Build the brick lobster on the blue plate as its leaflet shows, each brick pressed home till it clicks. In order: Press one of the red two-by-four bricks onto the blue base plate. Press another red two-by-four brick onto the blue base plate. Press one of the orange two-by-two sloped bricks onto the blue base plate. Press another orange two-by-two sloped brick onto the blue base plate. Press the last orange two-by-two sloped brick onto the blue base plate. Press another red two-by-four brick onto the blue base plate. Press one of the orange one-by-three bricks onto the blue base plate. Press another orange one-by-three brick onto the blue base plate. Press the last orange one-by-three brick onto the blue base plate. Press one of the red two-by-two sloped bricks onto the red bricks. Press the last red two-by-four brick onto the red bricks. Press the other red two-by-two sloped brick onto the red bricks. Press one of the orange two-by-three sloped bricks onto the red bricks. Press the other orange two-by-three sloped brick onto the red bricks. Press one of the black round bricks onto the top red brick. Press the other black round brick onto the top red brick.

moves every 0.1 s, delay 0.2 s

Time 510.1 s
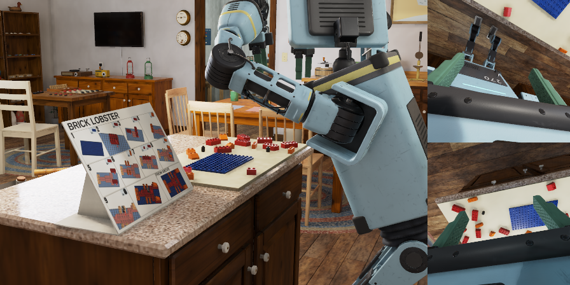C511 R577537728500600500459500409110e647488761 L537529674517598507520490598110e505519610

hold
B505502499
B517505498
B531510497
B543514496
B550516495
B548515494
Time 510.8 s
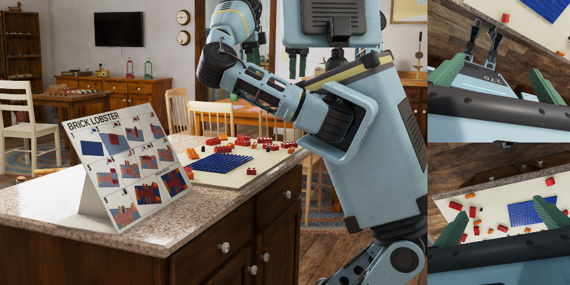C511 R569536729500600500458500409110e640488762 L529528675516598507520490597110e498519612

B540513495
B527509497
B512503499
hold
hold
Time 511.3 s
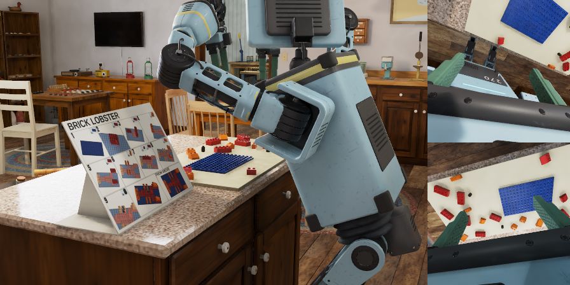C511 R546537733501600500457500410110e618488764 L504529680517598506522490597110e473519617

hold
hold
hold
hold
hold
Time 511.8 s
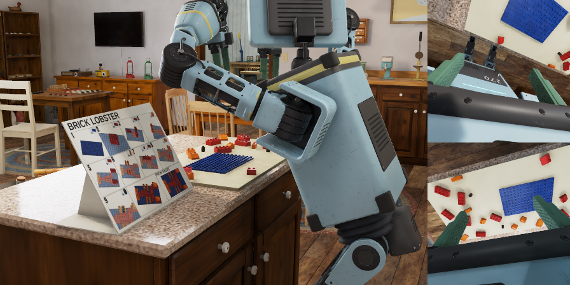C511 R547537733500600500457500410110e618488764 L506529680517598506522490597110e473519617

hold
R500500501
R501500504500501500500
R503500508500503501500
R505501512500505502500e511505502
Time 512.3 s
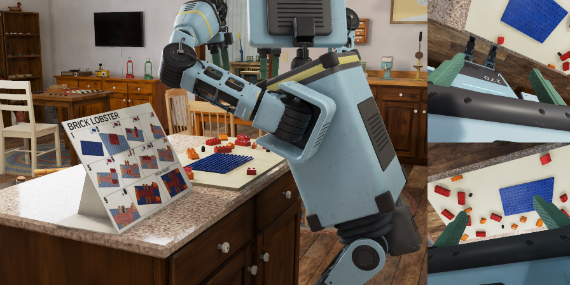C511 R547537733500600500457500410110e618488765 L506529680517598506522490597110e473519617

R507502517501506502500e514506502
R508502520501507502500e516509505
R510503523500508502500e518511506
R512505526500509502500e520514507
R514507527499509502500e521518508
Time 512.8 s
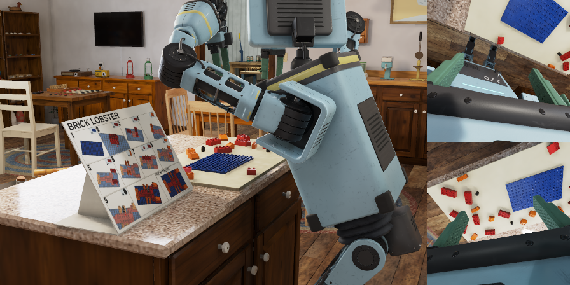C511 R551537742497600501447499415110e624492767 L506529680517598506522490597110e473519617

R515509527499510502500e522521509
R516512528499510502500e522523510
R516516527498510502500e522526511
R516519525497509501500e520529511
R515522523497508501500e517531512
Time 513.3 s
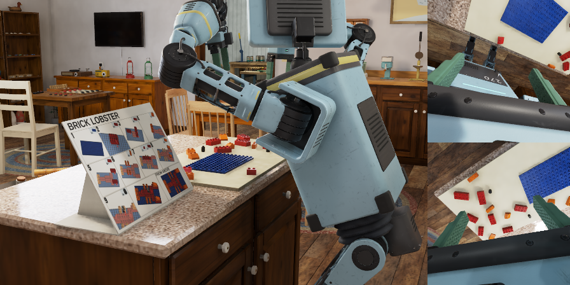C511 R559542757492600499432494427110e636503772 L506529680517598506522490597110e473519617

R512524520497507501500e514533513
R510527517497506500500
R507530513497505499500
R504530509497503499500e501535514
R501530505497501499500e496536515
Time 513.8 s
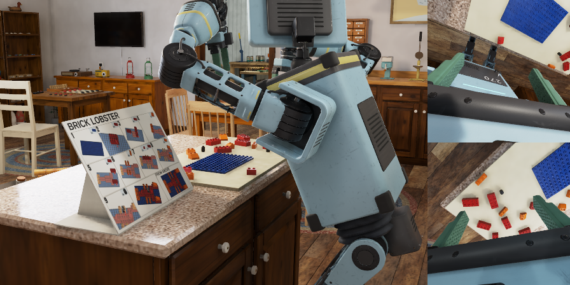C511 R566556769490599494423488438110e645521779 L506529680517598506522490597110e473519617

R497529502498500499500e492533514
R494529499498499498500e487531514
R491527496499497498500e484529514
R489525494500496498500e481527514
R488522493501495498500e479524513
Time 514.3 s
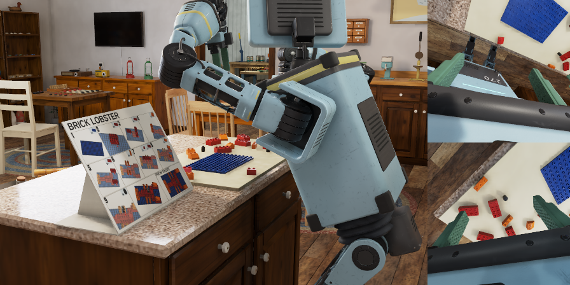C511 R565572770492599488422487439110e643540787 L506529680517598506522490597110e473519617

R488519492502495498500e478520511
R488517491503495498500e478517510
R488515491503495498500e478512508 Le501498499
R489513491504494499500e479508507
R490510492504495499500e480507506
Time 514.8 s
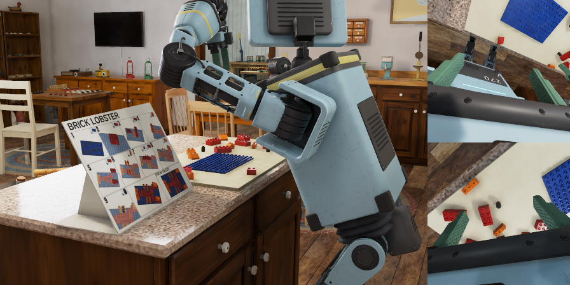C511 R559583766497600491427492432110e631552793 L506528680517598506522490597110e473519617

R491507493504496499500e481504505
R492506494503496499500e484502504
R493505495503496500500e488503503
R495504496503497500500e490502502
R497503497502498500500e493500501
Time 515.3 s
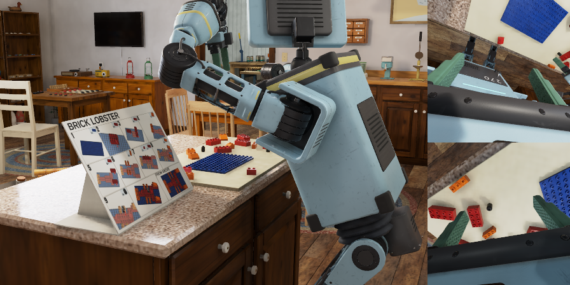C511 R553588762500600497434498425110e620555796 L506529680517598506522490597110e473519617

R498501498e497501501
R499500500e499500500
Re500500500
hold
hold
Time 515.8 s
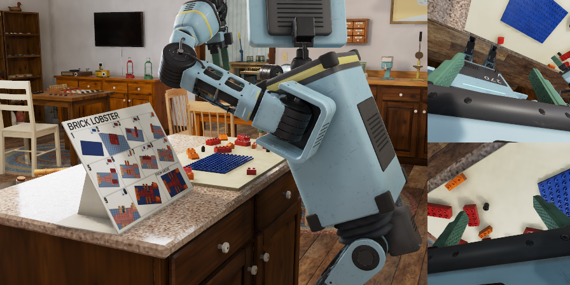C511 R552589761500600500436500423110e617556797 L506529680517598506522490597110e473519617

R501504507500501500460 L498507496500500501460e498500491
R502509516500502499460 L496517490499499501460e497498479
R504515527500505499460 L493528484499498501460e496499467
R506519536500507500460 L489538478499498502500e497500459
R506522540501507500461 L487545474499498503500e495510460
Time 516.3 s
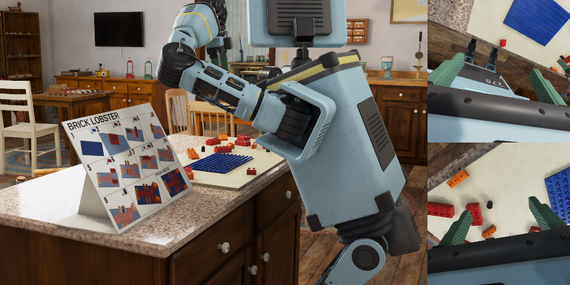C511 R553592766500600500434500425088e620555796 L505534677516599506521491597110e472519613

R506521538501507500500 L487547472498497503460e492522464
R505517531500505500500 L486549472498497503460e493526466
R503510521500503500500 L487548473498497503460e495527467
R501505509501502500500 L487548472498497503467e498526468
R500501502 L487548472498497504500
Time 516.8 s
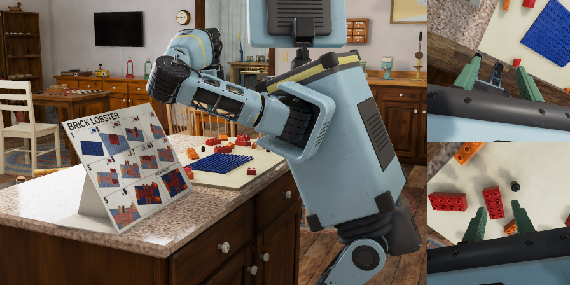C511 R556603785501600499426500433042e631553793 L497560662510599504516495598053e469527591

L487548472499497504500
L487549471499497503500
L488545473498498503500
L489541476498498503500e509518473
L492530483499498503500
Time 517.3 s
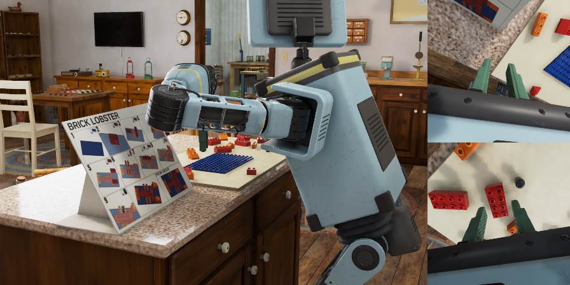C511 R556603787500600500425501434042e632553793 L490587647503600501511498599027e470542573

L495519488
L497509494
L499503498
hold
hold
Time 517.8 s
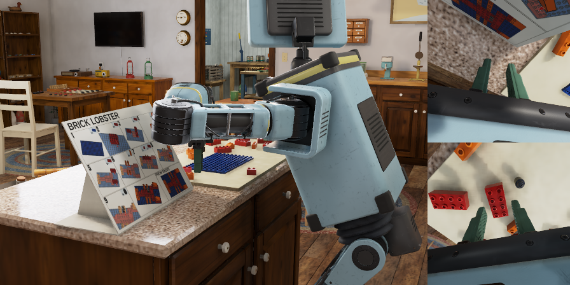C511 R556603787500600501425501434042e632553793 L487599640500600500509500600027e473549563

R501505501
R501511502499501500500
R501515502
R501516501
R500513500
R500508499
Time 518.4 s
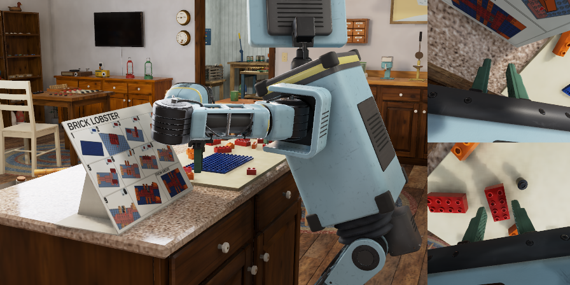C511 R556607787500600500424500435042e632553793 L487599640500600500509500600027e473549563

R500503500
R500501500
hold
hold
R500500500500500500460
R500500500500500500460
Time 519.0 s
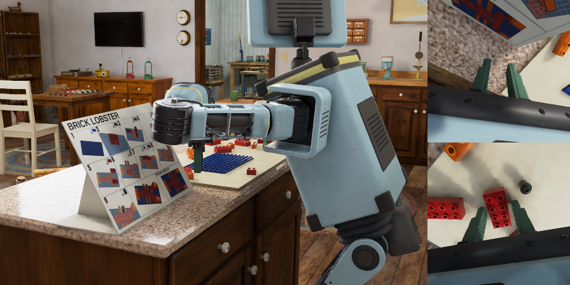C511 R556611787500600500424500435042e632554793 L487599640500600500509500600027e473549563

R500500500500500500460
hold
R500492500
R500478500
R497472496501502500500
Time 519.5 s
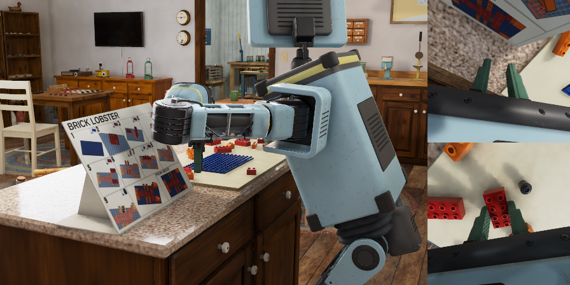C511 R556611787500600500424500435030e632554793 L487599640500600500509500600027e473549563

R492478489501505500500
R485485480500510500500
R477489469500516500500
R470492461500520500500
R467494456500522500500e447513509
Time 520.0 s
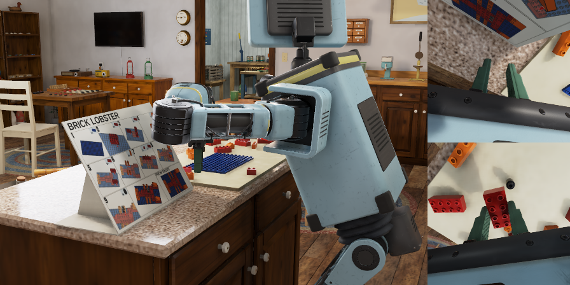C511 R553600782500600500419500442030e628555794 L487599640500600500509500600027e473549563

R466496454500524501500
R466497454500524501500
R465500453500524501500e438505495
R465501453500524501500e440494491
R466501453500524501500e443489487
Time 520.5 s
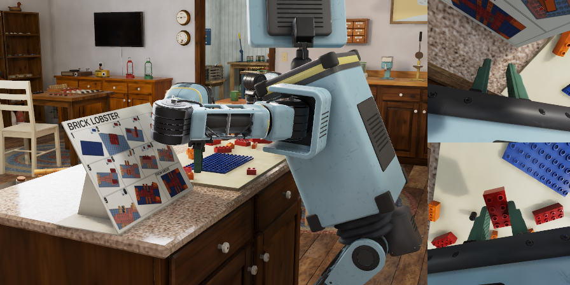C511 R535597759500600501402500480030e597562798 L487599640500600500509500600027e473549563

R466503453499524500500e444493482
R467505456499523501500e449490479
R469508458500522501500e453492477
R475509465500518501500
R483513476499512501500
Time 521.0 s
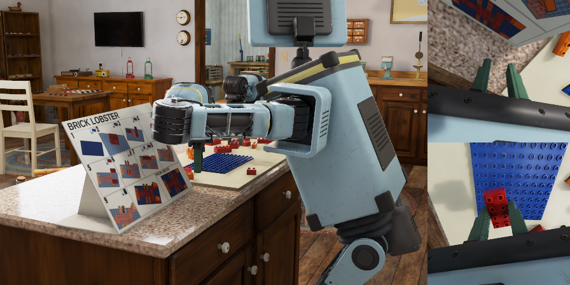C511 R516599733501600500403500525030e565558789 L487599640500600500509500600027e473549563

R490514487499507501500
R496512495500503500500
R499509499500501500500
R500507500
R500505500
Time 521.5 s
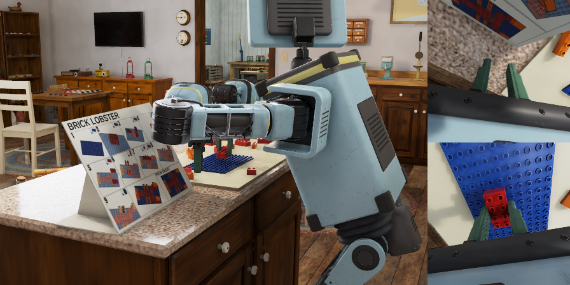C511 R507605722500600500410500544030e553560782 L487599640500600500509500600027e473549563

hold
hold
hold
R500502502499500500500
R500505503
R500505503499501500500
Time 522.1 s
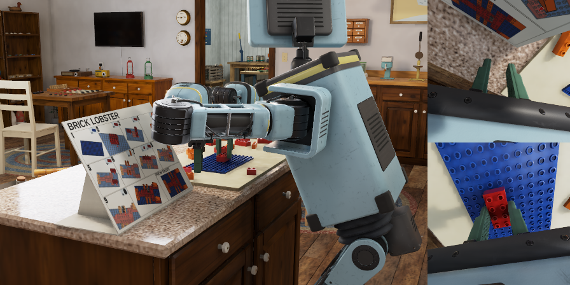C511 R507607721500600500410500544030e553561782 L487599640500600500509500600027e473549563

R500504501
R500507500
R500510500
R500514500
R500517500
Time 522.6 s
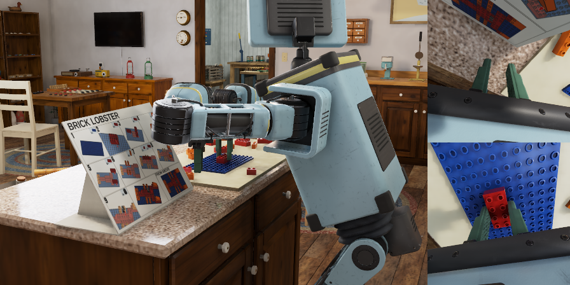C511 R507609722500600499411501545030e555562782 L487599640500600500509500600027e473549563

R500516500
hold
R501509500
R501502500
R501500500
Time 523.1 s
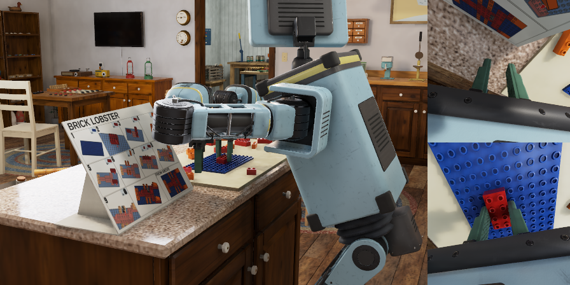C511 R507610722499600499411500545030e555563782 L487599639500600500509500600027e473549563

hold
hold
hold
R500500500500500500540
R500500500500500500540
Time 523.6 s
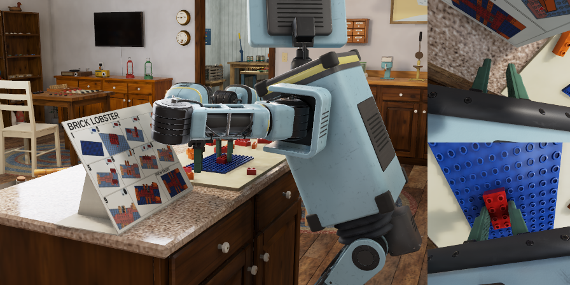C511 R507610722500600499411500545030e555563783 L487599640500600500509500600027e473549563

R500500500500500500539
hold
hold
hold
R500498499
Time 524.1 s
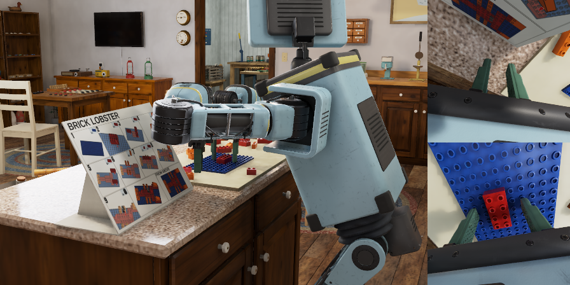C511 R507610722499600499411500545075e555563783 L487599640500600500509500600027e473549563

R500488500
R500479501500499500500
R500478508500496499500
R499481516500492499500
R499486529500485500500
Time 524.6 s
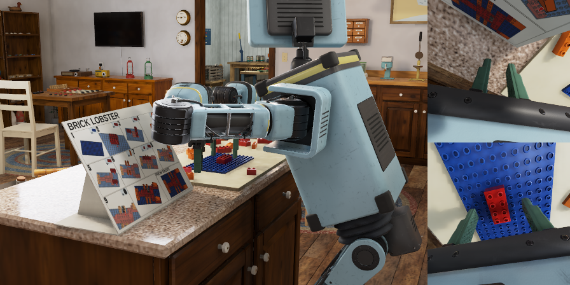C511 R508606722499600499410500544074e555561783 L487599640500600500509500600027e473549563

R499490540500480500500
R500494546500477500500 L500500501
R500497550501474500500e527495514
R499500550501474500500e526496512
R499502550501474500500
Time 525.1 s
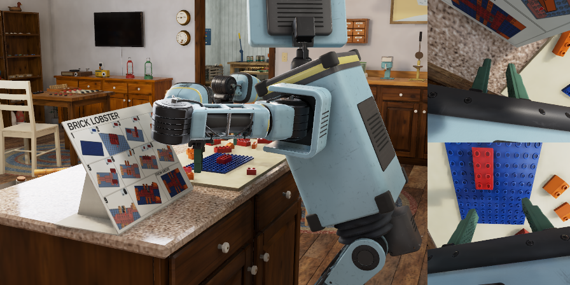C511 R507598740500600498401500515074e565557789 L487599640500600500509500600027e473549563

R499506548501475499500
R499509543501477499500
R499513532501483500500
R500515521500489500500
R501512510500494500500
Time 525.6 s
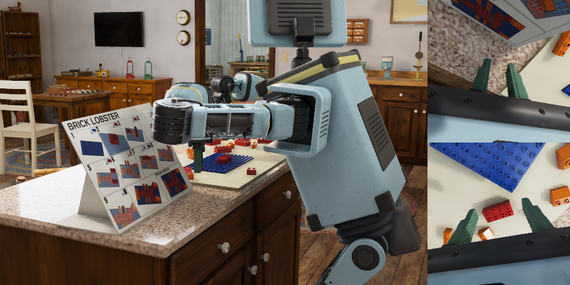C511 R507600766500600500405500468074e577557794 L487599640500600500509500600027e473549563

R500507503
R499503500
hold
hold
hold
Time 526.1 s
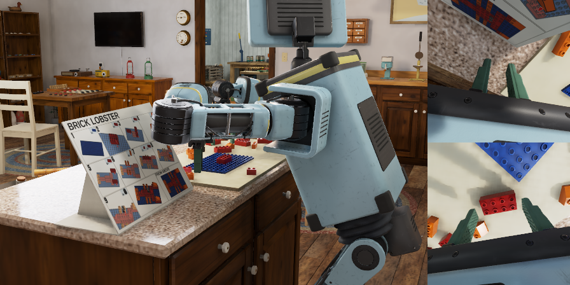C511 R507605772500600500409500458074e579559795 L487599640500600500509500600027e473549563

R501508500500501500500
R501515501
R500515501500501500500
R499510501
R500505500
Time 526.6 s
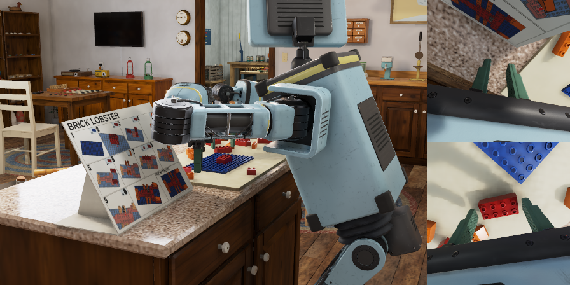C511 R507610772500600500409500459074e580560795 L487599640500600500509500600027e473549563

hold
hold
R500501500500500500460
R500501500500500500460
R500500500500500500460
R500499500500500500460
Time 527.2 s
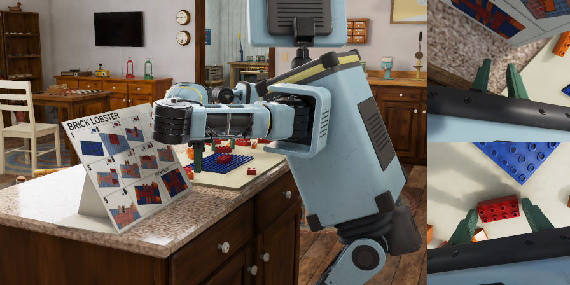C511 R507612772500600500409500459074e580561795 L487599640500600500509500600027e473549563

R500497500500500500490
R500482500500500500490
R500467499500500500490
R498467492500497500500
R498478484500493499500
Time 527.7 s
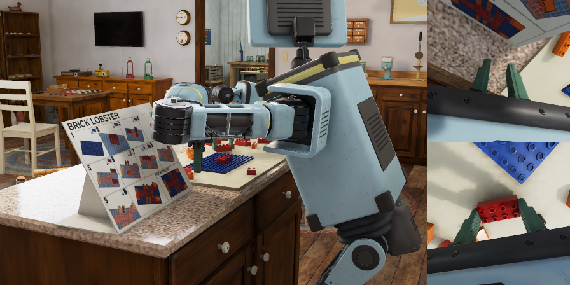C511 R507608773500600500409500459062e580560795 L487599640500600500509500600027e473549563

R496485473500488500500e484491495
R494490464500484500500
R493494457500482500500
R493497454500481500500
R492500453500480500500
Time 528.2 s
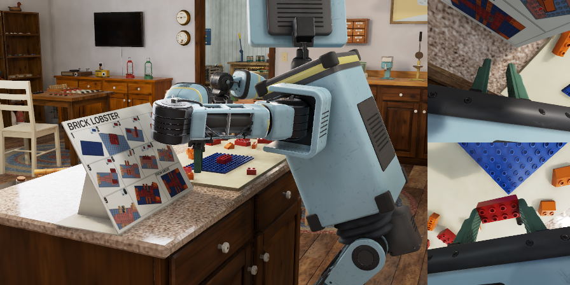C511 R505596761500600500417500444062e573555793 L487599640500600500509500600027e473549563

R492502453500480500500
R494505456500481499500
R494508460499483500500
R495513470499487500500
R497517480500491500500
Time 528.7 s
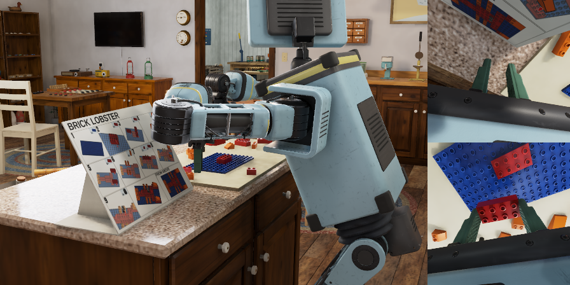C511 R501597736500600501443501418062e557556785 L487599640500600500509500600027e473549563

R499519491500496500500e496506497
R500519497
R500515500
R500508501
R500503501
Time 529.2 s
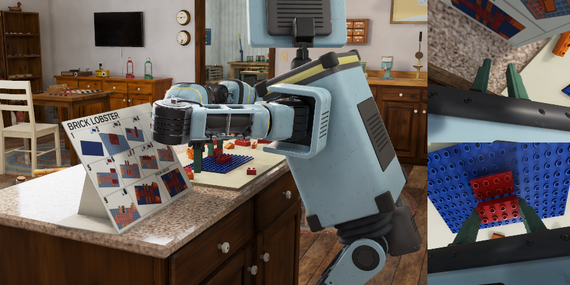C511 R499606726500600500456500410062e552560781 L487599640500600500509500600027e473550563

R500501500
hold
hold
R502502500500500501500
R504503499
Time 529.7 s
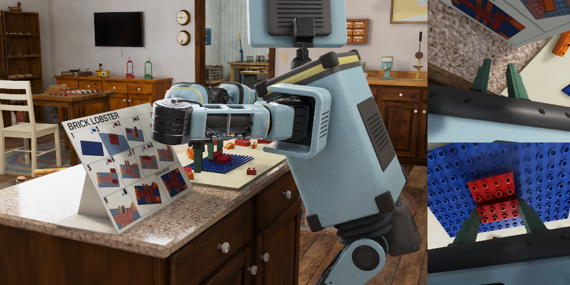C511 R499608726500600500455500410062e552561781 L487599640500600500509500600027e473549563

R503503500
R500503500
R500506500499500500500
R500510500
R500514500
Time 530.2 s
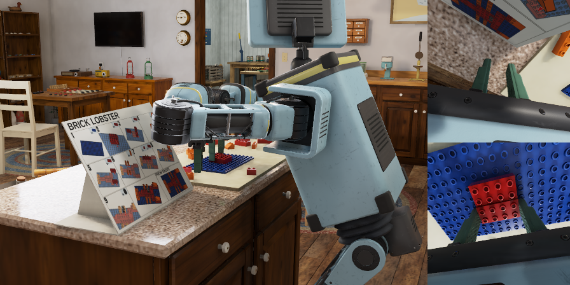C511 R500609726499600500455500411062e553562781 L487599640500600500509500600027e473549563

R500517500
R500515500500500499500
hold
R500509500
R500503500
R500501500
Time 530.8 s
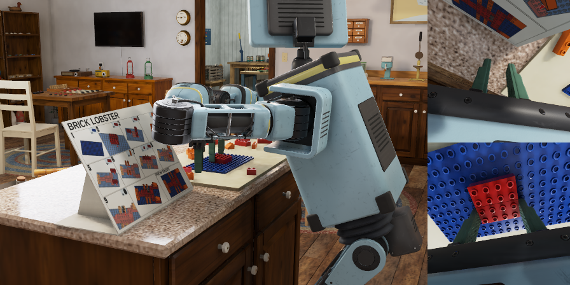C511 R500610726498600500455499411062e553563781 L487599640500600500509500600027e473550563

hold
hold
hold
R501501499500500499511
hold
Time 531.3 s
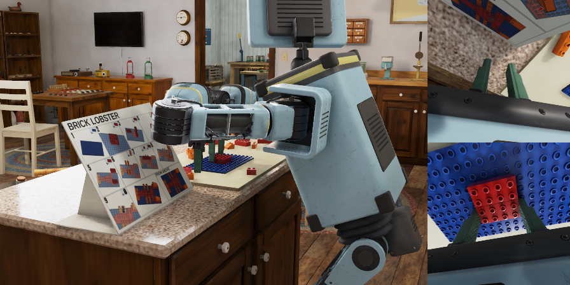C511 R500610726499600500455499411062e553563781 L487599640500600500509500600027e473550563

hold
hold
R500498500
R499488500
R500478502500501500500
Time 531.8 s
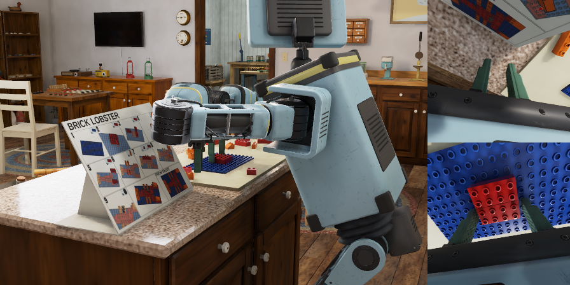C511 R501611726499600500455500411073e553563781 L487599640500600500509500600027e473549563

R503478509500506500500
R506483518500512500500
R511488533500520500500
R515491545500528500500
R517493552499533500500
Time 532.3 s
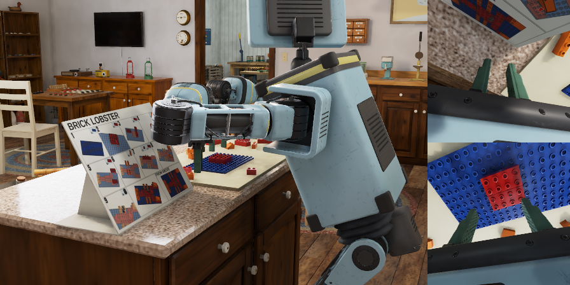C511 R502601732499600500444499417073e555558783 L486599640500600500509500600027e473549563

R519496555500535500500
R520498558500537500500e545495517
R520499558500537500500e545494514
R519500557500536500500
R519501557500536500500
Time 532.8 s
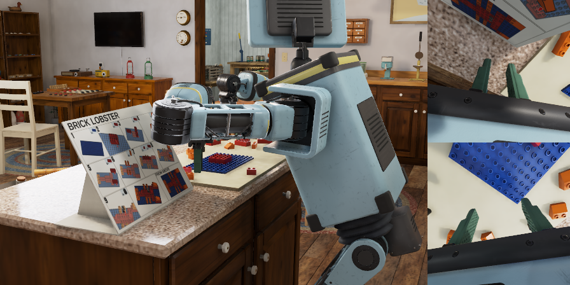C511 R513598762499600500405499469073e578557794 L487599640500600500509500600027e473549563

R519502557500536500500
R519504556501535499500
R518507554501534499500
R516509548500531500500
R513513536500523500500
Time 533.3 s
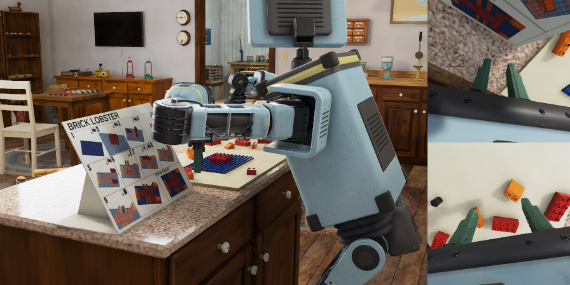C511 R523599793500600500407500537073e598556798 L487599640500600500509500600027e473549563

R509516524501515500500
R504512512501507500500
hold
R499501499500500500500
R499500499
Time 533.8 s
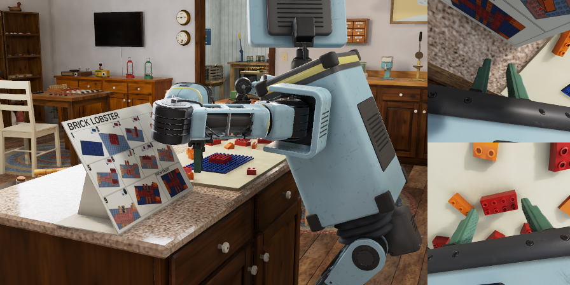C511 R529606808500600500424500564073e604558798 L487599640500600500509500600027e473549563

R500501500
R500507501
R500513501500501500500
R500514501
R500511500
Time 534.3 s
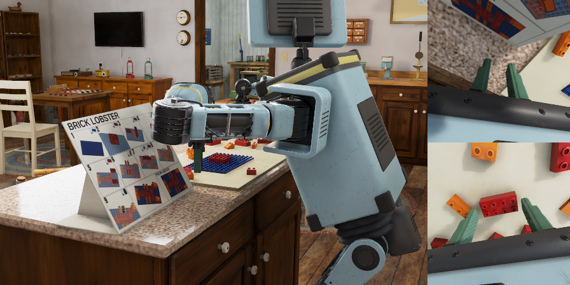C511 R528608808500600500424500565073e604558798 L487599640500600500509500600027e473549563

R500506500
hold
R500500500
hold
R500500500500500500460
R500500500500500500460
R500500500500500500460
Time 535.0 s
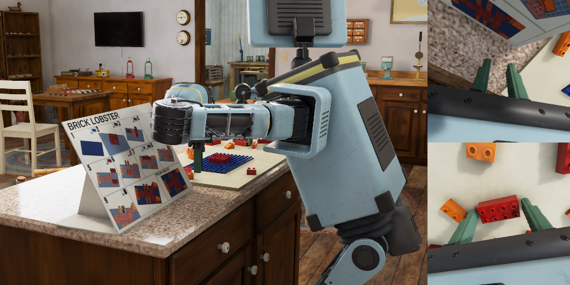C511 R528612808500600500424500565073e604559798 L487599640500600500509500600027e473549563

R500500500500500500490
R500497500500500500490
R500482500500500500490e501493500
R499468499e497487501
R497470492e495490501
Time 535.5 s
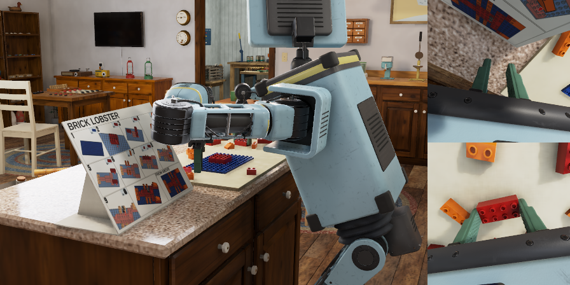C511 R528611808500600500424500565062e604559798 L487599640500600500509500600027e473549563

R495480484500499500500
R490486473500497500500
R486492463500496499500
R483494456500495500500
R482495453500495500500
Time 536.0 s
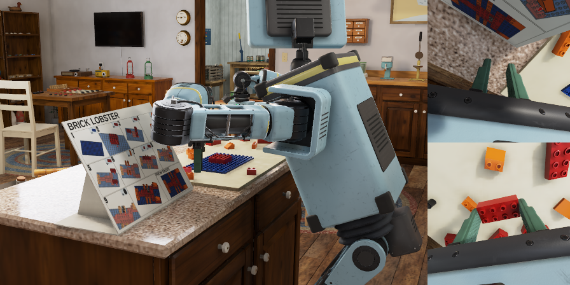C511 R526598801500600500423500564062e601555798 L487599640500600500509500600027e473550563

R482497452500495500500
R482499452500495500500
R482500452500495500500
R482501452499495500500e468498492
R482502452499495500500
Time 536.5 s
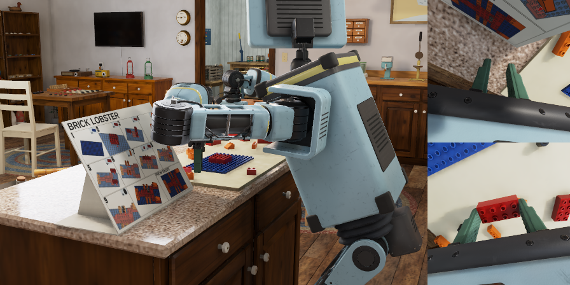C511 R516596775500600501417500556062e587556797 L487599640500600500509500600027e473550563

R482504452500495501500
R484507455500495500500
R485508459500496500500
R488511469500497500500
R492515479
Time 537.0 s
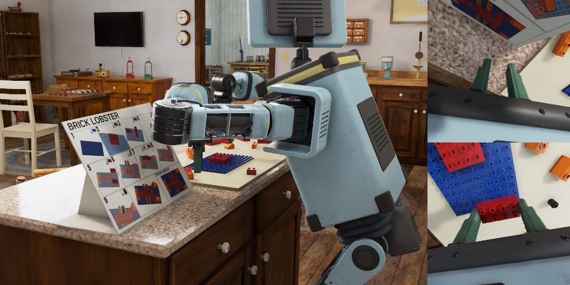C511 R506598749500600500412500548062e568556791 L487599640500600500509500600027e473549563

R497518490499499501500
R499519498
R500514501500500500500
R500508500
hold
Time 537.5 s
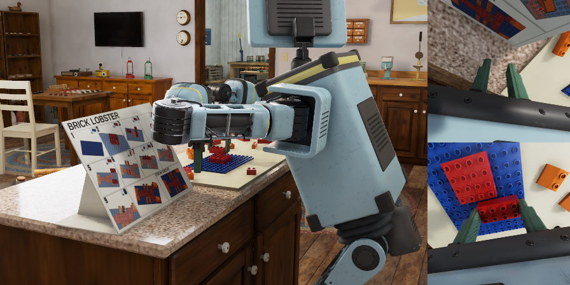C511 R502606739500600500411500545062e561561787 L487599640500600500509500600027e473549563

R500501500
hold
hold
R499501499
R499501498499499500500
R499502498
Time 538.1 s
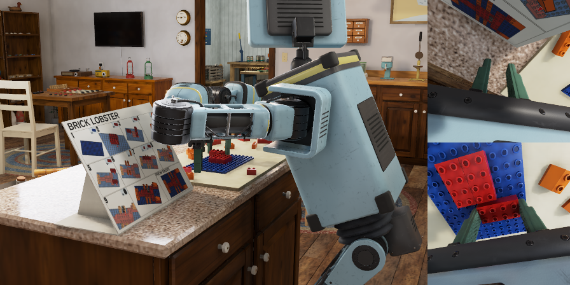C511 R502608739500600500411500545062e561562787 L487599640500600500509500600027e473549563

R500503500
R500507500
R500510500
R500513500
R500517500
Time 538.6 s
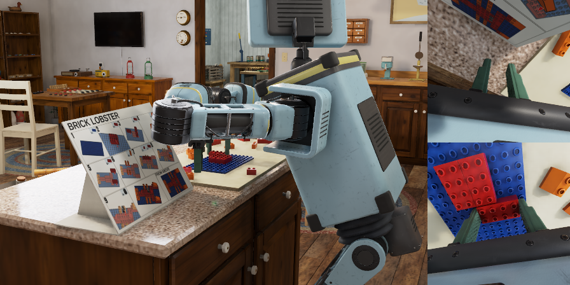C511 R502609738500600499410500545062e561562787 L487599640500600500509500600027e473549563

R500515500
hold
R500509500
R500503500
R500501500
hold
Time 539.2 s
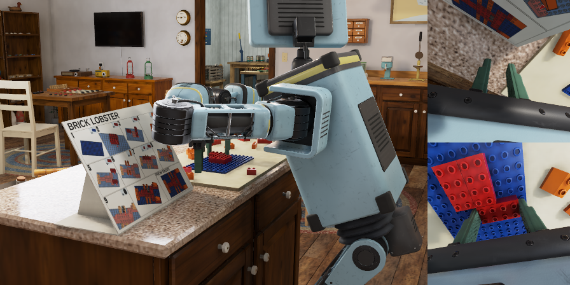C511 R502610738499600500410500545062e561563786 L487599640500600500509500600027e473550563

hold
hold
R501501500500500499510
R501501500500500499507
hold
hold
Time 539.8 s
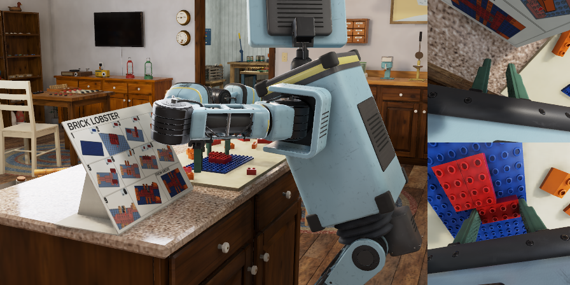C511 R502610738500600500410500544066e561563786 L487599640500600500509500600027e473549563

R500498500
R500488500
R499479501e499486501
R499479507500501500500
R499483517500502500500
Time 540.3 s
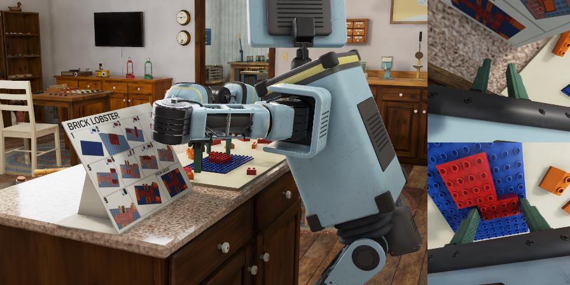C511 R502607738500600500410500544069e561562786 L487599640500600500509500600027e473549563

R498488529500503500500
R497491540500504500500
R497493547500505500500
R497495550500505500500
R497498551500505500500
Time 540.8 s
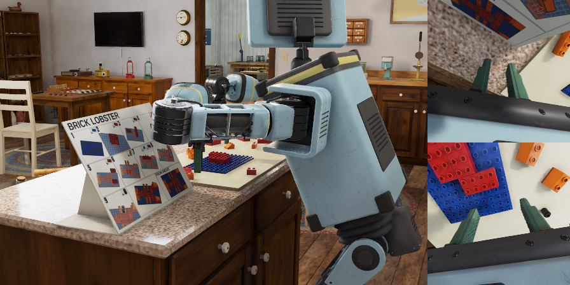C511 R501599753500600499413500549069e566557790 L487599640500600500509500600027e473549563

R496499551501505500500
R496500551501505500500
R497501551500505500500
R497503551500506500500
R496504550501506500500
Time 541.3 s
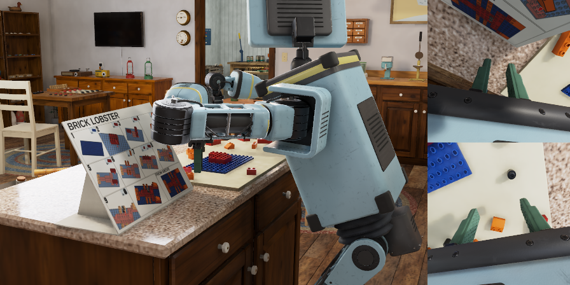C511 R499598782500600499418500557069e573556793 L487599640500600500509500600027e473549563

R496506547501505500500
R496508543501504500500
R497512532501503500500
R498514521501502500500
R499511510
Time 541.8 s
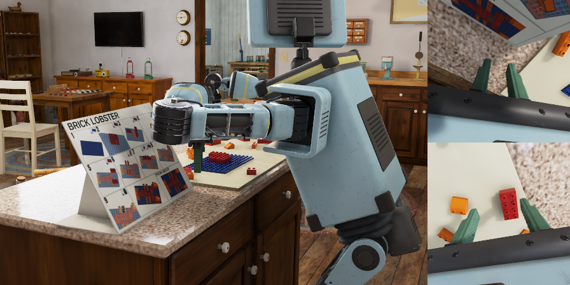C511 R498601808500600499424501565069e572556792 L487599640500600500509500600027e473549563

R499507502
hold
hold
hold
hold
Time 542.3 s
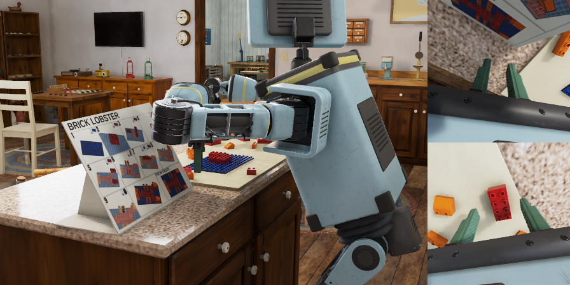C511 R497606811500600500425500566069e571558792 L487599640500600500509500600027e473549563

R500507502500500501473
R500514503500501501500
R500515503
R500512501
hold
hold
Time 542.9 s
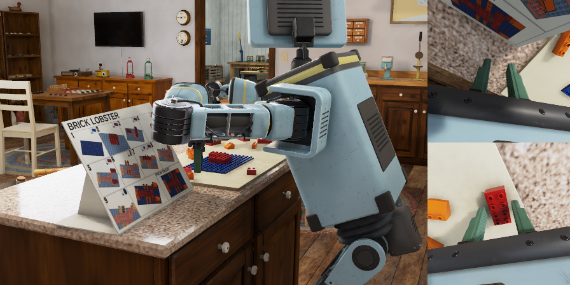C511 R497610812500600500425500567042e571560792 L487599640500600500509500600027e473549563

R500500500
hold
R500500500500500500460
R500500500500500500460
R500500500500500500463
hold
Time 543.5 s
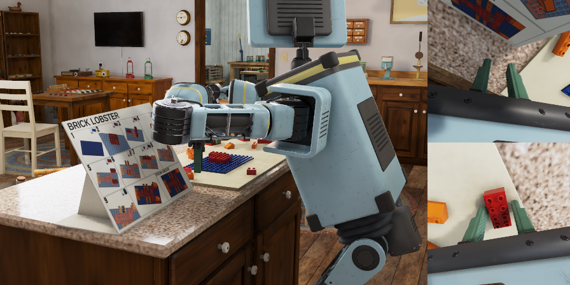C511 R497612812500600500425499567042e571560792 L487599640500600500509500600027e473549563

R500497500
R500482500
R500467499
R500470492500499499500e499484500
R500482482
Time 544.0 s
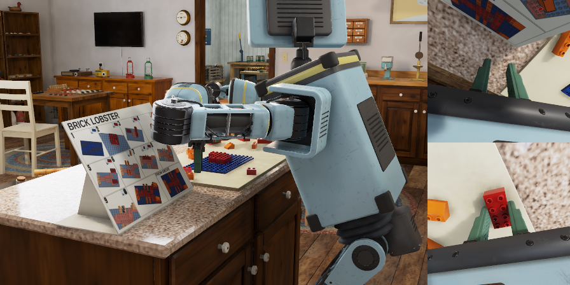C511 R497609812500600500425499567030e571559792 L486599640500600500509500600027e473549563

R499488469500498500500
R500491458499497500500
R500494449499496500500
R500496446500496500500
R500497444500496500500
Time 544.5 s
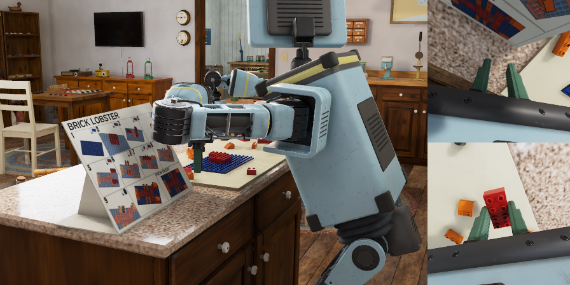C511 R497598802500600501424499565030e572554792 L486599640500600500509500600027e473549563

R500498444499496500500
R499499444499496500500
R499499446500496500500
R499499444500495500500e480498490
R500500444499496500500e478498488
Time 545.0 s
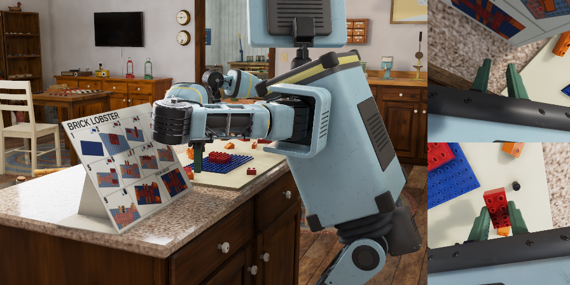C511 R497596769500600500419499558030e569555791 L487599640500600500509500600027e473549563

R500501445499496500500e476500486
R500503445500496500500e473501483
R499503445500496500500
R499504445499496500500
R500507448499496500500
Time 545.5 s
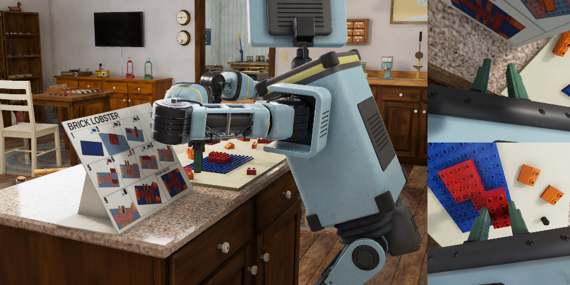C511 R497596738500600501414499551030e556555784 L487599640500600500509500600027e473549563

R500508453500496500500
R500510465500497500500
R500513477
R500518489
R500519497
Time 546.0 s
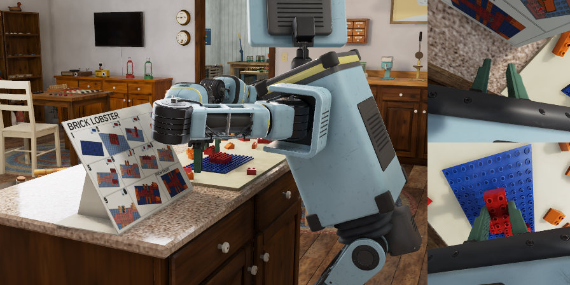C511 R496599713500600500411500545030e542557772 L487599640500600500509500600027e473549563

R500514501
R500508501
hold
R500501500
hold
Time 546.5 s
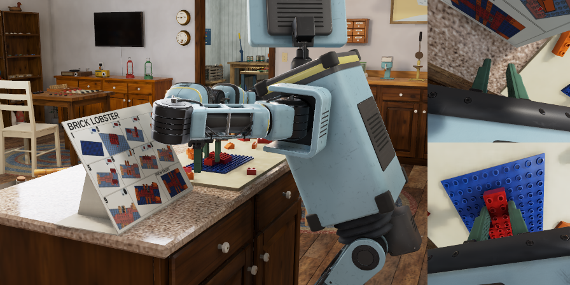C511 R496608709500600500411500545030e541562770 L487599640500600500509500600027e473549563

hold
R501500501
R501501502
R501502501
R501503500
R500506500
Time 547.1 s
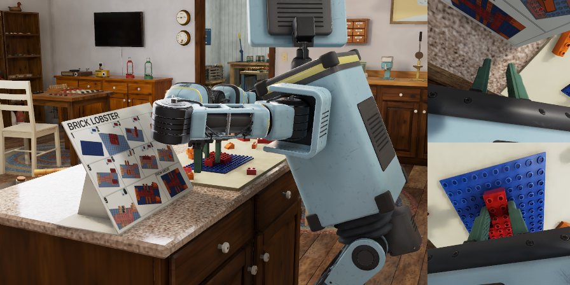C511 R497609709500600500411500545030e541562771 L487599640500600500509500600027e473549563

R500510500499499500500
R500514500
R500517500
R500515500
hold
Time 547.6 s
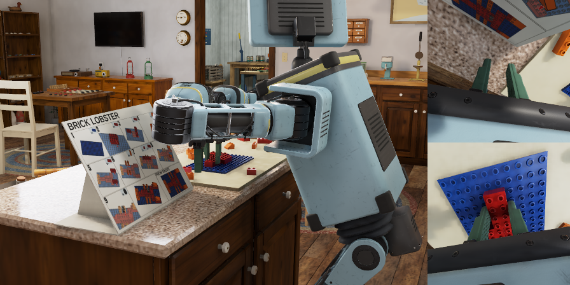C511 R497610710499600499410500545030e542563771 L487599640500600500509500600027e473549563

R500509500
R500503500
R500502500
R500501500
hold
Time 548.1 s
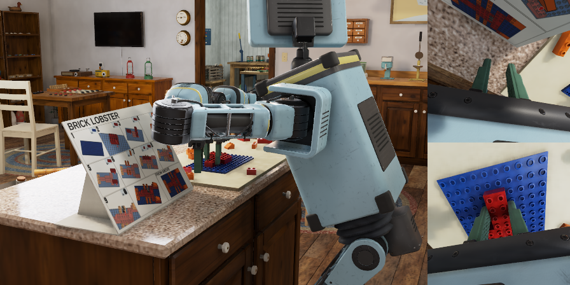C511 R497610710499600499410500544030e542563771 L487599640500600500509500600027e473549563

hold
R500501500500500500512
hold
hold
hold
R500498500
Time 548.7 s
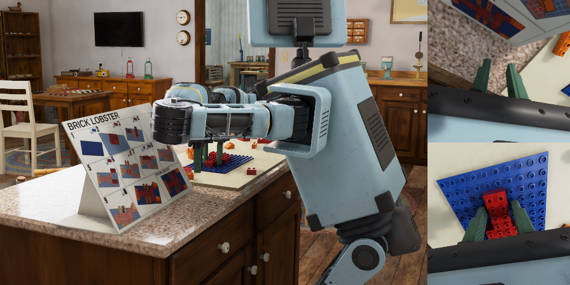C511 R497610710499600499410500544042e542563771 L487599640500600500509500600027e473549563

R500489500
R499479499500501500500
R492477497500505499500
R482480494500511499500
R469485490501520500500
R457490486501528501500
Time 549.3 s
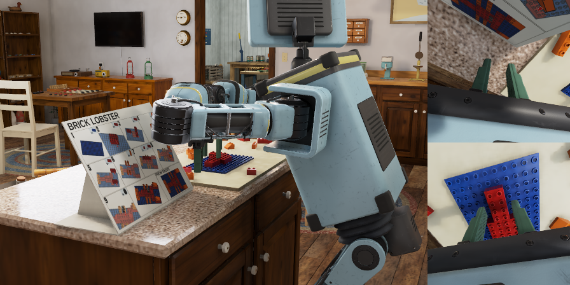C511 R495603709500600499412500547042e540559770 L487599640500600500509500600027e473549563

R450496483500532500500
R446499482500534501500
R447504483501533501500
R453508485501530501500
R464514489500523501500
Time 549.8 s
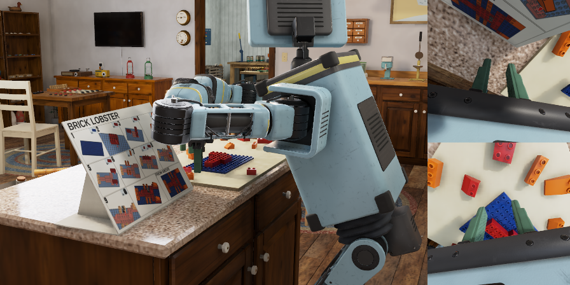C511 R472598701501600500447501585042e528555752 L487599640500600500509500600027e473549563

R476517492500516501500
R488515497501508502500
R496509500
hold
R500502500
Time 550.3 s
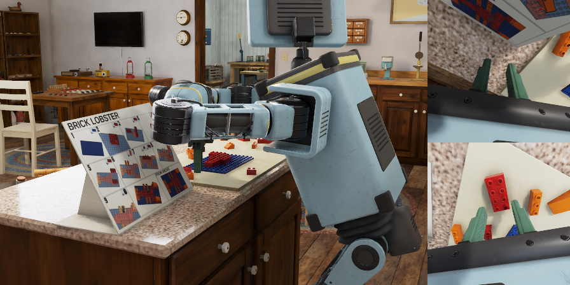C511 R455605696501600500482500598042e521556733 L486599640500600500509500600027e473549563

hold
hold
R499507501
R499514501499501500500
R499515501
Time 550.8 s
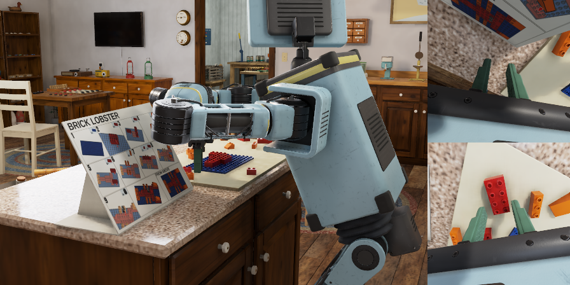C511 R455606696500600501482499598042e521556733 L487599640500600500509500600027e473549563

R499510501500500500500
R500506500
hold
hold
hold
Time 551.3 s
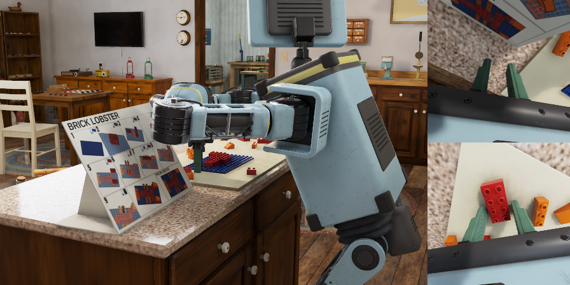C511 R454612696500600500483500599042e521559733 L487599640500600500509500600027e473549563

R500500500500500500460
R500500500500500500460
R500500500500500500463
hold
R500490500
R500472500
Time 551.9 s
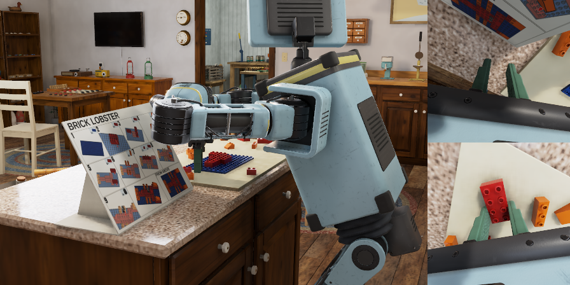C511 R454612696500600500483500599030e521559733 L487599640500600500509500600027e473549563

R504466502500501500500
R511474505500503500500
R521484511500506500500
R531490517500509499500
R539493521500511499500
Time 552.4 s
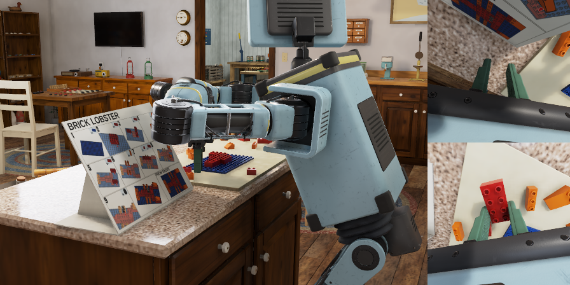C511 R456600697499600500485500599030e522554736 L487599640500600500509500600027e473549563

R544495523500512499500
R546497524500512500500e525500545
R546498524500513500500e529491544
R547499524499513499500e531491541
R547501524499513499500
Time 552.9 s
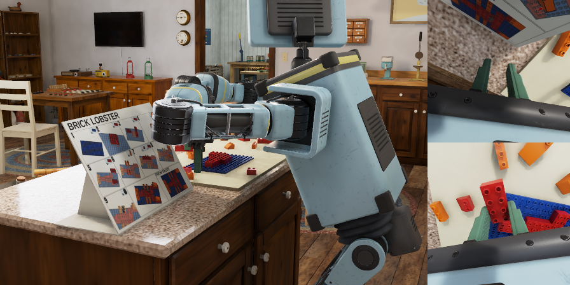C511 R478596708499600500505500600030e533554760 L487599640500600500509500600027e473549563

R547503525500513499500
R546504524500513499500
R545506523500513499500
R542507522500512499500
R535510518500509499500
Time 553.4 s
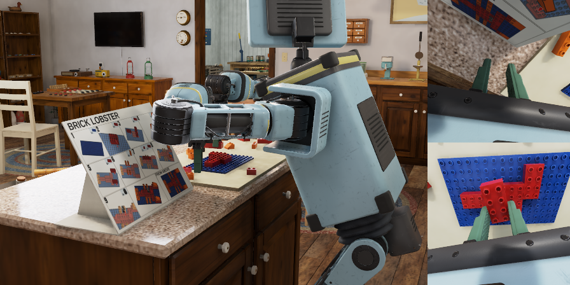C511 R503597722499600500530500595030e551553780 L487599640500600500509500600027e473549563

R525513513500506499500
R514517507500504499500
R505520503
R501518501
R500511500
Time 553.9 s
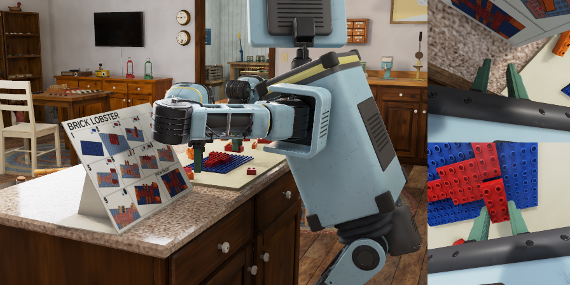C511 R520603730500600500544500590030e566557790 L487599640500600500509500600027e473549563

R500505500
hold
hold
hold
R498501499
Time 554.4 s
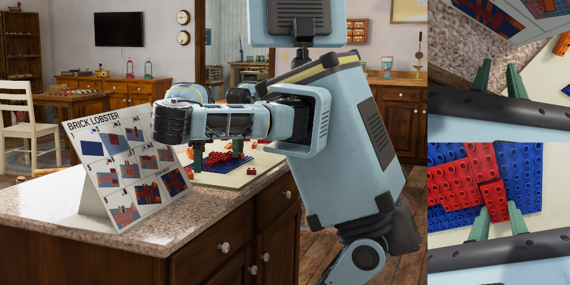C511 R520608730500600500544499590030e567560790 L487599640500600500509500600027e473549563

R497502498
R497503499
R499503500499501500500
R500506500e502500501
R500510500499500499500
R500514500
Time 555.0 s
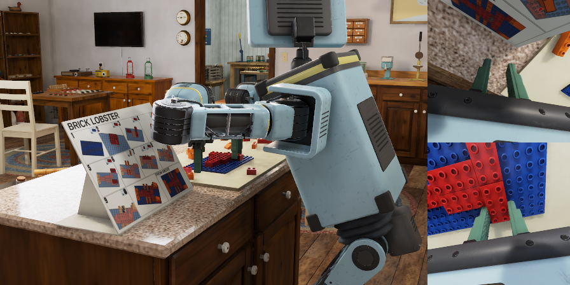C511 R519609730500600500545500589030e566561790 L486599640500600500509500600027e473549563

R500516500
R501516500
R501515500
R501508500
R501501500
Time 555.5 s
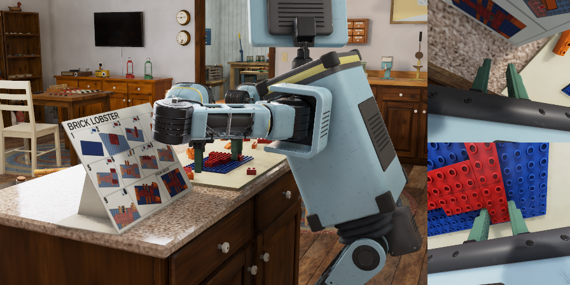C511 R519611730500600499545501589031e567561790 L487599640500600500509500600027e473549563

R501500500
hold
hold
hold
R500500500500500499512
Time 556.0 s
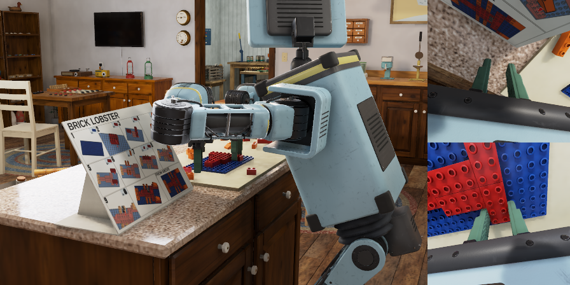C511 R519611730500600499545501589030e567561790 L486599640500600500509500600027e473549563

hold
hold
hold
R500498500
R500488500
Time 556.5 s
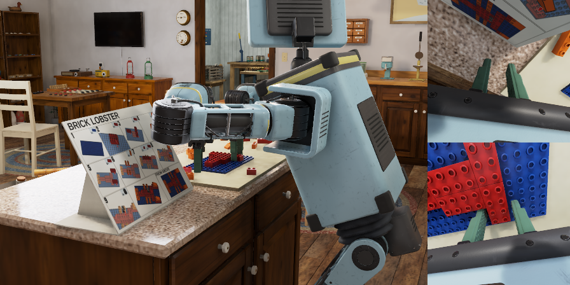C511 R519611730501600499545500589042e567561790 L487599640500600500509500600027e473549563

R500478501500499500500
R500477507500496500500
R498482516500493500500
R497487529500488499500
R496491540500483499500
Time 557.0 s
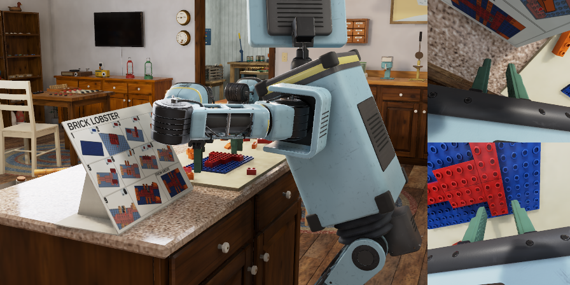C511 R519603731501600499542500591042e567557790 L486599640500600500509500600027e473549563

R496494547500480500500
R496496550500478500500e527496509
R496498551500477500500e524496507
R495500551500477501500
R495502551500477500500
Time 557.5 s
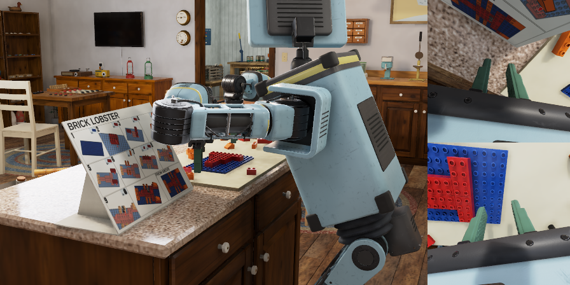C511 R517598753501600499511501599042e579555795 L487599640500600500509500600027e473549563

R495503550500478500500
R495506548500479501500
R496509543501481501500
R498512532501485500500
R498514520501490500500
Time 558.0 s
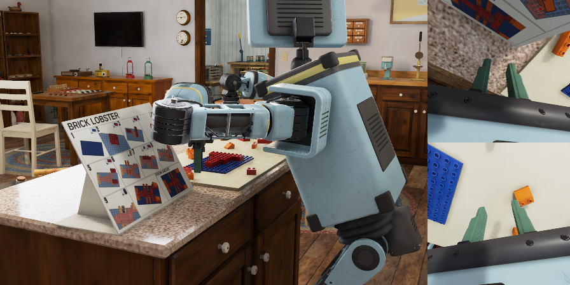C511 R515600781500600499470501595042e588555797 L487599640500600500509500600027e473549563

R498512510501495500500
R500507503
R500503500
hold
hold
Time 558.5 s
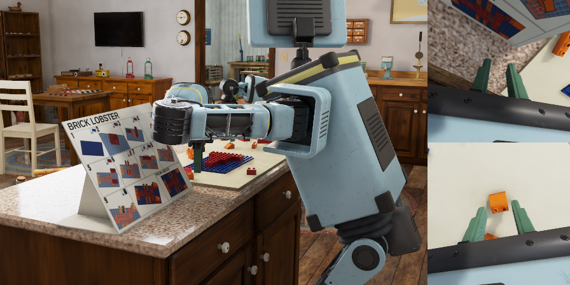C511 R514605791500600500454500589042e589557797 L486599640500600500509500600027e473549563

R500508500
R500515500
R500515501499501500500
R500511501
R500506500
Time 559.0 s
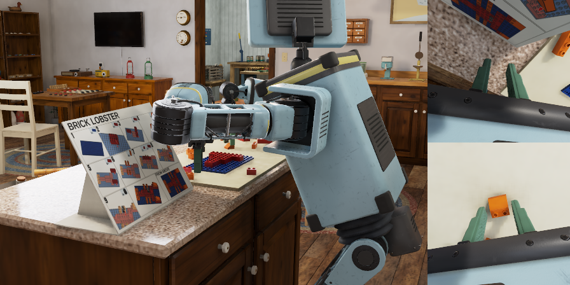C511 R514610791500600500455500589042e590559797 L487599640500600500509500600027e473549563

hold
hold
R500500500500500500460
R500500500500500500460
R500500500500500500463
hold
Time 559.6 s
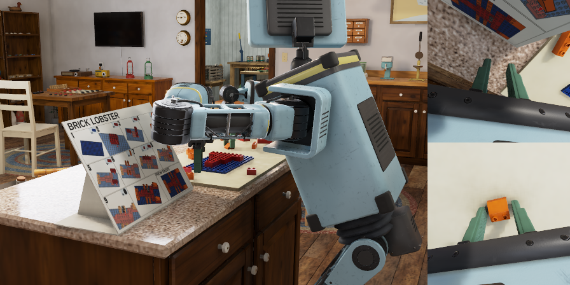C511 R514612791500600500455500589037e590560797 L487599640500600500509500600027e473549563

R500490500
R500473500e501487501
R499467495500499500500
R498475487501497500500
R494484475500495500500
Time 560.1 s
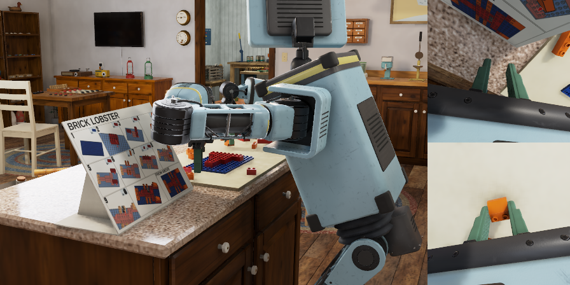C511 R514606791500600500455500589030e590557797 L486599640500600500509500600027e473550563

R490490462500493500500
R488493452500490500500
R487494447500489500500
R486496444500489500500
R486498443500489500500
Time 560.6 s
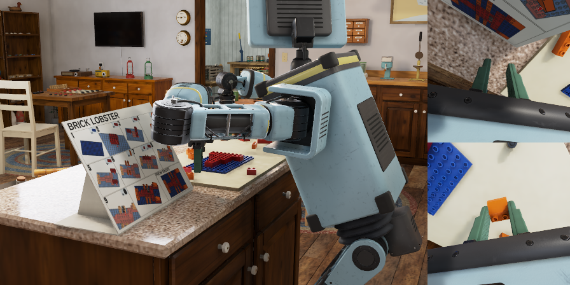C511 R510597775500600500445500584030e582554796 L487599640500600500509500600027e473550563

R486499443499489500500e463497484
R487499444499489500500e464496482
R487500444500489500500e461498478
R486502443500489500500e460500475
R486502444500489500500e462500472
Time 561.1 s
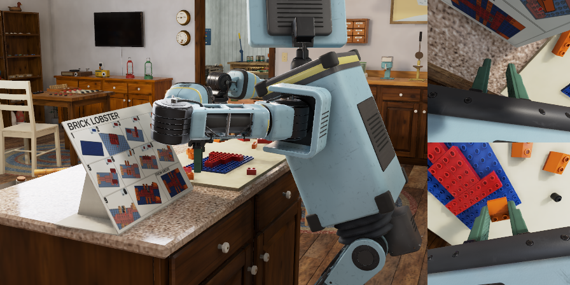C511 R502596744500600500429500570030e563553788 L487599640500600500509500600027e473549563

R486503443499488500500e462500467
R487505445499489500500
R488508449500490500500
R490509459500492501500
R493512470500494501500
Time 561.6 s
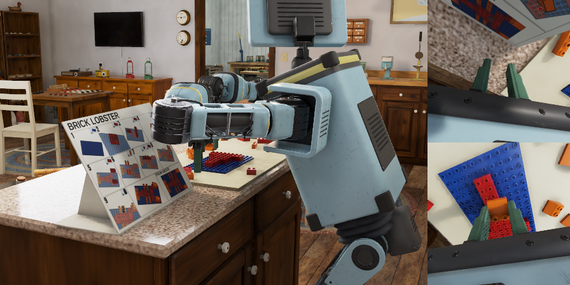C511 R494598712501600500415501553030e541554771 L487599640500600500509500600027e473549563

R496516483500496500500
R498519494
R500518499
R500511500499500501500
R500505500
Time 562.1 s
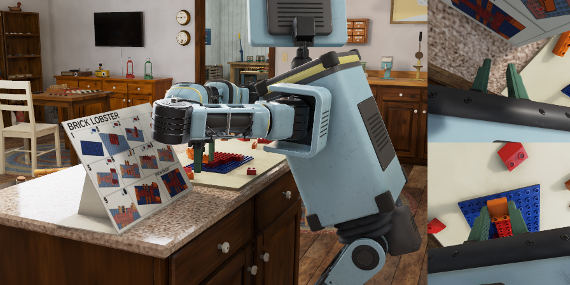C511 R491605698501600501410500545030e533557761 L487599640500600500509500600027e473549563

hold
hold
hold
R501501501
R502502502501500499500
R501502502
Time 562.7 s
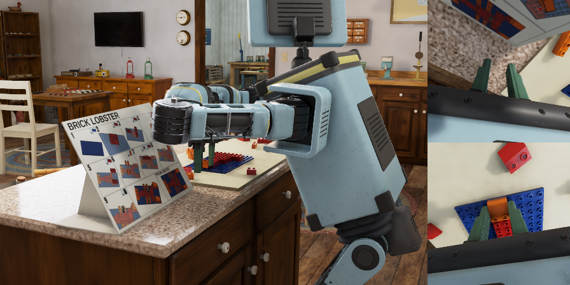C511 R491608698500600500410500544030e534559761 L487599640500600500509500600027e473549563

R500503500
R500507500
R500510500
R500512500499500500500
R500512500
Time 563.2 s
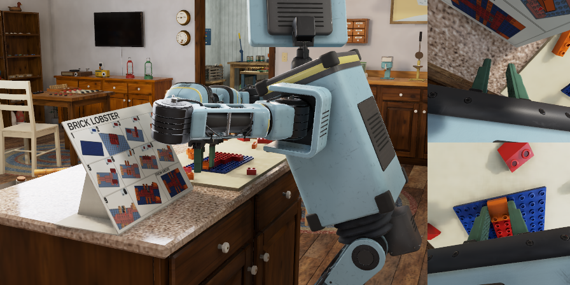C511 R491610699500600501410500545030e534560761 L487599640500600500509500600027e473549563

R500512500501500499500
R500511500502500499500
R500507500
R500502500
R500501500500500500500
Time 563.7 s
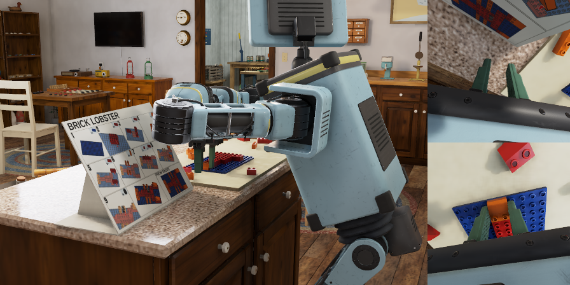C511 R491610699501600501410500545030e534560761 L487599640500600500509500600027e473549563

hold
hold
hold
R500501500500500500510
R500501500500500500507
hold
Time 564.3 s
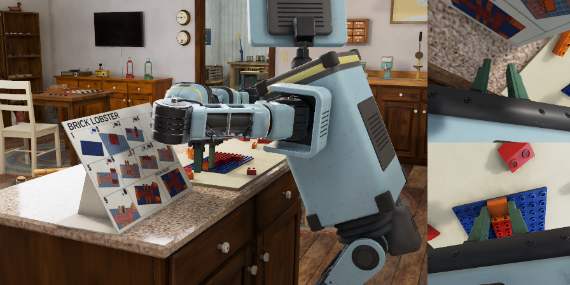C511 R491610699501600501410500545030e534560761 L487599640500600500509500600027e473549563

hold
R500497500
R500488500
R500478501
R498478507500502500500
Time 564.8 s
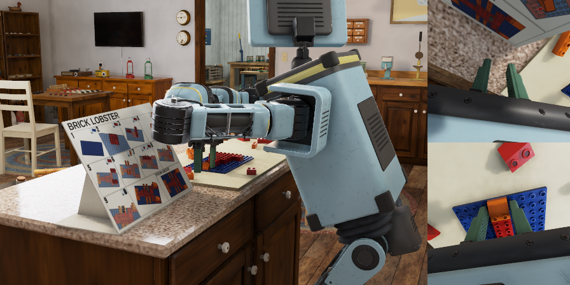C511 R491610699501600501410500545037e534560761 L487599640500600500509500600027e473549563

R496482515500506500500
R492486527500510500500
R489490537500513500500
R487494544500515500500
R486496547500516501500
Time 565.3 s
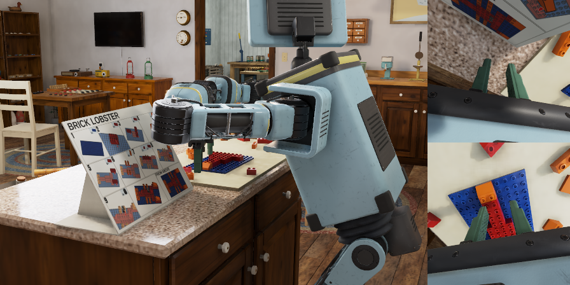C511 R489599708501600501416500554037e536555764 L487599640500600500509500600027e473549563

R486499547500517501500
R486501547499517501500
R487505544499515500500
R489507540500514500500
R492512530501511501500
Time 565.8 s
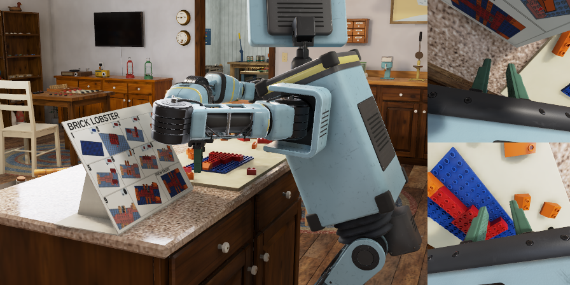C511 R481598734500600500437500578037e544554774 L487599640500600500509500600027e473549563

R495514520501507501500
R497510509500503500500
hold
hold
hold
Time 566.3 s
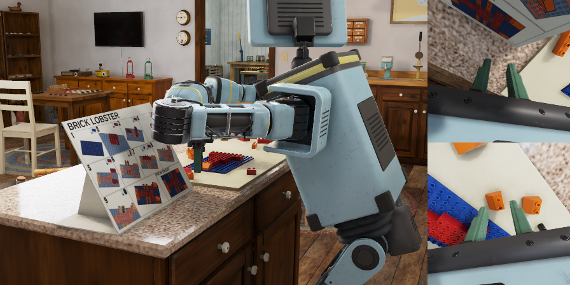C511 R478604746500600500449500586037e547556777 L487599640500600500509500600027e473549563

hold
hold
R500500500500500500478
hold
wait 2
R500503500
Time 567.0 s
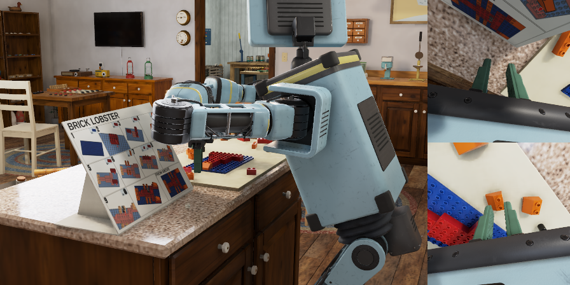C511 R478604746500600500449500586015e547556777 L487599640500600500509500600027e473549563

R500508501
R500511501500501500500
R499511501
R500508500
hold
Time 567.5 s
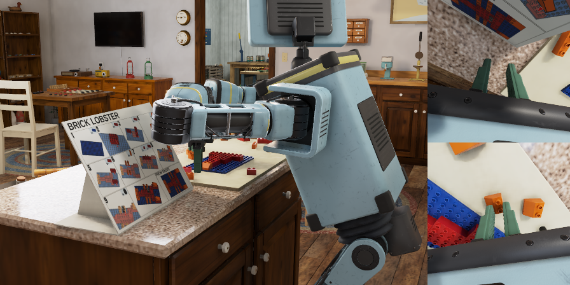C511 R478607746500600500449500586015e547558777 L487599640500600500509500600027e473549563

hold
R500500500
hold
R500500500500500500485
hold
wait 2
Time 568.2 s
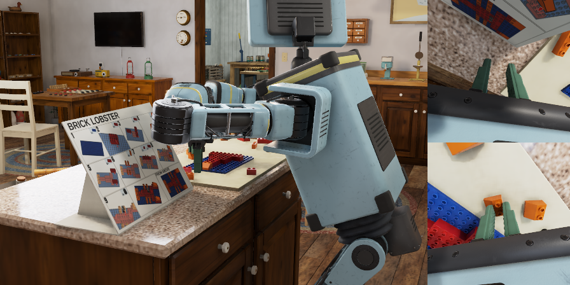C511 R478609746500600500450500586015e547559777 L487599640500600500509500600027e473549563

R500490500
R499473500
R500466496500503500500
R502472488500508500500
R504481476500516500500
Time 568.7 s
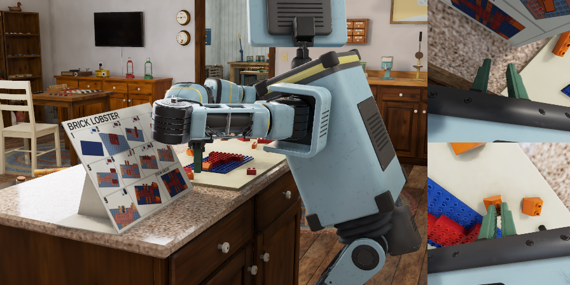C511 R478603746500600500450500586008e547556777 L486599640500600500509500600027e473549563

R506487463500525500500e489490490
R508493454500532500500
R508497448500536501500
R508501448500536501500
R508506451500534500500
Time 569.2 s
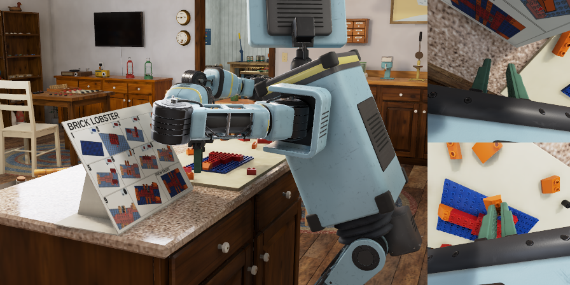C511 R480593730500600500485500599008e543551773 L487599640500600500509500600027e473550563

R507512460500529500500
R505517471499521500500
R503519483499512500500
R501520494
R500518499
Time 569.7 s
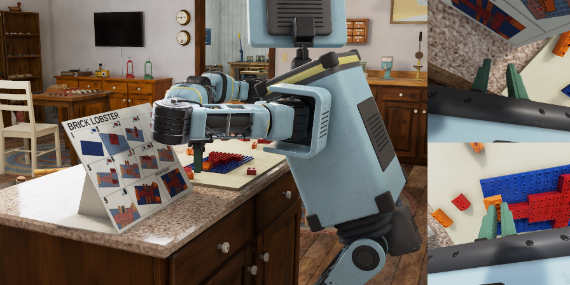C511 R484598706500600500541500591008e534553763 L486599640500600500509500600027e473549563

R500512501
R500506501
hold
hold
R501500499499501499500
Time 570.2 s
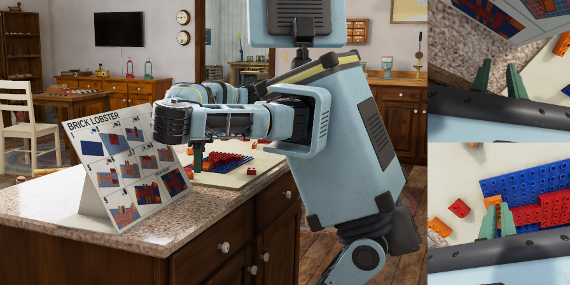C511 R484605705500600500544500590008e534557762 L487599640500600500509500600027e473549563

R502501499499501498500
R502503499
R501504500
R500506500
R500510500500500499500
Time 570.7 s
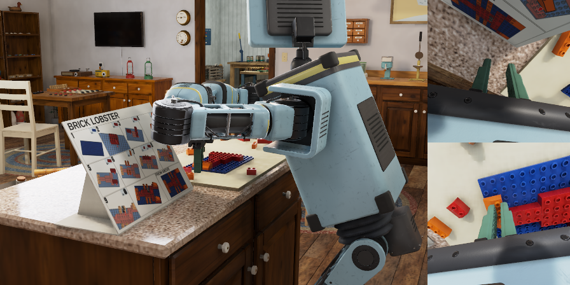C511 R485606704502600499545500589008e534558762 L487599640500600500509500600027e473549563

R500513500
R500513500501500499500
R500513500501500500500
R500511500501500501500
R500506500
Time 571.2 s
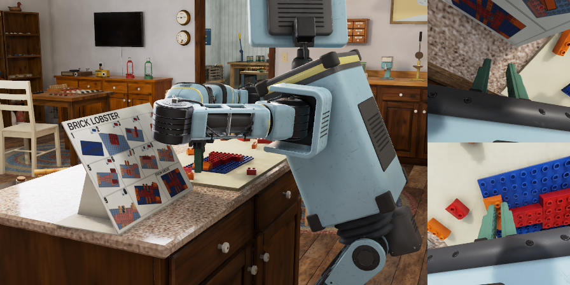C511 R485607704502600500545499589008e534558762 L487599640500600500509500600027e473549563

R500501500
R500500500
hold
hold
R500500500500500499510
R500500500500500499507
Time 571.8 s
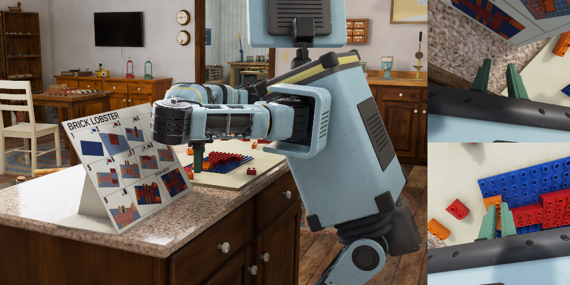C511 R485607704501600500545499589008e534558762 L486599640500600500509500600027e473549563

R500500500
hold
R500499501
R500495500
R500490501500499500500
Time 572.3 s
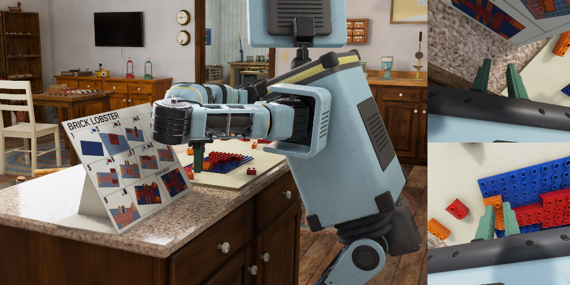C511 R485607704502600500545499589015e534558762 L487599640500600500509500600027e473549563

R499486507500497500500
R497485516500494500500
R495487528500489500500
R493491539500485500500
R492493546500482500500
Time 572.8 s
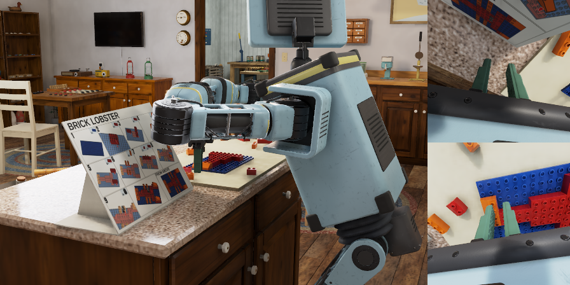C511 R484601709502600500538499592015e535555764 L487599640500600500509500600027e473549563

R492495548499481500500
R491497549499480500500
R491500549500480500500
R491501549501480500500
R491503550500480500500
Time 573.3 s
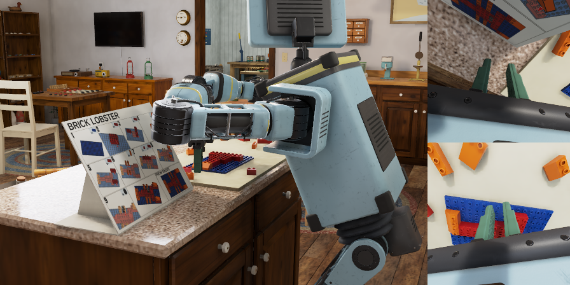C511 R480598735501600499504501600015e543553774 L487599640500600500509500600027e473549563

R492505546500481500500
R493508541500483500500
R494511531500487501500
R496513520500492501500
R499508510501496500500
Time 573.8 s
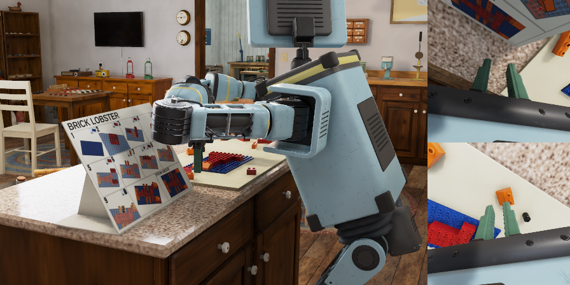C511 R475601760501600500470501595015e549554778 L487599640500600500509500600027e473549563

hold
R500500500
hold
R499501500
R499506499500501500500
R500510498500502500500
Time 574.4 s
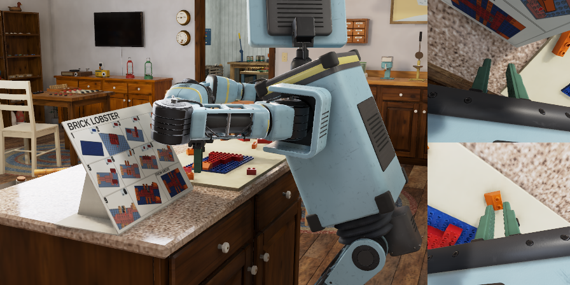C511 R475604764500600500464500593015e550555779 L487599640500600500509500600027e473549563

R500511499
R500510500500501500500
R500506500
hold
hold
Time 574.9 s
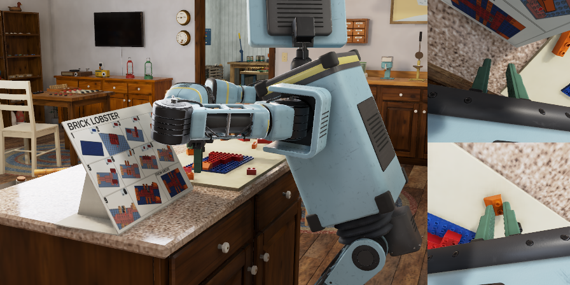C511 R475608764500600500466500594015e549558779 L487599640500600500509500600027e473549563

R500500500500500500484
hold
hold
hold
R500490500
R500472500
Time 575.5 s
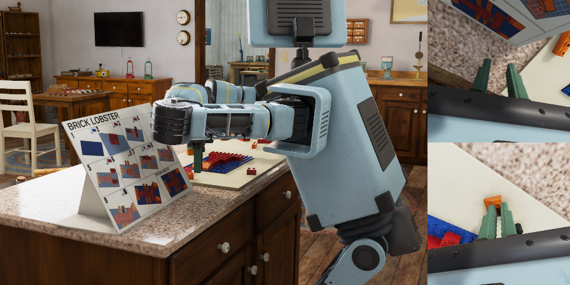C511 R475609764500600500467500594008e549558779 L487599640500600500509500600027e473549563

R502466495500502500500
R505474487500504500500
R510484475500508500500
R514488463500513500500e502493501
R518492454500516500500
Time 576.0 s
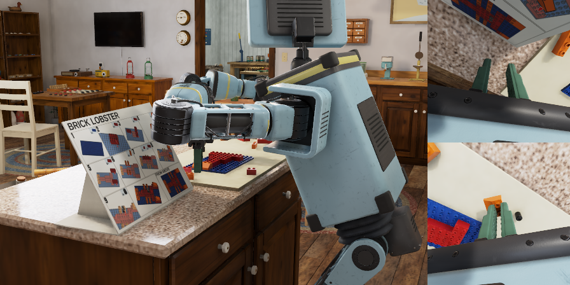C511 R476597761500600500469500595008e549553779 L487599640500600500509500600027e473549563

R520495448500518500500
R521498444499519500500
R521499444499519500500
R521501444500520500500
R521503444500520500500
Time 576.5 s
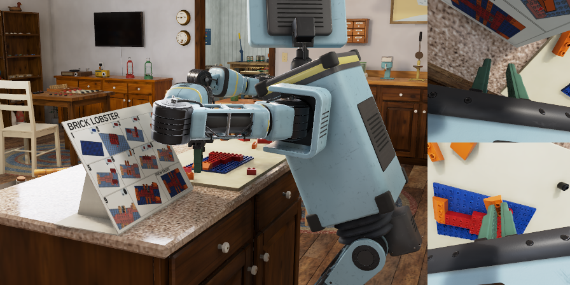C511 R485593735500600500499500600008e548551778 L487599640500600500509500600027e473549563

R521505446499519500500
R519507450499517500500
R516510459499514500500e485501482
R511514471500511500500
R507517483500507500500
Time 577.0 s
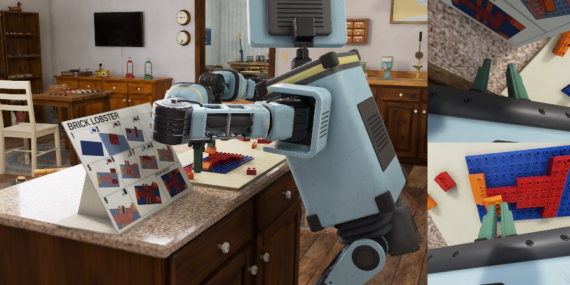C511 R497595705500600500535500594008e538551768 L487599640500600500509500600027e473549563

R503520493
R500517500
R499511501
R500505500
R500502500
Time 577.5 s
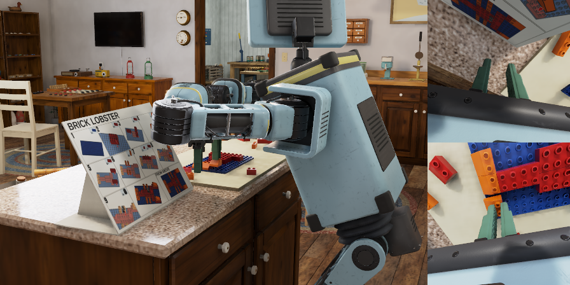C511 R500604697500600500545500589008e535555764 L487599640500600500509500600027e473549563

hold
hold
hold
R498501501
R497501502
R498502501
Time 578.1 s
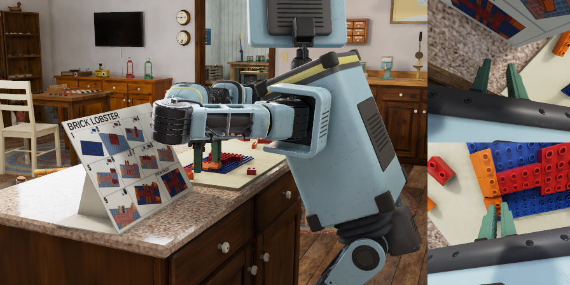C511 R500605697500600500545500589008e535556764 L487599640500600500509500600027e473549563

R499503500
R500507500
R500510500500500499500
R500512500
R500512500
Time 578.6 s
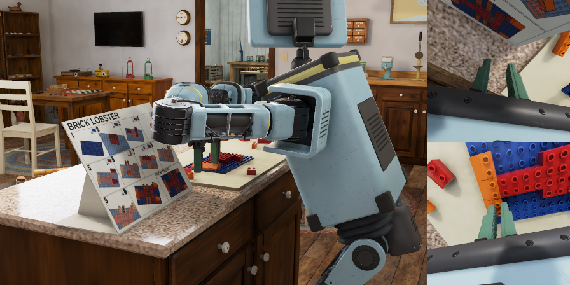C511 R499607697500600500545500589008e535557764 L487599640500600500509500600027e473549563

R501512500501500501500
R501510500
R501505500
R501500500
R501499500
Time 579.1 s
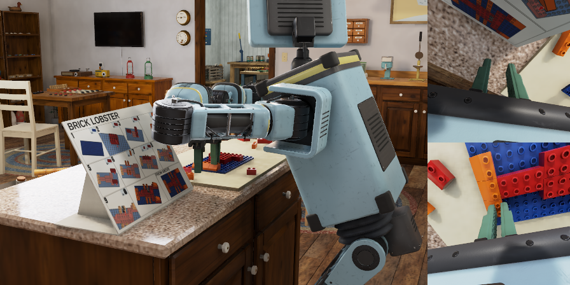C511 R499607697499600501545500589008e535557764 L487599640500600500509500600027e473549563

hold
hold
hold
R499499500500500500534
hold
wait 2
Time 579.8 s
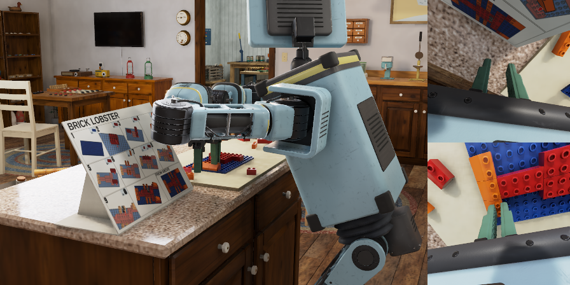C511 R499607697499600501545500589014e535557764 L487599640500600500509500600027e473549563

hold
hold
R500499500 L500500501
R500495500 L498500506500500502500
R501491501 L495501513500500505500
R506489507500498500500 L492504524501500508500
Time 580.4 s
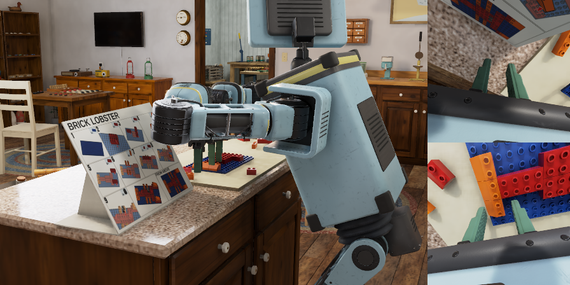C511 R499606697499600501545499589042e535557764 L486599640500600500509500600027e473549564

R512488516500496500500 L491506532501500510500
R521489528500493500500 L494507538501500512500
R529491538500490499500 L496508541501500513500
R534494544500488499500 L490509539501500512500e491498544
R536495547500488499500 L482508534501500511500
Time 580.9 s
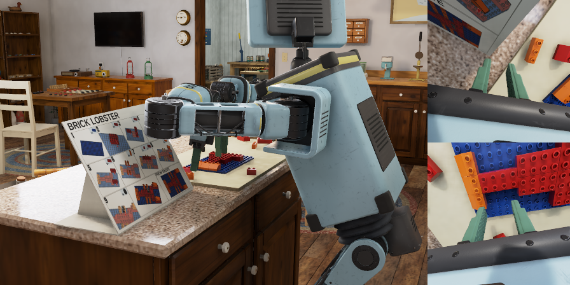C511 R506600706499600501537499593042e541554771 L483602656482598501509500600027e467549580

R536496548500488499500e555498537 L484507525501500509500
R537498549500487499500e561498533 L492506516501500506500
R537498548500487499500e563501527 L497503508501500503500
R537499548500487499500e567501522
R536500548500488499500e569500515
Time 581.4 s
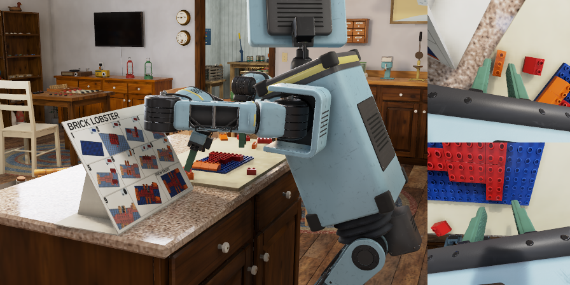C511 R526598732499600500514500599042e569554791 L477605671466594503509500600027e464549598

R537499548500488499500e573498509
R537501548500487499500
R537502548500487499500
R537502548500487499500
R537502549500487500500
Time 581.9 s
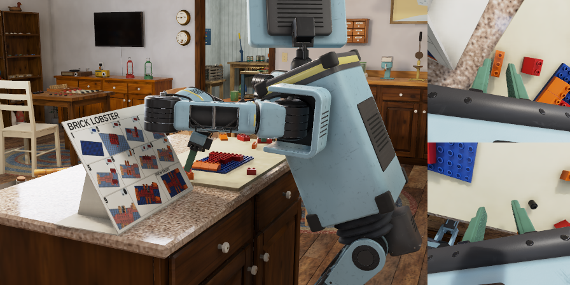C511 R547598759500600500490500599042e609554798 L477606671466594503509500600027e464550598

R537503549500487500500
R536504548500487499500
R534506545500488499500
R531508540500489500500e530499482
R523512530501492500500
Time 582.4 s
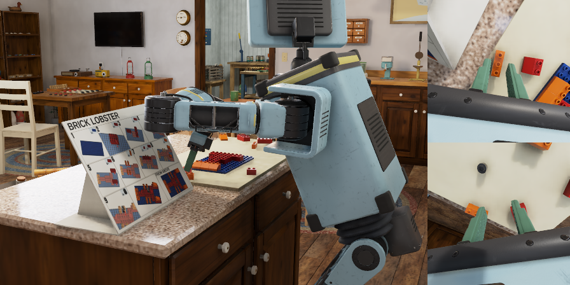C511 R567600786500600499466500594042e642551788 L477606671466594503509500600027e464550598

R515515520501495500500
R508510510500497499500
R502503503
hold
hold
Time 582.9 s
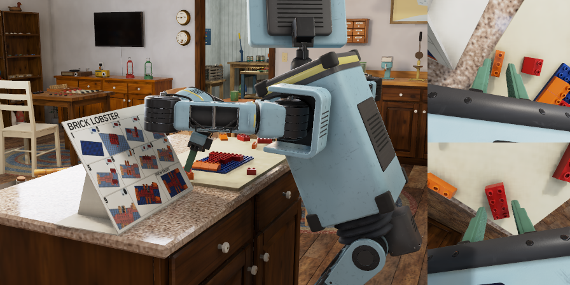C511 R577605798500600499456501590042e652550782 L477606671466594503509500600027e464550598

R499508499
R499515499500501500500
R500514499
R500510500
R500506500
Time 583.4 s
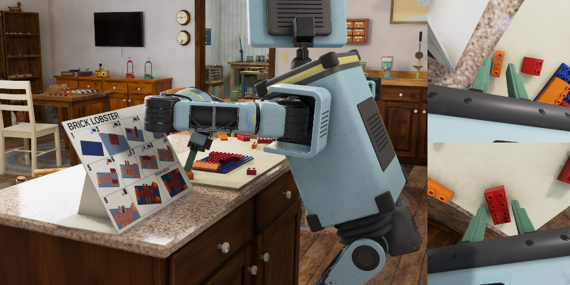C511 R577609797500600500457501590042e651550782 L477606671466594503509500600027e464550598

hold
hold
R500500500500500500460
R500500500500500500460
R500500500500500500463
hold
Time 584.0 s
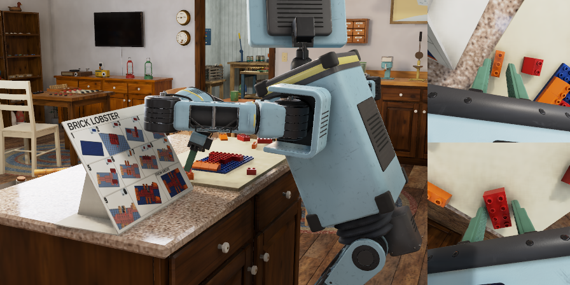C511 R577612797500600500457500590037e651550783 L477606671466594503509500600027e464550598

R500497500
R500481500
R499467499
R495470494500498500500
R489480487500496500500
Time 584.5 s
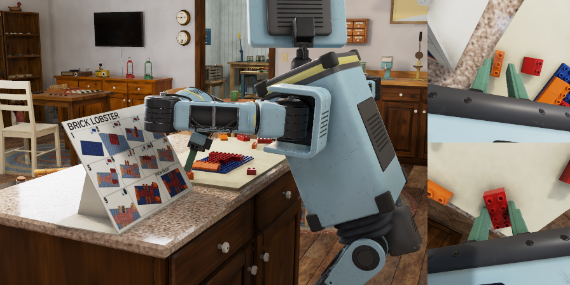C511 R576608797500600500457500590030e651550782 L477606671466594503509500600027e464550598

R481488477500493500500
R474491468500489500500
R469493462500487500500
R467496460500487500500
R467498459500487500500
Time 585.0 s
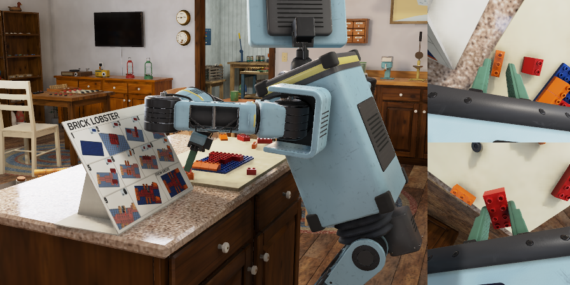C511 R569597787500600500447500585030e645551787 L477606671466594503509500600027e464550598

R467498459500487500500e451504518
R467500459500487500500e446501514
R467501459500487500500 L500500500
R467503458499487500500
R467504459499487501500
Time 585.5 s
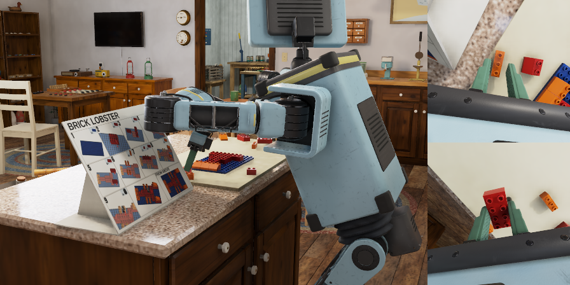C511 R550596765500600501427500569030e619553797 L477606671466594503509500600027e464549598

R469506461500487501500
R473508465500489500500e450503494
R479511474499492500500
R486514484500494501500
R494518492
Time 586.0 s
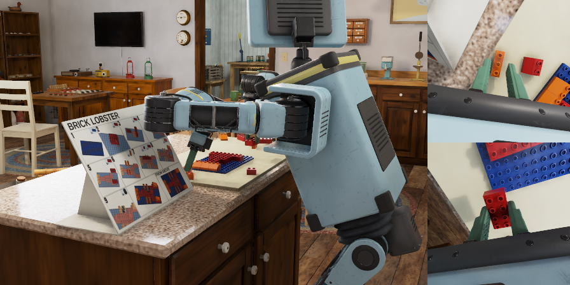C511 R533599743500600500413500549030e586555797 L477606671466594503509500600027e464550598

R498519497
R500514500
R500508500
R500503500
hold
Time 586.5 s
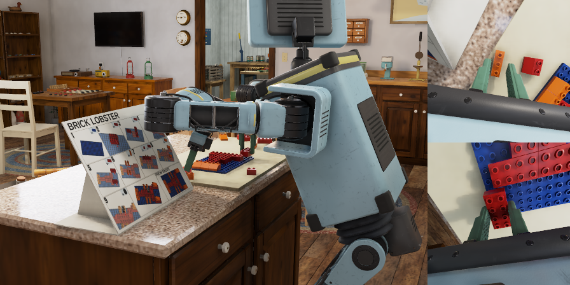C511 R529607739500600500410500545030e580559795 L477606671466594503509500600027e464550598

hold
R499502499499500500500
R499503497
R499503498
R500504499
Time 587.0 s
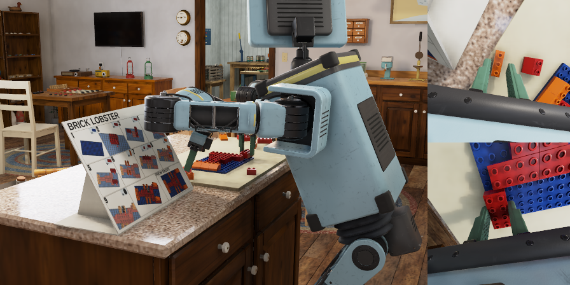C511 R529609738500600500411500545030e581560795 L477606671466594503509500600027e464550598

R500507500
R500510500
R500514500499500499500
R500517500
R500516500
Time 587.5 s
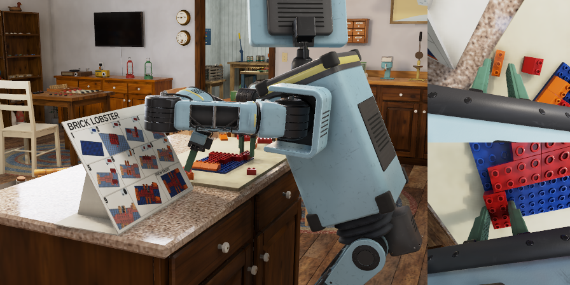C511 R529610738499600500411499545030e580561795 L477605671466594503509500600027e464549598

hold
R500508500
R500502500
R500500500
hold
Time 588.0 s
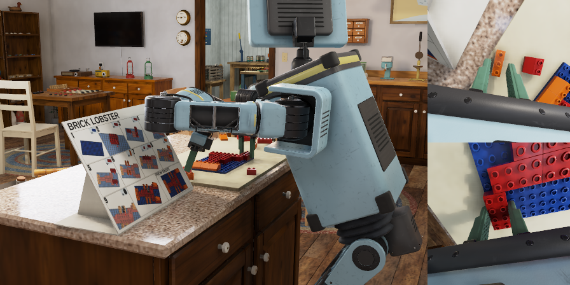C511 R529611738500600499410500545030e580562795 L477606671466594503509500600027e464550598

hold
hold
R501500500500500500512
hold
hold
hold
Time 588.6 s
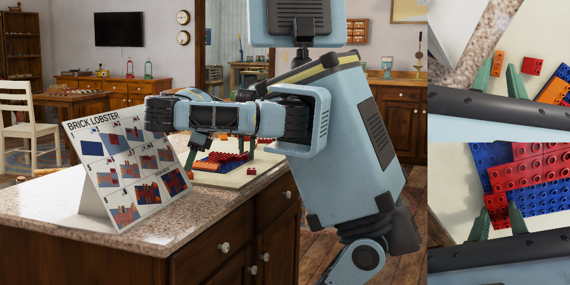C511 R529611738500600499411500545034e580561795 L477605671466594503509500600027e464549598

R500498500
R500488500
R500478502
R502478509500503500500e506486502
R505483518500507500500e517488505
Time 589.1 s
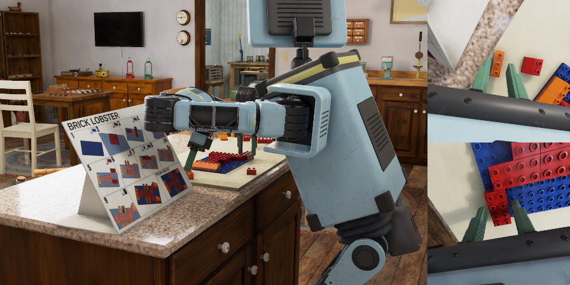C511 R529607738500600499410500545042e580561795 L477606671466594503509500600027e464550598

R509487532500513500500e533492508
R513490545500518500500e543494507
R516494552500520499500e547497505
R517496556500521499500e548497502
R516497557500522500500
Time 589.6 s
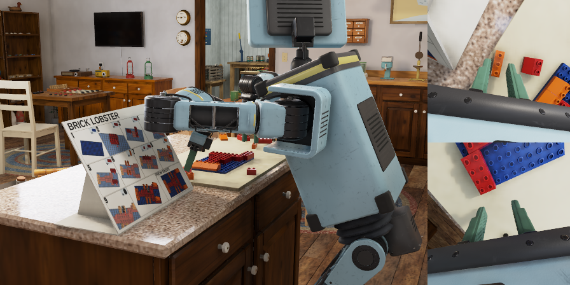C511 R534599755500600499423500564042e593555798 L477606671466594503509500600027e464550598

R516499557501523500500
R517501557501522500500
R517501557500522500500
R517503558500522500500
R516504557501522500500
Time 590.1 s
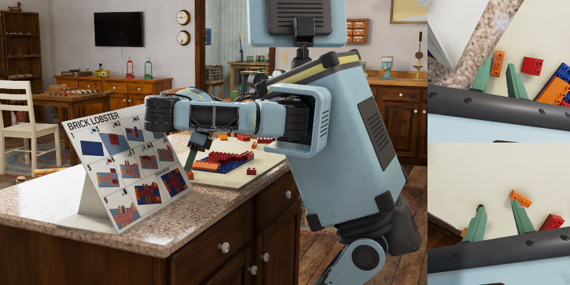C511 R542598783500600499452501588042e617554797 L477606671466594503509500600027e464549598

R515506553501521500500
R513509548501519500500
R510513536501514500500
R506516524501509500500
R503511511
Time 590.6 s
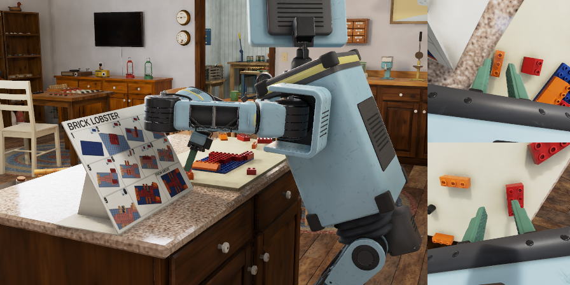C511 R552601815500600499494501600042e625554795 L477606671466594503509500600027e464549598

R500504503501501500500
hold
hold
R500502503500501500500
R500505506
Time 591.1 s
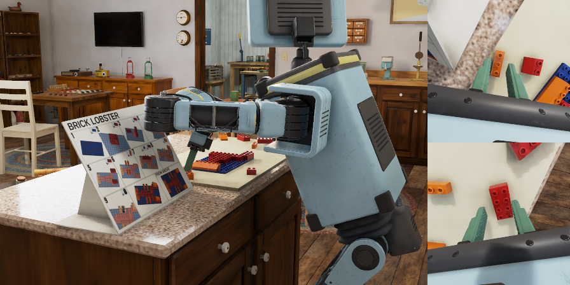C511 R553605820500600500499500600042e625554795 L477606671466594503509500600027e464549598

R500510504
R500514501
R500512500
R500508500
hold
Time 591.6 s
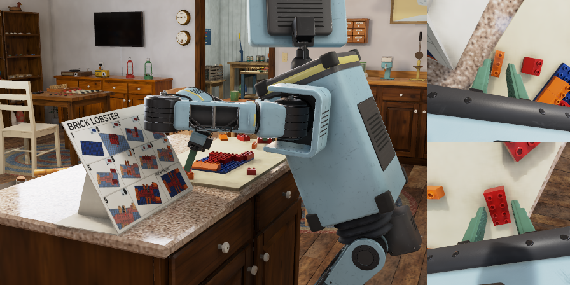C511 R553610821500600500500500600042e625555795 L477606671466594503509500600027e464549598

R500501500
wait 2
R500500500500500500460
R500500500500500500460
R500500500500500500460
R500500499500500500490
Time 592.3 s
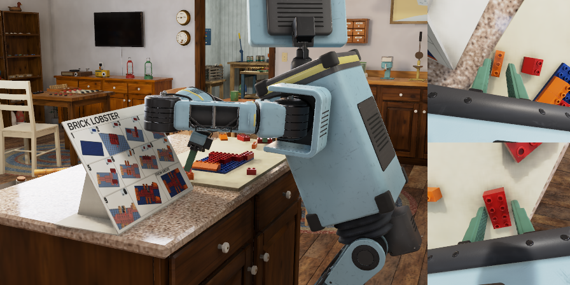C511 R553611821500600500500500600034e625555795 L477606671466594503509500600027e464549598

R500491499500500500490
R500474500500500500490
R497467497500498500500
R492474489500495499500
R483484479500490499500
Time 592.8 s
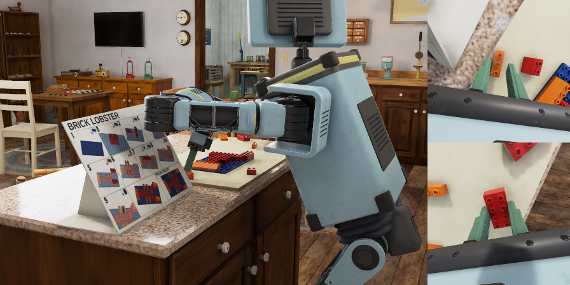C511 R553604821499600500500500600030e625555795 L477606671466594503509500600027e464549598

R475490468500485500500e484498504
R468492459500481500500e476496505
R465493454500479500500
R464496452499478500500
R463498452499478500500
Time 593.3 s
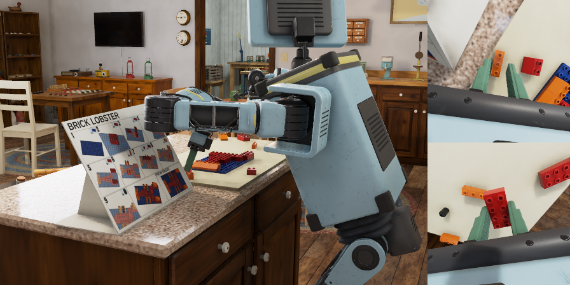C511 R540597805500600501474499596030e617553797 L477606671466594503509500600027e464549598

R463500452500478500500
R463500452500477500500
R463501451500477500500
R463503451500478500500e452500492
R465505454499479500500e454499489
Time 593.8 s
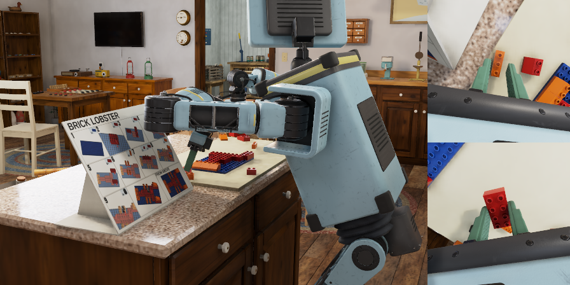C511 R520596778500600500435500576030e595555798 L477606671466594503509500600027e464550598

R467507457499480500500
R473510464500483500500
R481513475500488501500
R489516485500493501500
R496519495
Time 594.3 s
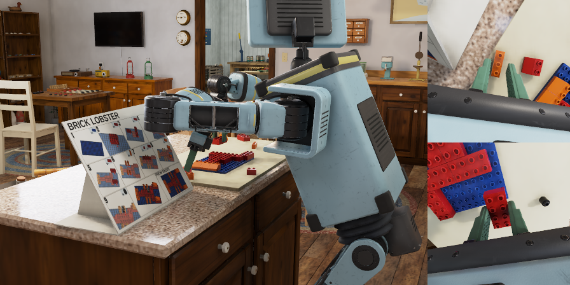C511 R502600755501600500412500548030e570556791 L477606671466594503509500600027e464550598

R499517499
R500511500
R501506500
hold
hold
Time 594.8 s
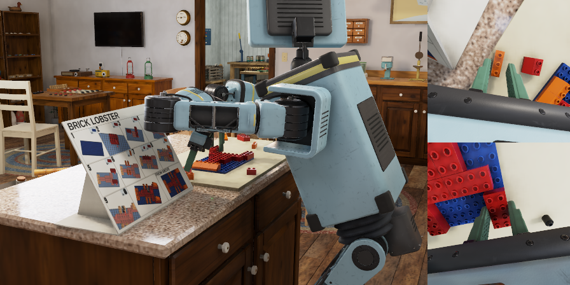C511 R500608753500600500411500545030e567560790 L477606671466594503509500600027e464550598

hold
R499501499499500500500
R498502498
R499502498499500501500
R500503499
R500506500
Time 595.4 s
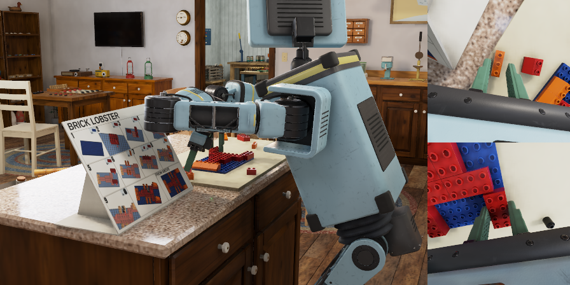C511 R500609752500600499411500545030e567560790 L477606671466594503509500600027e464550598

R500510500
R500514500
R500517500
R501516500
R501515500
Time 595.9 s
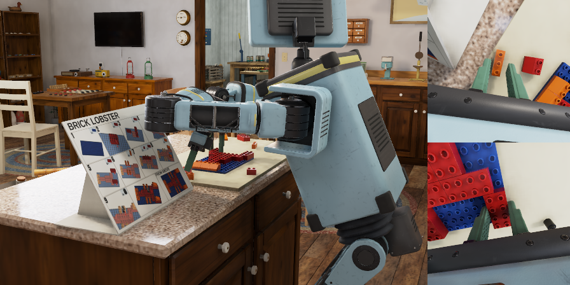C511 R500610752498600499411499545030e567561790 L477605671466594503509500600027e464550598

R501509500
R501503500
R501502500
hold
hold
hold
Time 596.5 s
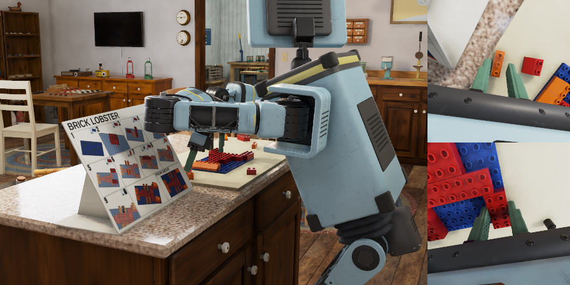C511 R500610752498600499411499545030e567561790 L477606671466594503509500600027e464550598

R500502500499500499510
R500502500499500499507
R500501500500500499500
hold
R501498500
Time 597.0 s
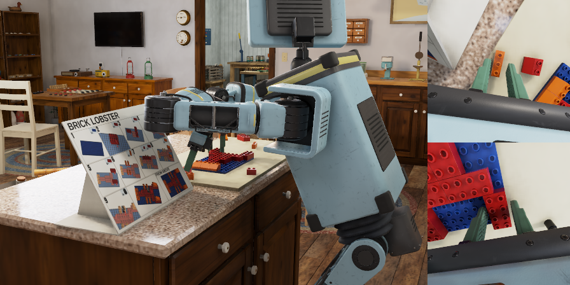C511 R500611752499600499411500545037e567562790 L477606671466594503509500600027e464550598

R501489500 L500503499
R500480500 L501506499
R500485500 L501509499
R500495500 L500510500
L500509501
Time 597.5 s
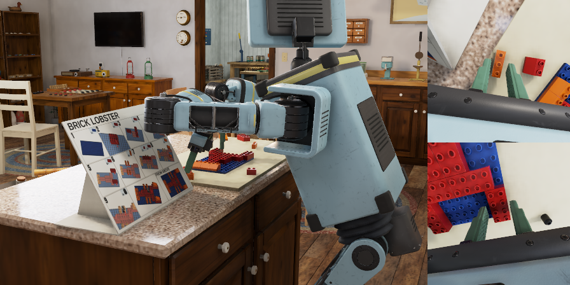C511 R500605752499600499411500545037e567560790 L477607671466594503509500600027e464550598

L500507501
L500504500
hold
hold
R500500500500500500489 L500501500500500500473
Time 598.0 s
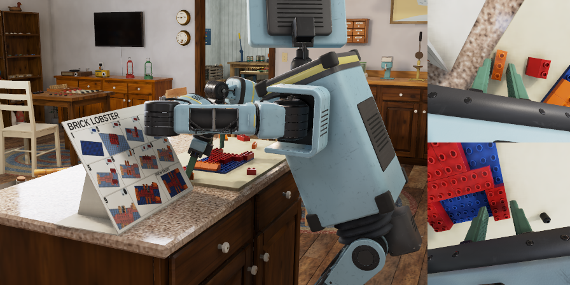C511 R500604752499600499411500545037e567559790 L477611671466594503509500600027e464553598

hold
hold
hold
hold
hold
R503497501499504500500 L500489500
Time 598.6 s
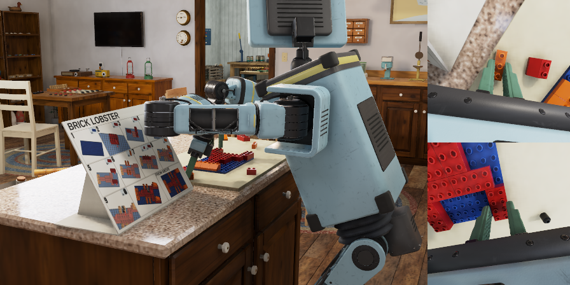C511 R500604752499600499411500545026e567559790 L477611671466594503509500600015e464553598

R508492502499510500500 L500471500
R516489505498518501500e517493508 L504465503500501500500
R524490507497528501500e528494512 L509472509500503500500
R531493509496536501500e534497512 L517482519500505500500
R534495510494540500500e541499512 L525488530500507500500
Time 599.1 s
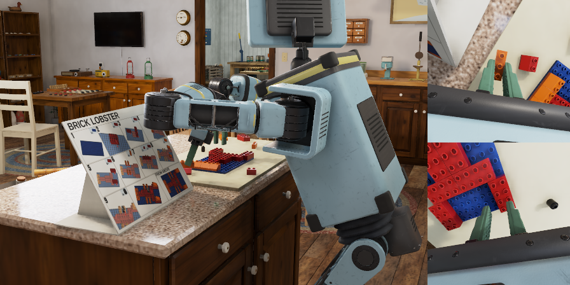C511 R505601754498600497422500562026e571558792 L478600672466594504510500600015e464548598

R535496510494541499500e542499510 L532492537500509500500
R536497510494542498500e544498508 L536495541500511500500
R537498510493542497500e545497505 L538499542500511500500
R536498510493542497500 L539501543500511500500
R536499510493542496500 L537503542501511500500
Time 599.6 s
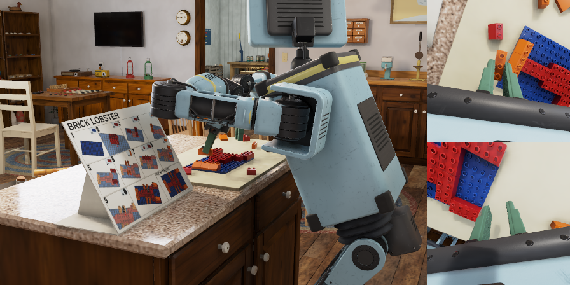C511 R524598759494599489488510599026e593556798 L494595690467594509526500597015e466543619

R536500510493542495500 L535507539501510500500
R536500510493541494500 L528510532500508500500
R536501510492542494500 L520513523500506500500
R536501510492541493500 L511512512501504500500
R536501510491541492500 L504508504
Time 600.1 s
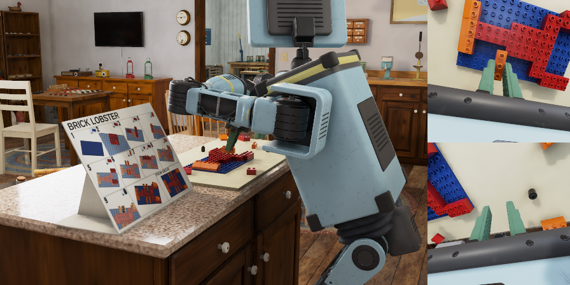C511 R545598764491598481564520575026e619554796 L513598710469594514543501590015e476544644

R536502509491540492500 L501504501
R536504510491540491500e543494478
R535505510491539490500e538495477
R533506509492536490500e534494477
R527509506493529491500e526495481
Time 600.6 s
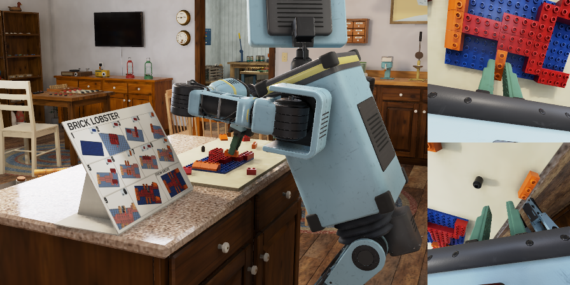C511 R564599770488595473599514504026e645550786 L515601712469594516545500589015e478546647

R519512505495521494500
R511512503497512496500
R504509501
R501505501500501500500
R500502501500500500500
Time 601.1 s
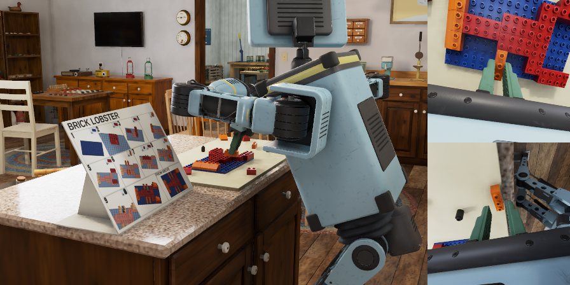C511 R576604772487594468593500462026e658548777 L515601712469594516545500589015e478546647

hold
hold
L501502499
L502506498499500499500
L502511499
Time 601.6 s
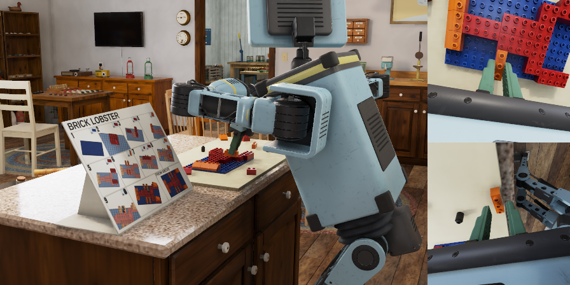C511 R576605773487594468593500462026e658548777 L515601712469594516545500589015e478546647

L500514500
L499512500
L500507500
L500503500
L500501500
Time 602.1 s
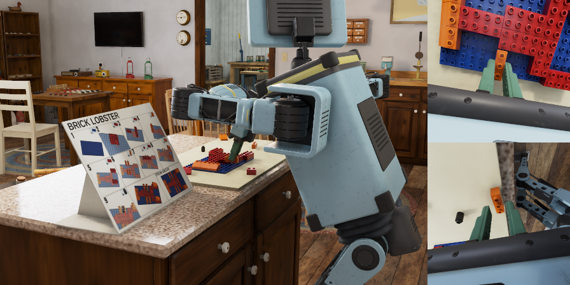C511 R576605773487594468593500462026e658548777 L515607712470594515545500589015e478549647

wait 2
L499501500
L499502501
L499503501
L500504500500500501500
L500506500
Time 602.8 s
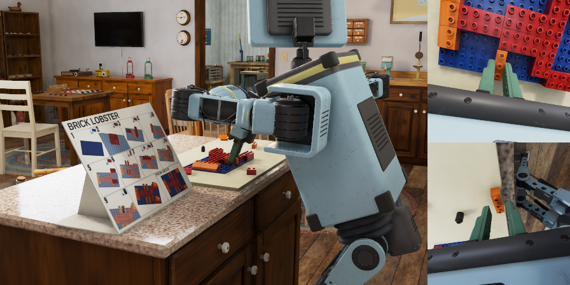C511 R576605773487594468593500462026e658548777 L515608712470594515545500589015e478550647

L500509500500500499500
L499510500
hold
L500505500
L500502500
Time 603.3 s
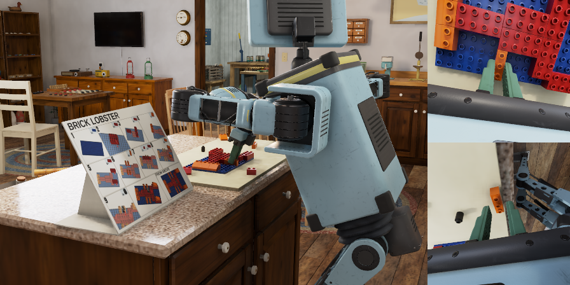C511 R576605772487594468593500462026e658547777 L515610712469594516545500590015e478551647

L500501500
hold
hold
L500501500499500500510
L500501500499500500507
L500501500
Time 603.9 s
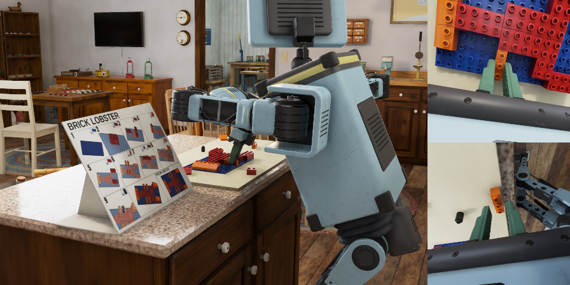C511 R576605773487594468593500462026e658548777 L515609712469594515545500589014e478551648

L500500500500500499500
R500501499 L500494500
R499504499 L500482500
R499507499500501500500 L500481500
R499510499 L500491499
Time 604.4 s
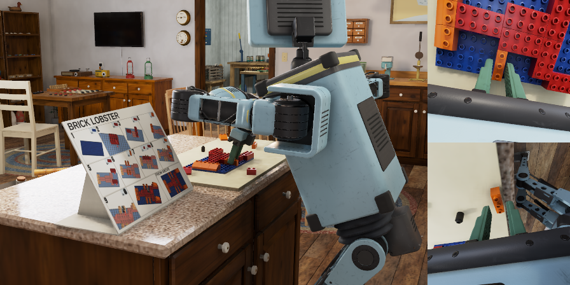C511 R575605773487594468593500462026e658548777 L515609712470594515545500590021e478550648

R500510500 L500498500
R500509500
R500506500
hold
hold
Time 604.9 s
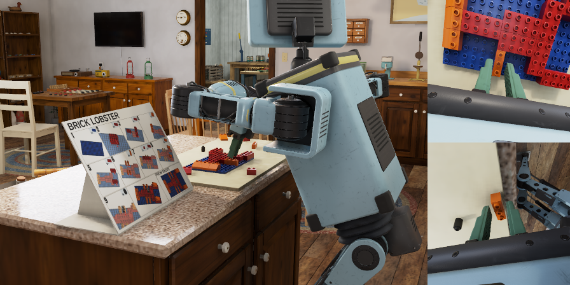C511 R575610772487594468592500462026e657547778 L515604712470594515545500590021e478547647

hold
R500500500500500500474 L500500500500500500521
hold
hold
hold
R500490500 L499497497501497500500
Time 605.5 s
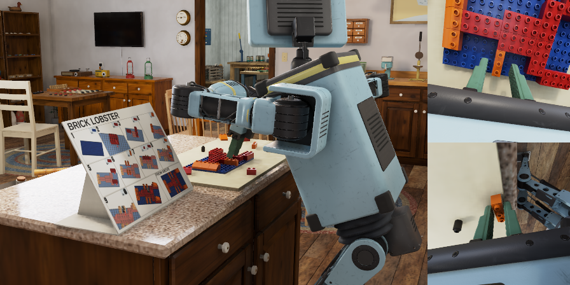C511 R575611772487594468592500462015e657547778 L515604712470594515545500590043e478547647

R500472500 L496492492502491500500
R496467498500497500500 L491490484503482500500
R490475494500493500500 L487491475504473499500e491494484
R478484488500487500500 L483492468506465498500e489483477
R467489479500480500500 L482494465507462497500e488485473
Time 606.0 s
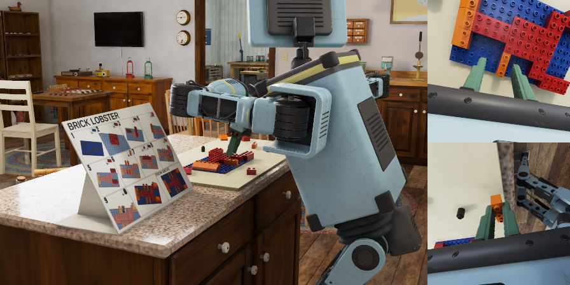C511 R575601772487594468593500463014e657547778 L513601708468594513531498595042e477546645

R461492471500474500500 L482496464507460495500e487492469
R459494464500471500500 L482497463507459494500e488487465
R461497458500470500500 L483497463506460493500e488490461
R465498456500470500500 L484498463506460493500
R465499456500470500500e419507509 L484499464507460492500
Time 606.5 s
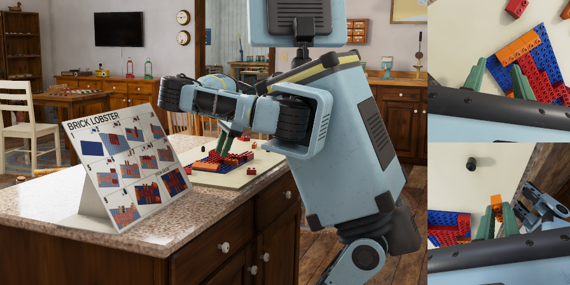C511 R557595759501594466600500503014e631553793 L503598689470595501460486590042e470539629

R462501459500470500500 L484501464507460490500
R460501462500470500500 L485502466506462489500
R460503462500470500500 L486504469505465489500
R461505464500471500500 L489505474505471491500
R463507467500473500500e437502472 L492508482503480494500
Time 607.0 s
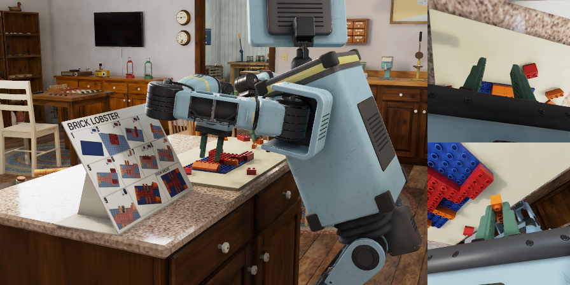C511 R537595736520594472582500557014e586558796 L494597670488599497407490536042e465543603

R470510473500477501500e453494475 L496507490502489496500
R479513481500484501500e469494481
R488516490499492501500e484502489 L500501500500499500500
R495521496499497500500e495509496
R499519500500499500500
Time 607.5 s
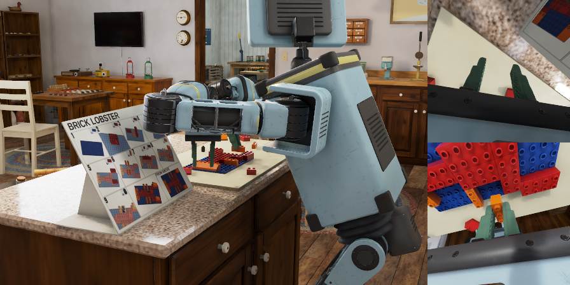C511 R519600720530594484547499588014e555558783 L490600661500600500400500503042e465547587

R500512500
R501506500
R500502500
hold
hold
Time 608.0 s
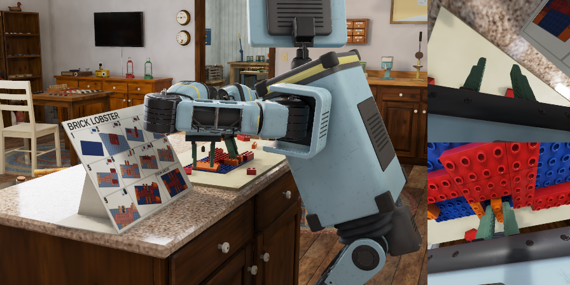C511 R517608719531594485545500590014e554561782 L490601661500600500400500502042e465548587

R498500501500500501500
R497501501
R498502501
R500503500
R500506500500500501500
R501509500
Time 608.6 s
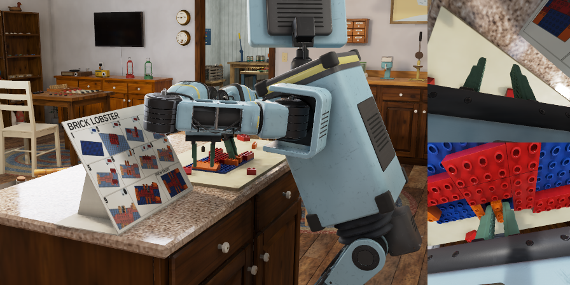C511 R517608719530594485545500590014e554561782 L490601661500600500400500502042e465548587

R501509500
L500500500
R500504500
R500501500
hold
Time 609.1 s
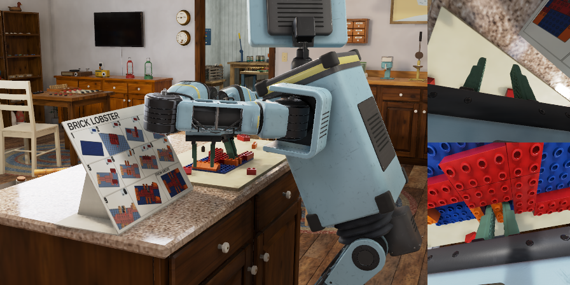C511 R517610719529594484545501589014e554562782 L490601661500600500400500502042e465548587

R500500500
hold
hold
R500500500500500501510
R500500500500500501507
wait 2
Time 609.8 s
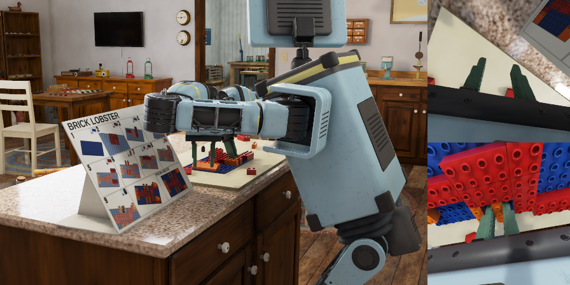C511 R517609719529594484545501589018e554562782 L490601661500600500400500502042e465547587

R500495500
R500484500
R501479504501502500500
R504481511502506499500
R508486523503512499500
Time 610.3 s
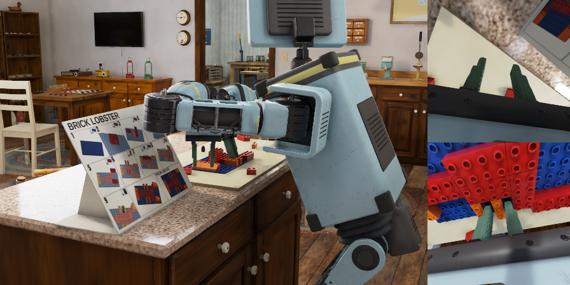C511 R517606719528595484545501589021e554561782 L490601661500600500400500502042e465547587

R511489536504518500500
R514492545505523500500
R516494550506526500500
R517496552507527501500
R516498552508527501500
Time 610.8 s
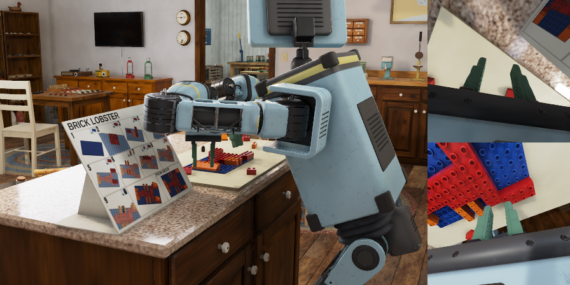C511 R521599735525595483567496574021e567556790 L490601661500600500400500502042e465548587

R516500552508527502500e547493511
R516501553508526503500
R516502553508526503500
R516504554508527504500
R516506551508525505500
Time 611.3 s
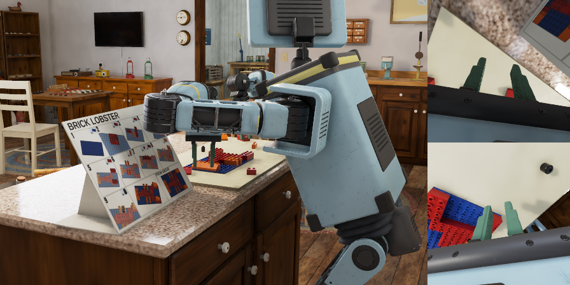C511 R531598763513598487595491530021e594553798 L490601661500600500400500502042e465548587

R515507548508523505500
R512511540507519504500
R508516528505513503500
R504514516503508502500
R502507507
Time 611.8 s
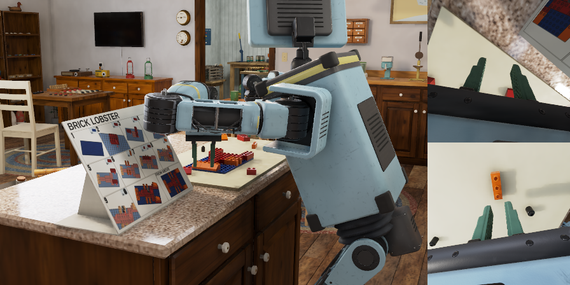C511 R539602790502600497599498484021e614554797 L490600661500600500400500502042e465548587

hold
hold
hold
hold
R500500500500500500505
hold
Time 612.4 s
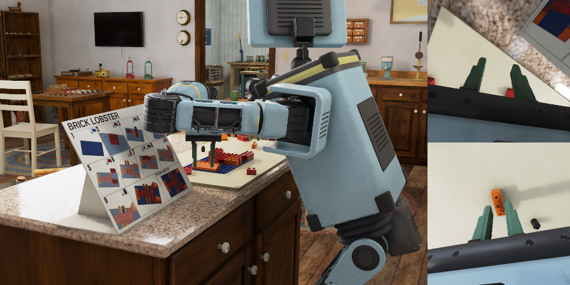C511 R540605795500600500597500477021e617555797 L490601661500600500400500502042e465548587

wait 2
R500501500
R500508500
R500514500500501500500
R500514500
R500511500
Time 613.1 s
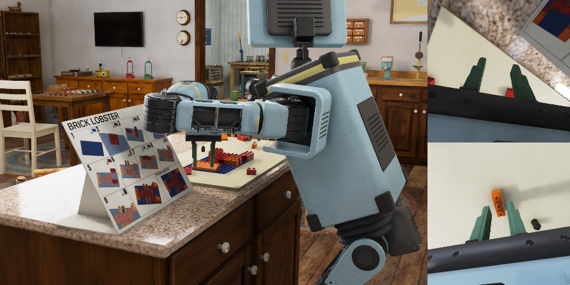C511 R540607795500600500597500477026e617555797 L490601661500600500400500502042e465548587

hold
hold
R500500500
hold
R500500500500500500474
hold
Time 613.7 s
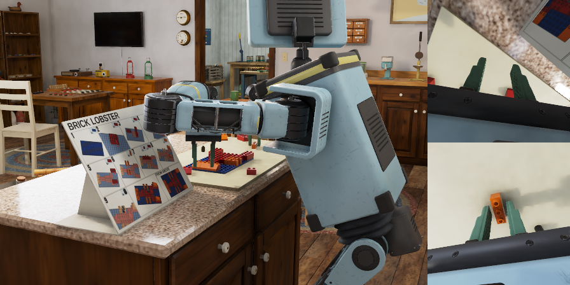C511 R540611795500600500597500476026e617556797 L490601661500600500400500502042e465548587

hold
hold
R500497500
R500482500
R499468499500499500500
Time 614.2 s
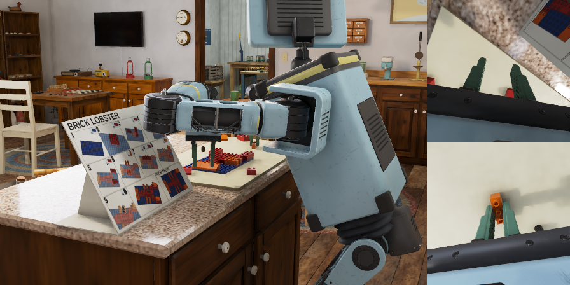C511 R540611795500600500597500476014e617556797 L490601661500600500400500502042e465548587

R495470493500496499500e492490502
R489480486500492499500e485493502 Le500497499
R480486476500485500500
R473491466500479500500
R469495460500475500500 L500501500
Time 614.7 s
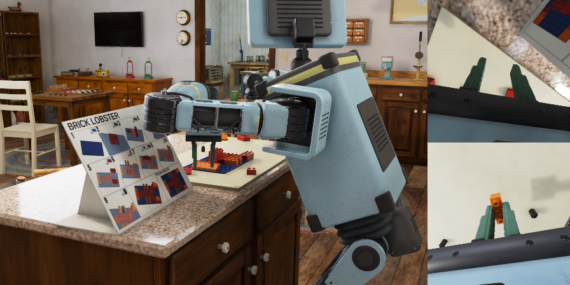C511 R537598790500600500599500485014e613553798 L490600661500600500400500502042e465547587

R466495456500473500500
R466497456500473500500e454496496
R466499456499473500500
R466500456499473500500
R466501456500473500500
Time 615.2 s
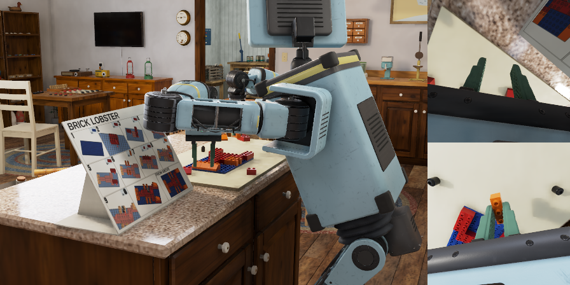C511 R519596767500600500594500534014e591552797 L490600661500600500400500502042e465547587

R465502456500473500500
R466504456500473500500
R468506458500474501500
R472508464500478501500e465500478
R479512472500483500500
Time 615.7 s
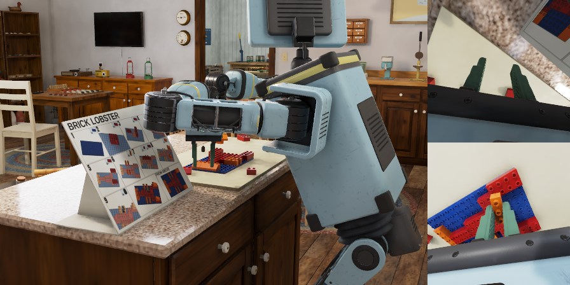C511 R500597743501600500565499576014e563552788 L490601661500600500400500502042e465547587

R486514482500489500500
R493518491499494500500
R498519498
R500515500500500501500
R501508500
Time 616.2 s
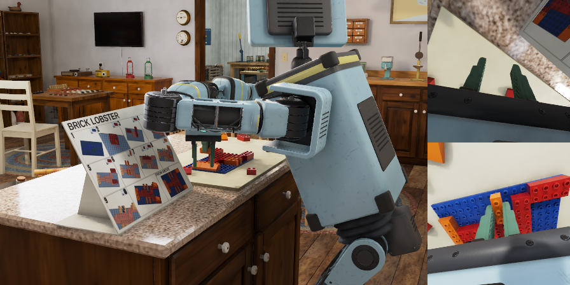C511 R491605732501600500545500590014e550555780 L490601661500600500400500502042e465547587

R500503500
hold
hold
hold
R501500499499500500500
R502501499
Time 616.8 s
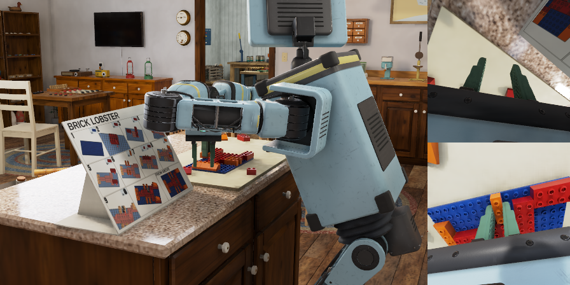C511 R491608732500600500545500589014e551557780 L490600661500600500400500502042e466547587

R502502500
R501504500
R500507500
R500509500
R500511500
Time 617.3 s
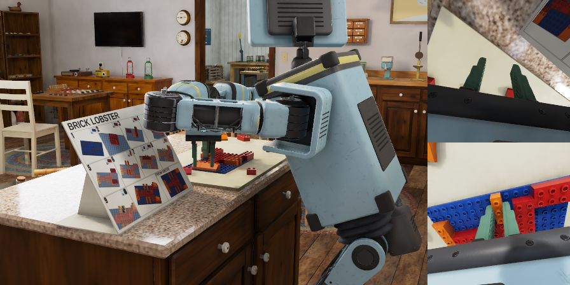C511 R492609732500600499545501589014e551558780 L490600661500600500400500502042e466547587

hold
R500508500
R500505500
hold
R500502500
hold
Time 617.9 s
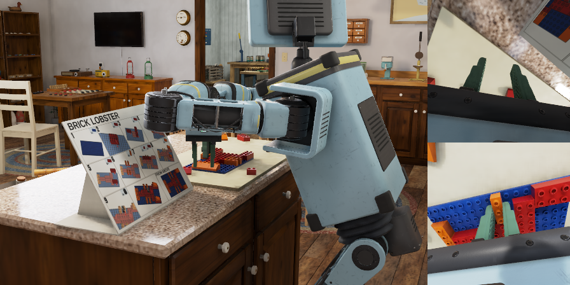C511 R492610732500600499545501589014e551558780 L490601661500600500400500502042e465547587

hold
R500505500500501502500
R500508500500501503500
R500509501499500502500
R500509501
R500505501
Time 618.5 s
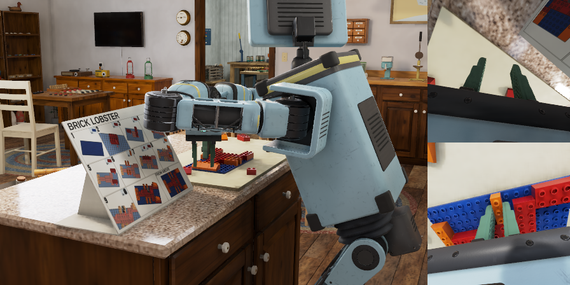C511 R492610732498600499545502589014e552559781 L490600661500600500400500502042e466546587

R500501501
R500500500
hold
hold
R500500500500500500510
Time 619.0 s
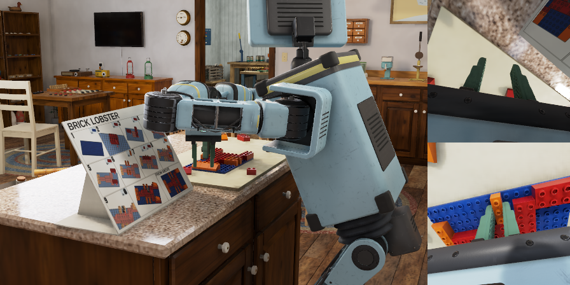C511 R492610732497600499545503589014e552559781 L490601661500600500400500502042e465547587

R500500500500500500509
hold
hold
R500498500
R500489500
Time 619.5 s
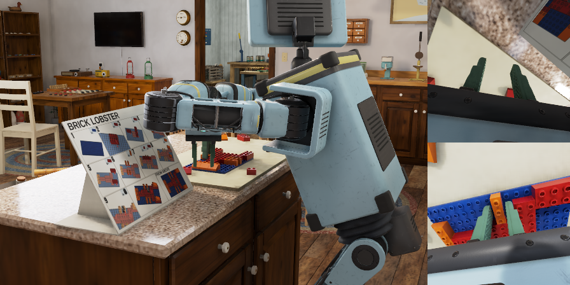C511 R492610732497600499545503589023e552559781 L490600661500600500400500502042e466547587

R499480500
R493478496500497500500
R485480492501494499500
R474485485501490499500
R464491480501486499500
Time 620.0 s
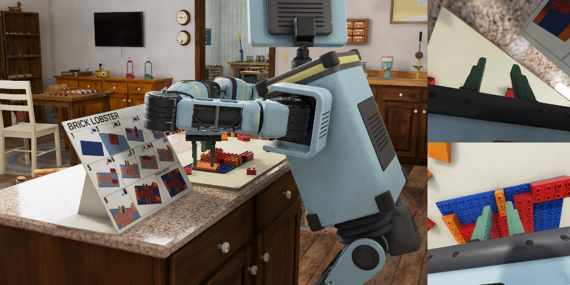C511 R490602731497600499542503591023e551555780 L490600661500600500400500502042e466546587

R458495476501483499500
R455499475501482499500
R457504476501483500500
R461508479500484500500
R471513484500488500500
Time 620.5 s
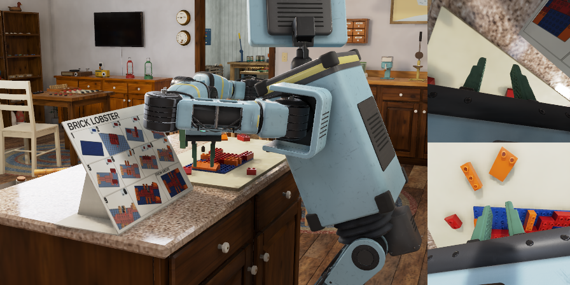C511 R468598719500600500515500599023e534552763 L490600661500600500400500502042e465547587

R480517490501492500500
R490515496
R497509499500499501500
R500504500
R500501500
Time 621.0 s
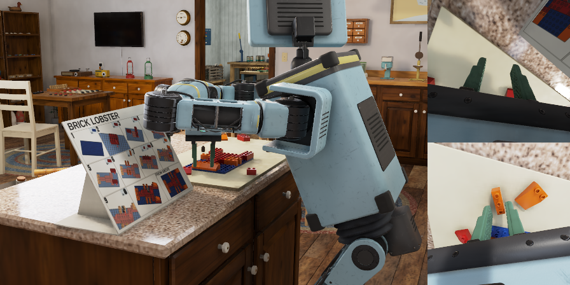C511 R457605713500600500499500600023e525554746 L490601661500600500400500502042e466547587

hold
hold
R500507500500500500503
R500514501500501500500
R499515501
R499511501
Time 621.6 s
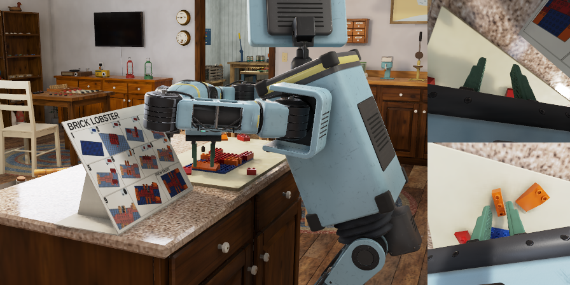C511 R457607713500600500498500600026e526555747 L490600661500600500400500502042e466546587

R500506500
hold
hold
R500500500500500500474
hold
hold
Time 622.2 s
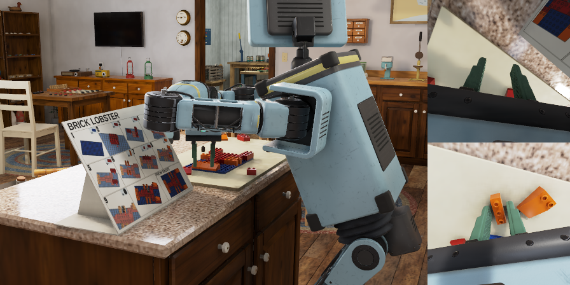C511 R456612713500600500499500600026e526557746 L490600661500600500400500502042e466547587

hold
R500490500
R500472500
R504465501500501500500
R510473503500504500500
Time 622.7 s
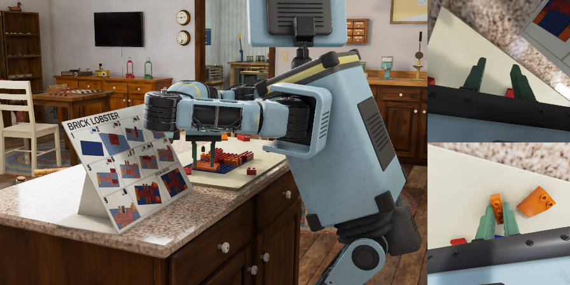C511 R456610713500600500499500600014e526557746 L490601661500600500400500502042e466547587

R518484507500508500500
R527489512500512499500
R534494514499515499500
R539498515499517500500
R539502515500518500500e525501535
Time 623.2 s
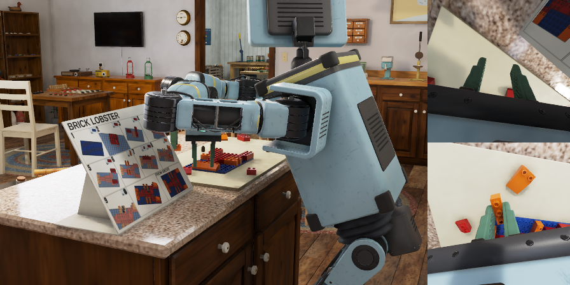C511 R464597716500600500511500599014e530551755 L490601661500600500400500502042e465547587

R537505515500517499500
R531510512500514499500
R522515508500510499500
R513518505500506499500
R505520502
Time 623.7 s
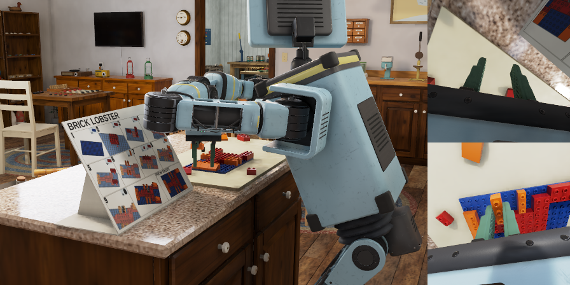C511 R484598724499600500541500591014e543552773 L490600661500600500400500502042e465547587

R500518501
R499511500
R500506500
hold
hold
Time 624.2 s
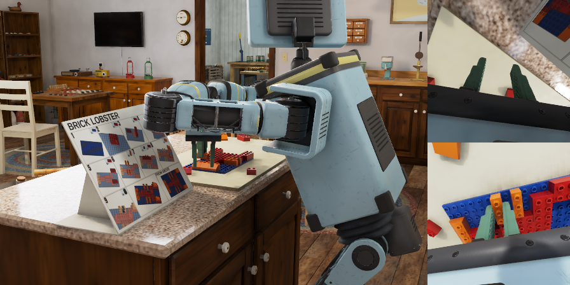C511 R487607725500600500545500589014e545557775 L490601661500600500400500502042e465547587

hold
R501501500499500500500
R502502499
R502503499
R501503500
R500506501
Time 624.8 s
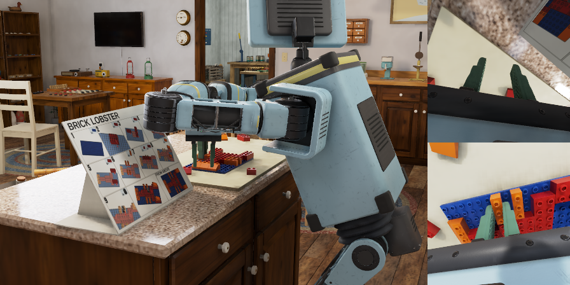C511 R488609725500600499545501589014e545558775 L490600661500600500400500502042e465547587

R500509501
R500510501
hold
R500505501
R500502500
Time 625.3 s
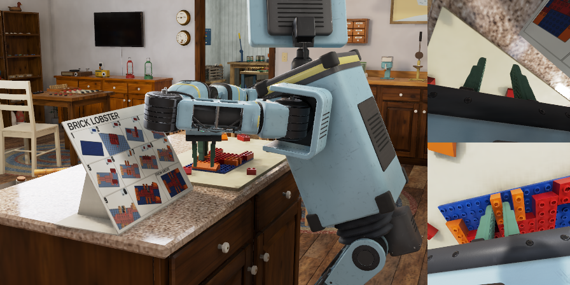C511 R488610725500600499545501589014e546559775 L490600661500600500400500502042e465547587

R500501500
hold
hold
R500501501500500500510
R500501501500500500509
hold
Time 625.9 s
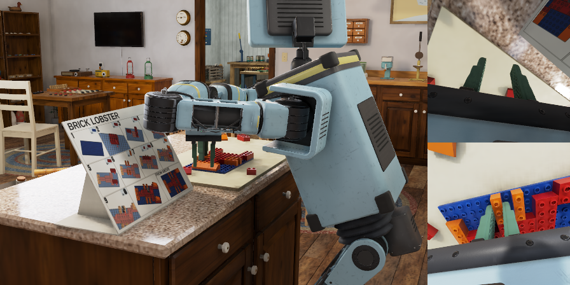C511 R488610725500600499545501589014e546559775 L490600661500600500400500502042e465547587

hold
R500493499 L498500504
R500483499 L494499511
R501479504500497500500 L488500521
R504482512500493500500 L481503533
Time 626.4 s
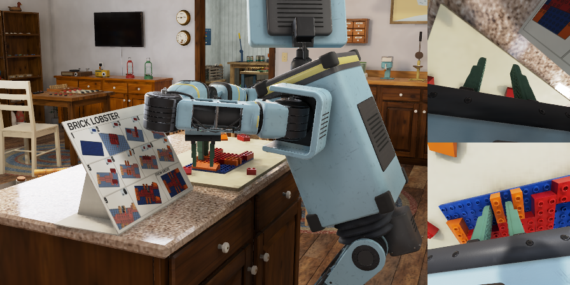C511 R488609725500600499545501589023e546558776 L490600662500600500400500502042e465547588

R509487524500485500500 L477507540
R514490537500477500500 L476509542
R517493545500471499500 L480509536
R519495550500468499500 L486509526
R520496552500466499500 L491507515
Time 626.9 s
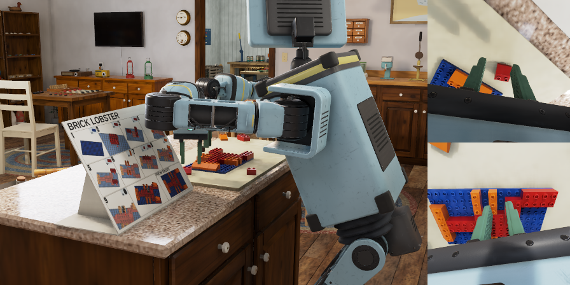C511 R493600738500600499519501598023e552554781 L479603682500600500400500502042e464549603

R521497552500465499500e537496519 L496503506
R520498552500465499500 Le500497500
R520498552499466500500
R520499553499465500500
R520500552500466500500 L501501500
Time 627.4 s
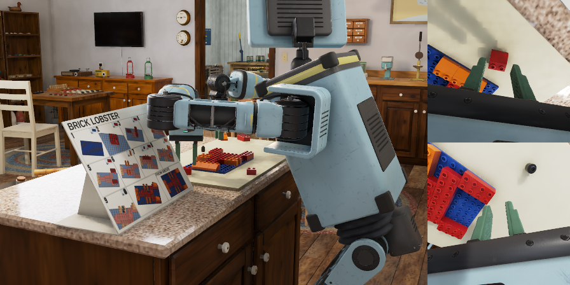C511 R504598766501600499455501589023e573553793 L475605687500600500400500502042e465550610

R520500552501466499500
R520501552500465499500
R519502552500465500500
R520502553500465500500
R520502552500465500500e515497502 L500500500
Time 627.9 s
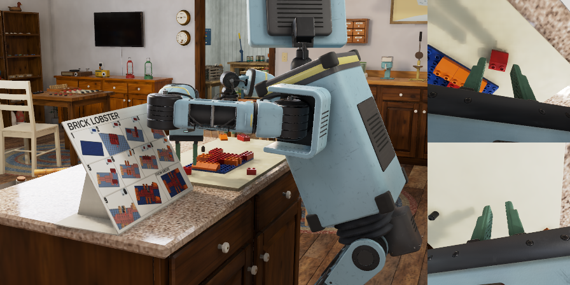C511 R516598796501600499410501543023e590554797 L476606687500600500400500502042e465550610

R520504553500465500500e513497501
R519505550500467500500
R518507547500469500500
R515511539501473500500
R510514527501481500500
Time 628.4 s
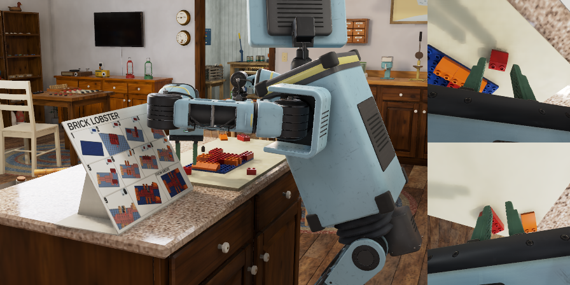C511 R527600824500600499402500480023e598553798 L476605687500600500400500502042e465549610

R506513516501489500500
hold
R500501501500499500500
hold
hold
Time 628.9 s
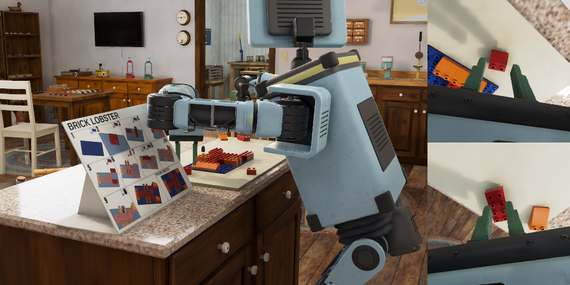C511 R531606835500600500410500457023e598555798 L476606687500600500400500502042e465550610

L500508500
L501515500
L501515500
L500510500
L500506500
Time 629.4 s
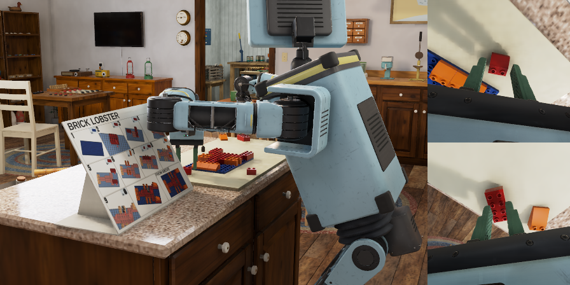C511 R531606835500600500410500457023e598555798 L476610687500600500400500502042e464551610

hold
hold
hold
L500500500500500500460
L500500500500500500460
L500500500500500500463
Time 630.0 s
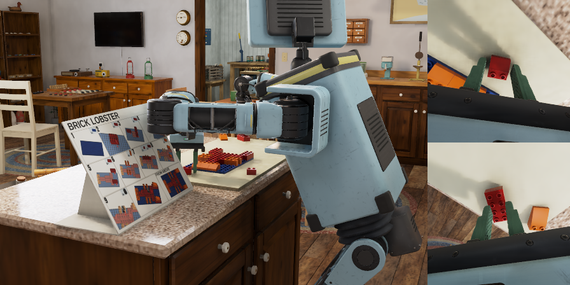C511 R531606835500600500410500457023e598555798 L476612687500600500400500502042e464553610

hold
L500490500
L500472500
L503466503500501500500
L507473507500504500500
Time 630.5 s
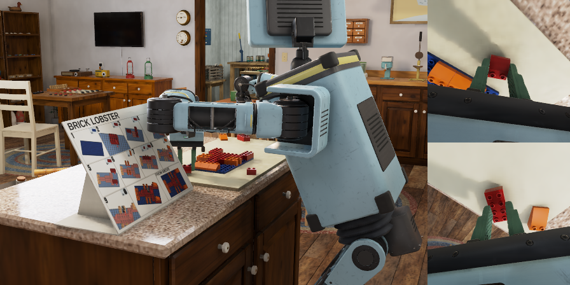C511 R531606835500600500410500457023e598555798 L476609687500600500400500502030e464552610

R500500500 L513483515499508500500
L520489524500511500500
L525494530500514500500
L528497533500516500500
L528501534500516500500e512497537
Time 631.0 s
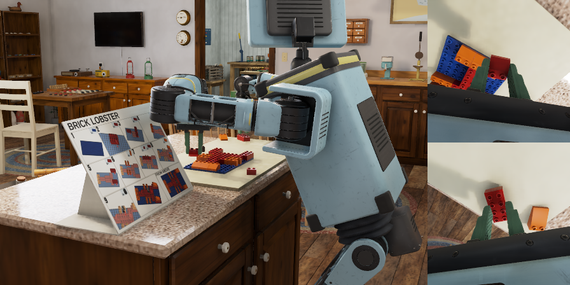C511 R531606835500600500410500457023e598555798 L483597695500600500401500516030e466546618

L527505531500515500500
L522510526501513500500
L516515518501509500500
L509514510500505500500
L504510504
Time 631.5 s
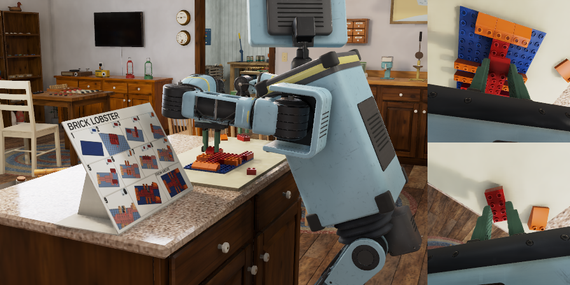C511 R531606835500600500410500457023e598555798 L497600711500600500409500542030e472546637

L500505501
hold
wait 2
L500501500
L500502500501499499500
L500503500
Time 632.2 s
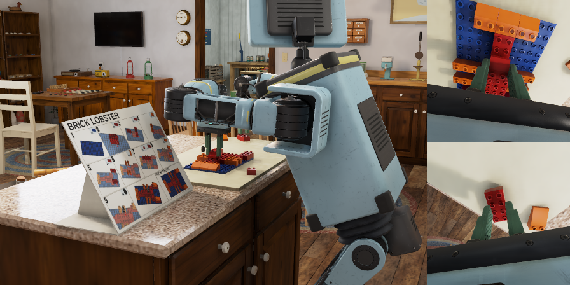C511 R531605835500600500410500457023e598555798 L499604713500600500411500545030e474548640

L500504500
L501507500
L500510500499500500500
L500512500
L500512500
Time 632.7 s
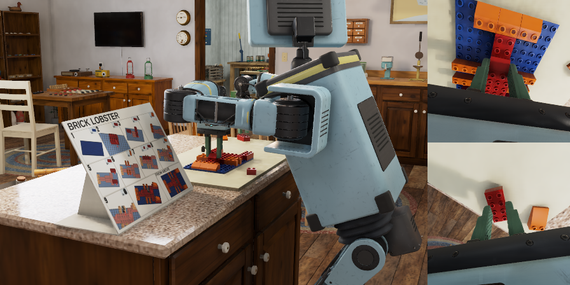C511 R531605835500600500410500457023e598555798 L499605713501600501410500544030e473550639

L500513500500500499500
L500512500501500499500
L500507500
L500502500
L500501500
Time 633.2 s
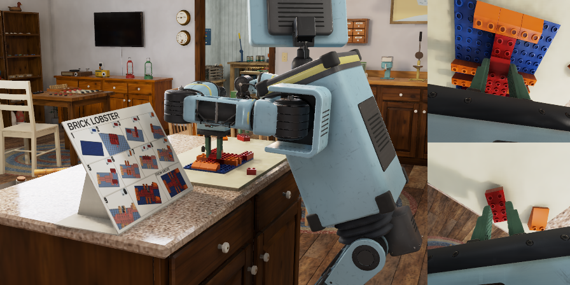C511 R531605835500600500410500457023e598555798 L499606713501600502410500544031e473550639

hold
hold
hold
hold
L500500500
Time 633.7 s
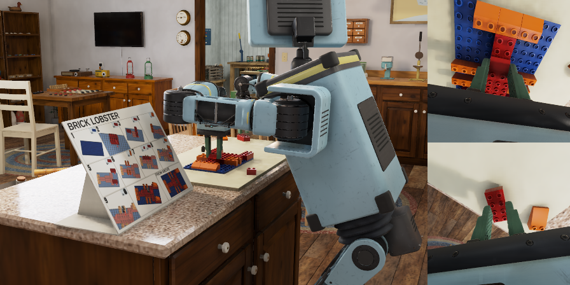C511 R531605835500600500410500457023e598555798 L499606713501600502410500544030e473550639

hold
hold
R500500500500500500519 L500500500500500500510
L500500500500500500507
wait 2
L500494500
L500482500
L499479495
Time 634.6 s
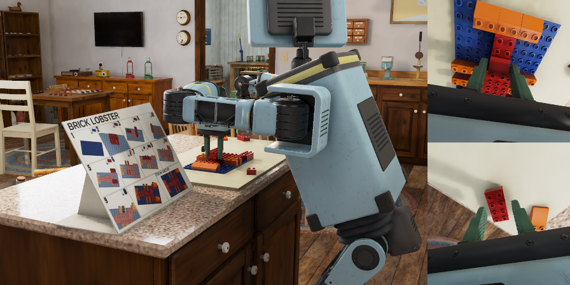C511 R531605835500600500410500457042e598555798 L499606713501600502410500544037e473550639

L498485487499501500500
L495490475499503500500
L492492462500504500500
L491492452500505500500
L490491446499506500500
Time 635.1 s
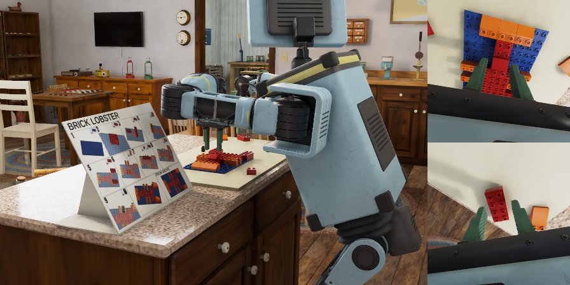C511 R531605835500600500410500457042e598555798 L497597707501600501411500546037e471546633

L489492444499506500500
L489493443499506500500e494496443
L489493443499506500500e498496440
L489493442499506500500e503499440
L489494444499505500500e508500442
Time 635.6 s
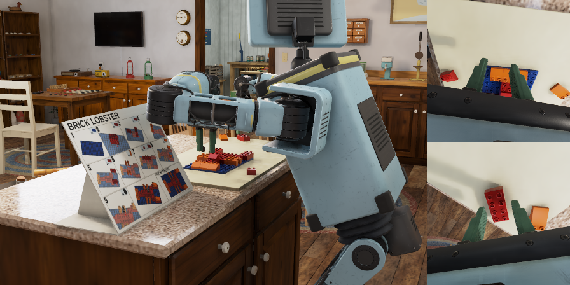C511 R531605835500600500410500457042e598555798 L491593679501600501417500555037e465544605

L490496449499505500500
L492498458499505500500
L494501469499503500500
L497502482
L499502494499501500500
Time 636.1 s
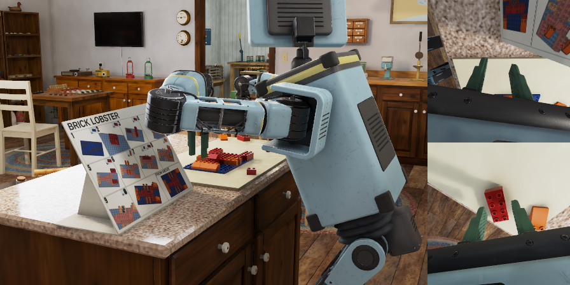C511 R531605835500600500410500457042e598555798 L486590650500600501423500563037e469545574

hold
hold
hold
R500502503 L500500499
R500505506
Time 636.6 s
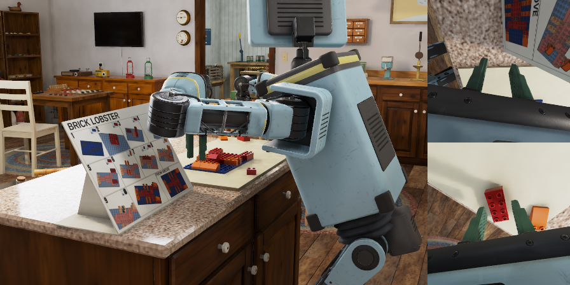C511 R531605835500600500410500457042e598555798 L485591646500600500424500565037e471546570

R500510504500501500500
R500514501
R500513500
R500508500
R500504500
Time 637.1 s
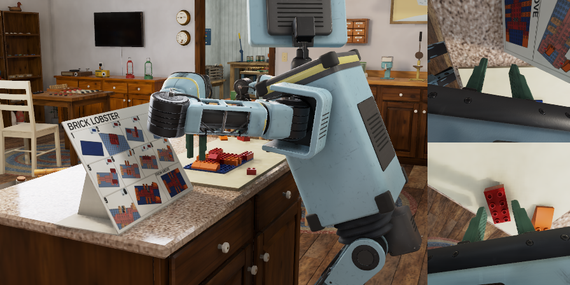C511 R531609836500600500409500458042e597556798 L485591645500600500424500565037e471546570

hold
hold
hold
R500500499500500500460
R500500499500500500460
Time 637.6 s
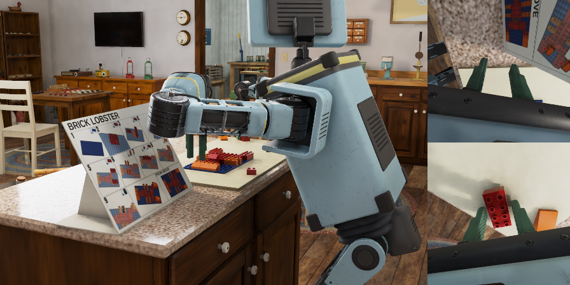C511 R531612836500600500409500458042e597557798 L485591645500600500424500565037e471546570

R500500500500500500467
hold
R500493500
R500479500
R501470500
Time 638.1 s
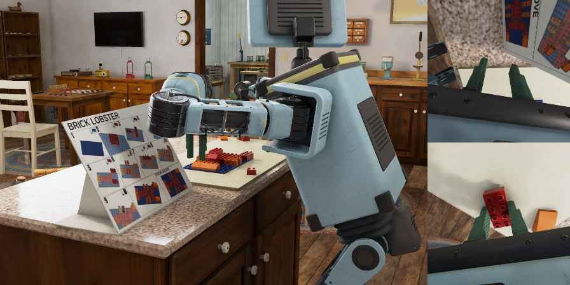C511 R531611836500600500410500457030e597557798 L485591645500600500424500565037e471546570

R500467500
R499472496500501500500
R497480488500503500500
R494487477500505500500
R492491465500508500500
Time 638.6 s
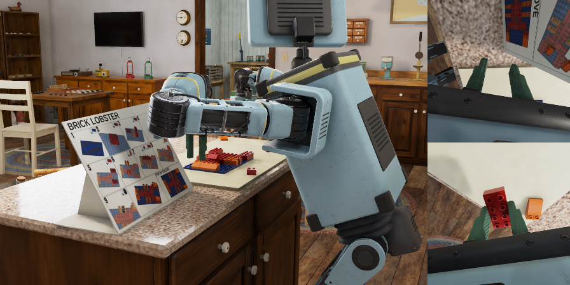C511 R530596835500600500409500459030e597553798 L485591645500600500424500565037e471546570

R490493455500511500500
R488495449500512500500e503497500
R487496447499512500500
R487497446499512500500
R487498446499512500500
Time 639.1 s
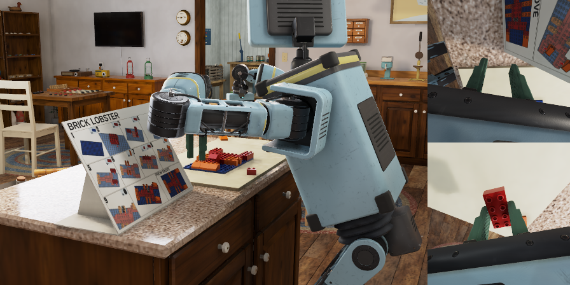C511 R525592812500600501403500476030e599551798 L485591645500600500424500565037e471546570

R487499447500512500500
R486499446500513500500
R487500446499513500500e479496497
R487500446499513500500
R487501447500513501500
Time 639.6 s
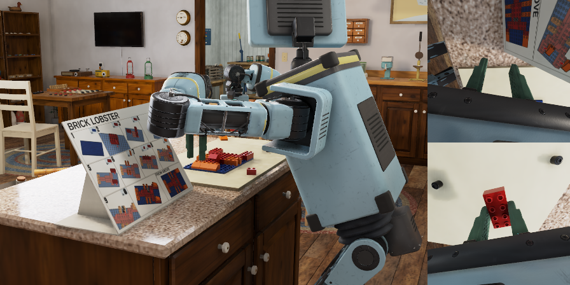C511 R518591783500600500400500499030e592551798 L485591645500600500424500565037e471546570

R487502446500512501500 L500500500
R487502446500512500500
R487503446499513500500e463497487
R487504447499513500500e465496486
R488504449500512501500
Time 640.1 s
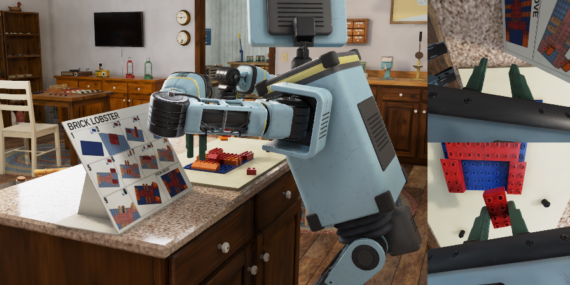C511 R511592753500600500403500523030e576550794 L485591645500600500424500565037e471546570

R489506451500511501500
R491510460500510500500
R493511473500507500500
R496514484499504501500
R499519494
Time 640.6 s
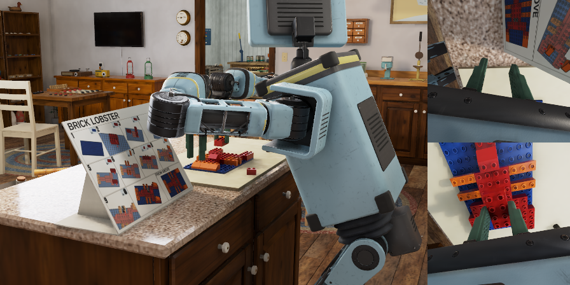C511 R505595729500600501409500542030e557550784 L485591645500600500424500565037e471546570

R500517499500500500500
R500511500
R500506500
R500502501
hold
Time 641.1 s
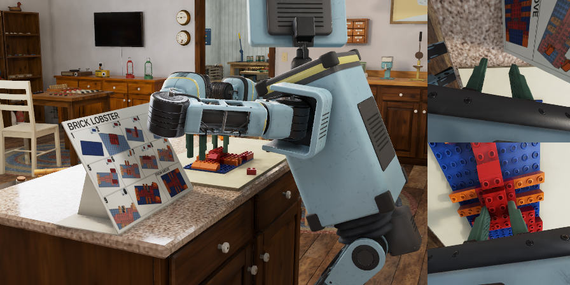C511 R504603725500600500411500545030e554554782 L485591645500600500424500565037e471546570

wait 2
R499500498
R499501497499500499500
R500503498
R500504499
R500507500
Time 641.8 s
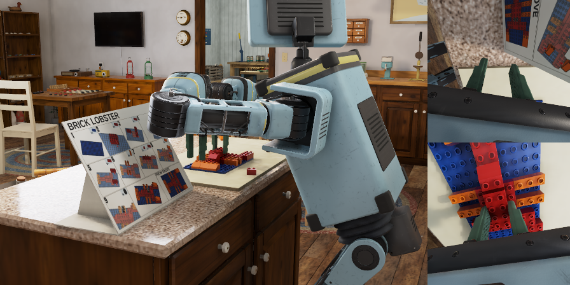C511 R504604724501600500411501545030e553555782 L485591645500600500424500565037e471546570

R500511500
R500515500
R500518500
R500520500
R500518500
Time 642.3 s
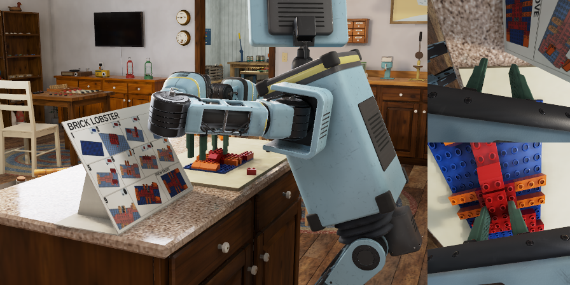C511 R504604724500600499411500545030e554555782 L485590645500600500424500565037e471546570

R500510500
R500504500500501499500
R500503500
hold
hold
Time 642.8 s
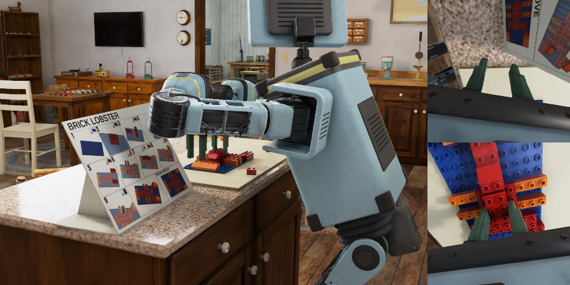C511 R504605724500600499411501545030e553556782 L485591645500600500424500565037e471546570

hold
R500500500
R500497499e499494500
hold
hold
hold
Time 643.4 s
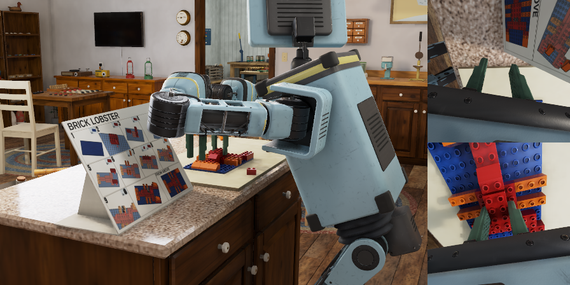C511 R503605724501600499411501545030e553555782 L485591645500600500424500565037e471546570

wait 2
R499501500
R500502500
R500504500
R500507500
R500509500
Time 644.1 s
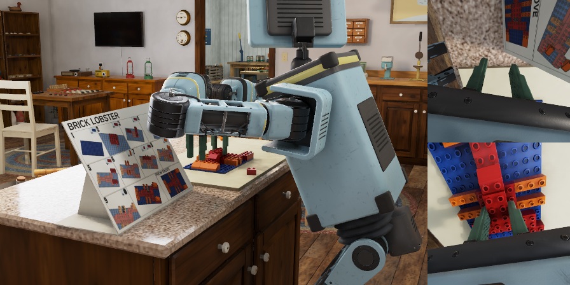C511 R503605724501600499411501545030e553554782 L485591645500600500424500565037e471546570

R500513500500500500500
R500516500
R500515500
hold
R500509500
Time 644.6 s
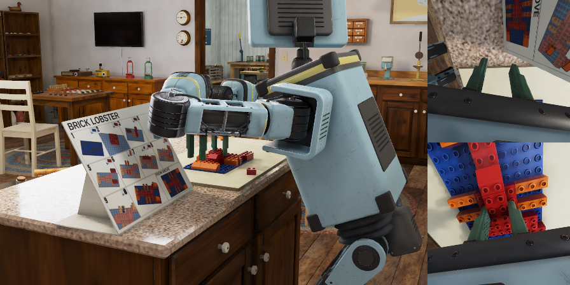C511 R503606724500600500411500546030e553555782 L485590645500600500424500565037e471546570

R500503500
R500501500
hold
hold
hold
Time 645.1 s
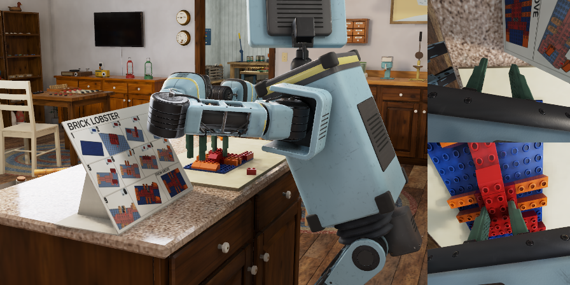C511 R503606724500600499411500546030e553556782 L485591645500600500424500565037e470546570

hold
R500500500
hold
hold
R500500500500500500512
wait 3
R500493500
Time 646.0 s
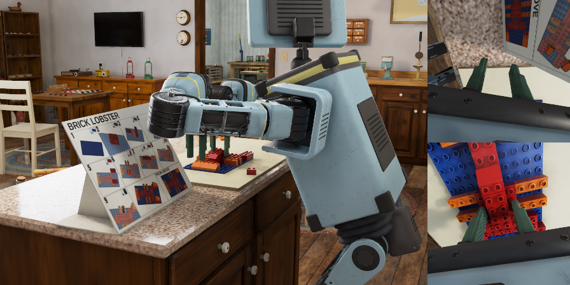C511 R503606724500600499411500546042e553555782 L485591645500600500424500565037e471546570

R500481500
R503475496500499500500
R508478489500497500500
R515483479500494500500
R524488468500491500500
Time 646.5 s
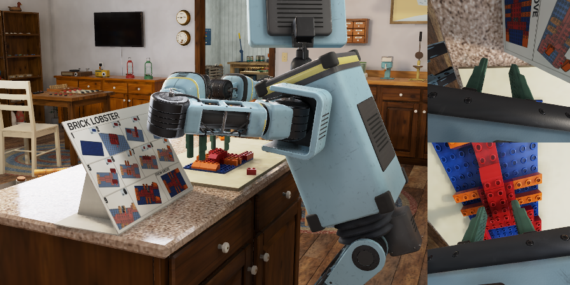C511 R504599723500600499411501545042e553552782 L485591645500600500424500565037e471546570

R530493459500488500500
R533497454500486500500e479492480
R533502454500486500500
R532506457500488500500
R526511464500490499500
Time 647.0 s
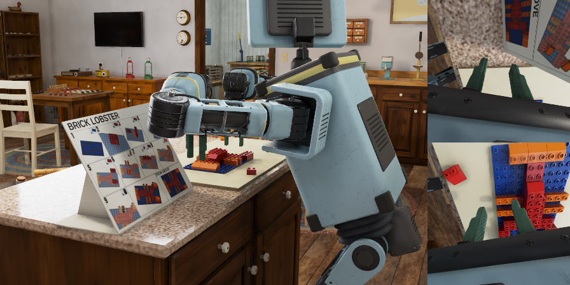C511 R517593705500600500404500527042e545548775 L485591645500600500424500565037e471546570

R519516474500492499500
R511520486
R504521495499499500500
R500518499
R500511500
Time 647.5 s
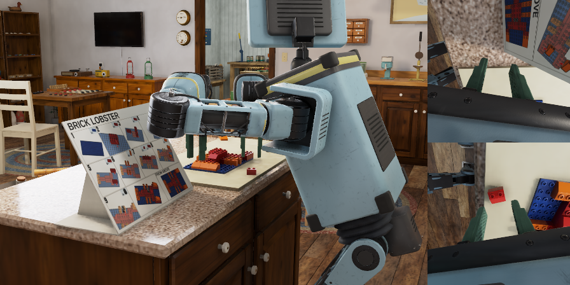C511 R530600688500600500401500511042e535550764 L485591645500600500424500565037e471546570

R500505500
hold
hold
hold
R500508501
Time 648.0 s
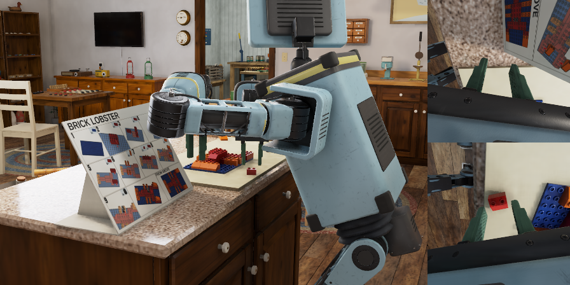C511 R530606687500600500401500511042e535554764 L485591645500600500424500565037e471546570

R501515501
R501515501
R500511500
R500506500
hold
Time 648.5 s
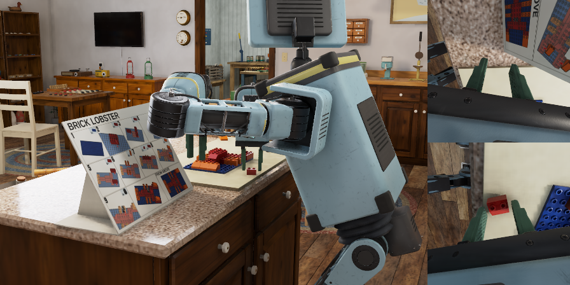C511 R530611688500600500401500511042e536557764 L485591645500600500424500565037e471546570

R500500500
hold
R500500500500500500460
R500500500500500500460
R500500500500500500460
R500500500500500500469
R500498500
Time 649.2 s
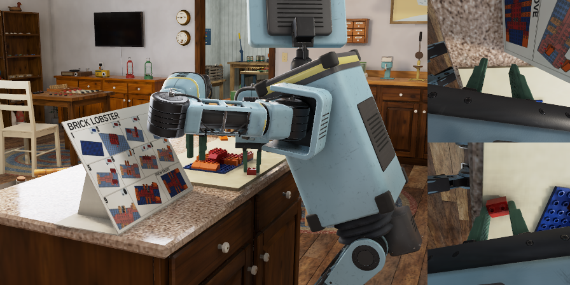C511 R530612688500600500401500511030e536558764 L485591645500600500424500565037e471546570

R500486500
R500474500e499480498
R500468499
R499469501
R496474507501502500500
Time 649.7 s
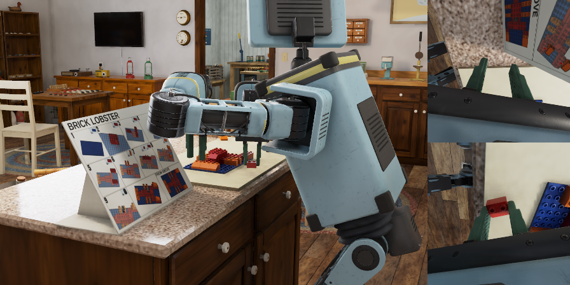C511 R530604688500600500401500511030e535554764 L485590645500600500424500565037e471546570

R493480516501504500500
R488486528500506499500
R483491538500508500500
R481494544500509500500
R479496548500510500500
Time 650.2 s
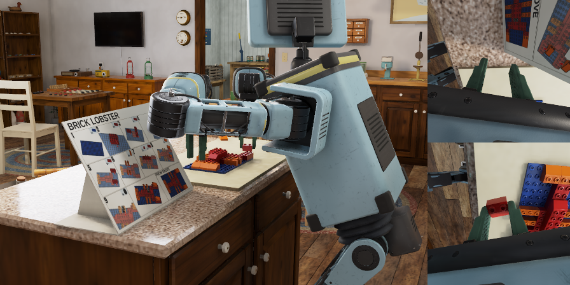C511 R526592697500600500402500518030e540547770 L485591645500600500424500565037e471546570

R479500549500511500500
R479503548501511500500
R480505546501510500500
R482508541500508500500e521502513
R487513530500506500500e515504509
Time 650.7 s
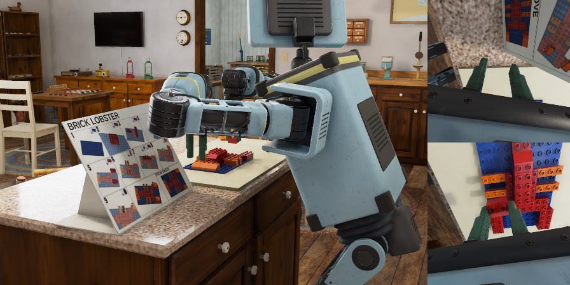C511 R514592723500600500407500537030e556549784 L485591645500600500424500565037e471546570

R491516520501505501500
R495520509
R498519502
R500514500
R501508500
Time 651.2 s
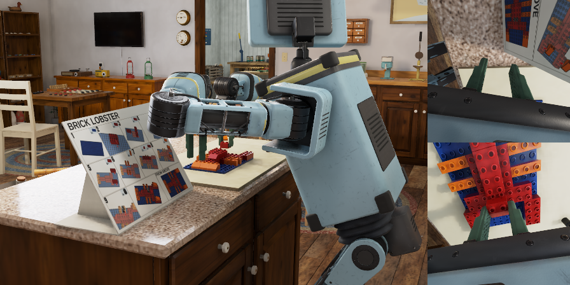C511 R509601736500600500411500545030e564553788 L485591645500600500424500565037e471546570

R500503500
hold
hold
hold
R499501498
R499502497499500500500
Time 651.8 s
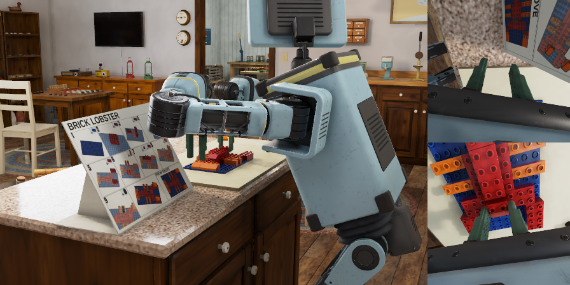C511 R509604736500600500411500545030e564555789 L485591645500600500424500565037e471546570

R499503498
R500504500
R500507500
R500509500501500500500
R500512500
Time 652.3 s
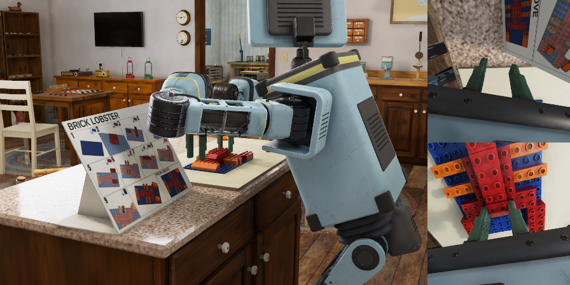C511 R509605735500600499411500545030e563556788 L485591645500600500424500565037e471546570

R500512500
R500512500499500500500
R500512500498500500500
R500507500
R500502500
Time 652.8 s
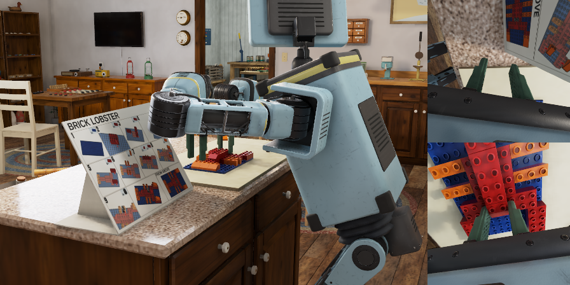C511 R509606735499600499411499545030e563557788 L485591645500600500424500565037e471546570

R500501500
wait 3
R500500500
hold
hold
R500500500500500500512
hold
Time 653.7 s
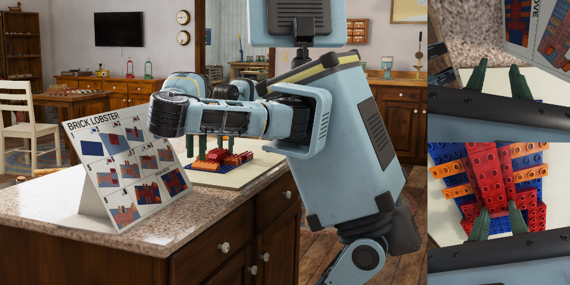C511 R509606735499600498411500545030e564557789 L485591645500600500424500565037e471546570

hold
hold
R500494500
R500482500
R497477500500503500500
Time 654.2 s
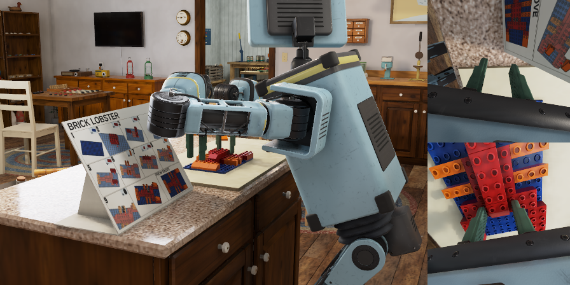C511 R509605735499600498411500545042e564557789 L485591645500600500424500565037e471546570

R492480499500509500500
R484486497500518500500
R476490497500528500500e482490489
R470492496500535500500
R466494495500539500500
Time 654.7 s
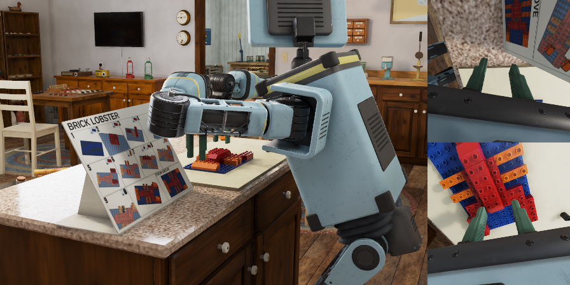C511 R504596734499600499422500562042e561552787 L485591645500600500424500565037e471546570

R464496495500541500500
R464498495500542500500
R464500495500542501500
R464501495501542501500
R465502495501541501500
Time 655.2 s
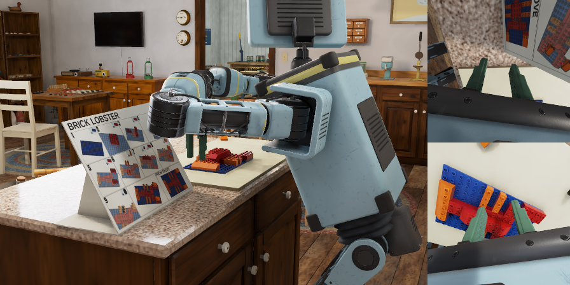C511 R484593732500600499487501599042e548549777 L485591645500600500424500565037e471546570

R465503495500541501500
R465505495500540500500
R468507495500538500500
R474510496501531501500
R482514498501521501500
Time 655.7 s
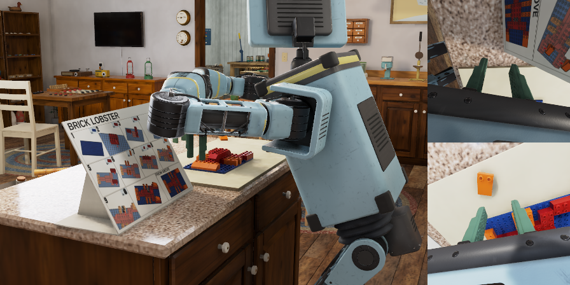C511 R465595729500600499561500580042e535548763 L485591645500600500424500565037e471546570

R489517499500513500500
R495520500
R499518500
R501511500
R500505500
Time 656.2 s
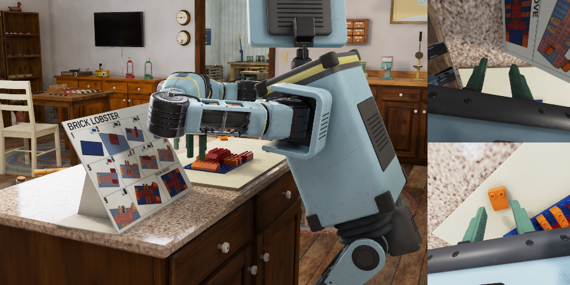C511 R458604728501600500581500559042e529552754 L485591645500600500424500565037e471546570

hold
hold
hold
R500507501
R500515502500501500500
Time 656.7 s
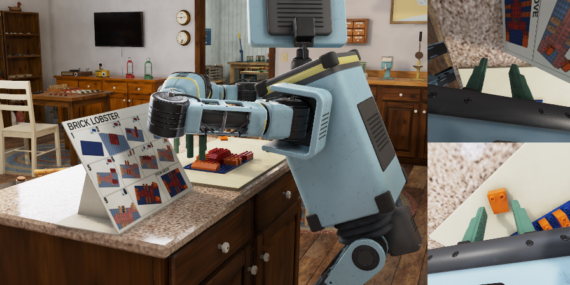C511 R458606728500600500581500559042e529554755 L485591645500600500424500565037e471546570

R500516501
R499511500
hold
R500502500
hold
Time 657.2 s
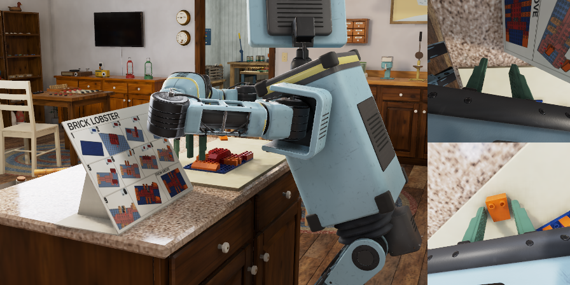C511 R458612729500600500581500558042e529557755 L485591645500600500424500565037e471546570

hold
R500500500500500500460
R500500500500500500460
R500500500500500500466
hold
R500497500
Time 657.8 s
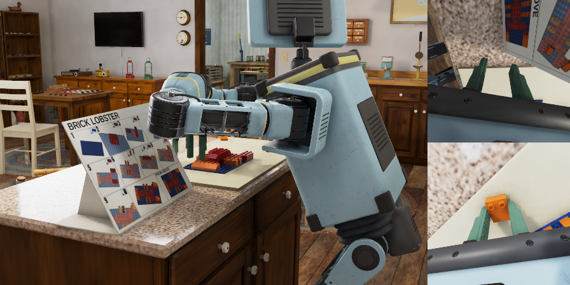C511 R458612729500600500581500558030e529557755 L485591645500600500424500565037e471546570

R500481500
R501466500500499500500
R505468502500494500500
R510480506500487500500
R516488511500477500500
R523491514500468499500e517493525
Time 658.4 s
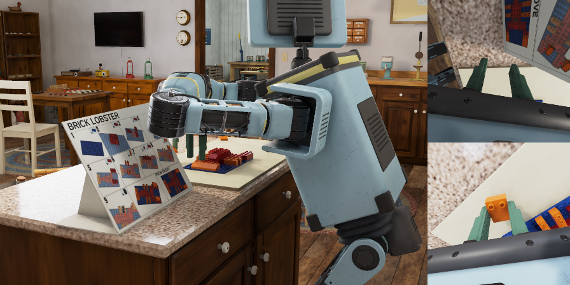C511 R459601729500600500579500561030e530551756 L485591645500600500424500565037e471546570

R527493516500462499500
R529495518500460499500
R530498518500459499500
R530499518499458499500
R530500518499458499500
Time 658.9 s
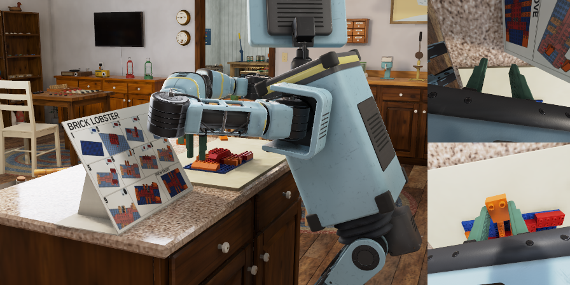C511 R471596737500600500530500596030e540549769 L485591645500600500424500565037e471546570

R530501518500459499500
R529503518500459499500
R529504518500458499500
R528506517500460499500
R525508515500465499500
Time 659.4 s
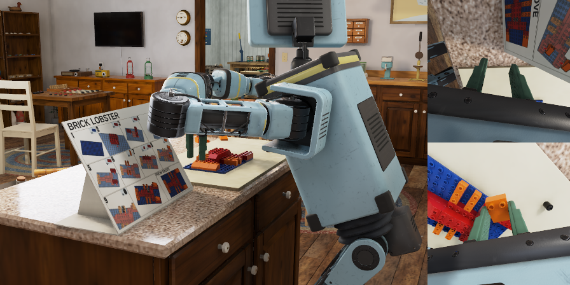C511 R488597746499600500452500588030e555551783 L485591645500600500424500565037e471546570

R519512512500474499500
R512513508500483499500
R506511503500491499500
R502507500500497500500e502499501
R500503500
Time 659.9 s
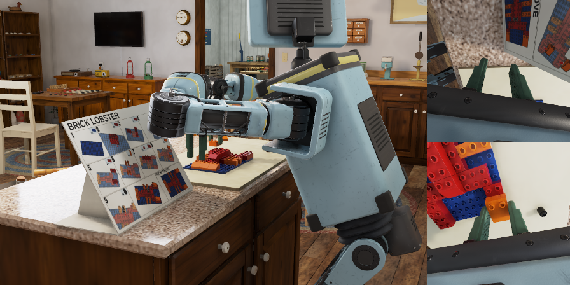C511 R500602754500600500412500547030e567554790 L485591645500600500424500565037e471546570

hold
hold
R499501500499500501500
R499502500
R500503500499500501500
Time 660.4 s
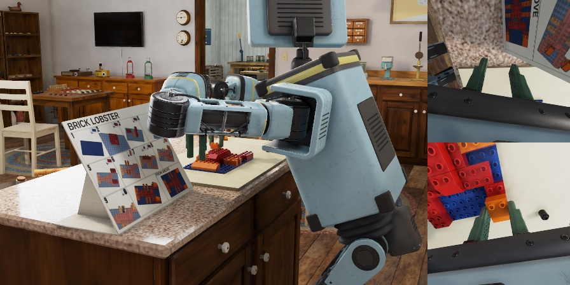C511 R500604754500600500411500545030e567554790 L485591645500600500424500565037e471546570

R500504500
R500507500
R500511500
R500514500
R500515500
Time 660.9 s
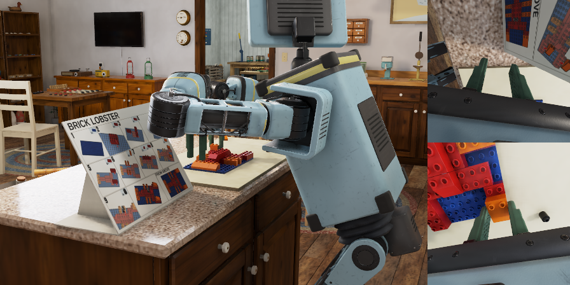C511 R500605754498600499411499545030e568555791 L485590645500600500424500565037e471546570

R500514500498500500500
hold
R500508500
R500502500
R500501500
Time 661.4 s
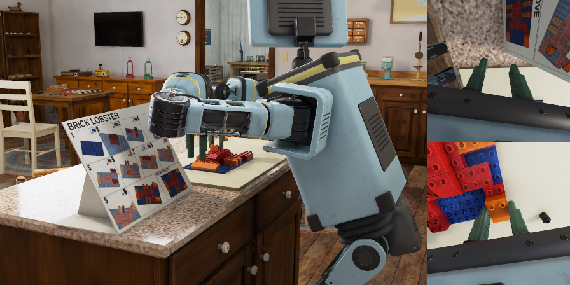C511 R500606754497600498411499545030e569555791 L485591645500600500424500565037e471546570

hold
hold
hold
R500501500500500500512
hold
hold
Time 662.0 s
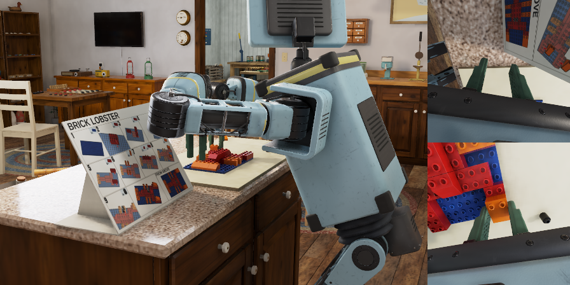C511 R500606754498600498411499545030e569555791 L485591645500600500424500565037e471546570

hold
R500498500
R500488500
R500478501500501500500
R501478508500507500500
R501483517499514500500
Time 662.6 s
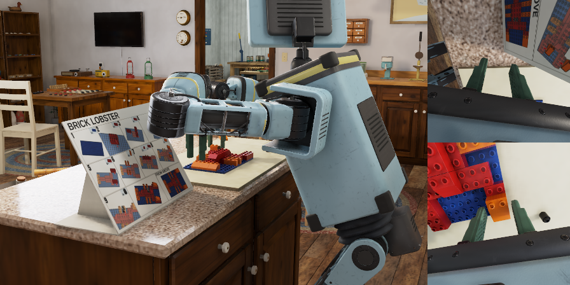C511 R500604754498600498411499545042e569555791 L485591645500600500424500565037e471546570

R503488530499524499500
R504491541500534500500
R504493548500540500500
R504495551500543500500e518495506
R504497552500544500500e516495505
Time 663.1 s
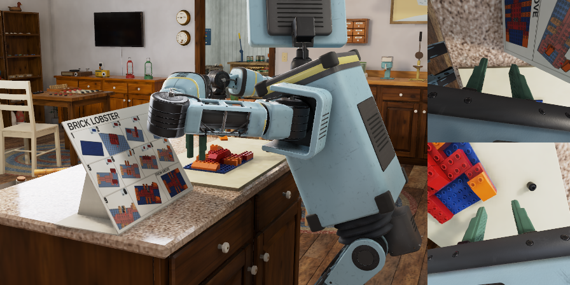C511 R501595766497600498433500574042e574551793 L485591645500600500424500565037e471546570

R505498553500544500500e511498503
R505499553500544499500e509499502
R505500552500544499500
R505502553500544499500
R504499552501543500500
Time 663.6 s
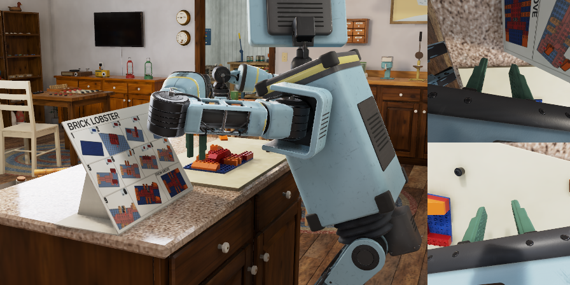C511 R504593795497600499510502599042e581549795 L485590645500600500424500565037e471546570

R505503551501544500500
R504504551500544499500
R504506549500541499500
R503508543501536499500
R503511533501528499500
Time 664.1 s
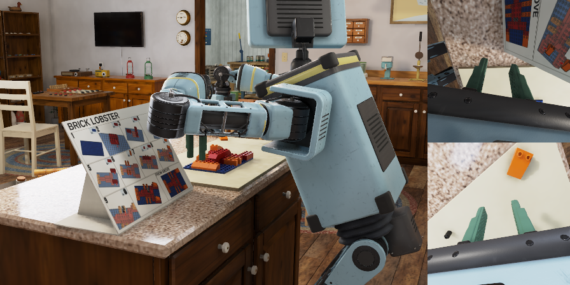C511 R507594824499600499582501558042e577550794 L485591645500600500424500565037e470546570

R501513522501519500500
R500517511501509500500
R499519504
R500515501
R500509500
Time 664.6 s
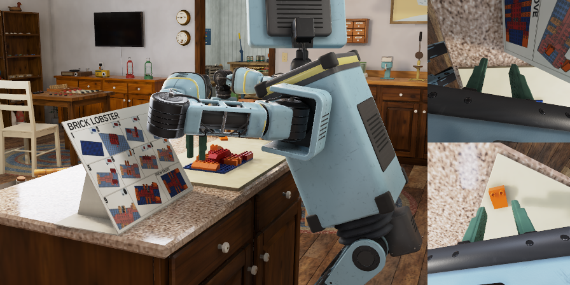C511 R509601840500600500599500515042e567551790 L485591645500600500424500565037e470546570

R500504500500500500500
hold
hold
hold
R500508499
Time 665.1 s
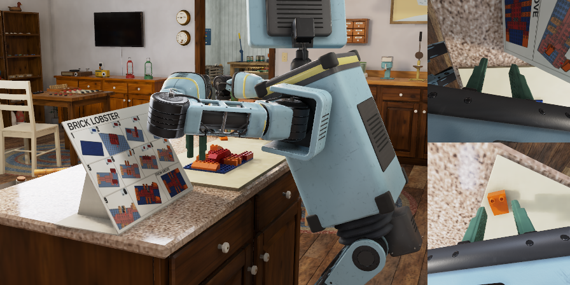C511 R509605841500600500599500515042e567553790 L485591645500600500424500565037e470546570

R500516498500501500500
R500516498
R500511499
R500505500
R500502500
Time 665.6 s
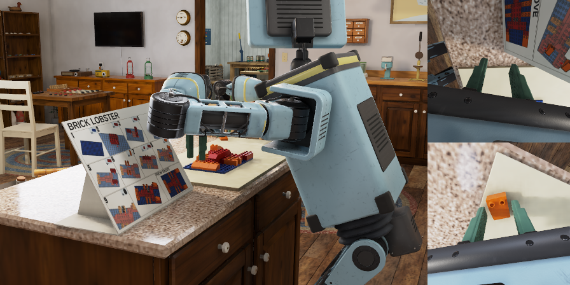C511 R509611840500600500599500514042e568556791 L485591645500600500424500565037e470546570

hold
hold
R500500500500500500460
R500500500500500500460
R500500500500500500464
hold
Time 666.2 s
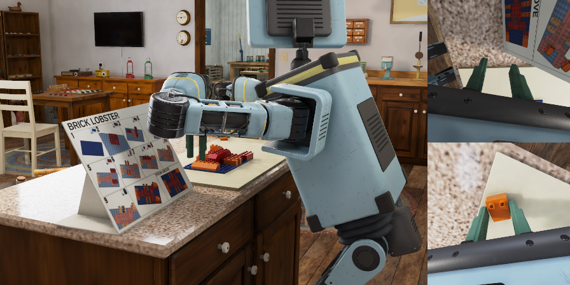C511 R509612840500600500599500514031e568556791 L485591645500600500424500565037e470546570

R500497500
R500482500
R500467499500499500500
R502469492500494500500
R504481483500488499500
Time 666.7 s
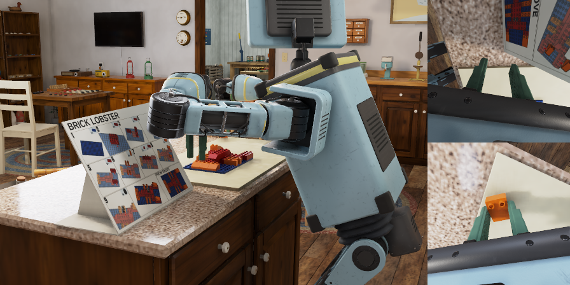C511 R509606840500600500599500514030e568555791 L485591645500600500424500565037e470546570

R506490473500480499500
R507492464499474500500e533497510
R509494456499468500500e532498509
R511495450499463500500e531499507
R511498447499461499500
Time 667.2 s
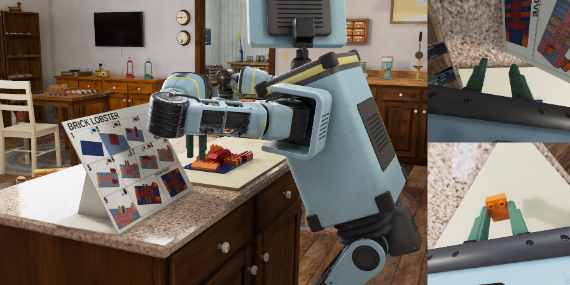C511 R511597826500600501588500547030e579551795 L485590646500600500424500565037e470546570

R511498445499461499500
R511499445499461499500
R511499446498461500500
R511500446498461500500
R511501446499460499500
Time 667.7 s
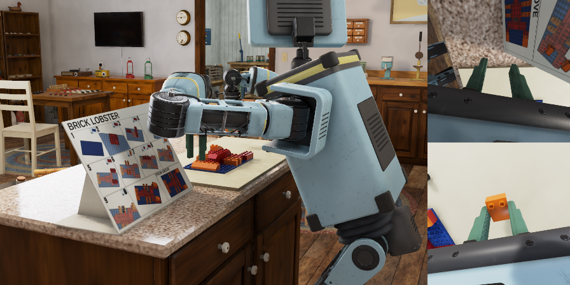C511 R517596796500600501533499594030e592551797 L485591645500600500424500565037e471546570

R511501446499460499500e498499500
R510502446499461499500e493498499
R510503445499460499500e489500499
R510504445499460500500e485501498
R510506448499462500500e480501496
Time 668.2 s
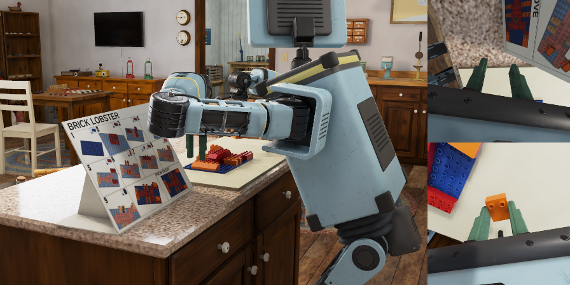C511 R523596767500600501460499592030e593551798 L485590645500600500424500565037e471546570

R510507452499465499500
R508510461500472499500
R505513473500481500500
R502511485499490500500
R501507495
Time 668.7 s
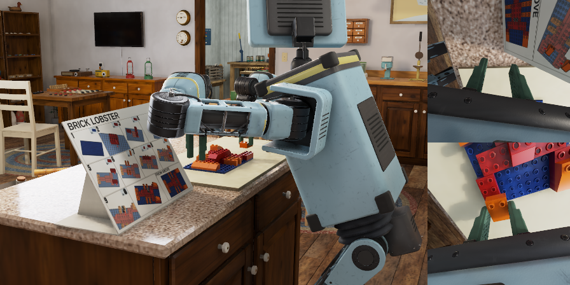C511 R528601742500600501413500550030e583552796 L485591645500600500424500565037e471546570

R500504500
R500501501500500500500
hold
hold
hold
R500501501499500500500
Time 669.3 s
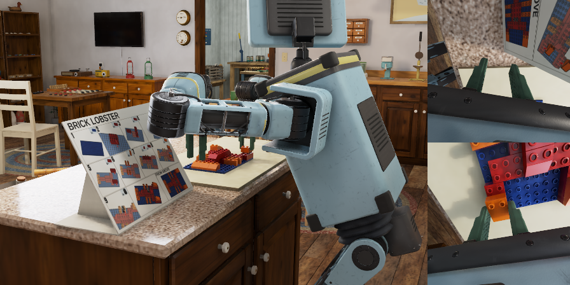C511 R529603739500600500411500545030e581554795 L485591645500600500424500565037e471546570

R500502501
R500503500
R500507500
R500511499
R501513500
R501514500
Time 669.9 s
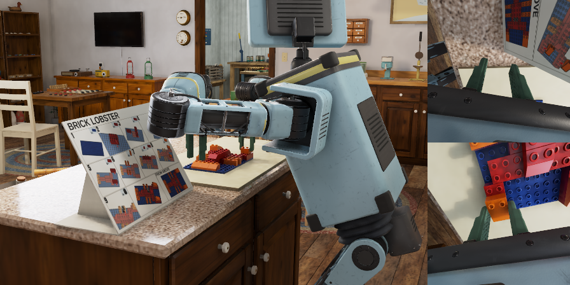C511 R529604740500600499411500545030e581555795 L485591645500600500424500565037e471546570

R501513500498500500500
R501512500497500501500
R501507500
R501501500500500499500
R501500500
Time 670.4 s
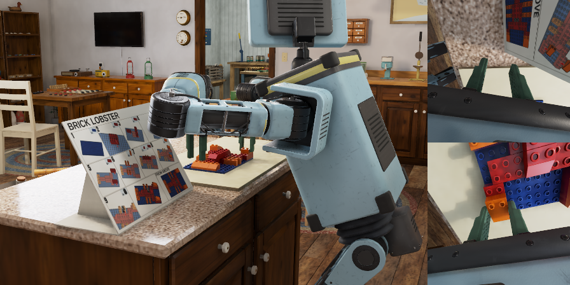C511 R529605740498600498411499545030e583556796 L485591645500600500424500565037e471546570

hold
hold
hold
R500500500
R500500500500499499510
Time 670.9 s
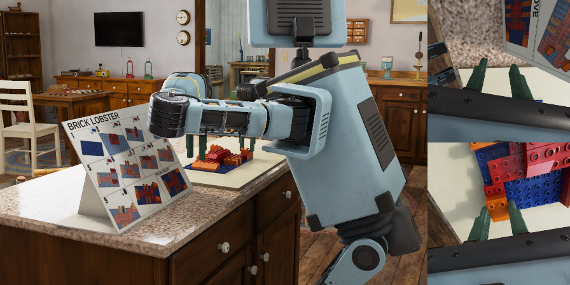C511 R529605740498600498411500545030e583556796 L485591645500600500424500565037e471546570

R500500500500500499507
hold
hold
R500495500
R500485500
R502478503e503487501
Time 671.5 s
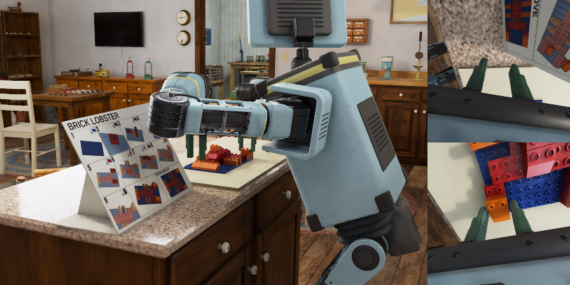C511 R529605739499600497411500545037e583556796 L485591645500600500424500565037e471546570

R506479510e513486503
R513484520501500500500
R520489531
R526493539
R529497544501501499500
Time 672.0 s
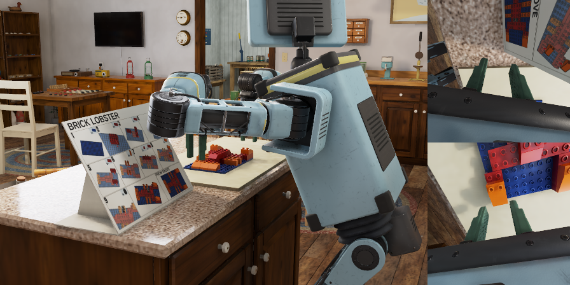C511 R532596744499600498411500545037e588551797 L485590645500600500424500565037e471546570

R530501545
R528505543
R524509536501501499500
R517514525
R509518515
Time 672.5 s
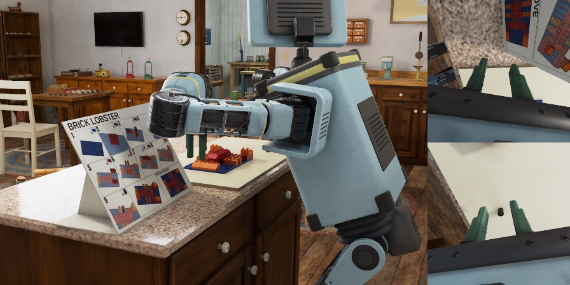C511 R547595767499600499411500546037e617552797 L485591645500600500424500565037e471546570

R504520507
R501517501
R500511499
R500506500
hold
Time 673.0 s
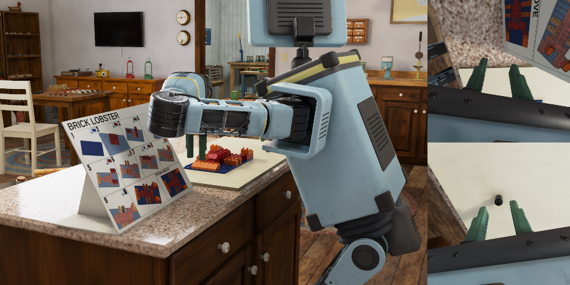C511 R552604775500600500411500546037e626553795 L485591645500600500424500565037e471546570

hold
hold
R499507500500500500489
R500515500
R500515500
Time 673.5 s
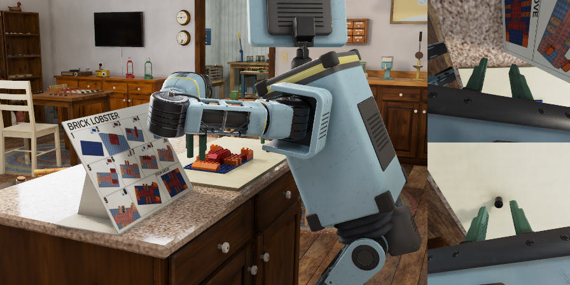C511 R552605775500600500411500547037e626554795 L485591645500600500424500565037e471546570

R500511500
hold
hold
R500500499
hold
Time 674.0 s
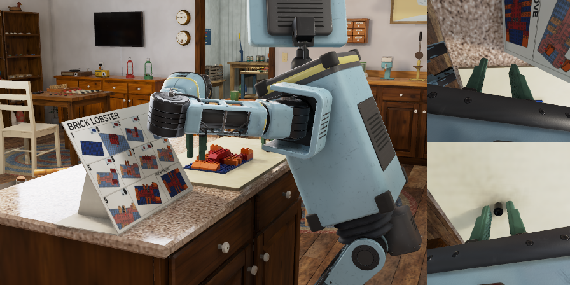C511 R552611775500600500412500547026e626555795 L485591645500600500424500565037e471546570

R500500500500500500474
hold
hold
hold
R500498500
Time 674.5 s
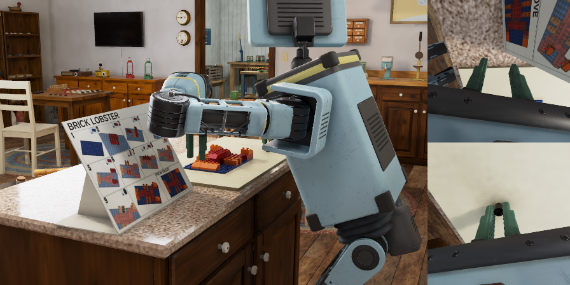C511 R552611775500600500412500547014e626555795 L485591645500600500424500565037e471546570

R500487500
R500475500
R500469500
R499469499
R494475494
R488482488
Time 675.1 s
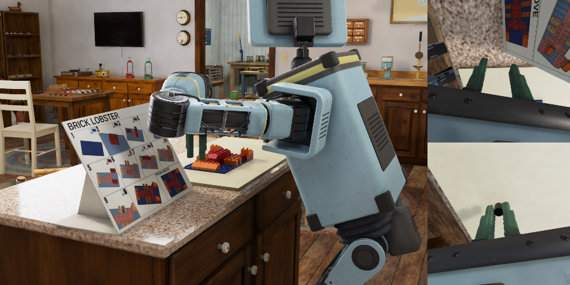C511 R552602775500600500412500547014e626553795 L485591645500600500424500565037e471546570

R479487479e468494507
R471490470
R465493465
R463497462500499501500
R463498461
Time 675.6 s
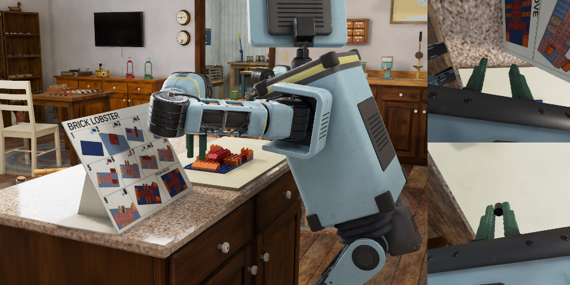C511 R543592766500600500411500547014e611551798 L485591645500600500424500565037e471546570

R463499461e442495491
R463502461e442495486
R463504461e447497484
R466506464500499501500
R469508468
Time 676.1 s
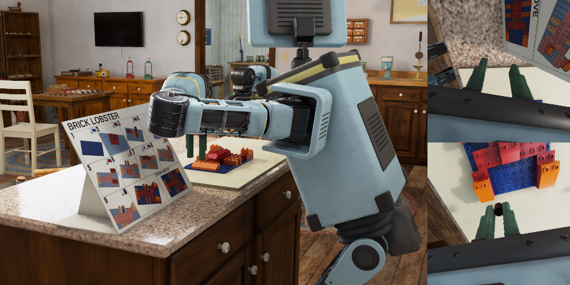C511 R523591744500600500411500546014e579549795 L485591645500600500424500565037e471546570

R477513476
R485514484
R493511492
R498507498
hold
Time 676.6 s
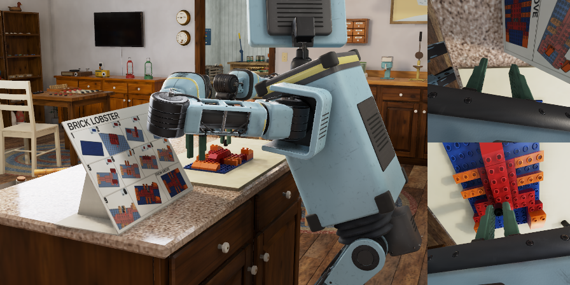C511 R508597729500600500411500545014e559551786 L485591645500600500424500565037e471546570

R500501501
hold
hold
R500501500
R499502500499499500500
hold
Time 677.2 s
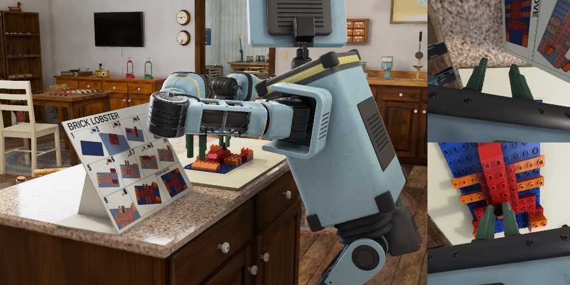C511 R508599729500600500411500545014e558552785 L485591645500600500424500565037e471546570

R500501500500500500500
R500501499
R501501498
R502501500
hold
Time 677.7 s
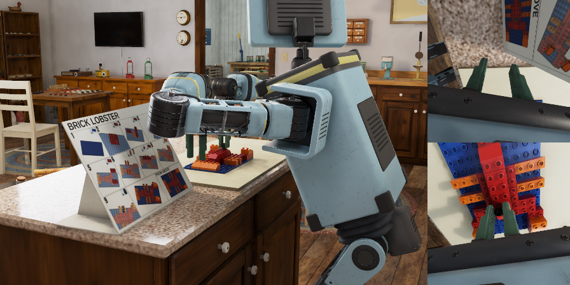C511 R507599728500600500410500545014e558552785 L485591645500600500424500565037e471546570

R500502501
R499502501
R499504500
R500507500
R500507500
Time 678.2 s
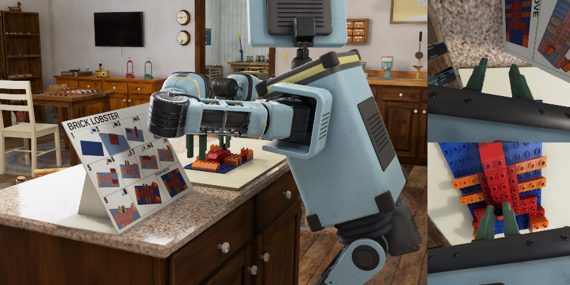C511 R508600729500600499410500545014e559552786 L485591645500600500424500565037e471546570

hold
R500504500
R500502500
R500501500
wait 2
R500501500500500500512
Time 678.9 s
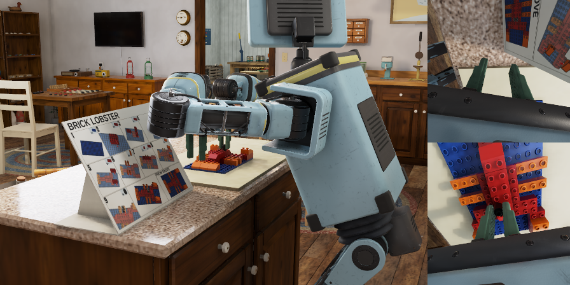C511 R508600729500600500410500545014e558553785 L485591645500600500424500565037e471546570

hold
hold
hold
R500494500
R500483500
R498477504500499500500
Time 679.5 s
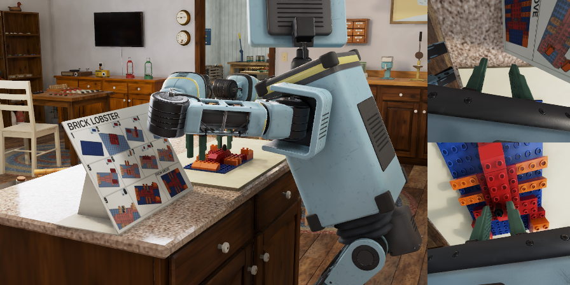C511 R508601729500600500410500545026e558553786 L485591645500600500424500565037e471546570

R495479510500497500500
R490484521500494500500
R486488532500490499500
R483492540500487499500e509496505
R480495545500486500500e509496505
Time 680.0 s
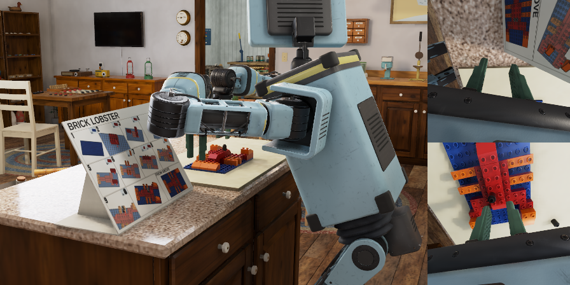C511 R505591733499600500408500540026e560549786 L485591645500600500424500565037e471546570

R479498547500485500500
R479501547501485500500
R480504546501486500500
R481507543501486500500
R484511535500488500500
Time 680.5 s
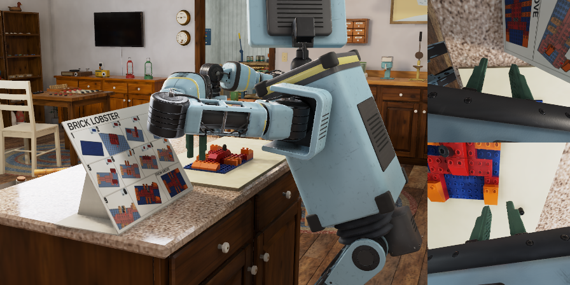C511 R495589758500600499401500514026e563548788 L485591645500600500424500565037e471546570

R488515524500492500500
R493519514501496500500
R497521505501498501500
R499521500
R500522500
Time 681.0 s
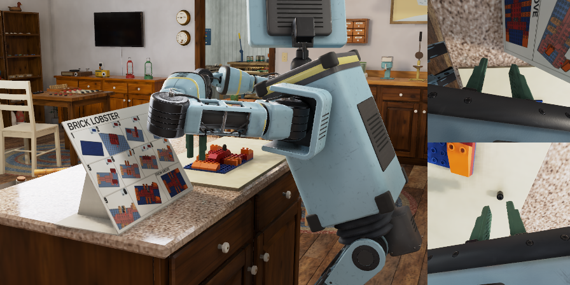C511 R487595775501600500400501496026e562551787 L485591645500600500424500565037e471546570

R500518500
R500512500
R500505500
hold
hold
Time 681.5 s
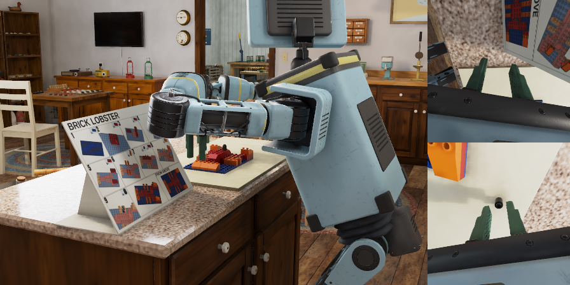C511 R487605775500600500400500496026e562556788 L485591645500600500424500565037e471546570

R500507501
R500514502
R500515501
R500511500
R500506500
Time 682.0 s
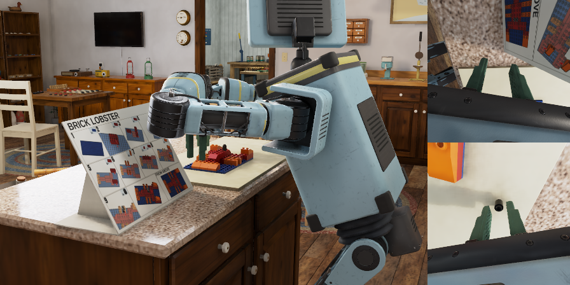C511 R487609775500600500400500496026e563557788 L485591645500600500424500565037e471546570

hold
hold
R500500500500500500474
hold
hold
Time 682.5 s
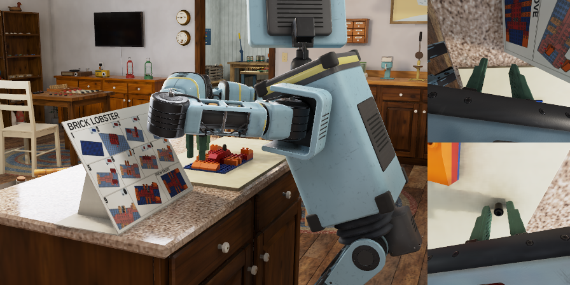C511 R487612775500600500400500496026e563558788 L485591645500600500424500565037e471546570

hold
R500497500
R500482500
R500465500
R500457500
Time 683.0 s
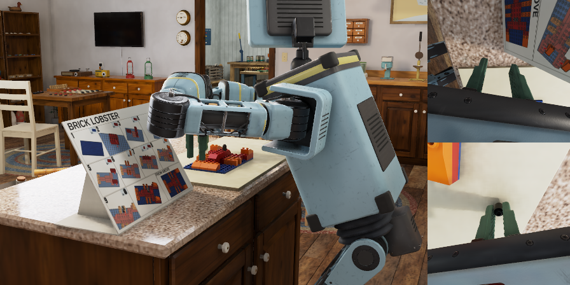C511 R487610775500600500400500496014e563558788 L485591645500600500424500565037e471546570

R500459498e497478498
R502468493500495499500
R505478485500490499500
R510487474500483500500
R513490465500476500500
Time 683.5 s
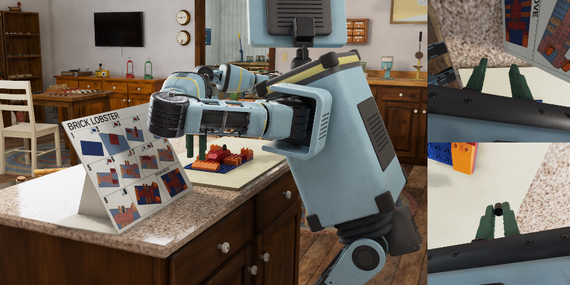C511 R488590773500600500400500490014e562549787 L485591645500600500424500565037e471546570

R515494459500472499500
R516497456500469499500
R517500455499469499500
R517502454499469499500
R516505457499471500500
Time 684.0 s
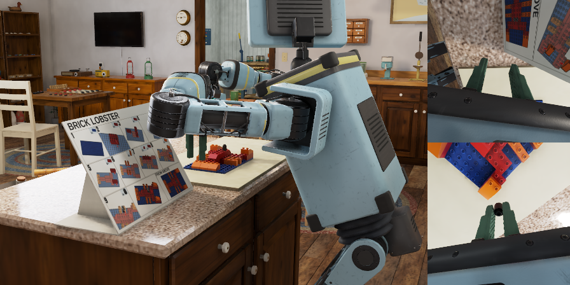C511 R495587752500600501417500444014e562547787 L485591645500600500424500565037e471546570

R514509462499474500500
R510513472500480499500
R507517481500487499500
R503519491499494500500e499507499
R501520498e502507501
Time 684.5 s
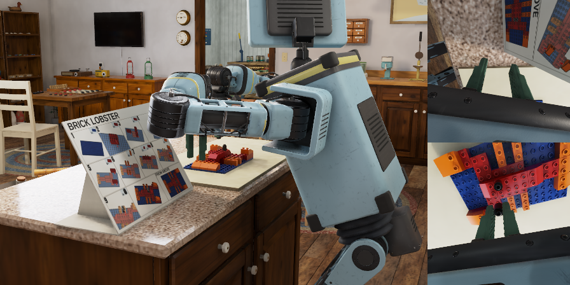C511 R503591732500600500452500412014e557550784 L485591645500600500424500565037e471546570

R500515500
R500509500500500500500
hold
hold
R500500500
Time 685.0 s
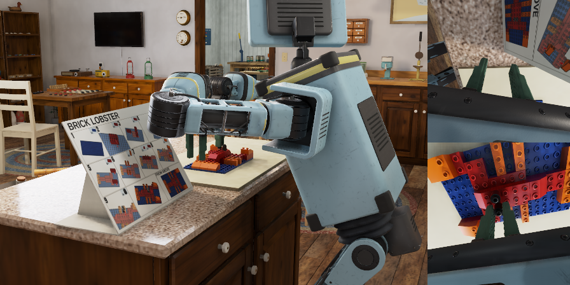C511 R503599731500600500455500411014e557553784 L485591645500600500424500565037e471546570

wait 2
R501501500
R502501500499500500500
R501501500
R500501500499500500500
R501501499
R502501498
R502501499
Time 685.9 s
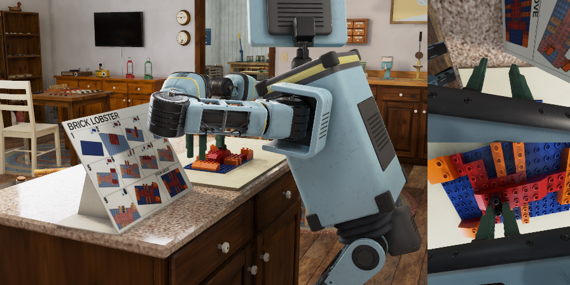C511 R504599731500600498455499411014e558554785 L485591645500600500424500565037e471546570

R501501501
R500501502
R499501501
R499504500
R500507500
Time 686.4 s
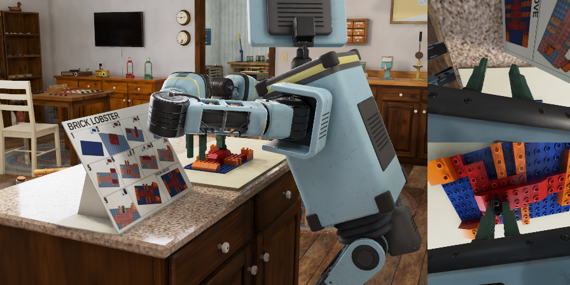C511 R504600730500600498455498411014e558554785 L485591645500600500424500565037e471546570

R500506500
R500505500
R500503500
R500501500
hold
hold
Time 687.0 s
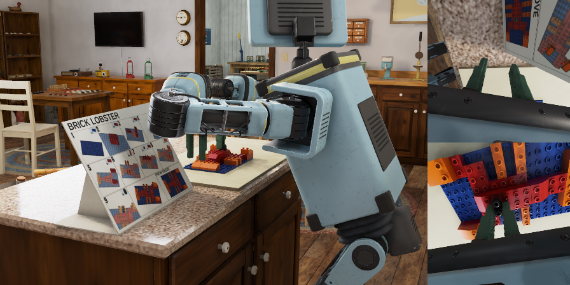C511 R504600731500600498455499411014e558555785 L485591645500600500424500565037e471546570

R500501500500500500522
hold
hold
hold
R500498500
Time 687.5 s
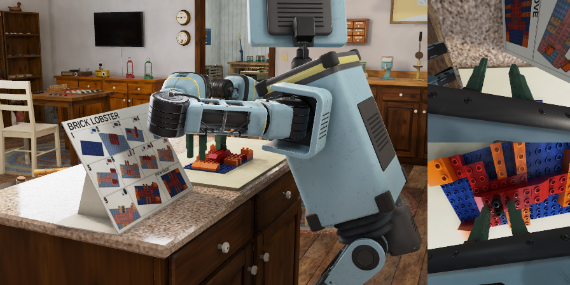C511 R504601731500600498455499411036e558555785 L485591645500600500424500565037e471546570

R500489500
R500479501
R503481506500502500500
R507487514500504500500
R512489526500508500500
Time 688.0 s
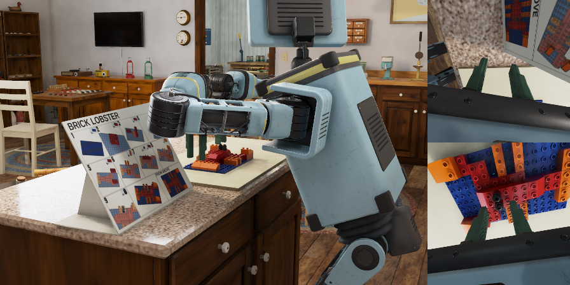C511 R504595731500600498455498411036e558553785 L485591645500600500424500565037e471546570

R516488535501511500500
R519489540501512500500
R521490543500513499500e539495516
R521491543500513499500e538495513
R518493538501512500500e534498510
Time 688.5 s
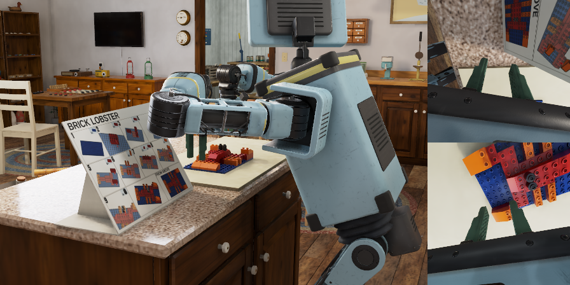C511 R513589748499600499439499420036e571550792 L485591645500600500424500565037e471546570

R513498528501509500500
R509502519501506499500
R504501509
R501501503500501500500
hold
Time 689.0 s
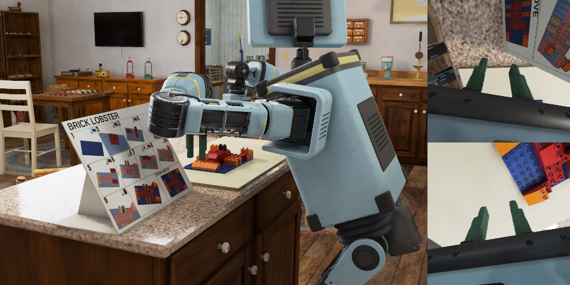C511 R520587764500600500427500432036e587549797 L485591645500600500424500565037e471546570

R500500500
hold
hold
hold
hold
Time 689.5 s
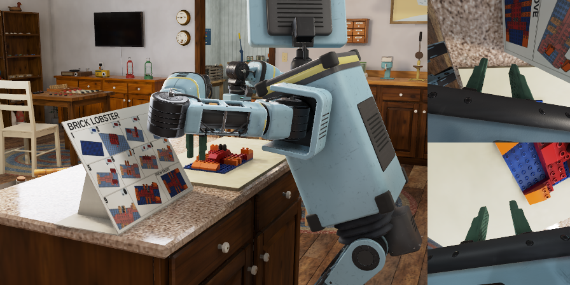C511 R520587764500600500426500432036e587549797 L485591645500600500424500565037e471546570

hold
hold
hold
hold
hold
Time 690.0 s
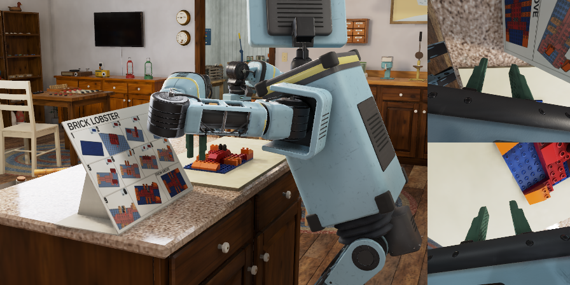C511 R520587764500600500426500432036e587549797 L485591645500600500424500565037e471546570

done
